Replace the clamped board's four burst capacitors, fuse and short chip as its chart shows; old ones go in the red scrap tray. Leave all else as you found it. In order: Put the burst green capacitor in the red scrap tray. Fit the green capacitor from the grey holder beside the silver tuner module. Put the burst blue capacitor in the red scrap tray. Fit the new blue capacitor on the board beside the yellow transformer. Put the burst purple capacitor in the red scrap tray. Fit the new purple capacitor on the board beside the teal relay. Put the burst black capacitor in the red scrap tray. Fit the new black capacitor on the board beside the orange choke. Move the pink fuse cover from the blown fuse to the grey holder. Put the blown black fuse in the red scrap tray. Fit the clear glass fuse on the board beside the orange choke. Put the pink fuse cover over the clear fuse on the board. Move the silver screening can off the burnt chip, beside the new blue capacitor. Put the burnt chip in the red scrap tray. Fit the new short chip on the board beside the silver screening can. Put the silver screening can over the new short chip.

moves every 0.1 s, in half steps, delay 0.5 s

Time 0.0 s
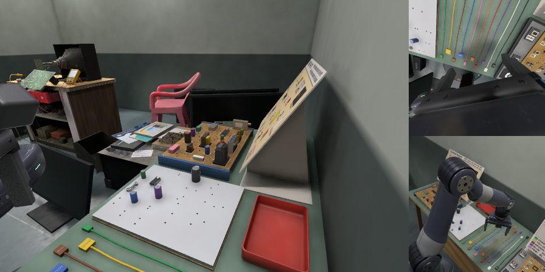C524 R444546285500600500522500403110e387438322

hold
B501503500
B505512500
B510523500
B515534500
B519543500
B522549500
B524555500
B525558500
B525558500
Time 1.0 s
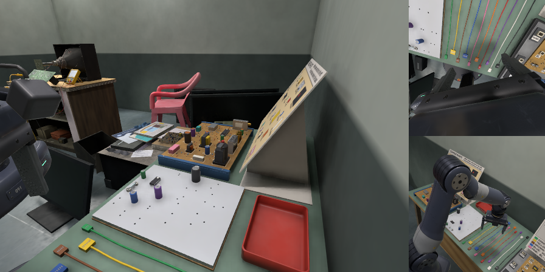C524 R446546295500600500522500403110e388437332

B525557500
B523552500
B520545500
R499500498 B516537500
B512527500
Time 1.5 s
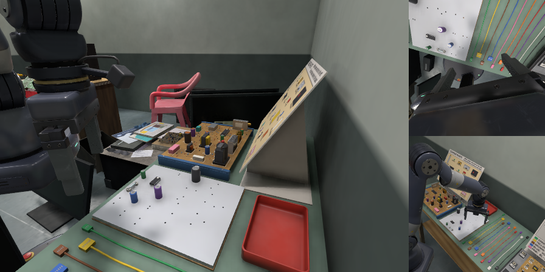C524 R452546327500600500522500403110e394438364

B507516500
hold
hold
hold
hold
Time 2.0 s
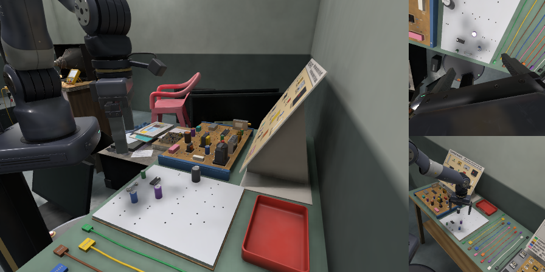C524 R457546352499600500522500403110e399438388

hold
R512492521502502495500
R528482544503504488500
R541472567504504480500
R549466583505506473500
R551464589507508468500
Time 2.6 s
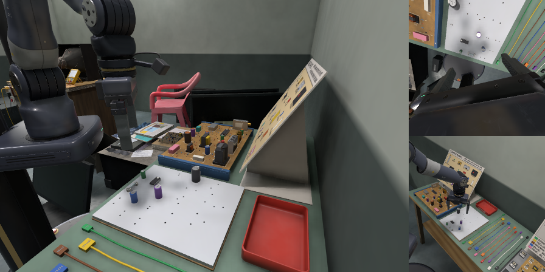C524 R457546353500600500522500403110e399438390

R551466584506508466500
R550468582505508464500
R550468582505508464500
R550466582505508464500
R553466583505508464500
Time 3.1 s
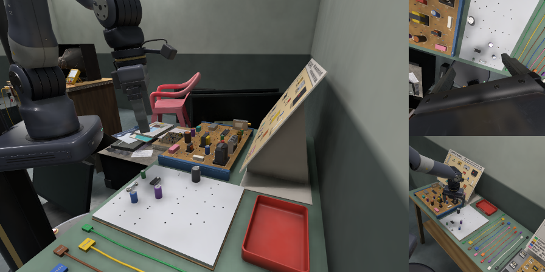C524 R467540369516599503518500402110e392434398

R550466582504508467500
R549466581503506470500
R540472565503504479500
R529482546502502486500
R516490524
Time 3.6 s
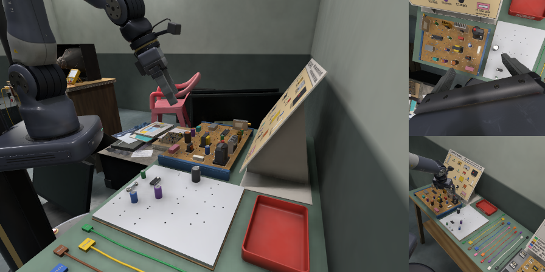C524 R480531391547588504510499400110e384432405

R504496509501500497500
R500498500
hold
hold
hold
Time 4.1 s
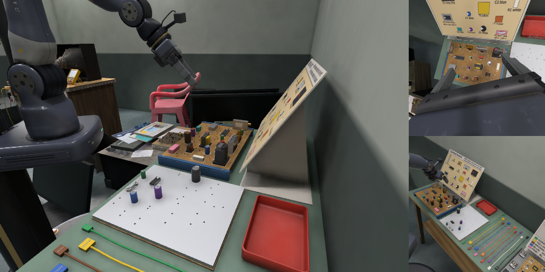C524 R491525408564577503505500400110e383432408

R515516508500504504460
R531534518499508512460
R548552530500512518460
R555560536500514522460
R557564537501516526460
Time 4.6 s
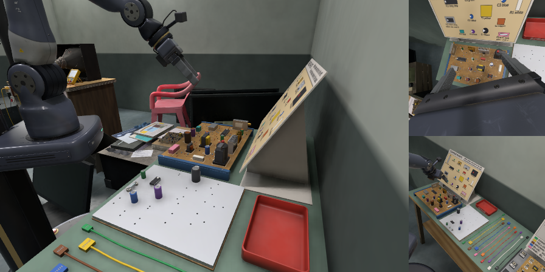C524 R491524409564576504505500400110e383432408

R557562537503518530460
R555558536505518529460
R554558534505518529460
R553558532505520529500
R553556532507518528500
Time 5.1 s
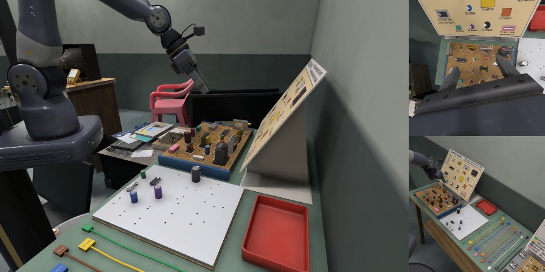C524 R502537416552585497495500400077e406438411

R555558536508518527500
R556562538508518527500
R555562536509516524500
R550558530509514518500
R534550519506510513500
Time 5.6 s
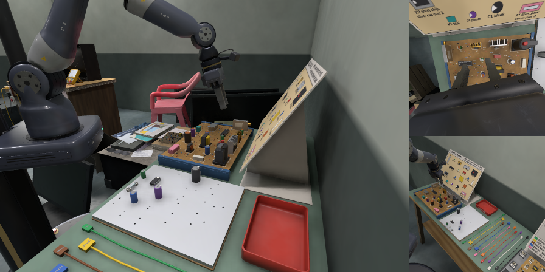C524 R517553425525597494477499403032e433456418

R517538512503506507500
R506520504
R502506499
hold
hold
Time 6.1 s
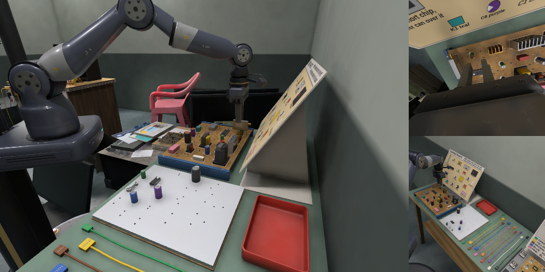C524 R532570435502600499463500407023e453484422

hold
hold
R497496499
hold
R499496498
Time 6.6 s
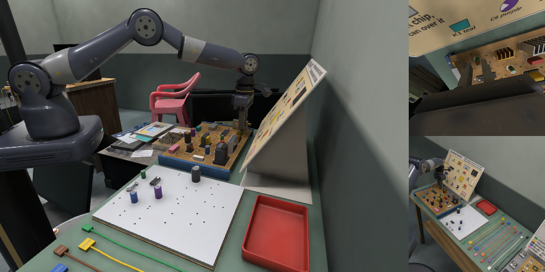C524 R533574436500600500461500408023e454488422

hold
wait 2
R497514499
R497528499
R497528499503500501500
R497518499
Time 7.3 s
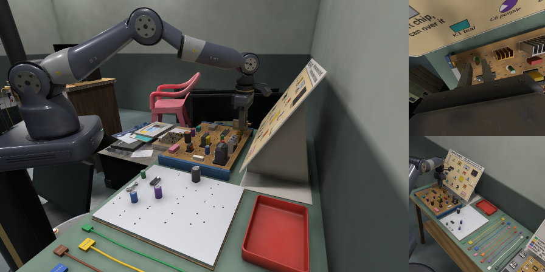C524 R533574435500600500461500408023e454487422

R499508498500500500500
hold
hold
R498498501500500500483
hold
hold
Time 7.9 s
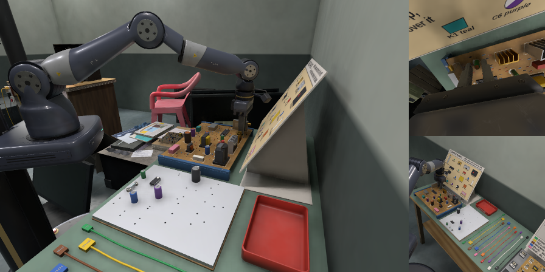C524 R533580435499600501461500408023e456490422

R499498498
hold
R499492498
R500482500
R500466500
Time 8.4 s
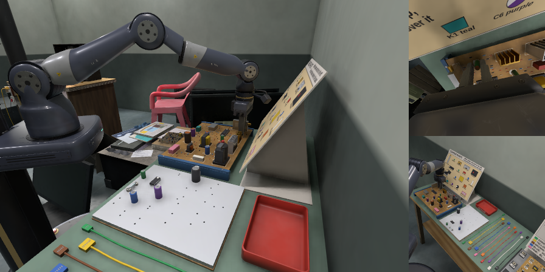C524 R533580436499600500461500408012e456490422

R499456498
R496472497
R497492499
hold
hold
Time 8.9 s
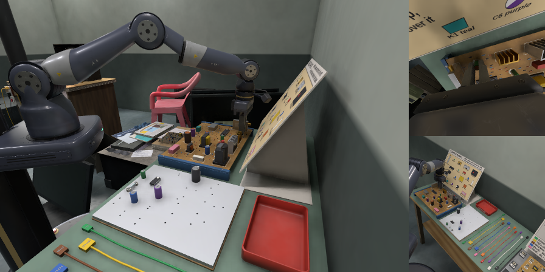C524 R533577436499600500461500408011e455489422

hold
hold
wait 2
R497500499
hold
R497498499
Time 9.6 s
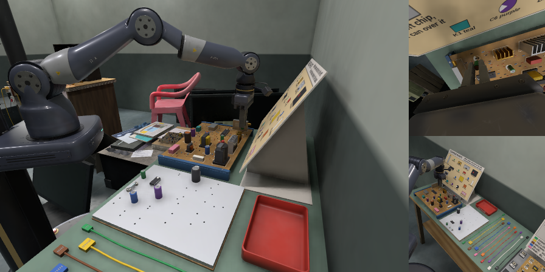C524 R533573436499600500461500408011e454487422

hold
R497484495499500498500
R495460489
R490442469500500496500
R480440439497500495500
R472450414497500493500
R469470402497500493500
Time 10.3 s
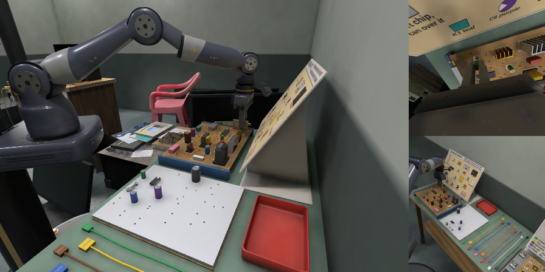C524 R533573435499600500461500408011e454486422

R467486394496500491500
R469496393496500491500
R467500394496500491500
R468502396495500489500
R467504394495500489500
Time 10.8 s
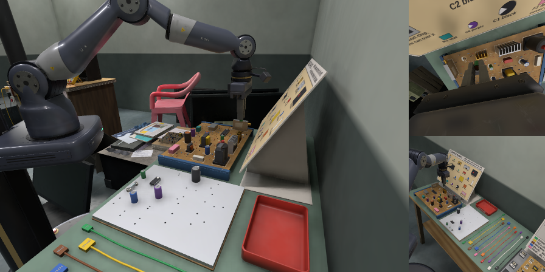C524 R528560418505600498461500408011e446470413

R467504394495500489500
R468502396493500490500
R468502396493500490500
R472504394495500489500
R478504393495502489500
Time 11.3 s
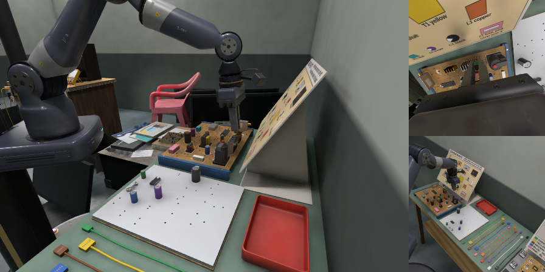C524 R519560389515599495461501408011e437460400

R494504394495502489500
R514508396495500489500
R541510405495500489500
R568510423495500489500
R588510443495500489500
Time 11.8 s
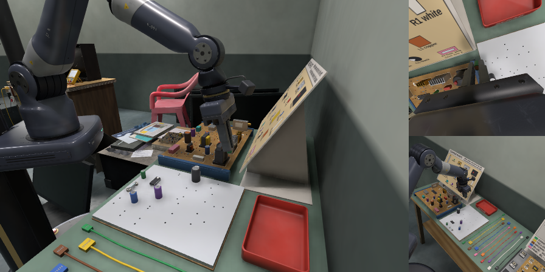C524 R512562360525596490461500408011e431457388

R599514462496500491500
R600524472496500491500
R594538479496500491500
R568544485497500493500
R540548492497500495500
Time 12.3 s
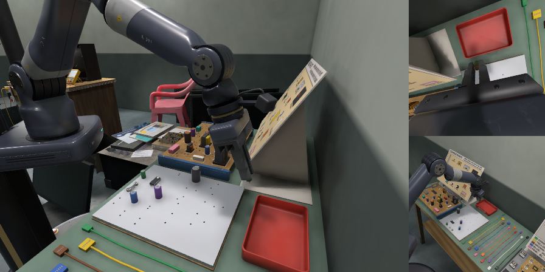C524 R526564337533593486461500408011e438469376

R517534499
hold
R499500503499500498500
hold
hold
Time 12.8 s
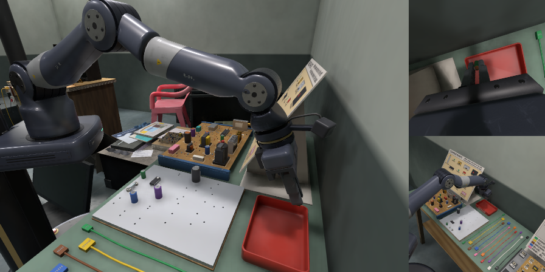C524 R546575331539591484461500408011e450493373

R496516502
R495532503
R495536503
R496528502502500499514
R498518501502500499511
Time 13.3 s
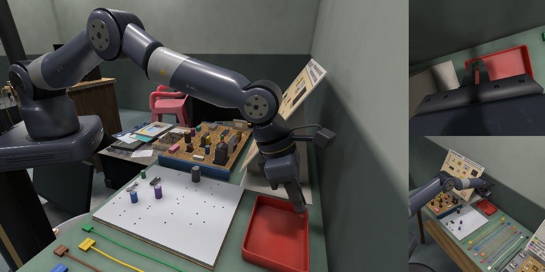C524 R547577331540590483461500408011e451495373

R498504501
hold
hold
hold
hold
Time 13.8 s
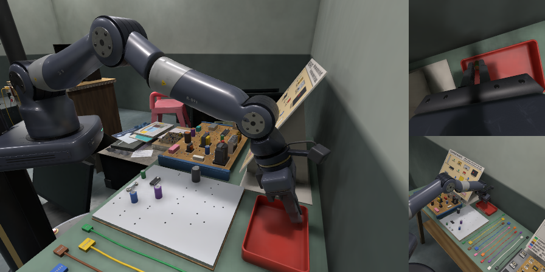C524 R547585331540590484461501408022e452498372

hold
R498496501
hold
hold
hold
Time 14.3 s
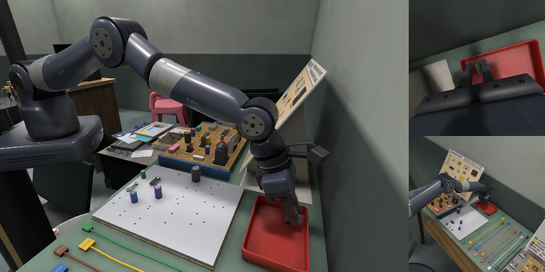C524 R547585331540590484461501408022e452498372

R487478506
R473460513499500503500
R443464525501500506500
R415484536504500509500
R400490541505500511500
R398492542506500513500
R396494543507500514500
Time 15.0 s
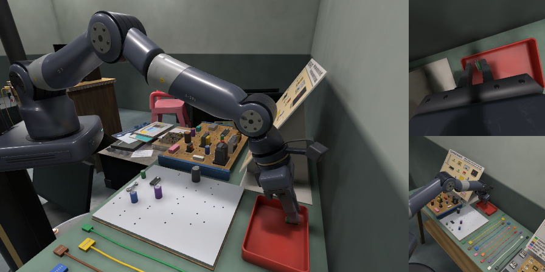C524 R544581333539590483461500408022e450492373

R396494543508500516500
R396494543506500517500
R395494544506500517500
R399494544508500516500
R396496543508500516500
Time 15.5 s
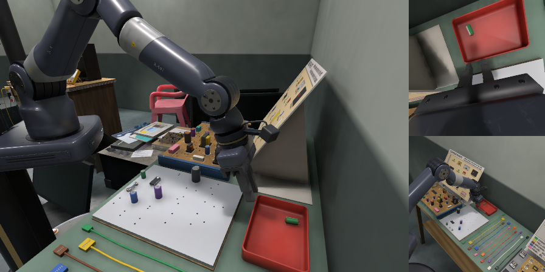C524 R519578343530595488461500408022e440470377

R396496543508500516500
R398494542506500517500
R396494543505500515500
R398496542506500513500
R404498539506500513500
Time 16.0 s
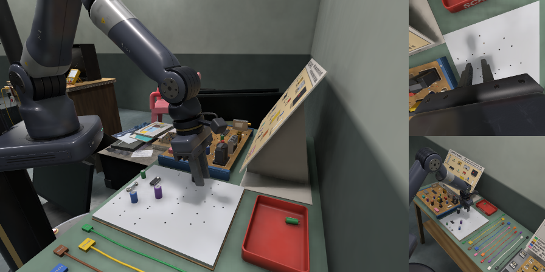C524 R491576355516598493461500408022e428456382

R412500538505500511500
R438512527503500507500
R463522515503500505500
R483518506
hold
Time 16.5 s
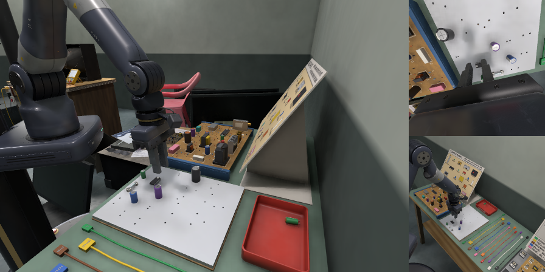C524 R463575366504600499461500408022e417447387

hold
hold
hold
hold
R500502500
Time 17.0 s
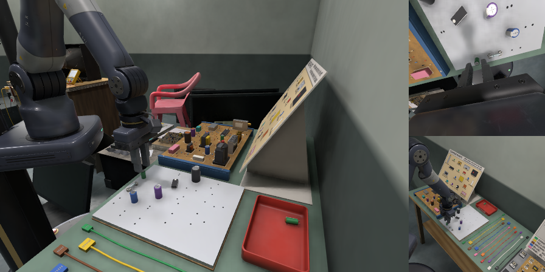C524 R454578370500600500461500408022e416446387

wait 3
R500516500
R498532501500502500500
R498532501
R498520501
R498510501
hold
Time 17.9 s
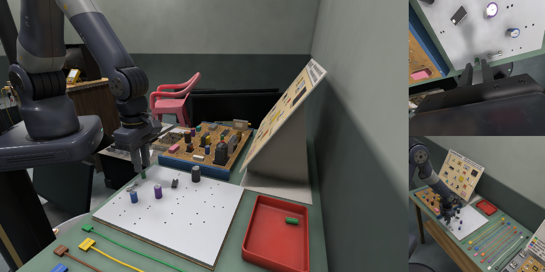C524 R454579370500600500461500408022e418447387

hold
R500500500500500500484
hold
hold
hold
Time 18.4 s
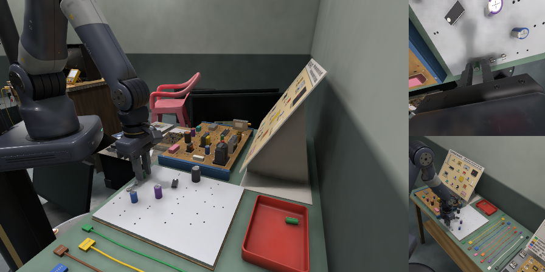C524 R454585370500600500460500408022e421450385

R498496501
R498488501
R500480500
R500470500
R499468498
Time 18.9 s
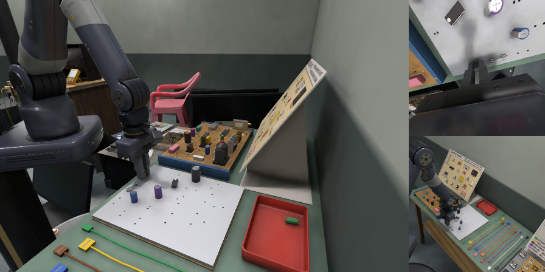C524 R454585370500600500460500408011e421450385

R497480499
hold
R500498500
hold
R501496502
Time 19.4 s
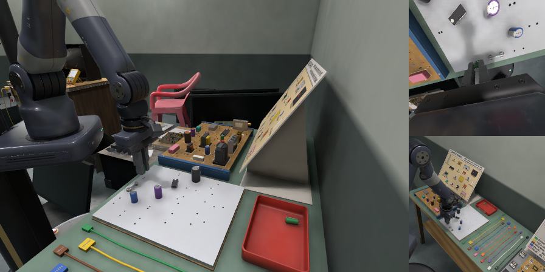C524 R454579370500600500460500408011e417446387

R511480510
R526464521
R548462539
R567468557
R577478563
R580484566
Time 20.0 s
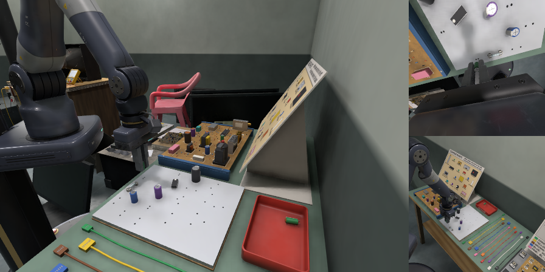C524 R455577371500600500461500408011e416445388

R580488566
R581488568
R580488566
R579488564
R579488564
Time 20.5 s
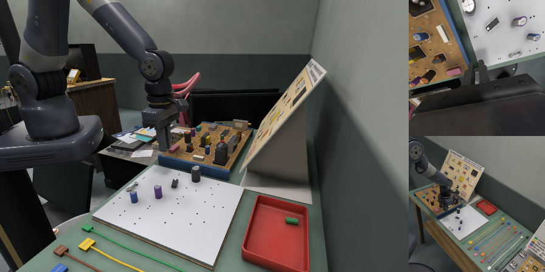C524 R473569386499600500460500408011e420446397

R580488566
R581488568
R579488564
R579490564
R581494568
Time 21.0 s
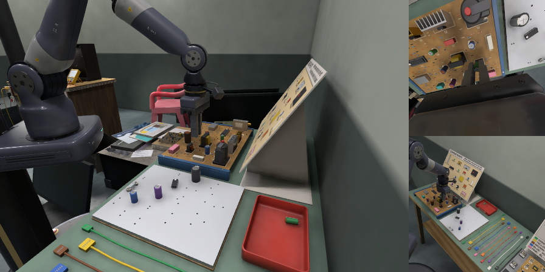C524 R495566404499600500460500408011e430453406

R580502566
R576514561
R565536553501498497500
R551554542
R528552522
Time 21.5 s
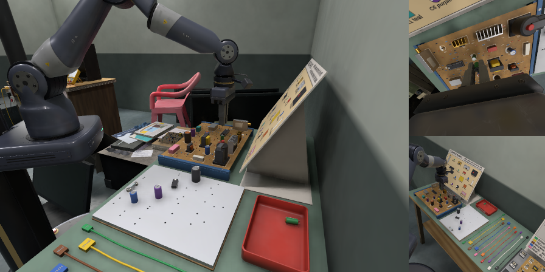C524 R517564422499600500460499408011e443466415

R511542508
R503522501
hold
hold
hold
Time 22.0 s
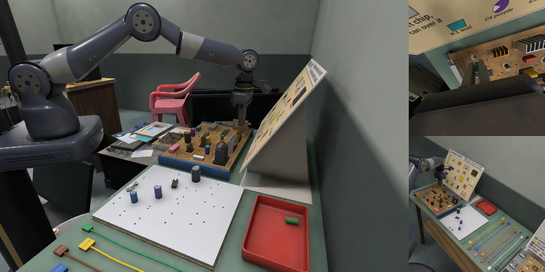C524 R533574435499600500461500408011e454487422

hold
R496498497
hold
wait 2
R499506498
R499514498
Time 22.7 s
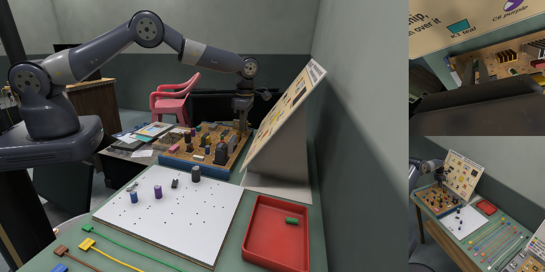C524 R534577436500600500461500408011e455489422

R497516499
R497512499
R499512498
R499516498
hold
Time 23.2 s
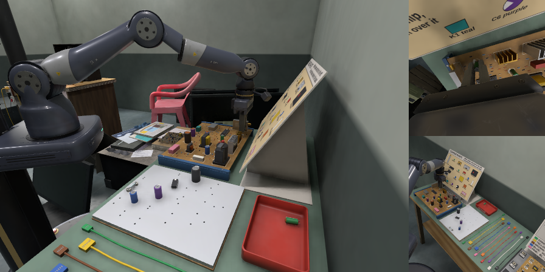C524 R533579435500600500461500408011e455490422

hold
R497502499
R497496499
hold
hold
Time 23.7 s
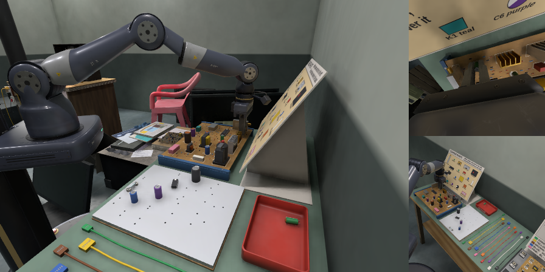C524 R533581435500600500461500408011e456491422

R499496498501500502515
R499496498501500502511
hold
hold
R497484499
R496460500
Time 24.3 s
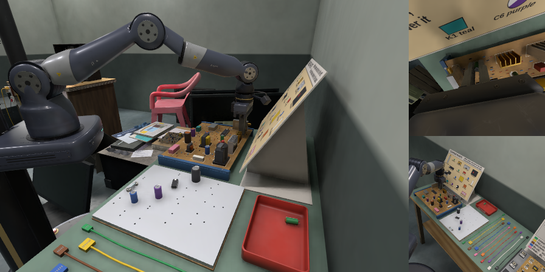C524 R533581435499600500461500408014e456491422

R475444494499500498504
R445440486
R417454480
R402478476
R398498476
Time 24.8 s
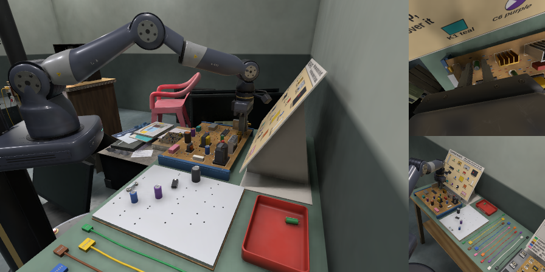C524 R533577435499600501461500408022e455489421

R400506477
R418514481
R447524486
R474524492
R489510496
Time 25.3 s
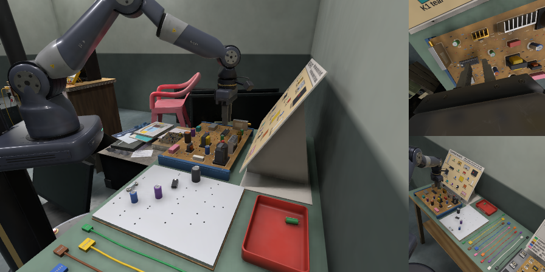C524 R512568430500600500461500408026e441464419

hold
hold
hold
R500514500
R500528500
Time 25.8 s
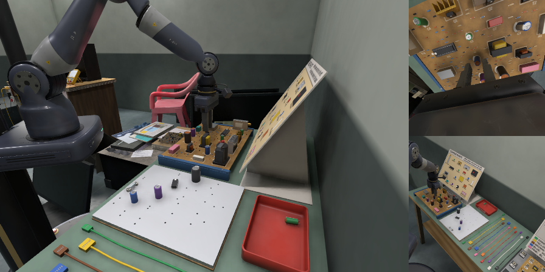C524 R499573427500600500461500408026e436458417

R498528501
R497518499
R497508499
hold
hold
R499498498500500500482
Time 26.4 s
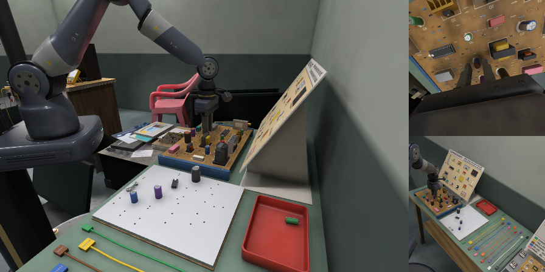C524 R499578427500600500461500408026e438461418

hold
hold
hold
hold
hold
hold
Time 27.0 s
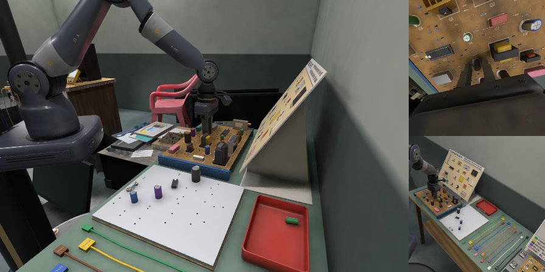C524 R499579427500600500461500408022e438461418

R497492499
R497484499
R498468501
R498456501
R497472499
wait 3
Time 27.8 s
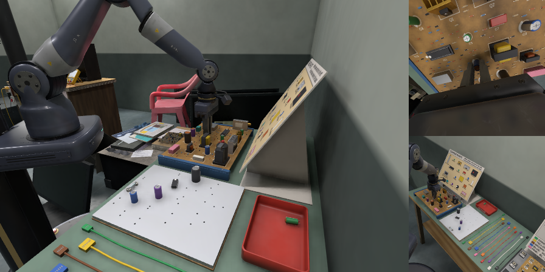C524 R499577427500600500461500408015e437460418

R499476494
R499452483499500498500
R495444456497502495500
R491448429497502493500
R487464409497500493500
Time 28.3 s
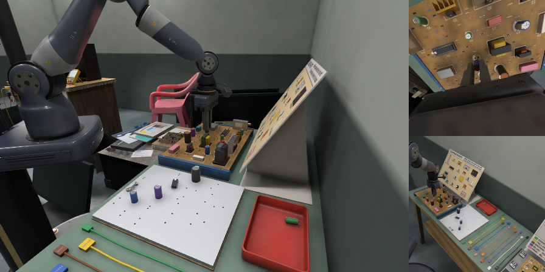C524 R499572427500600500461500408015e435458417

R488482401497498493500
R489496397496500491500
R487504398495500489500
R489508397495500489500
R489510397495500489500
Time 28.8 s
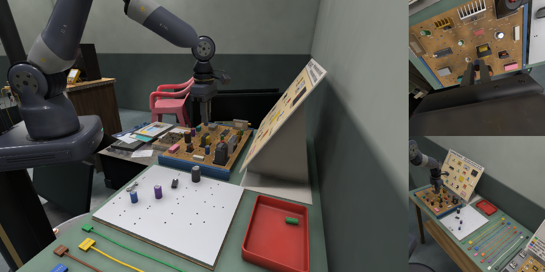C524 R498560413504600498461500408015e427450411

R493512397495502489500
R500512398495500489500
R510512400495500489500
R521512399493500490500
R535512406493500490500
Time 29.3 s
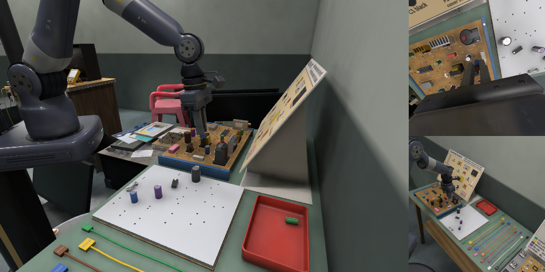C524 R495561385514599495461501408015e423448399

R548514411494502487500
R560514421494502487500
R570514429495500489500
R582514434495500489500
R587512441495500489500
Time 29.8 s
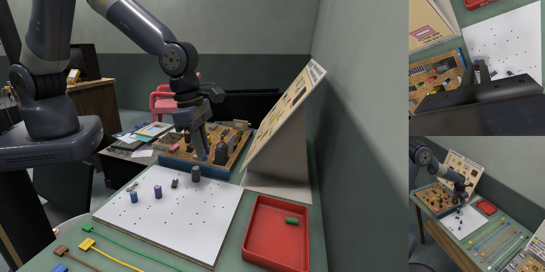C524 R500565358523597490461500408015e426453387

R589512449495500489500
R588512452496500491500
R582514454496500491500
R577516457498500492500
R556518469499500494500
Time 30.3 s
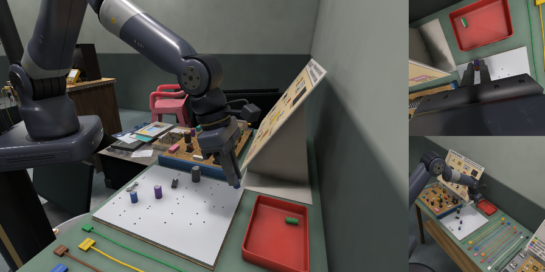C524 R520569338532594486461500408015e437467377

R533520482497500495500
R516512492
hold
hold
hold
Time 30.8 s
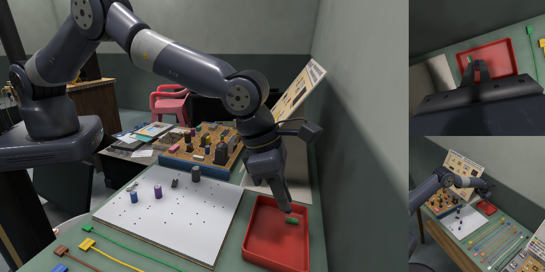C524 R541574326538591484461500408015e447489370

hold
hold
R499498503
R497498504
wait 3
R500516500
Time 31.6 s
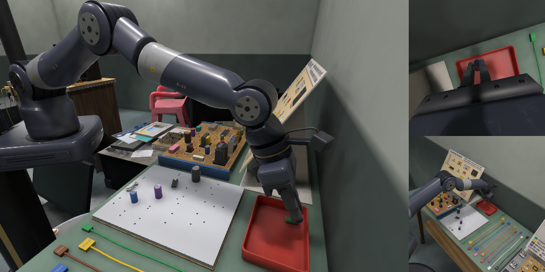C524 R543576325540590483461500408015e448492370

R502532499
R500536500500498500500
R500528500500498500515
R497516499500500500510
hold
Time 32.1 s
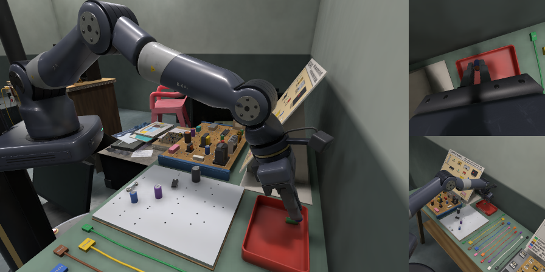C524 R543577326540590483461500408015e449493370

hold
hold
hold
R488478503
R470460507501500502504
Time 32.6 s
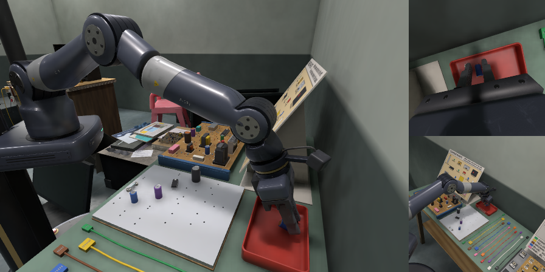C524 R543584325539590483461500408025e450497369

R438464514503500507500
R408480522505500511500
R393488527506500513500
R391490527507500514500
R389492528506500517500
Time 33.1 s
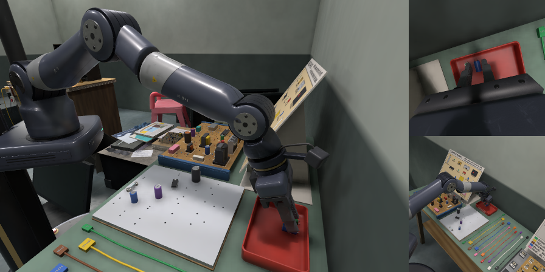C524 R540580326539591484461500408029e448491370

R391494527506500517503
R387494527509500518500
R389494527509500518497
R389492527507500519500
R390492526507500519500
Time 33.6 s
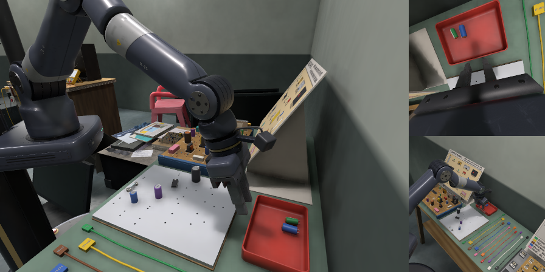C524 R513576333528595488461500408029e437470372

R392494525508500516500
R390494526508500516500
R395494526507500514500
R405500523504500513500
R429512518502500510500
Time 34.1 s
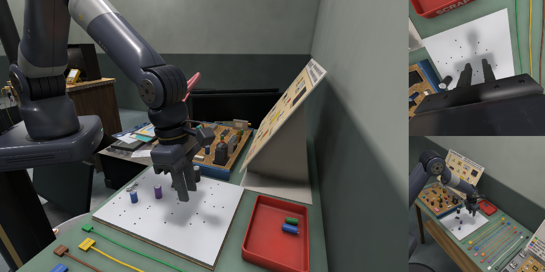C524 R483575340512599495461500408026e425456374

R460522510503500505500
R482516504
R494504501
R498500501
hold
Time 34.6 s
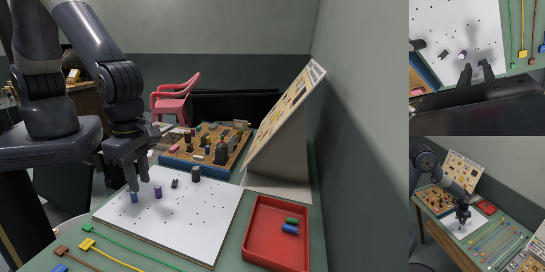C524 R457575346501600500461500408026e415449376

hold
hold
R500500500
hold
R500500500
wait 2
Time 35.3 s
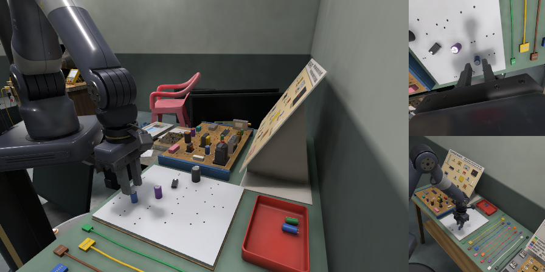C524 R455577346500600500461500408026e415449375

R500520500
R498540501
R498538501
R498526501
R500512500
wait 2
R498498501500500500482
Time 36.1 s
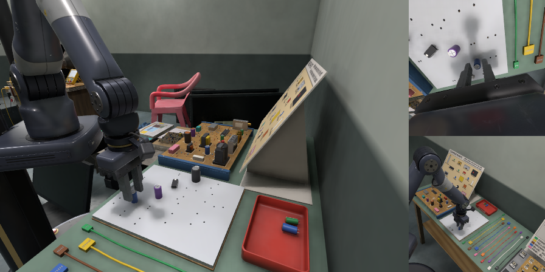C524 R455584346500600501461500408026e419453373

hold
hold
R500500500
R500498500
R500490500
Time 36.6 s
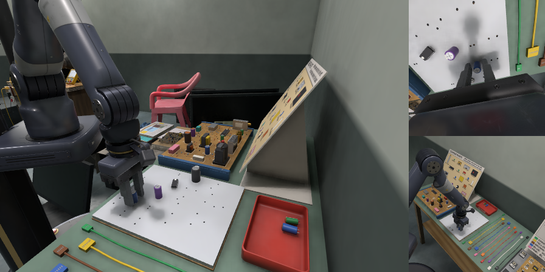C524 R455585346500600501461500408020e420454372

R498480501
R498470501
R498468501
R500478500
hold
hold
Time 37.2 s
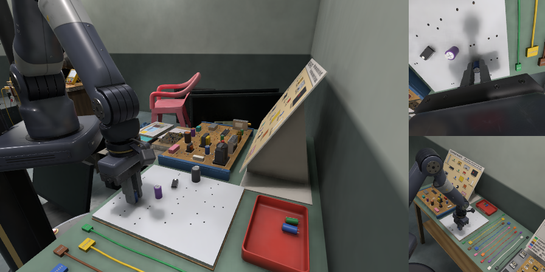C524 R455584346500600501461500408015e419453373

hold
R505478511
R512456525
R525448552
R540456574
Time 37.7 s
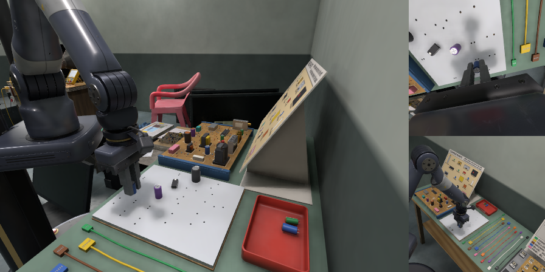C524 R455579346500600501461500408015e416450375

R548468588
R551478593
R549484594
R551488598
R553490597
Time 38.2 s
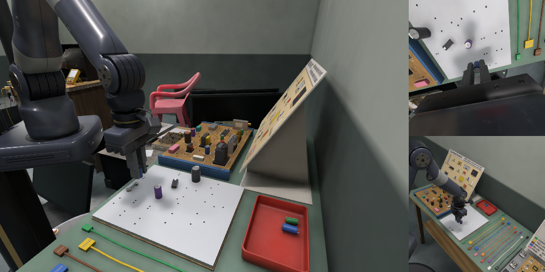C524 R461569357500600500461500408015e414445384

R551490593503500501500
R552490595
R549492594
R552492595
R552496595
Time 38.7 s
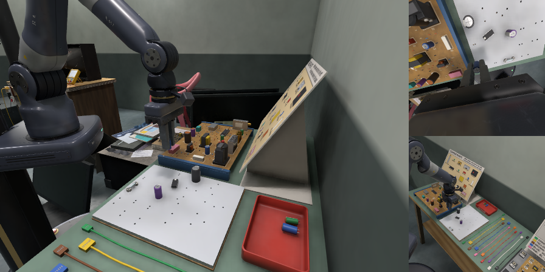C524 R475565382500600500461500408015e418445396

R550506596
R547518589
R541538576
R532556558
R518556533
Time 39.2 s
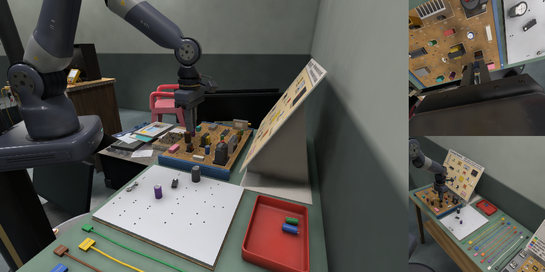C524 R489563409499600500461500408015e425449408

R507544514
R501524502
hold
hold
hold
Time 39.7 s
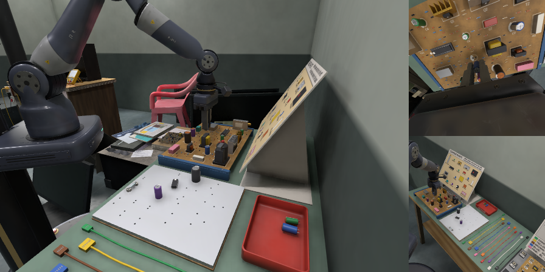C524 R499574427499600500461500408015e436459417

hold
R499498498
hold
R498496496
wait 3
R500506500
R500514500499500498500
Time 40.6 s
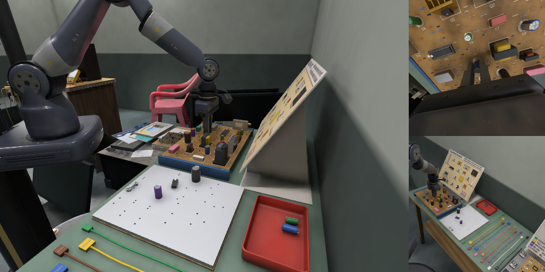C524 R499577427499600501461500408015e438461417

R497516499
R497516499
R497514499
R497514499
R497512499
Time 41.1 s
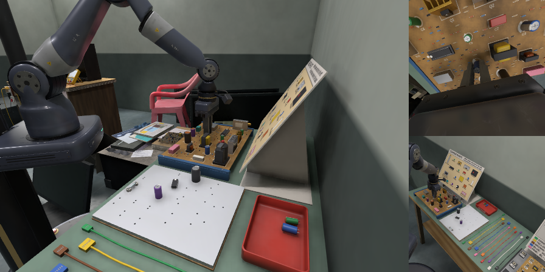C524 R500579427500600500461500408015e439462418

R497510499
hold
hold
R497504499
R497498499
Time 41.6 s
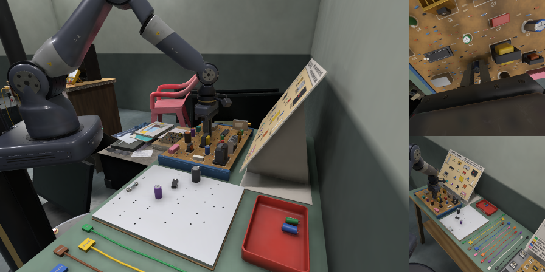C524 R499581427500600500461500408015e439462418

R497496499
hold
hold
R497496499500500500514
R497496499500500500511
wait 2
R499490498
R499472498
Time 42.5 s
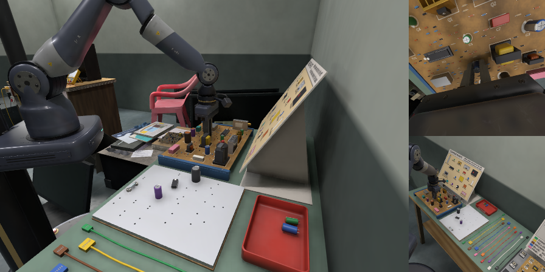C524 R499581427500600500461500408015e439462418

R488454503
R467446514
R450456520501500502506
R441478524
R446500521
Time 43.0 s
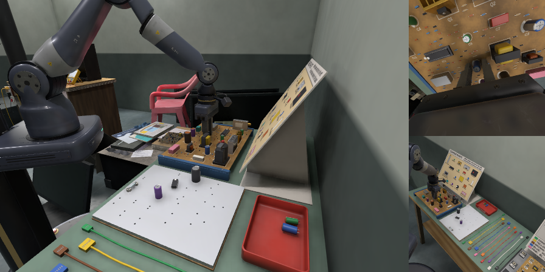C524 R499579427500600500461500408026e438461418

R465514515500500500497
R485516505
R494510501
R497502499
hold
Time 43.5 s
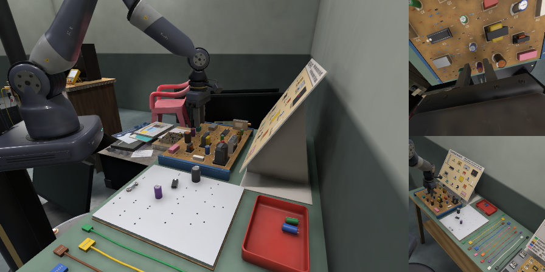C524 R488569432500600500461500408032e428452419

hold
hold
hold
R499514498
R499528498
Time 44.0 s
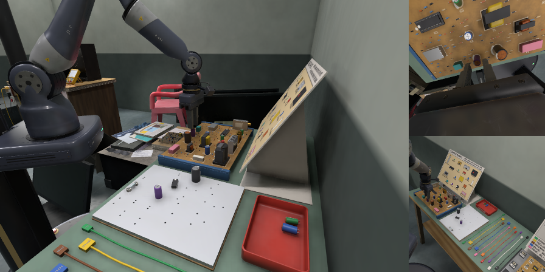C524 R485572433499600500461500408029e428452420

R499528498
R500518500
hold
R497500499
R497498499500500500481
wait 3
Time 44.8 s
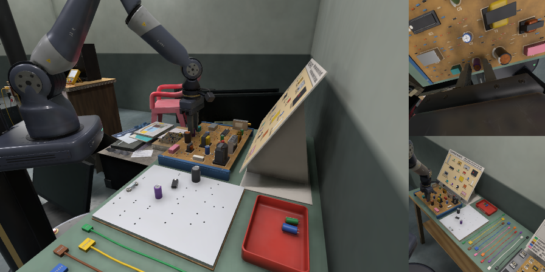C524 R485578433499600500461500408029e431455421

hold
R499492498
R499484498
R499468498
R499458498
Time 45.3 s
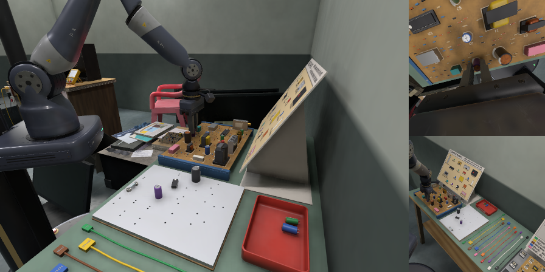C524 R485578433499600500461500408017e431455421

R497474499
hold
hold
hold
R499498498
R499486494499500498500
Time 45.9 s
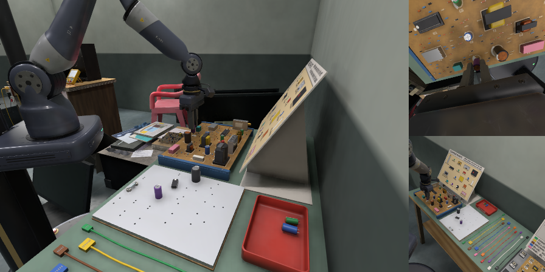C524 R485571433500600500461500408017e428452420

R502466481
R504458456498500496500
R509464425497500495500
R513474403497500493500
R516488395496500491500
R515496393496500491500
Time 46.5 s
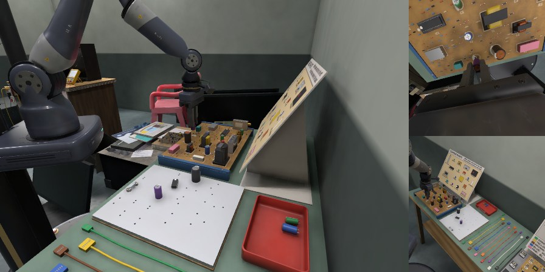C524 R486568431500600500461500408017e426450419

R515502391496500491500
R514506396495500489500
R514506396495500489500
R514506396495500489500
R516506395495500489500
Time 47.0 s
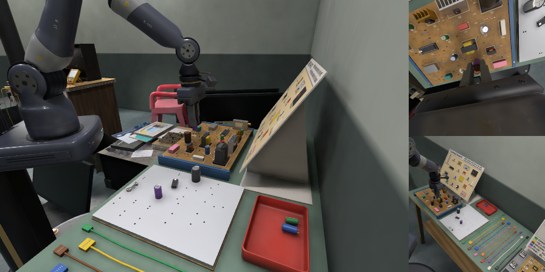C524 R489563407507600498461500408017e423447408

R519506396494500487500
R522506397494500487500
R528506400495500489500
R537508400495500489500
R547510404495500489500
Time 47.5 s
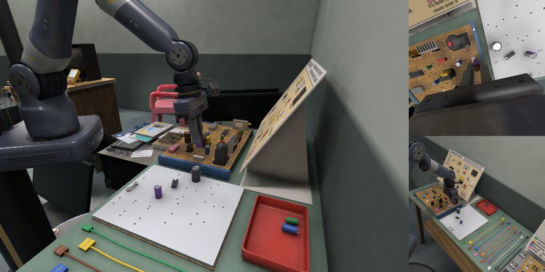C524 R494564378516598494461501408017e424449395

R554510410495500489500
R562510417495500489500
R570510424495500489500
R577510430495500489500
R584510435495500489500
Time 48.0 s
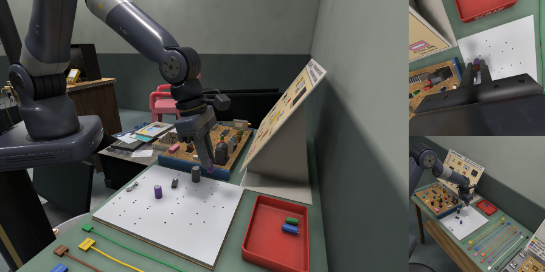C524 R503567350526596490462501408017e428456382

R583510441496502491500
R582510443496502491500
R566514453497500493500
R545522470497500495500
R525518483
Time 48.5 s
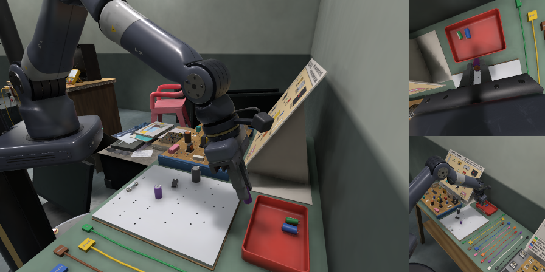C524 R523570329535593486462501408017e438472372

hold
R501498502499500498500
hold
hold
R499516503
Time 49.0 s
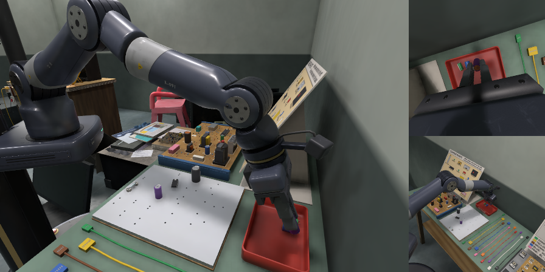C524 R539575318539591484461500408017e446492366

R501534502
R501536502
R499528503500502500515
R498516501499502498510
hold
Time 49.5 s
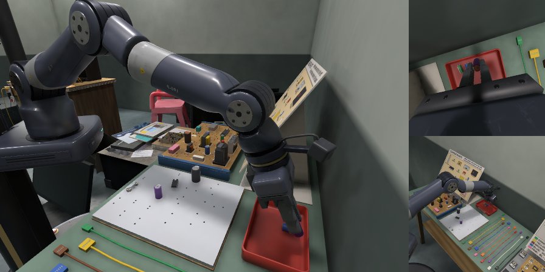C524 R539577318540590483461500408017e447493366

hold
hold
hold
hold
hold
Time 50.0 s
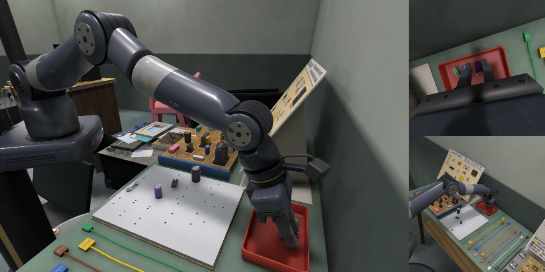C524 R539584318540590483460500408027e448496365

R497496504
hold
hold
hold
R487478506501500502500
R473462513502500504505
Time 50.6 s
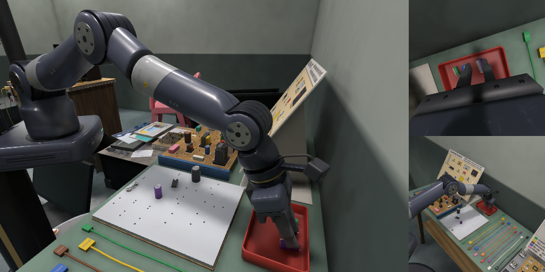C524 R539583318540590483460500408027e448496366

R443462525503500507500
R414480539506500513497
R400486546508500516500
R396490547509498518500
R396490547509498520500
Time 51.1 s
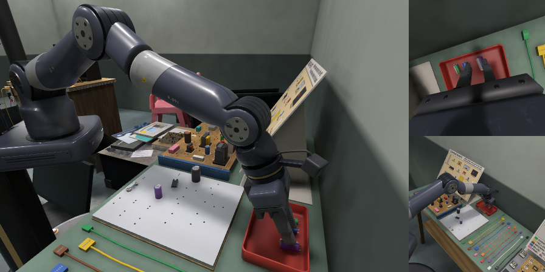C524 R537579320539591483460500408031e446491366

R394492548509500520500
R394492546509500523500
R397492545509500523500
R398492546509500520500
R396492547509500518500
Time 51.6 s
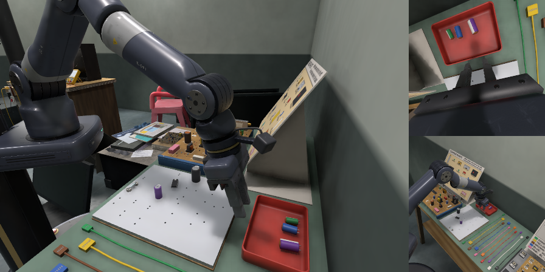C524 R512576331526596490461501408028e436470371

R402494545506500517500
R411498540505500515500
R432510530505500511500
R461520516503500507500
R482518509
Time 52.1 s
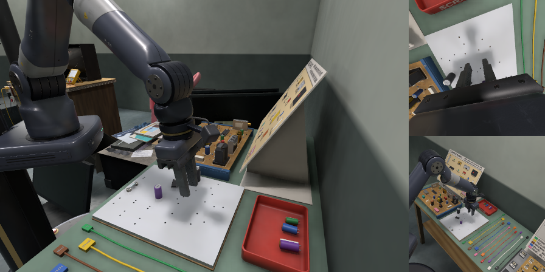C524 R484573344508600497461501408028e425456376

hold
hold
hold
hold
hold
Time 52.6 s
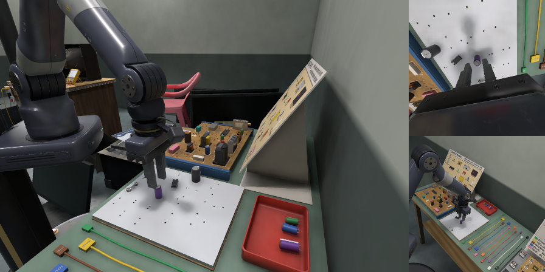C524 R469576350500600500461500408028e422452378

R500500500
hold
R500500500
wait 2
R499522498
R499542498
R500540500
R498524501
R498512501
hold
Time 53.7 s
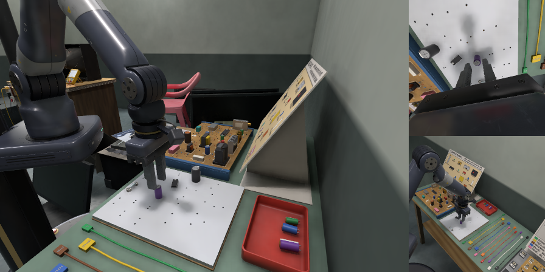C524 R469578350500600500461500408028e423454377

hold
R498498501500500500481
hold
hold
hold
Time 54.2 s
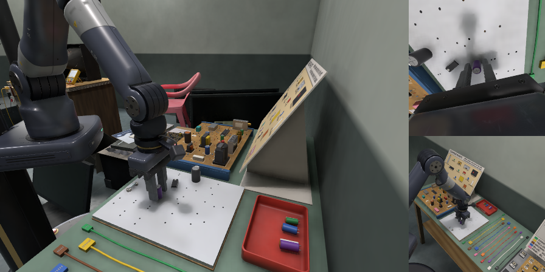C524 R469585350500600500461500408028e426457375

R500498500
R500488500
R500478500
R498470501
R498468501
R498478501
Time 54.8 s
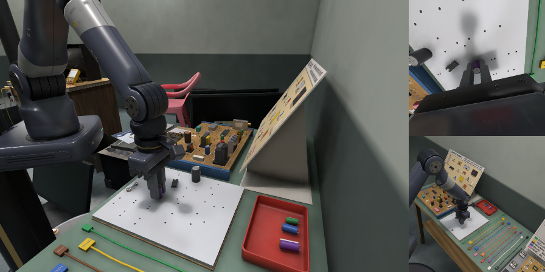C524 R469585350500600500461500408016e426457375

hold
hold
R503486521
R508470545
R513468574
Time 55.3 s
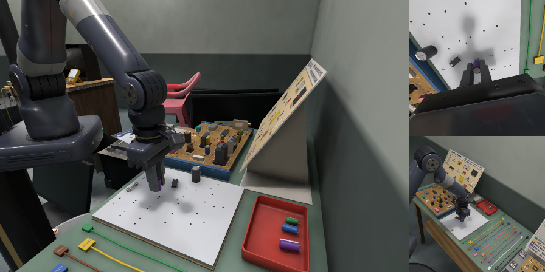C524 R469578350500600500461500408016e423454377

R518476593
R521480605
R519480604
R519480609
R519480606
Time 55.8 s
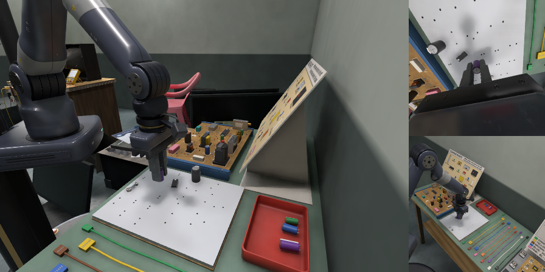C524 R471574359500600500461500408016e421450383

R519480606
R520480603
R522480607
R519484606
R520494603
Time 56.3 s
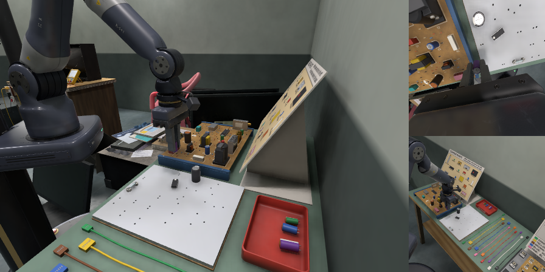C524 R476568388500600500461499408016e421446399

R520506601
R518528589
R513550574
R506554541
R502544514
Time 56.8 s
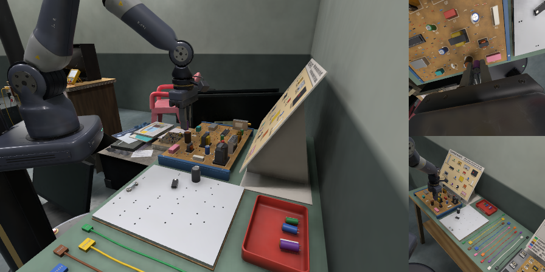C524 R482564417500600499461499408016e422446412

R501524502
hold
hold
hold
hold
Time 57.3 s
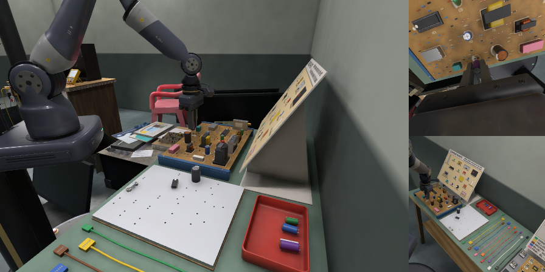C524 R485575433500600500461500408016e430454421

hold
R496498497
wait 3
R499506498
R501514497
R500516500
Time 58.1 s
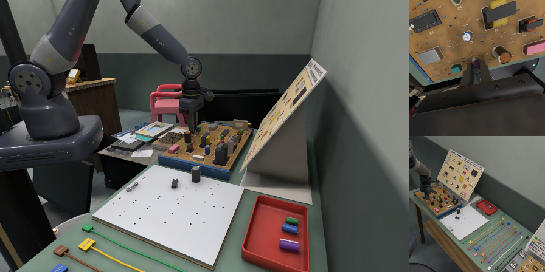C524 R485576433500600500461500408016e430454421

R500514500
R499514498
R499514498
R499512498
hold
hold
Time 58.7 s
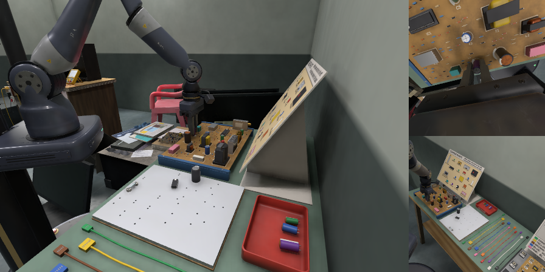C524 R485579433500600500461500408016e432456421

R499502498
R499498498
R499496498
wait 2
R499496498500500500514
R499496498500500500511
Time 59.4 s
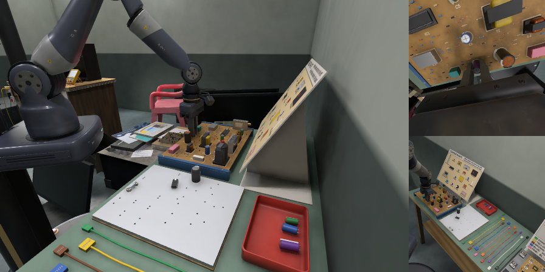C524 R485580433500600500461500408016e432456421

hold
hold
R497488499
R497464499
R497438493
R493420481
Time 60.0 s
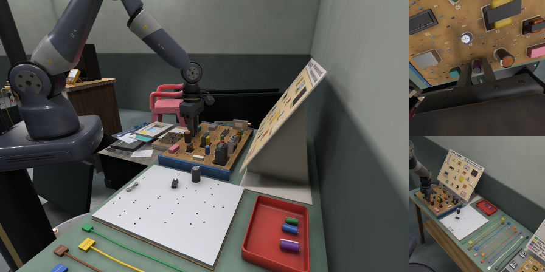C524 R485580433500600500461500408027e432456421

R488436461500500500508
R481478438
R481514438
R487530460
R492526479
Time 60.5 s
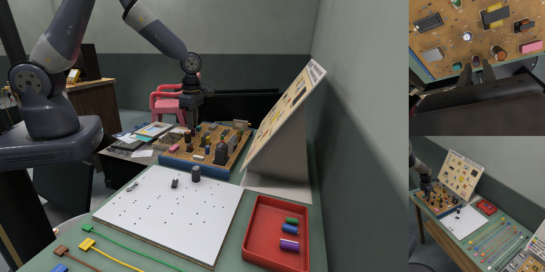C524 R485568431500600500461500408027e425450419

R498512492
hold
hold
hold
R498514501
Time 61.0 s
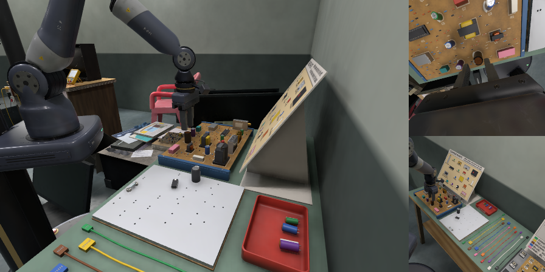C524 R481569419500600500461500408035e424448413

R498530501
R499528498
R499516498
R499508498
hold
hold
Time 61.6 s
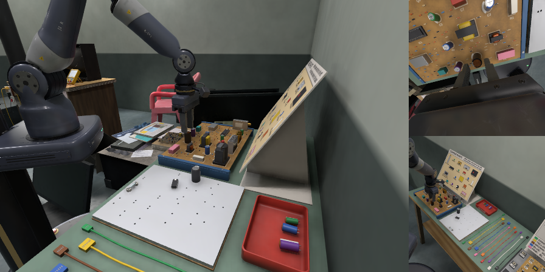C524 R481572419500600500461500408035e427450413

R498498501502500499480
hold
hold
hold
R499498498
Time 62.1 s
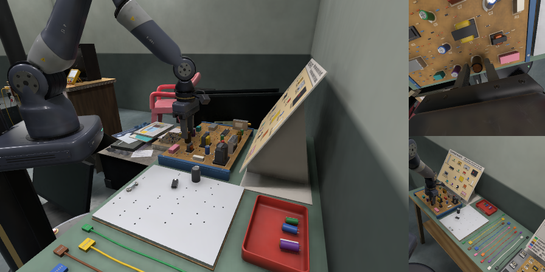C524 R481576419500600500461500408035e428451413

R499492498
R499484498
R499468498
R499458498
R497474499
hold
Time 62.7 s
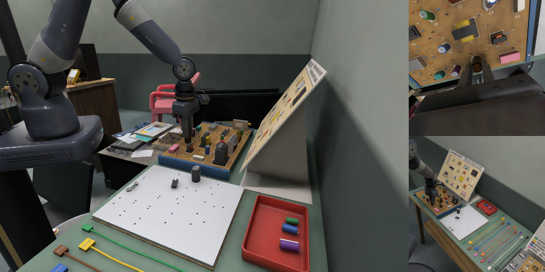C524 R481575419500600501461501408024e428451413

hold
hold
hold
hold
R498498501
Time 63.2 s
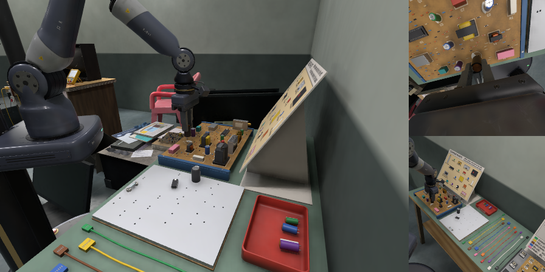C524 R481569419500600501461501408024e424448413

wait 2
R500500500
hold
R502490490
R505472478498500496500
R513468454497500493500
R521476423496500491500
R528488405495500489500
R530496399494500487500
R531502397493500486500
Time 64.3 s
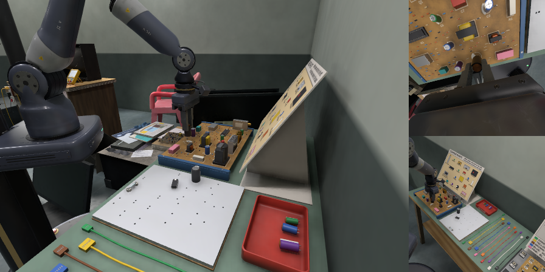C524 R482567417501600500461501408024e423447412

R530504399492500484500
R530504399491500482500
R530504399491500482500
R530504399491500482500
R532504400491500482500
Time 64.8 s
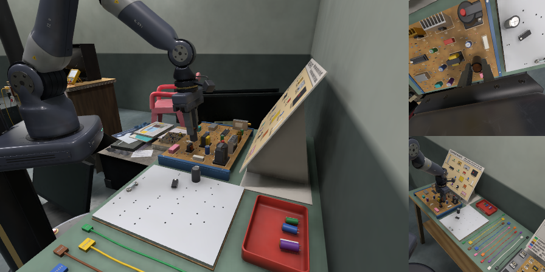C524 R490564393511599496461501408024e422447402

R537504400491502482500
R538504402491502482500
R542504402491500482500
R546506407491500482500
R553506411491500482500
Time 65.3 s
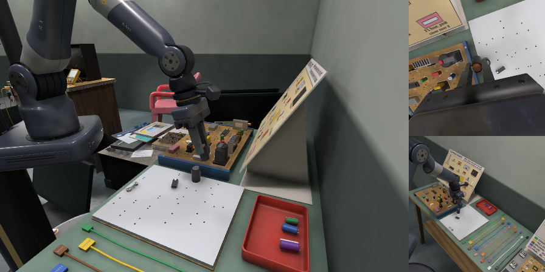C524 R498565366528596489462501408024e424450390

R558506413492500484500
R562508415492500484500
R569508421494500483500
R570508429495500485500
R567510432494500487500
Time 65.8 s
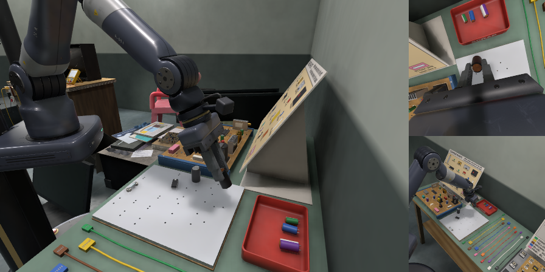C524 R511567340542589482461500408024e429458378

R556514446495500489500
R540520463497502493500
R520516482
R506506495499500498500
hold
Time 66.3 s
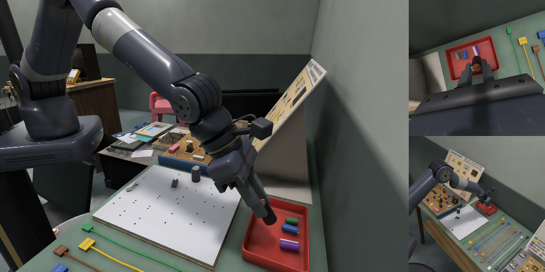C524 R529570318553582478461500408024e437474367

hold
hold
hold
hold
R499496503
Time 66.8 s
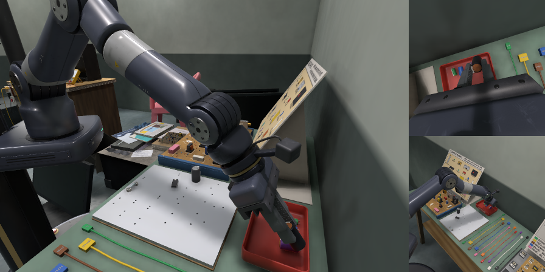C524 R535574313556579476461500408024e441482364

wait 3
R505500515
R510504531
R515510541499498498500
R517516541
R511522528
R503520512500500500514
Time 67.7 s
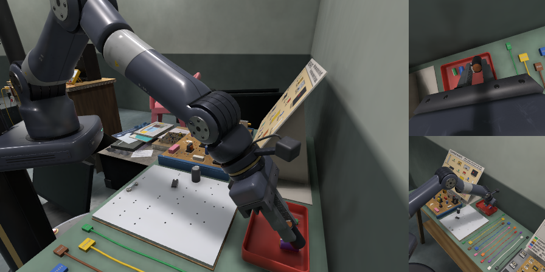C524 R535573313556579476461500408024e441482365

R499512503500500500510
hold
R498498501
hold
R498498501
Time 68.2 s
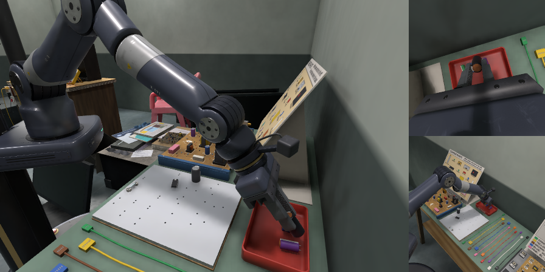C524 R539578322557579477462500408024e444484369

hold
hold
hold
hold
hold
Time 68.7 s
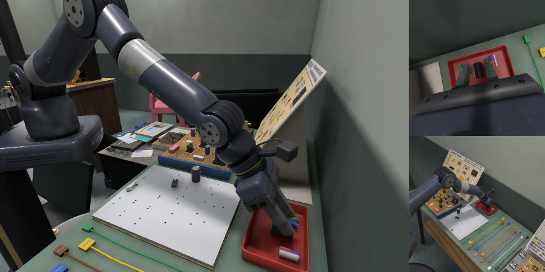C524 R539579322557579477462500408034e444484368

hold
hold
R491478509501500502500
R478462519503500507504
R454466544507500514500
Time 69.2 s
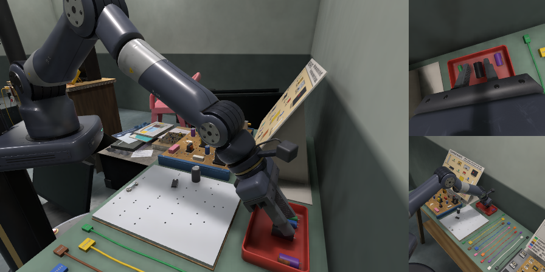C524 R539579322557579477462500408034e444484368

R432482566510500522500
R420488578511500528500
R416492580513500532500
R416494580515500535500
R419496576515500535503
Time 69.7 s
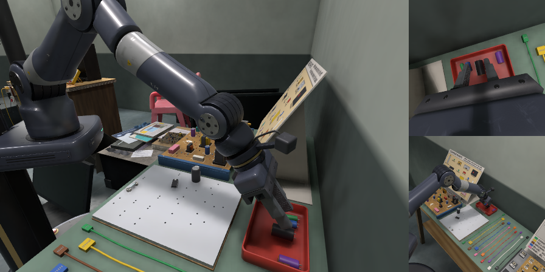C524 R536574325554582478462500408038e441477371

R418496579515500535500
R418494579514500533497
R422496577514500529500
R425500571512500525500
R445512553509500518500
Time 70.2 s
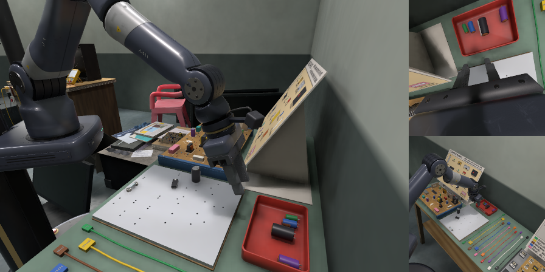C524 R514572346529595488461500408038e435463380

R468522531505500511500
R486518513503500507500
hold
hold
hold
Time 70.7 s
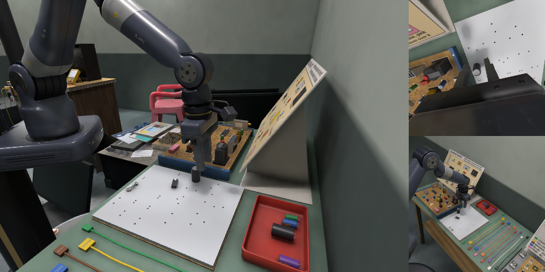C524 R494571365504600499461500408035e431457387

hold
hold
R499500498
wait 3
R497512499
R497526499499500498500
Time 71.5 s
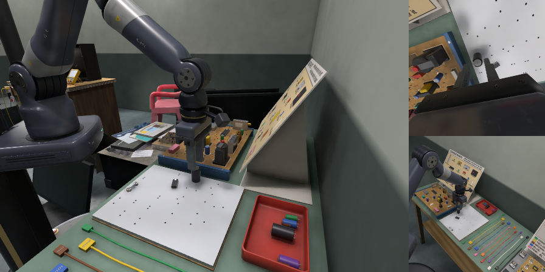C524 R491575368499600501461500408035e433458387

R497532499
R498532501
R498524501
R498514501
R498508501
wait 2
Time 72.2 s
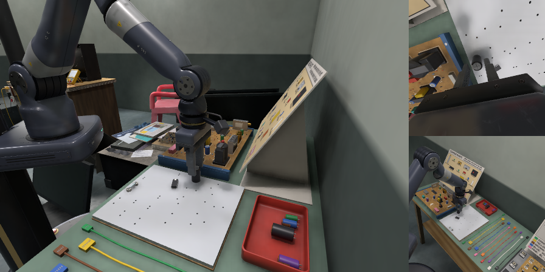C524 R491580368500600500461500408035e435461386

R499498498500500500480
hold
R498498501
hold
R498496501
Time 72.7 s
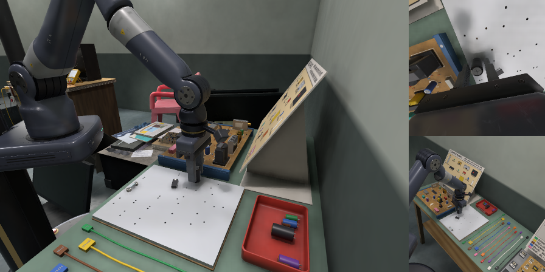C524 R491584368500600500461500408035e436463386

R497488499
R497480499
R498472501
R500468500
R500476500
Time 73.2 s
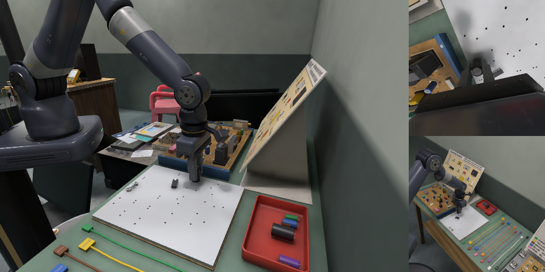C524 R491583368500600500461500408024e436462386

hold
hold
hold
R496486515
R492474535
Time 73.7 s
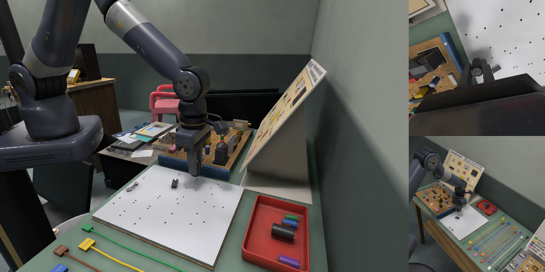C524 R491577368500600500461500408024e433459387

R486470560
R482476579
R483478590
R482480593
R481482591
R480484594
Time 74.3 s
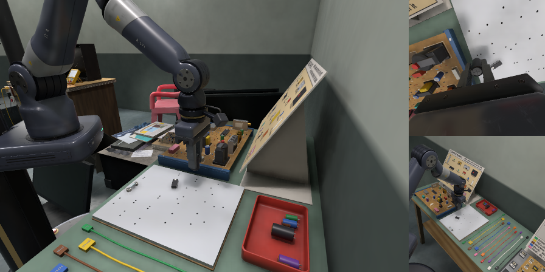C524 R490574373500600500461500408024e431455391

R480490594
R481496591
R484512578
R487528566
R492534539
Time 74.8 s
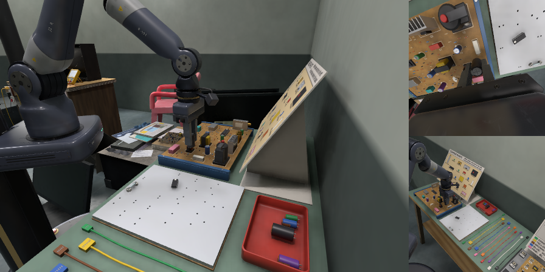C524 R486568397500600500461500408024e425449404

R496532515
R497518504
R497506499501500502500
hold
hold
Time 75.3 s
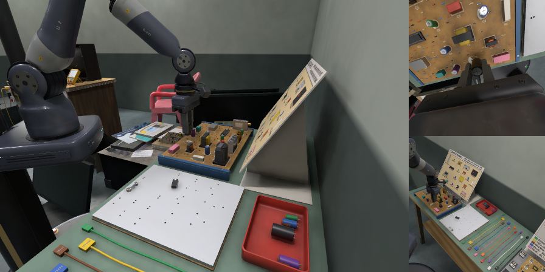C524 R482572419500600500461500408024e426450413

R500506500
R500512500
R500516500
R499514498
R497514499
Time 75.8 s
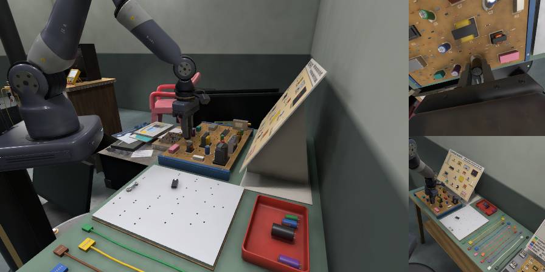C524 R481575419499600500461500408024e428451413

R497514499
R497512499
hold
R497508499500500500500
hold
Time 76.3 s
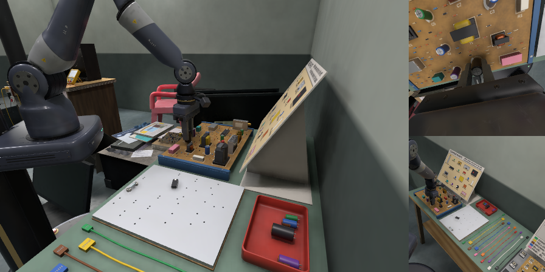C524 R481578419499600500461500408024e430453414

R497506499
R497502499
R497496499
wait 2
R497496499500500500515
R497496499500500500510
hold
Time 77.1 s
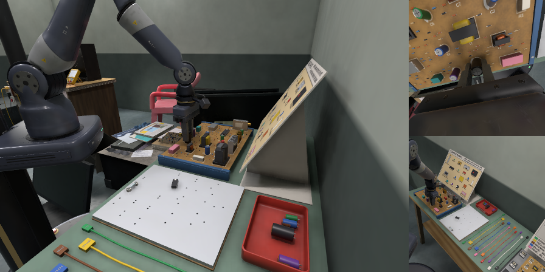C524 R481579419499600500461500408024e430453414

hold
R500486500
R500464500
R497438495
R492416488
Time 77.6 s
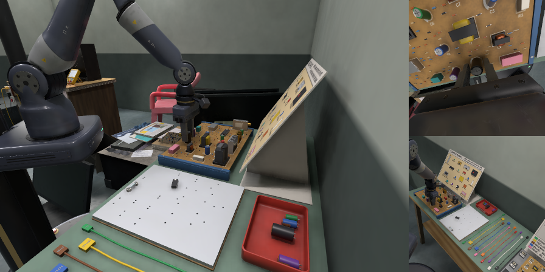C524 R481579419499600500461500408034e430453414

R482430471500500500519
R467476449
R459520438
R463548440
R471556454500500500500
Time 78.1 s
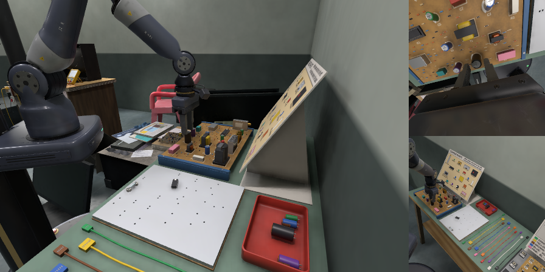C524 R481566418500600500461500408034e422447412

R483550473
R491532486
R497514495
hold
hold
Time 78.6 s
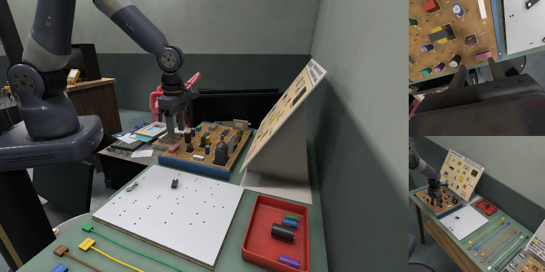C524 R472571404500600501461501408053e420445406

hold
R498514501
R498528501
R498526501
R499516498
R499508498
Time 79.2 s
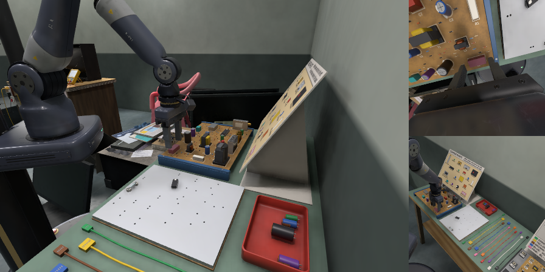C524 R471575403500600500461500408053e423447405

hold
hold
R498498501500500500480
hold
hold
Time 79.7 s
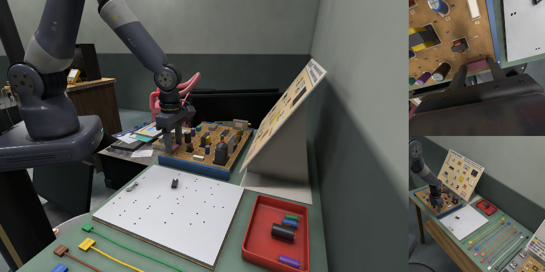C524 R471581403500600500461500408053e427450405

hold
R500498500
R500492500
R500484500
R497470499
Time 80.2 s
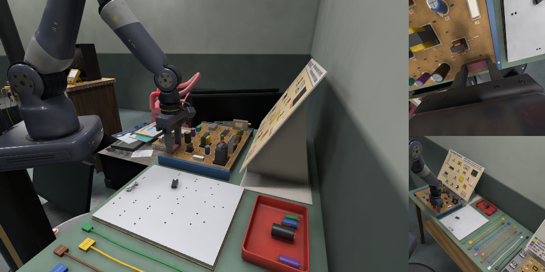C524 R471581403500600500461500408043e427450405

R497464499
R497476499
R500490500
hold
hold
R492492484
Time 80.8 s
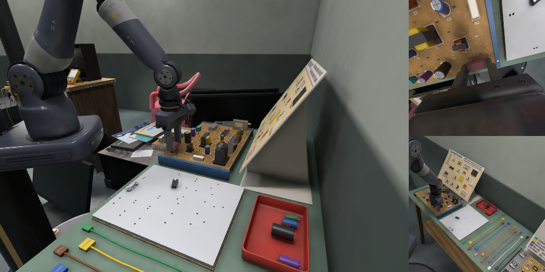C524 R471576403500600500461500408042e423447405

R484488466
R474494446
R468508429
R466518419
R465524422
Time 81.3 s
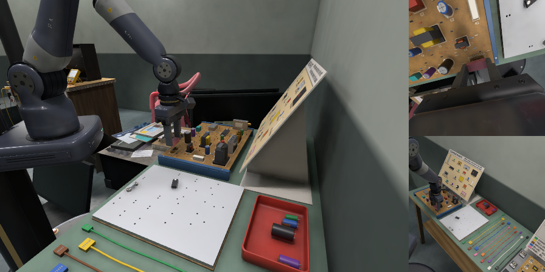C524 R471574403500600500461500408042e421446404

R471534434
R478542453
R488540475
R496532491499500498515
R500516500499500498510
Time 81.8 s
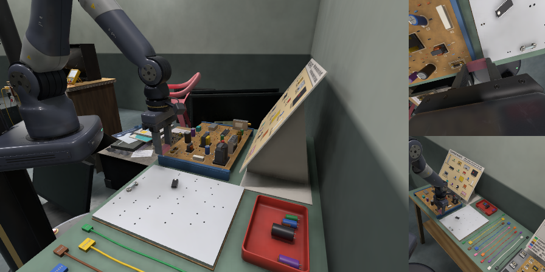C524 R464575385500600501461501408042e419446395

hold
R500500500
hold
hold
hold
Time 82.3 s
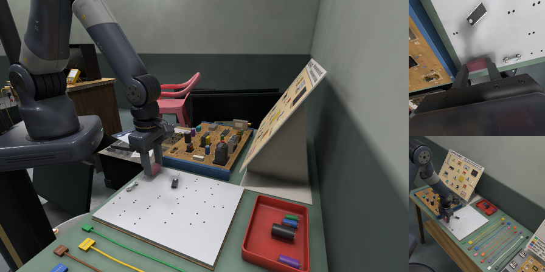C524 R460585377500600501461501408048e424450389

R499478503
R502458510500500500483
R512452530
R523454553
R529464570
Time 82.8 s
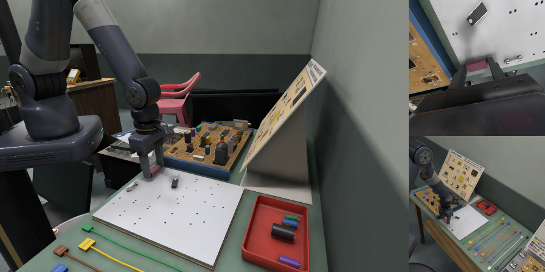C524 R460585377500600501461501408052e424451389

R533474579
R532484576
R530492568
R521506548
R511518528
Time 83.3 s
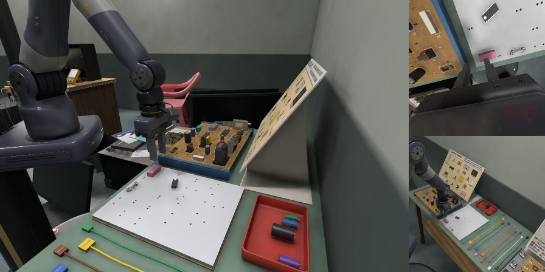C524 R464574387500600500461500408035e418445397

R502514510
R501504502
hold
hold
R497514499
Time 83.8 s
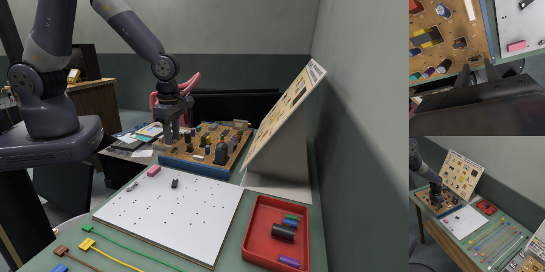C524 R471574402500600500461500408035e422446405

R498528501
R500528500
R500518500
R499510498
hold
R499502498500500500487
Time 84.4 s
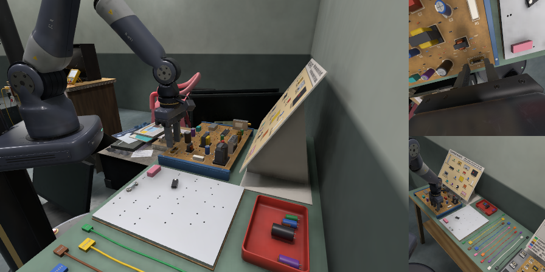C524 R471578403500600500461500408035e424448405

hold
hold
hold
hold
R498498501
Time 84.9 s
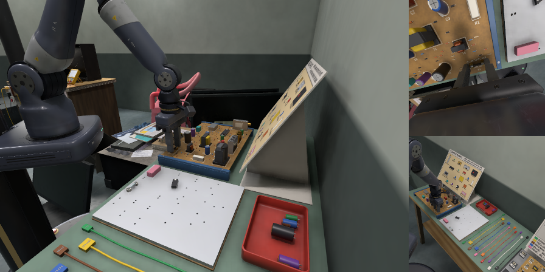C524 R471580403500600500461500408033e426450405

R498494501
R498492501
R500486500
R498468501
R498458501
R498472501
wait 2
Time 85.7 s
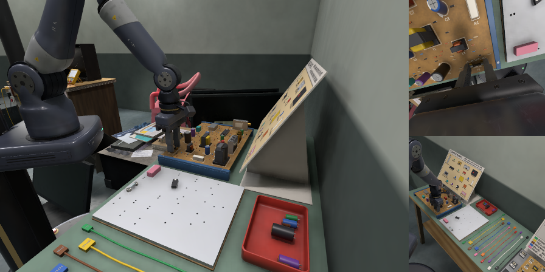C524 R471580403500600500461500408031e425449405

R499500498
hold
hold
R510488480
R524480458499500498500
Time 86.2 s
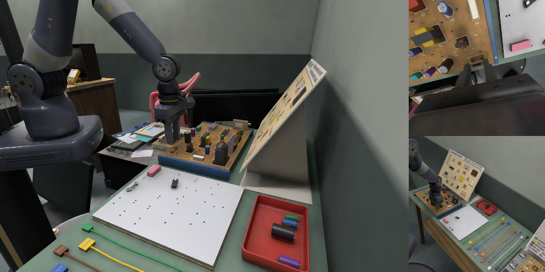C524 R471574403500600500461500408031e421446405

R538486431497500495500
R546498411496500491500
R552504404496500491500
R555504401496500491500
R555504401495500489500
R554504404494500487500
R556504404494500487500
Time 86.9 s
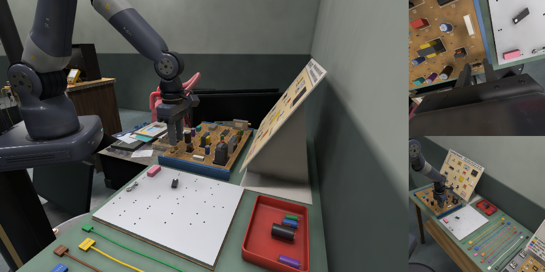C524 R477571392502600499461500408031e423448399

R559504405494500487500
R563504410495500489500
R570504415495500489500
R578506423495500489500
R584508435495500489500
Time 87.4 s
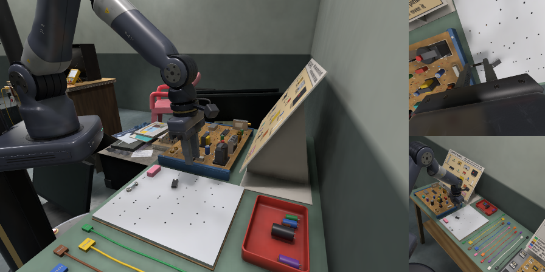C524 R493573365512599496461501408031e429455386

R592508452495500489500
R592512465496500491500
R570518480497500493500
R546522489
R522514496
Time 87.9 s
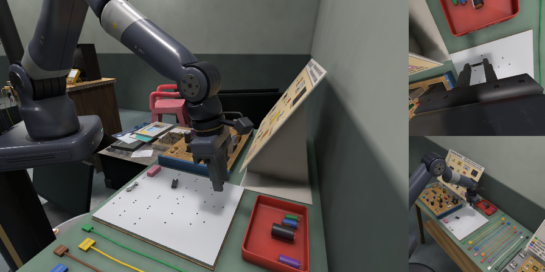C524 R512574342521597492461501408031e438470375

hold
R499496503
hold
hold
hold
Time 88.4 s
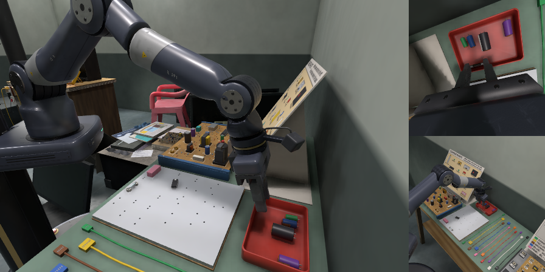C524 R531579334526596489461500408031e447485372

hold
R498496501
hold
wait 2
R496516502499500498500
R496534502
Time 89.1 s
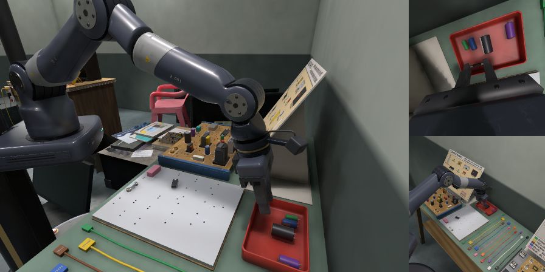C524 R531580335527596489461500408031e447485373

R497538499
R497530499500500500515
R498514501500500500510
R498504501
hold
hold
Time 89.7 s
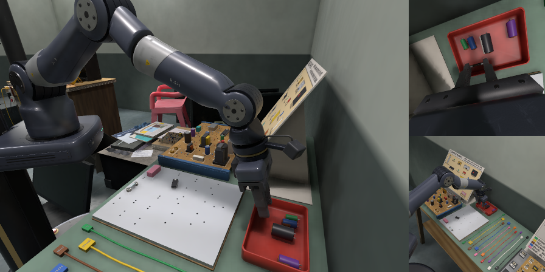C524 R531584335527596489461500408031e448487372

hold
R496472502
R488446503501500502494
R460436513502500504500
R428446521503500507500
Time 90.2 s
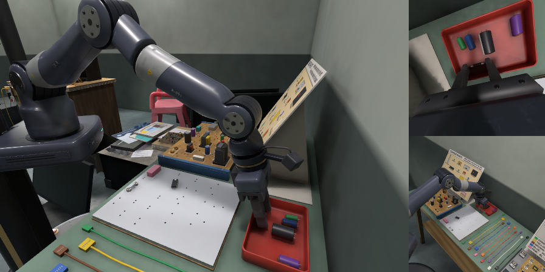C524 R531587335527596489461500408041e448489372

R406466530504500509500
R396488532504500509500
R392498534505500511500
R389500533506500513500
R391500532506500513500
R392500534504500513500
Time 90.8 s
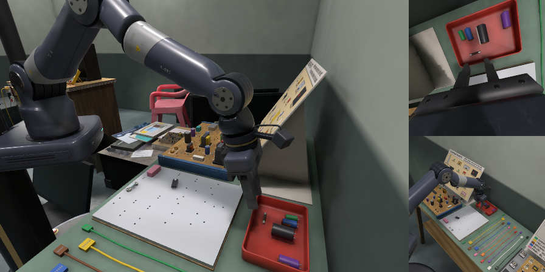C524 R520575338524597491461500408035e440472375

R394500533504500513500
R392502534506500513500
R393500531505500511500
R396500532505500511500
R397502531504502509500
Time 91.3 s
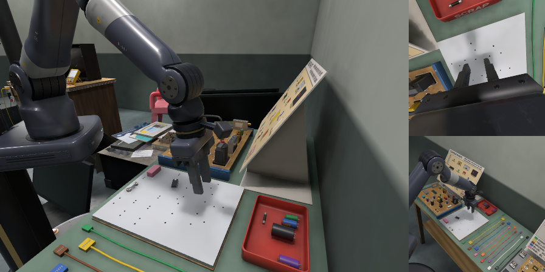C524 R491575347514599495462501408035e427457378

R406506530502500510500
R433516521
R461524512502500504500
R482518504
hold
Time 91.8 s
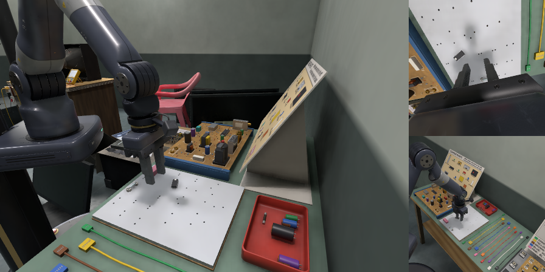C524 R462575356504600499461501408035e415447381

R500500500
hold
hold
hold
R500500500
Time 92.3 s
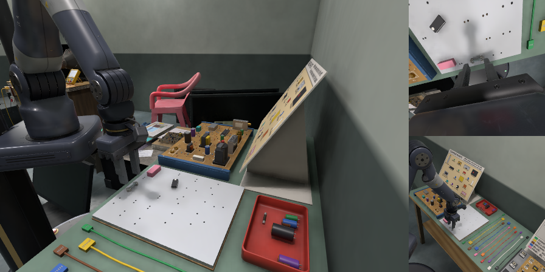C524 R449579359500600501461501408035e414446381

hold
R500500500
R500500500
hold
R500500500
R500508500
R500522500
R498528501
R498524501
R498514501
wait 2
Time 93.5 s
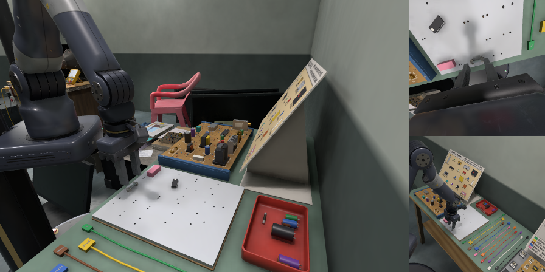C524 R449581359500600501461501408035e416448380

R500502500500500500487
hold
hold
hold
hold
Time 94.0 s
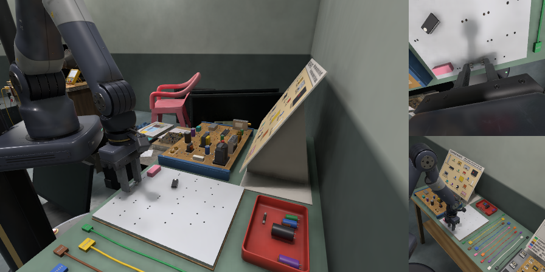C524 R449585359500600500461500408035e418450379

R501498502
R501496502
R501492502
R500488500
R497474499
R498464501
R498474501
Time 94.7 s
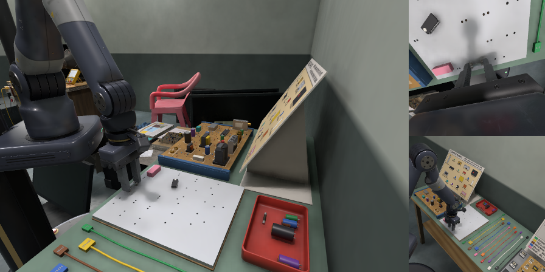C524 R449584360500600500461500408031e418450379

R500490500
hold
hold
R508488516
R517478536
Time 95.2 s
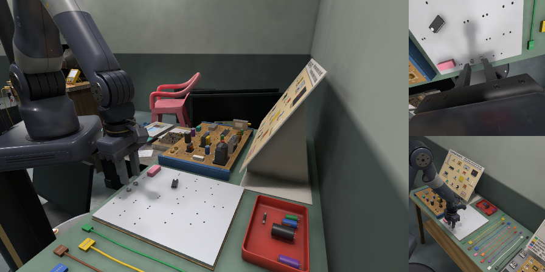C524 R449578360500600500461500408031e414446381

R528480560
R537488578
R544492588
R544494588
R543494590
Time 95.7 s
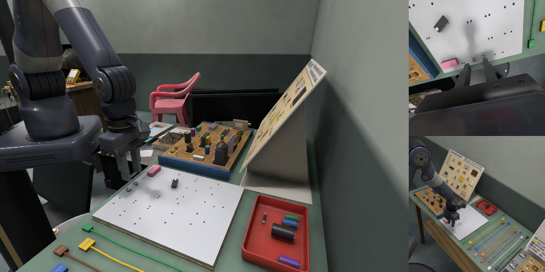C524 R451576363500600500461500408031e413445384

R543496590
R542498584
R537502573
R527512551
R513522527
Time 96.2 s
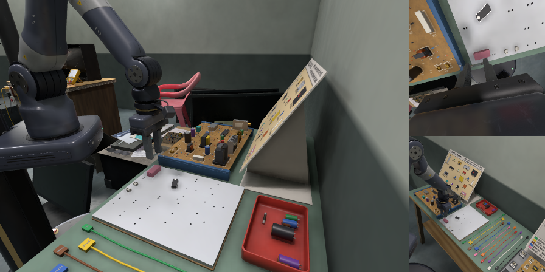C524 R463574386500600500461500408031e417444397

R505516511
hold
hold
hold
hold
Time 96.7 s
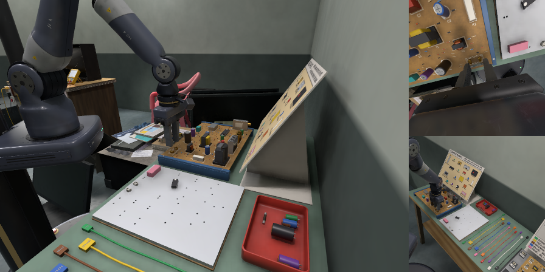C524 R471576402500600500461500408031e423447405

R497500499
R496500497
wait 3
R500504500501492502500
R500512500501486502500
R500514500500490500500
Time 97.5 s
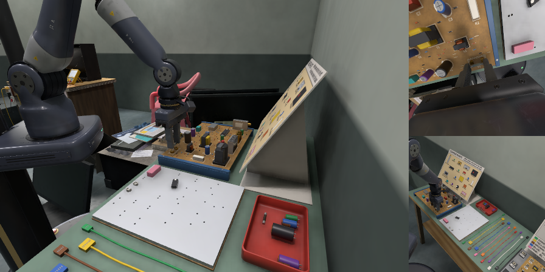C524 R471577403500600500461500408031e424448405

R500512500
R500510500
R500512500
hold
hold
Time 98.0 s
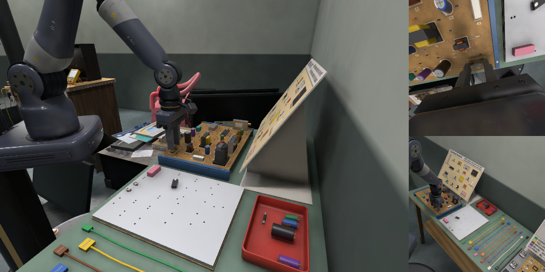C524 R471579403499600501467500405031e425449405

hold
R500502500
R500494500
R500484500
R499478498
R499484498
hold
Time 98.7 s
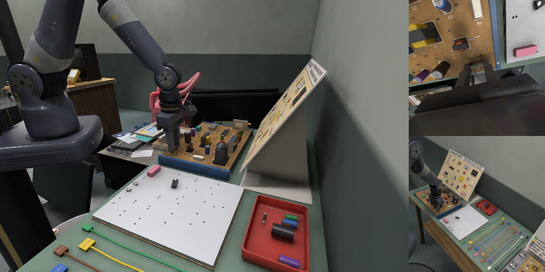C524 R471580403499600500466500406031e426449405

R500498500
hold
R498500501
R500506500
R499512498
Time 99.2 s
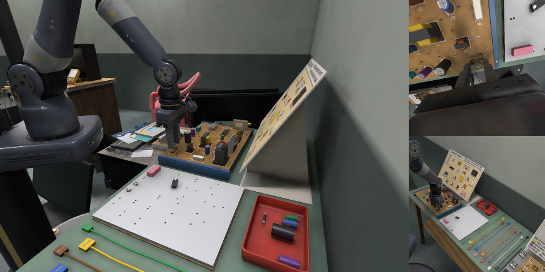C524 R471577403499600500468500405031e424448405

R499514498
R500514500
R500510500
R502510499
R502512499
hold
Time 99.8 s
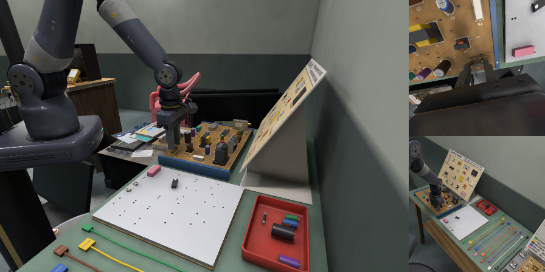C524 R471579403499600500468500405031e425449405

hold
R502502499
R502498499
R502496499
hold
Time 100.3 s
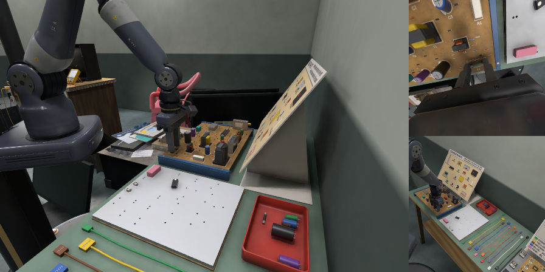C524 R471580403499600500466500406031e426450405

hold
R502496499499498498514
R502496499499498498510
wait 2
R494490492
R490474478
R478466453502502499512
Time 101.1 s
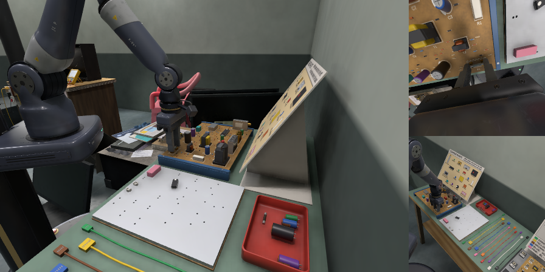C524 R471580403499600500467500406040e426449405

R464474424500506500500
R458490407500508500500
R458504407500506500500
R465520426498506501500
R479534457498504501500
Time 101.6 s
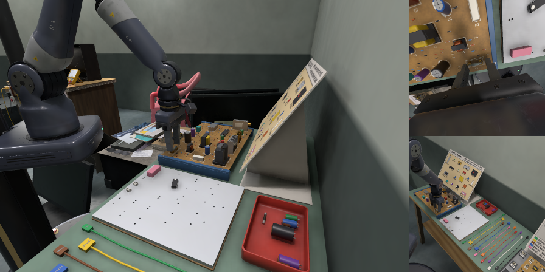C524 R470576399500600500467500406041e421446402

R491532482
hold
hold
hold
R500500500
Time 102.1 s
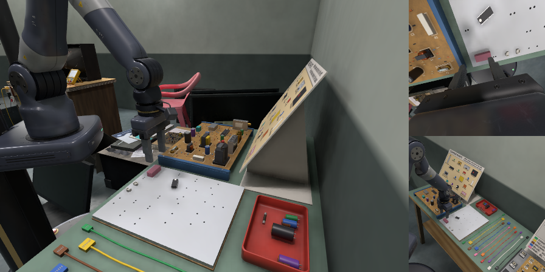C524 R460576378500600501461501408053e419446391

hold
hold
R500500500
hold
hold
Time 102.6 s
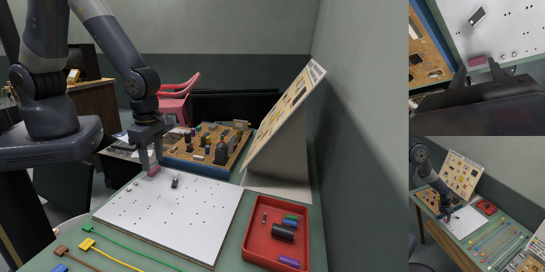C524 R460580377500600500461500408053e420447390

hold
R500514500
R498528501500502500500
R498528501
R498516501
R500508500
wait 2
R498498501500500500480
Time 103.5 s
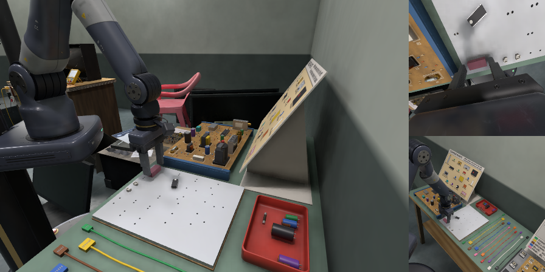C524 R460584377500600500460500408053e424450389

hold
hold
hold
R500498500
R500490500
R499480498
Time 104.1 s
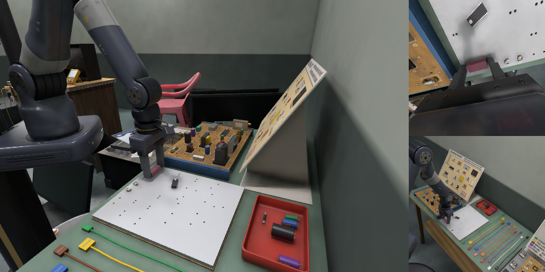C524 R460585377500600500460500408047e424451389

R497470499
R498468501
R498480501
R500494500
hold
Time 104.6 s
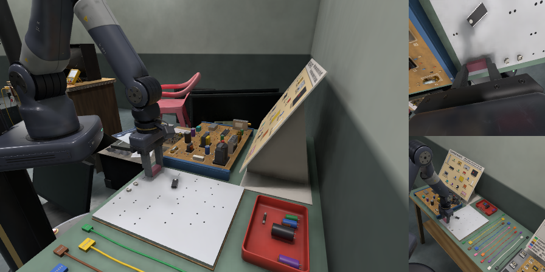C524 R460584377500600500460500408042e423449389

hold
R506486517
R516474539
R527474567
R535484583
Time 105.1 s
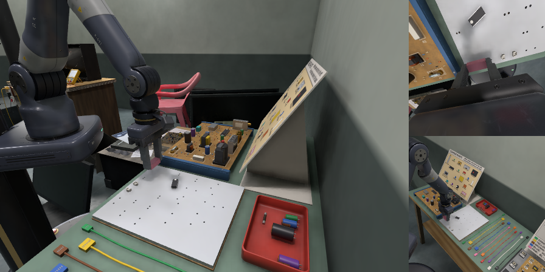C524 R460579377500600500460500408042e420447391

R539492590502498499500
R534498581
R522512556
R511522528
R504516509
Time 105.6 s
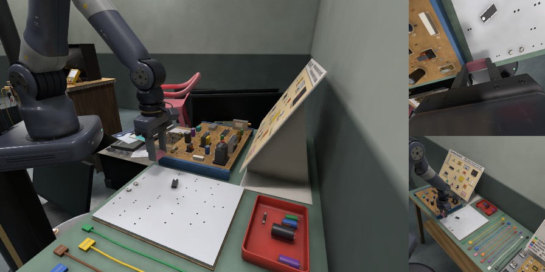C524 R464575387499600500460500408042e419445399

R501504502
hold
hold
hold
hold
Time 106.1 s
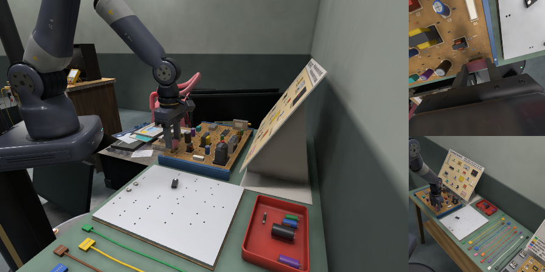C524 R471577403500600501461500408042e424448405

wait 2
R497504499
R497508499
R497512499
R498514501
R500512500
R500510500
hold
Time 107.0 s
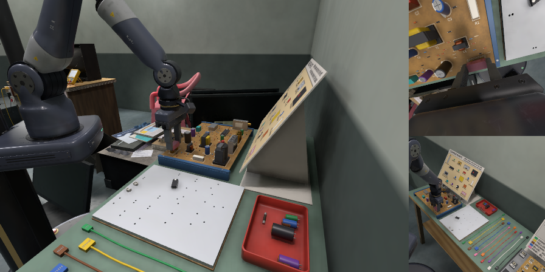C524 R471578403500600501461501408042e425448405

hold
R498500501
R498496501
hold
hold
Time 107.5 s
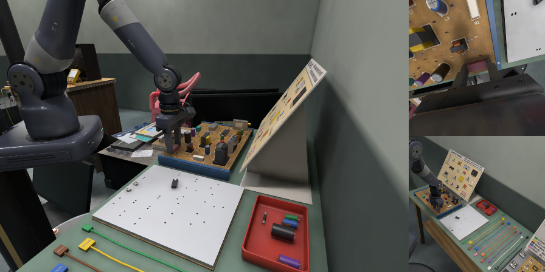C524 R471581403500600500461500408042e427450405

R498490501
R498482501
R497470499
R499464498
R499474498
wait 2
R493492486
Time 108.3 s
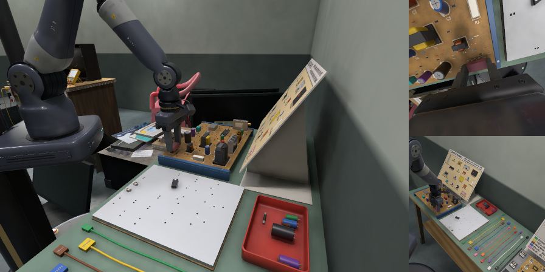C524 R471577403500600501461501408042e424448405

R485486468
R474494446
R467508427
R466518419
R466524423498500501500
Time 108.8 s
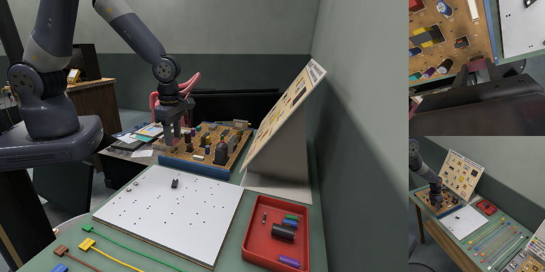C524 R471574402500600501461501408042e421446404

R469536435
R478542455
R490540474
R498530490500500500515
R499516498500500500510
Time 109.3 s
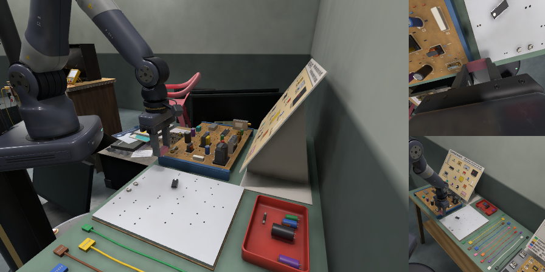C524 R462576383500600501461501408042e419446394

R498506501
R498500501
hold
hold
R501480502
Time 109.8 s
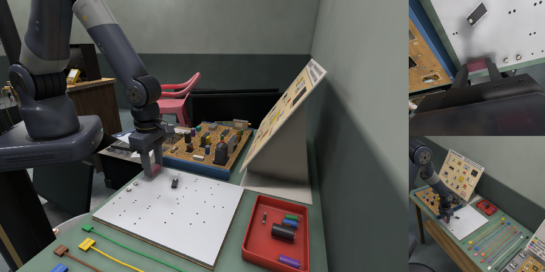C524 R460585377499600501461501408052e424451389

R502460510500500500464
R513452532
R523454553
R531464569
R533478578
R532488576
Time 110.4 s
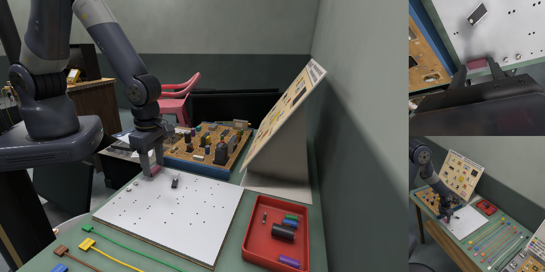C524 R460581378499600501461500408046e421448390

R528494569
R520508546
R512518525
R504514509
R499504503
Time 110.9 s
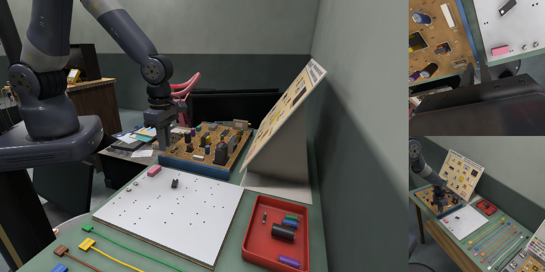C524 R468573396499600500461500408016e419445402

hold
hold
R500510500
R500520500
R499518498
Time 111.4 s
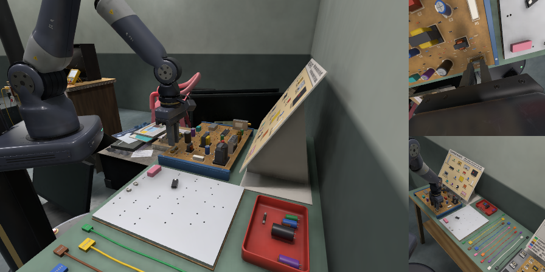C524 R471576403499600501461500408016e423447405

R497512499
R498510501
R500508500
R498510501
R498510501
hold
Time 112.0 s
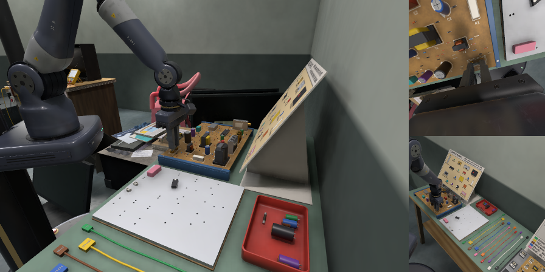C524 R471579403499600501461500408016e426449405

hold
R497488499
R495466494500500500537
R485454468
R473460440
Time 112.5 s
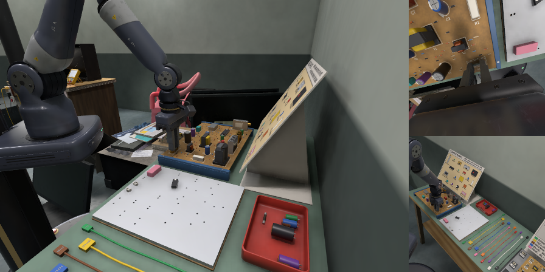C524 R471580403500600501461500408016e426449405

R465478422
R462498416
R465518422
R470530432
R479536457
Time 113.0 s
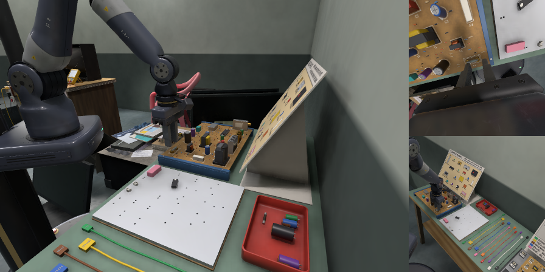C524 R468572396500600501461500408036e419445402

R491534482
R497522495
hold
hold
hold
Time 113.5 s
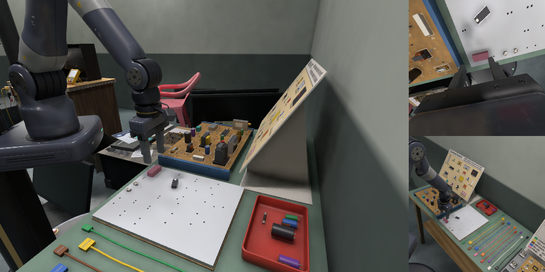C524 R460577378500600501461501408053e418446391

hold
R500514500500506500500
R502528499500510500500
R502528499
R500518500
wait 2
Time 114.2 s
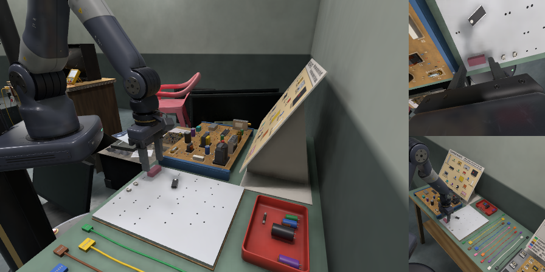C524 R460580377500600501461500408053e421448390

R497498499500502500480
hold
R500500500
hold
R500498500
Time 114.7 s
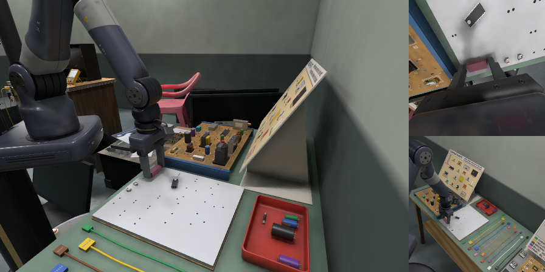C524 R460585377499600501457500410053e424451389

R498490501
R498480501
R500470500
R499468498
R499478498
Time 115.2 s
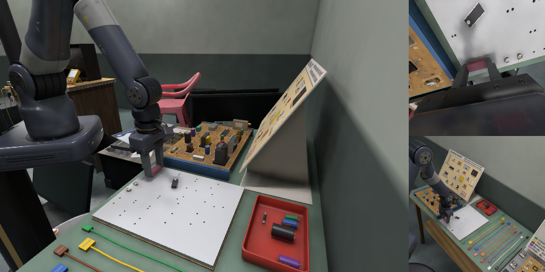C524 R460585377499600501456500410042e424451389

hold
hold
R498500501
R500498504
R507486519499498498500
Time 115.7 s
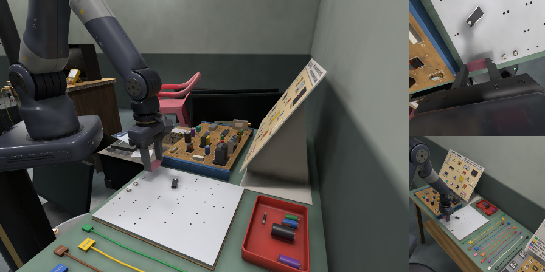C524 R460579377499600501457500410042e420447390

R515476537
R526478563500496500500
R536484585
R537492591501496502500
R533498584502496499500
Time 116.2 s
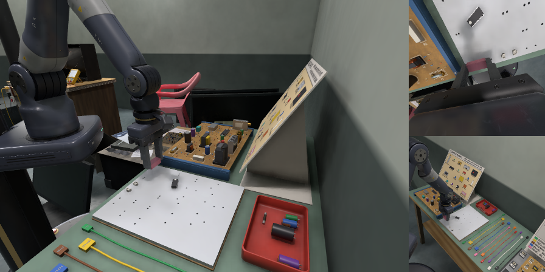C524 R461578378500600500457500410042e419446392

R522512556502496499500
R512522530
R505518511
hold
hold
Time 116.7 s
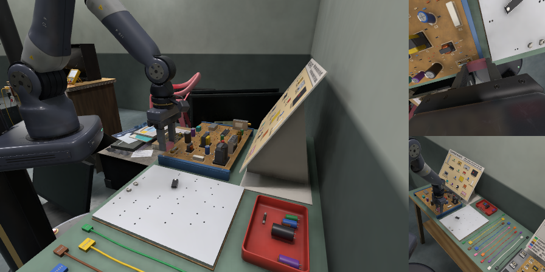C524 R469574399499600500460499408042e421446403

hold
R497502499
R497508499
R499512498
R499514498
R499512498
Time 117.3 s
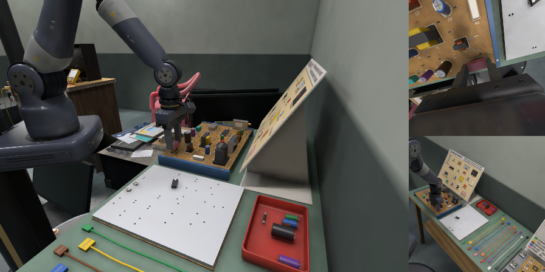C524 R471577403499600500461500408042e424448405

R498510501
R498506501
hold
hold
R499500498
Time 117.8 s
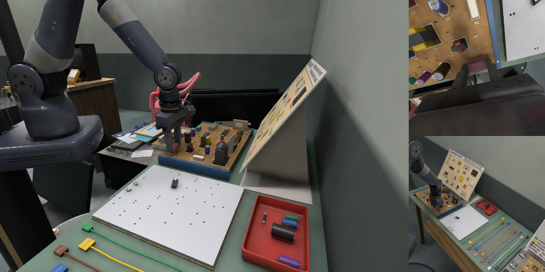C524 R471580403499600500461500408042e426450405

R499498498
hold
R500496500
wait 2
R500496500500500500514
R499496498500500500510
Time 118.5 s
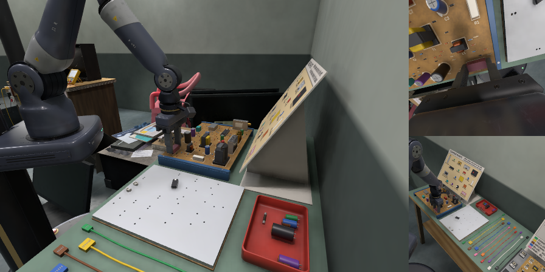C524 R471581403499600501461500408042e426450405

R497498499
hold
R498488501
R501466502
R509446514499500498503
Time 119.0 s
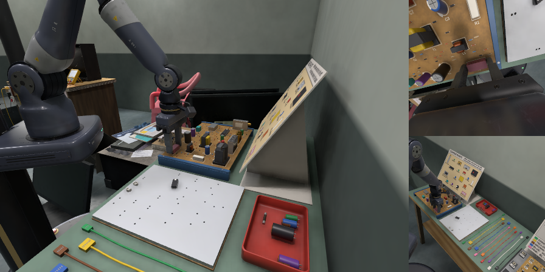C524 R471580403499600500461500408052e426450405

R522436532
R536444552
R549460570
R553480579
R553494579
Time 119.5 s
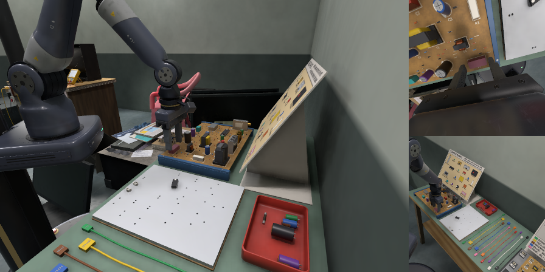C524 R472574404500600500461500408054e422447406

R556500580
R555506578
R556510580
R556512580502500499500
R551516575
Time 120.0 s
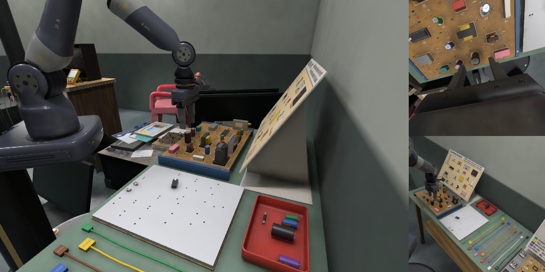C524 R485565422500600500461499408055e424448415

R547524566
R536532552
R521536530
R507528510
R501512502
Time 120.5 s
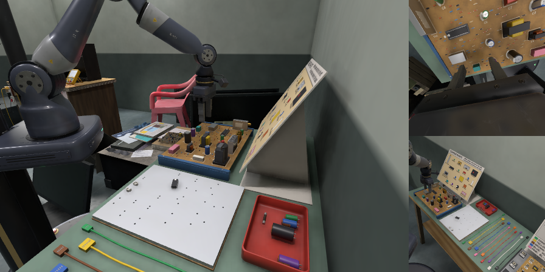C524 R500568444499600500461499408055e434459425

hold
hold
hold
hold
R499514498
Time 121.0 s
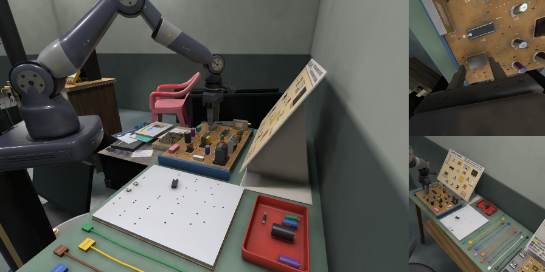C524 R505576452500600500461500408055e440467430

R498526496
R496526497
R497516499
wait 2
R499498498500500500480
hold
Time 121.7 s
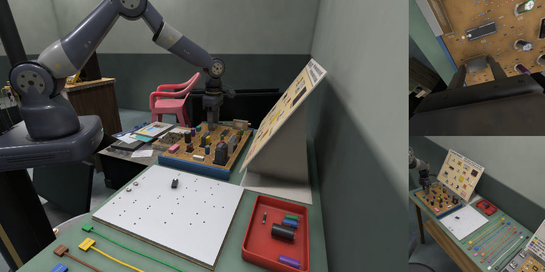C524 R505580452500600500461500408055e442469430

hold
hold
R497496499
R497490499
R497482499
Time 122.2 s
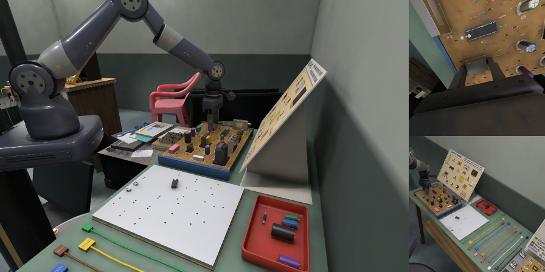C524 R505581452500600500461500408045e442470431

R499468498
R499464498
R499474498
hold
hold
R486494480
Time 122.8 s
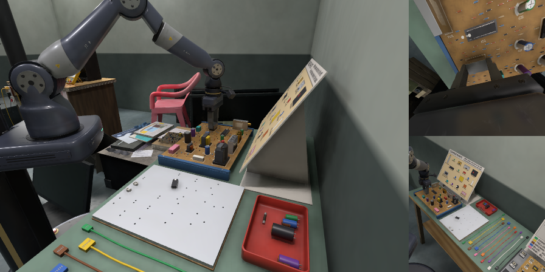C524 R505578452500600500461500408044e441468430

R472492460
R459504442
R455524437
R467534454
R485532478500500500514
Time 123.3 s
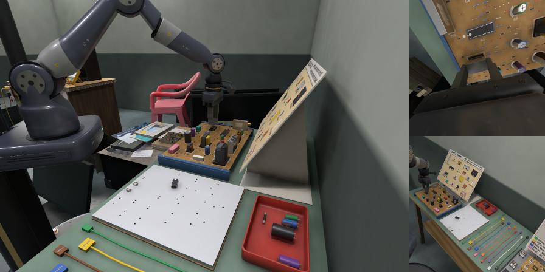C524 R504574450499600500461500408044e439465429

R495520494500500500510
hold
hold
R499498498
hold
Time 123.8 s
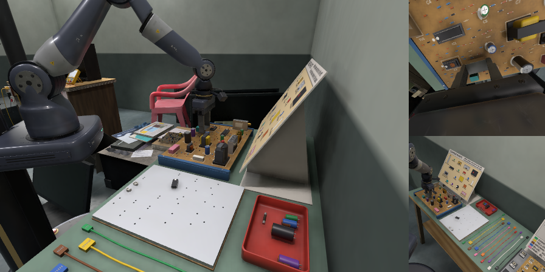C524 R496580438500600500461500408046e437462424

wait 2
R497480499
R502460504500500500483
R515452522
R529458542
R537478553
R536500556
R525516539
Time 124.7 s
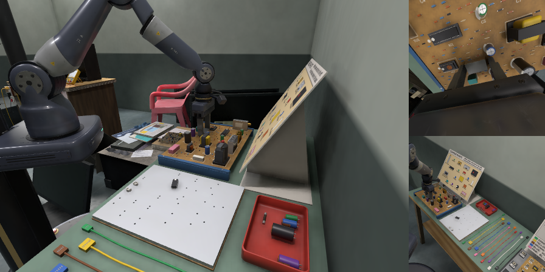C524 R496578438500600500461500408053e436460423

R514522520
R505514506
hold
hold
hold
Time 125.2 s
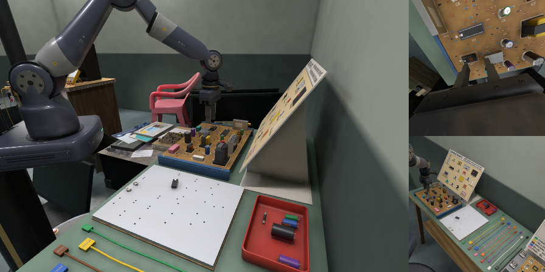C524 R504573450499600500461500408037e439465429

R499514498
R499526498
R499526498
R497518499
R497510499
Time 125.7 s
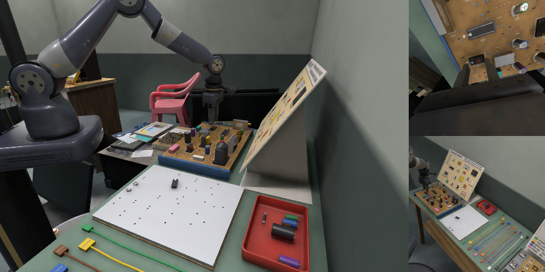C524 R505575452500600500461500408037e440467430

hold
hold
R497500499500500500485
hold
hold
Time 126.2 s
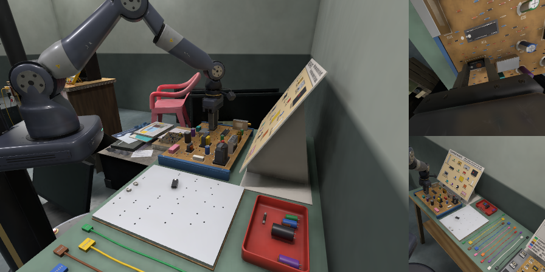C524 R505581452500600500461500408037e442470431

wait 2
R499492498
R499482498
R499466498
R497462499
R497474499
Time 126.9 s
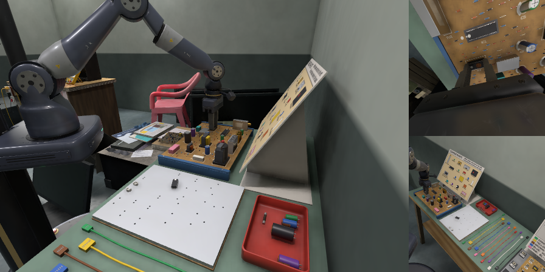C524 R505581452500600500461500408031e442470431

hold
hold
hold
R497478488
R495458471499500498500
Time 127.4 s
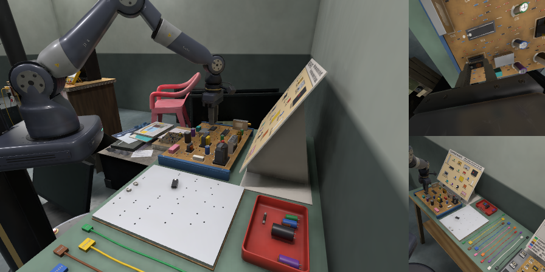C524 R505574452500600500461500408031e440466430

R491456440498500496500
R486468416498500496500
R484480401498500496500
R483490395497500495500
R483498395497500495500
R483502395497500493500
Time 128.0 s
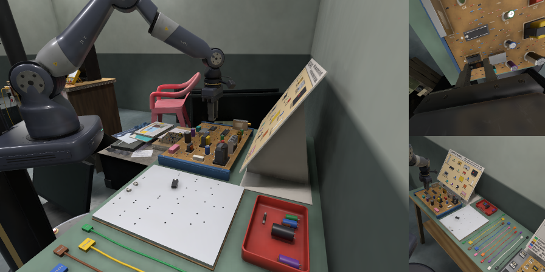C524 R504568445501600499461500408031e436461426

R484504397497500493500
R483504395497500495500
R483506395497500495500
R484506397497500493500
R483506395495500494500
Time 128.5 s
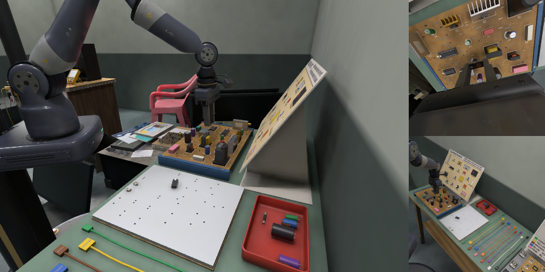C524 R500566418506600498461500408031e431454413

R484504397495500494500
R490504396497500493500
R496506398497502493500
R502508397497500493500
R511508397497500493500
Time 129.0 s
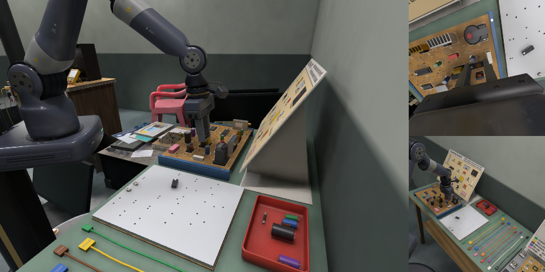C524 R496568389512599496461501408031e428451400

R522508398497500493500
R533510402495500494500
R546510407495500494500
R556510413497500493500
R564512421
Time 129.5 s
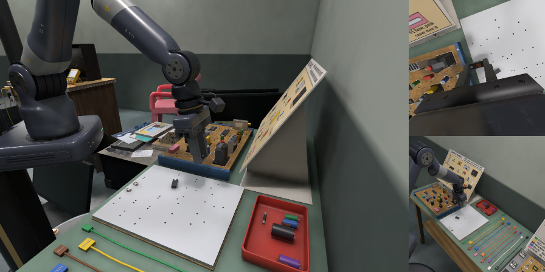C524 R496570361518598493461501408031e428454386

R570512424497500495500
R568512430497500493500
R562514435
R546518452498500496500
R528522471498500496500
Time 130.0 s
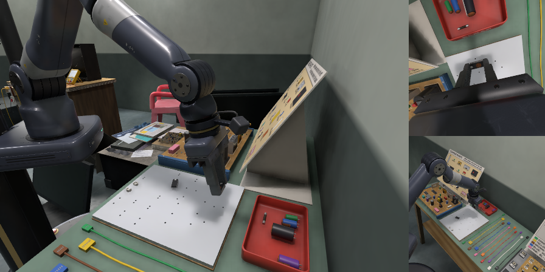C524 R510573336523597491462501408031e435467374

R513512490
hold
hold
R498498501
R498502501
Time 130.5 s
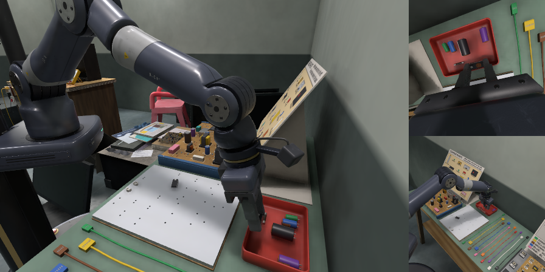C524 R524578321527596490462501408031e443485366

R499516503
R499532503
R499536503
R500528500499502498515
R500514500499502498510
R498504501500500500500
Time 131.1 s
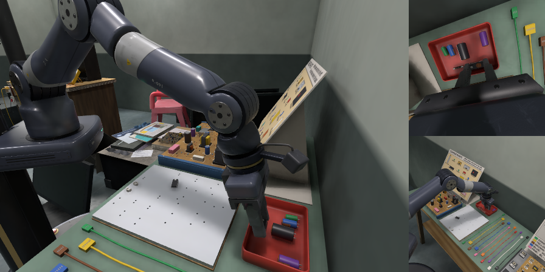C524 R525580320527596489462500408031e443486365

hold
hold
hold
hold
hold
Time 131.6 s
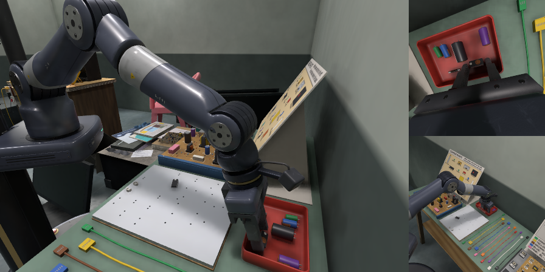C524 R525587321527596489461500408041e445490365

R497496504
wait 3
R495472503501498502500
R489446510502496504504
R465440534503490505500
R442452559504486509500
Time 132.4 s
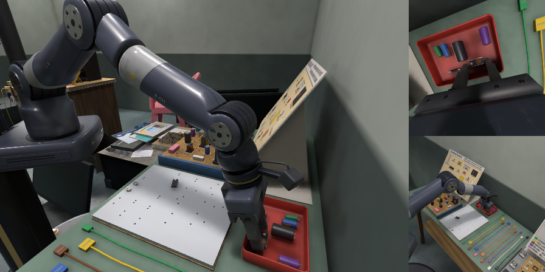C524 R525587321527596489461500408041e445489365

R427468575504482513497
R420488578503480516500
R414498581504478518500
R413502582504478518500
R411504578503478516500
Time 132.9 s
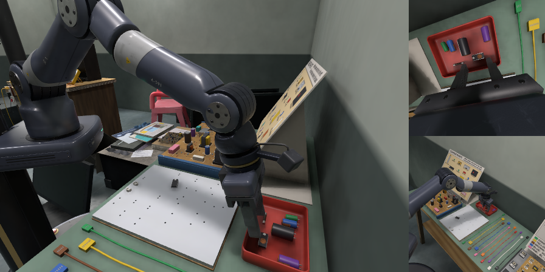C524 R520577326525597492466501406045e440477369

R409504574503478516500
R412506566502480514500
R417510557502484513500
R437520544501490511500
R463526524501494506500
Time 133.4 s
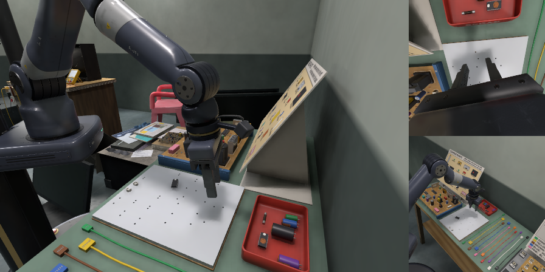C524 R498575347511599498485500401042e432461378

R483518510502496504500
hold
R498500501
hold
hold
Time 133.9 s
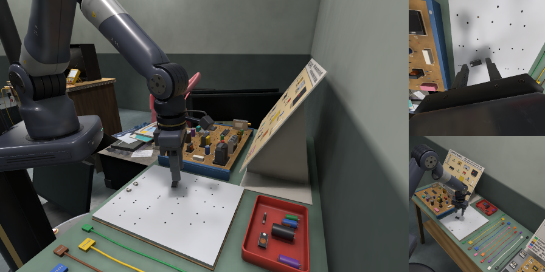C524 R478578362501600500499500400042e427455383

hold
R500500500
hold
R500500500
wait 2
R498514501
R497528499
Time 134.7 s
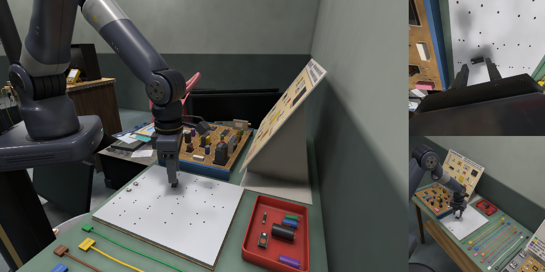C524 R477580363500600501500501400042e428455383

R499526498498500501500
R500516500
R499508503
R498502501
hold
R500498500500500500480
hold
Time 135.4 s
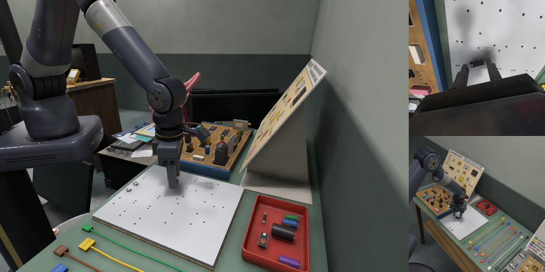C524 R477585362499600500500500400042e431458382

hold
hold
R497498499
R497490499
R500478500
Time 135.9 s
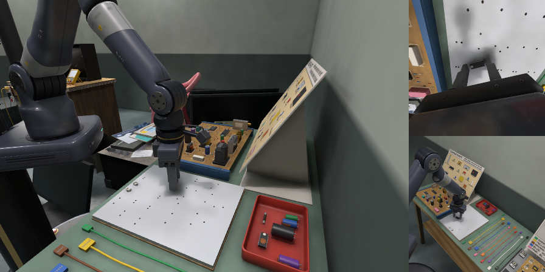C524 R477585363499600500500500400032e431458382

R500470500
R498468501
R498478501
hold
hold
R502478510500502500500
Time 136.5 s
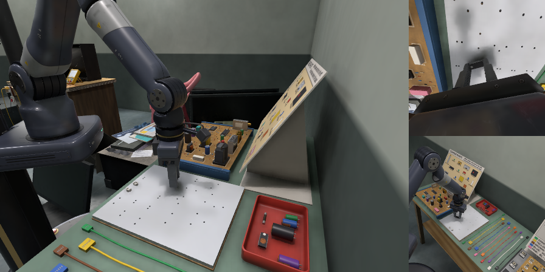C524 R477582363499600500500500400031e429456383

R508456525500506500500
R515452555500508500500
R524460582500508500500
R529472597500510500500
R532484600502512499500
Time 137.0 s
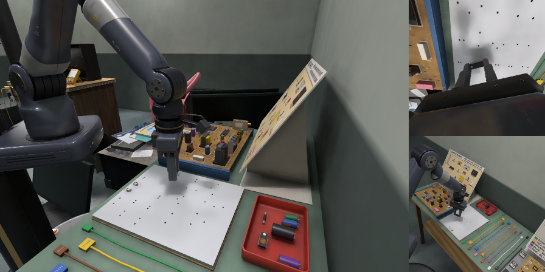C524 R477579363499600500500500400031e427454384

R533492602502514499500
R531494603502514499500
R530496601502514499500
R531496603502514499500
R530496601500514500500
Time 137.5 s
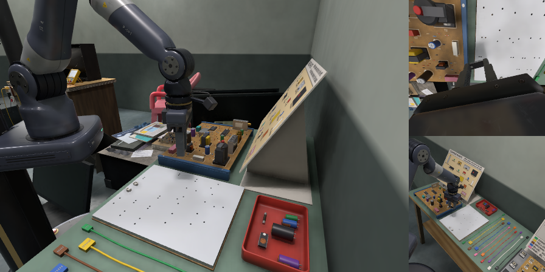C524 R483568382499600500492499400031e425450397

R532496600500514500500
R532498600502512499500
R531498603502512499500
R530504601502512499500
R530510596502512499500
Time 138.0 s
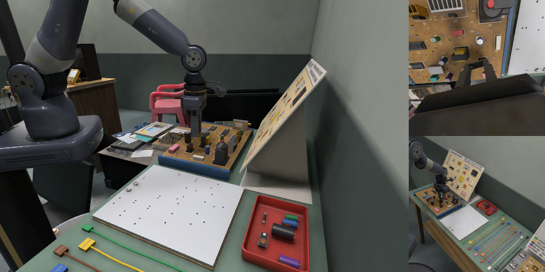C524 R492567410499600500478500402031e430452410

R527524589502510499500
R524536577500508500500
R514542549502506499500
R505538520502504499500
R502522504
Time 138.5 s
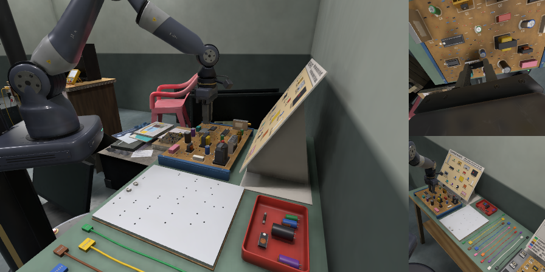C524 R501568438499600500467500406031e435459423

hold
hold
hold
hold
hold
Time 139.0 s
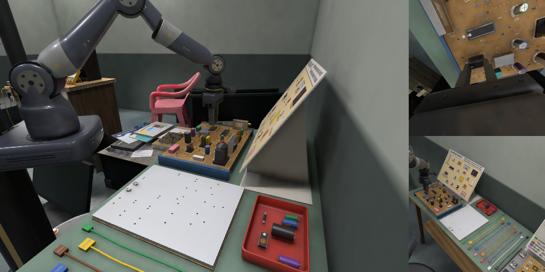C524 R505577452499600500461500408031e441468430

R496498497
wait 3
R499504498
R499510498499500498500
R499512498
R497510499
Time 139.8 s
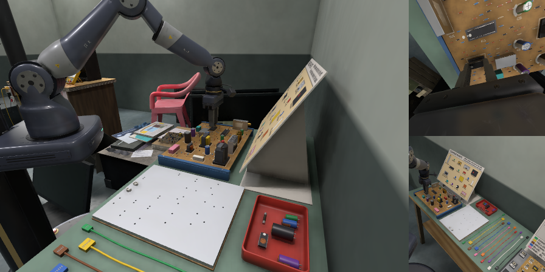C524 R505578452499600500461500408031e441468430

R497510499
R499508498
hold
hold
R499500498
R499496498
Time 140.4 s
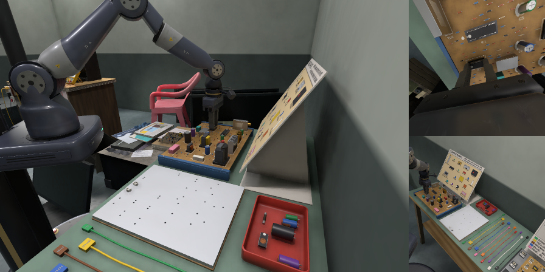C524 R505580452500600500461500408031e442469431

hold
hold
R499496498500500500514
R499496498500500500510
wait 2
R496488497
R496472495
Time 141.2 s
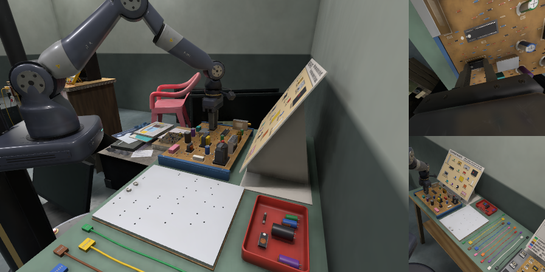C524 R505581452500600500461500408033e442470431

R488460484500500500514
R474460464
R464472448
R462490443
R467508454
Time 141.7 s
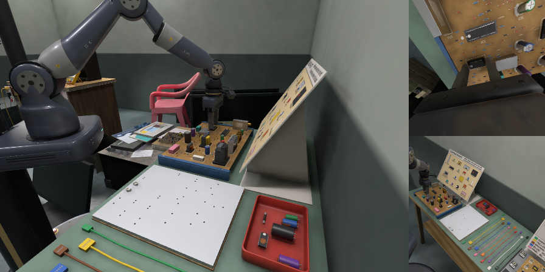C524 R505578451500600500461500408041e441468430

R480518472
R490518487
hold
hold
hold
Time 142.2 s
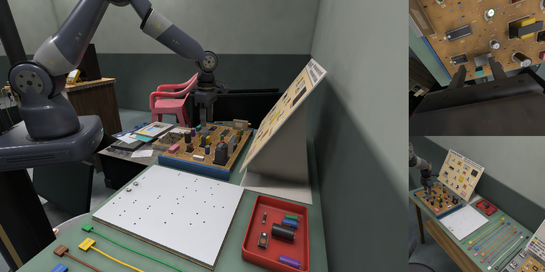C524 R497573439500600500461500408055e435459423

R500514500
R501528502502498499500
R501526502
R500514500
R497506499
R497502499
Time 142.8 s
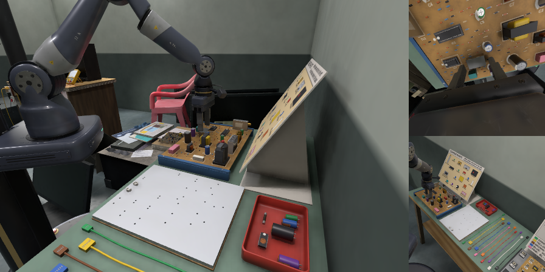C524 R496576438500600500461500408055e436460423

hold
R499498498500500500480
hold
hold
hold
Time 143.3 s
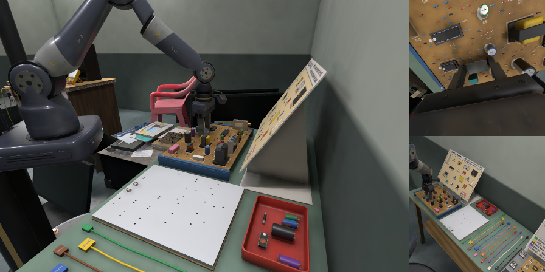C524 R496581438500600501462500408055e438462424

hold
R497488499
R497478499
R499470498
R500468500
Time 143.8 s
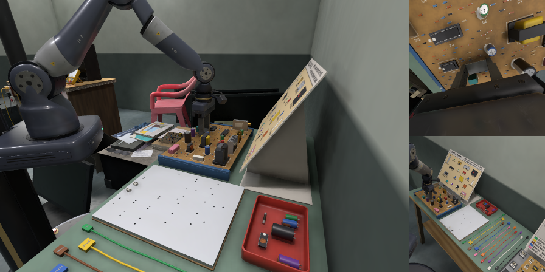C524 R496581438500600501462500408044e438462424

R499478498
R497492499
hold
hold
R512488516
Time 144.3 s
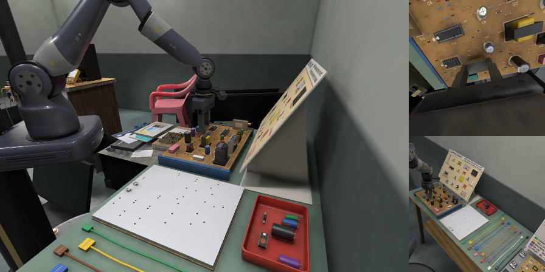C524 R496575438500600501462500408044e435459423

R526482536
R537494555
R543514562500502500500
R532528544
R513532518
R502520504
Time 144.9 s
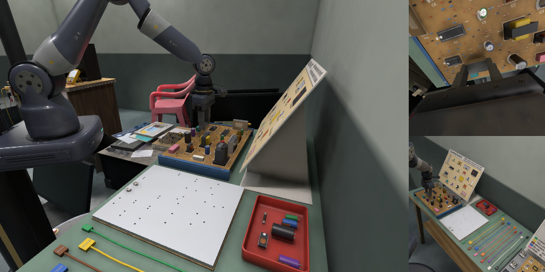C524 R498573441500600501462500408044e436460425

R497506499
hold
hold
R499502498
R499504498
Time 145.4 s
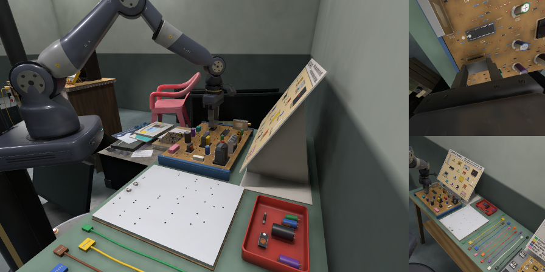C524 R506578452499600500461500408044e441469430

R497506499
R497508499
R497508499
R499512498
hold
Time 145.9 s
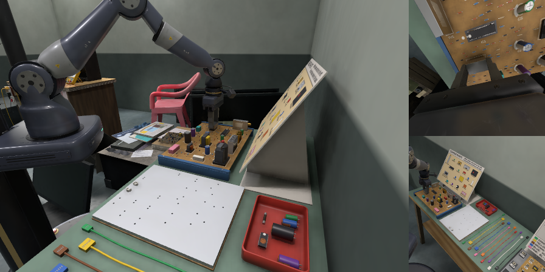C524 R506579452500600500461500408044e442469430

R499504498
hold
hold
R499500498
R499496498
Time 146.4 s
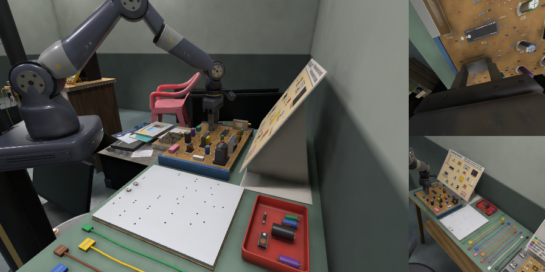C524 R506581452500600500461500408044e442470430

hold
hold
R499496498500500500515
R499496498500500500510
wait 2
R497488499499500498500
R498470496
R496450487498500496500
R493436470496500491500
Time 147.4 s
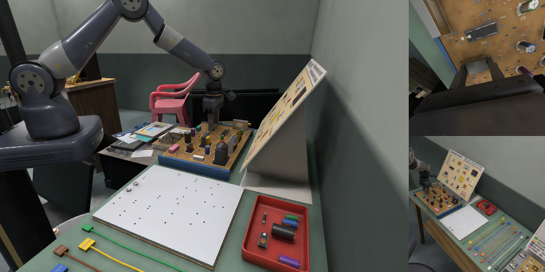C524 R506581452500600500461500408054e442470430

R490426456496500487540
R489426450495500485540
R488428448492500484540
R487434453493500486540
R489444459495500489536
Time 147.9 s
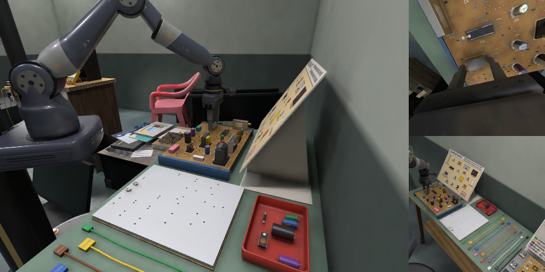C524 R505573450502600499461500408054e437463428

R493458468497500493500
R496474482
hold
R498498496
hold
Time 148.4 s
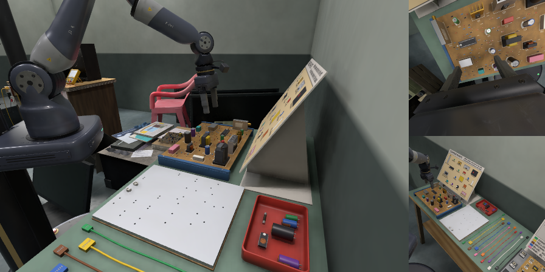C524 R502554437516599494461501408087e424449421

hold
hold
hold
hold
hold
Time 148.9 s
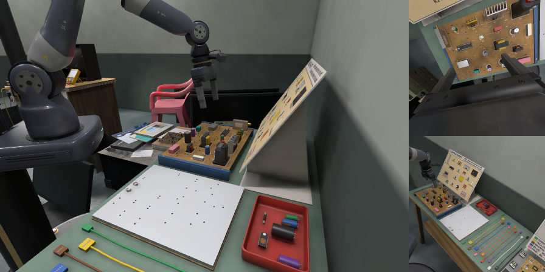C524 R502550434518598493461500408110e421447420

hold
hold
hold
hold
hold
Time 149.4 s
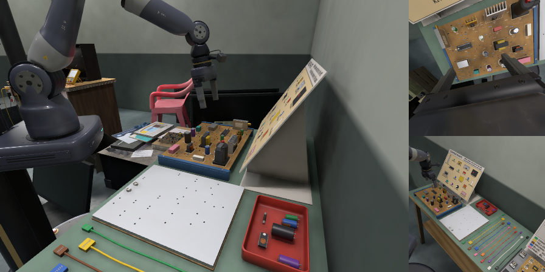C524 R502550434518598493461500408110e421447420

hold
hold
hold
hold
hold
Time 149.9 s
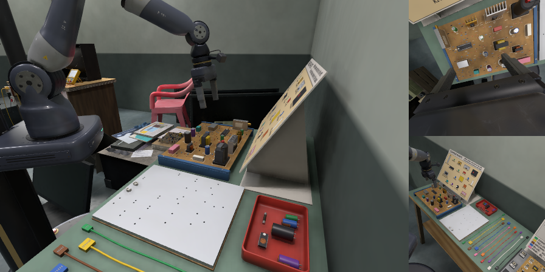C524 R502550434518598493461500408110e421447420

done
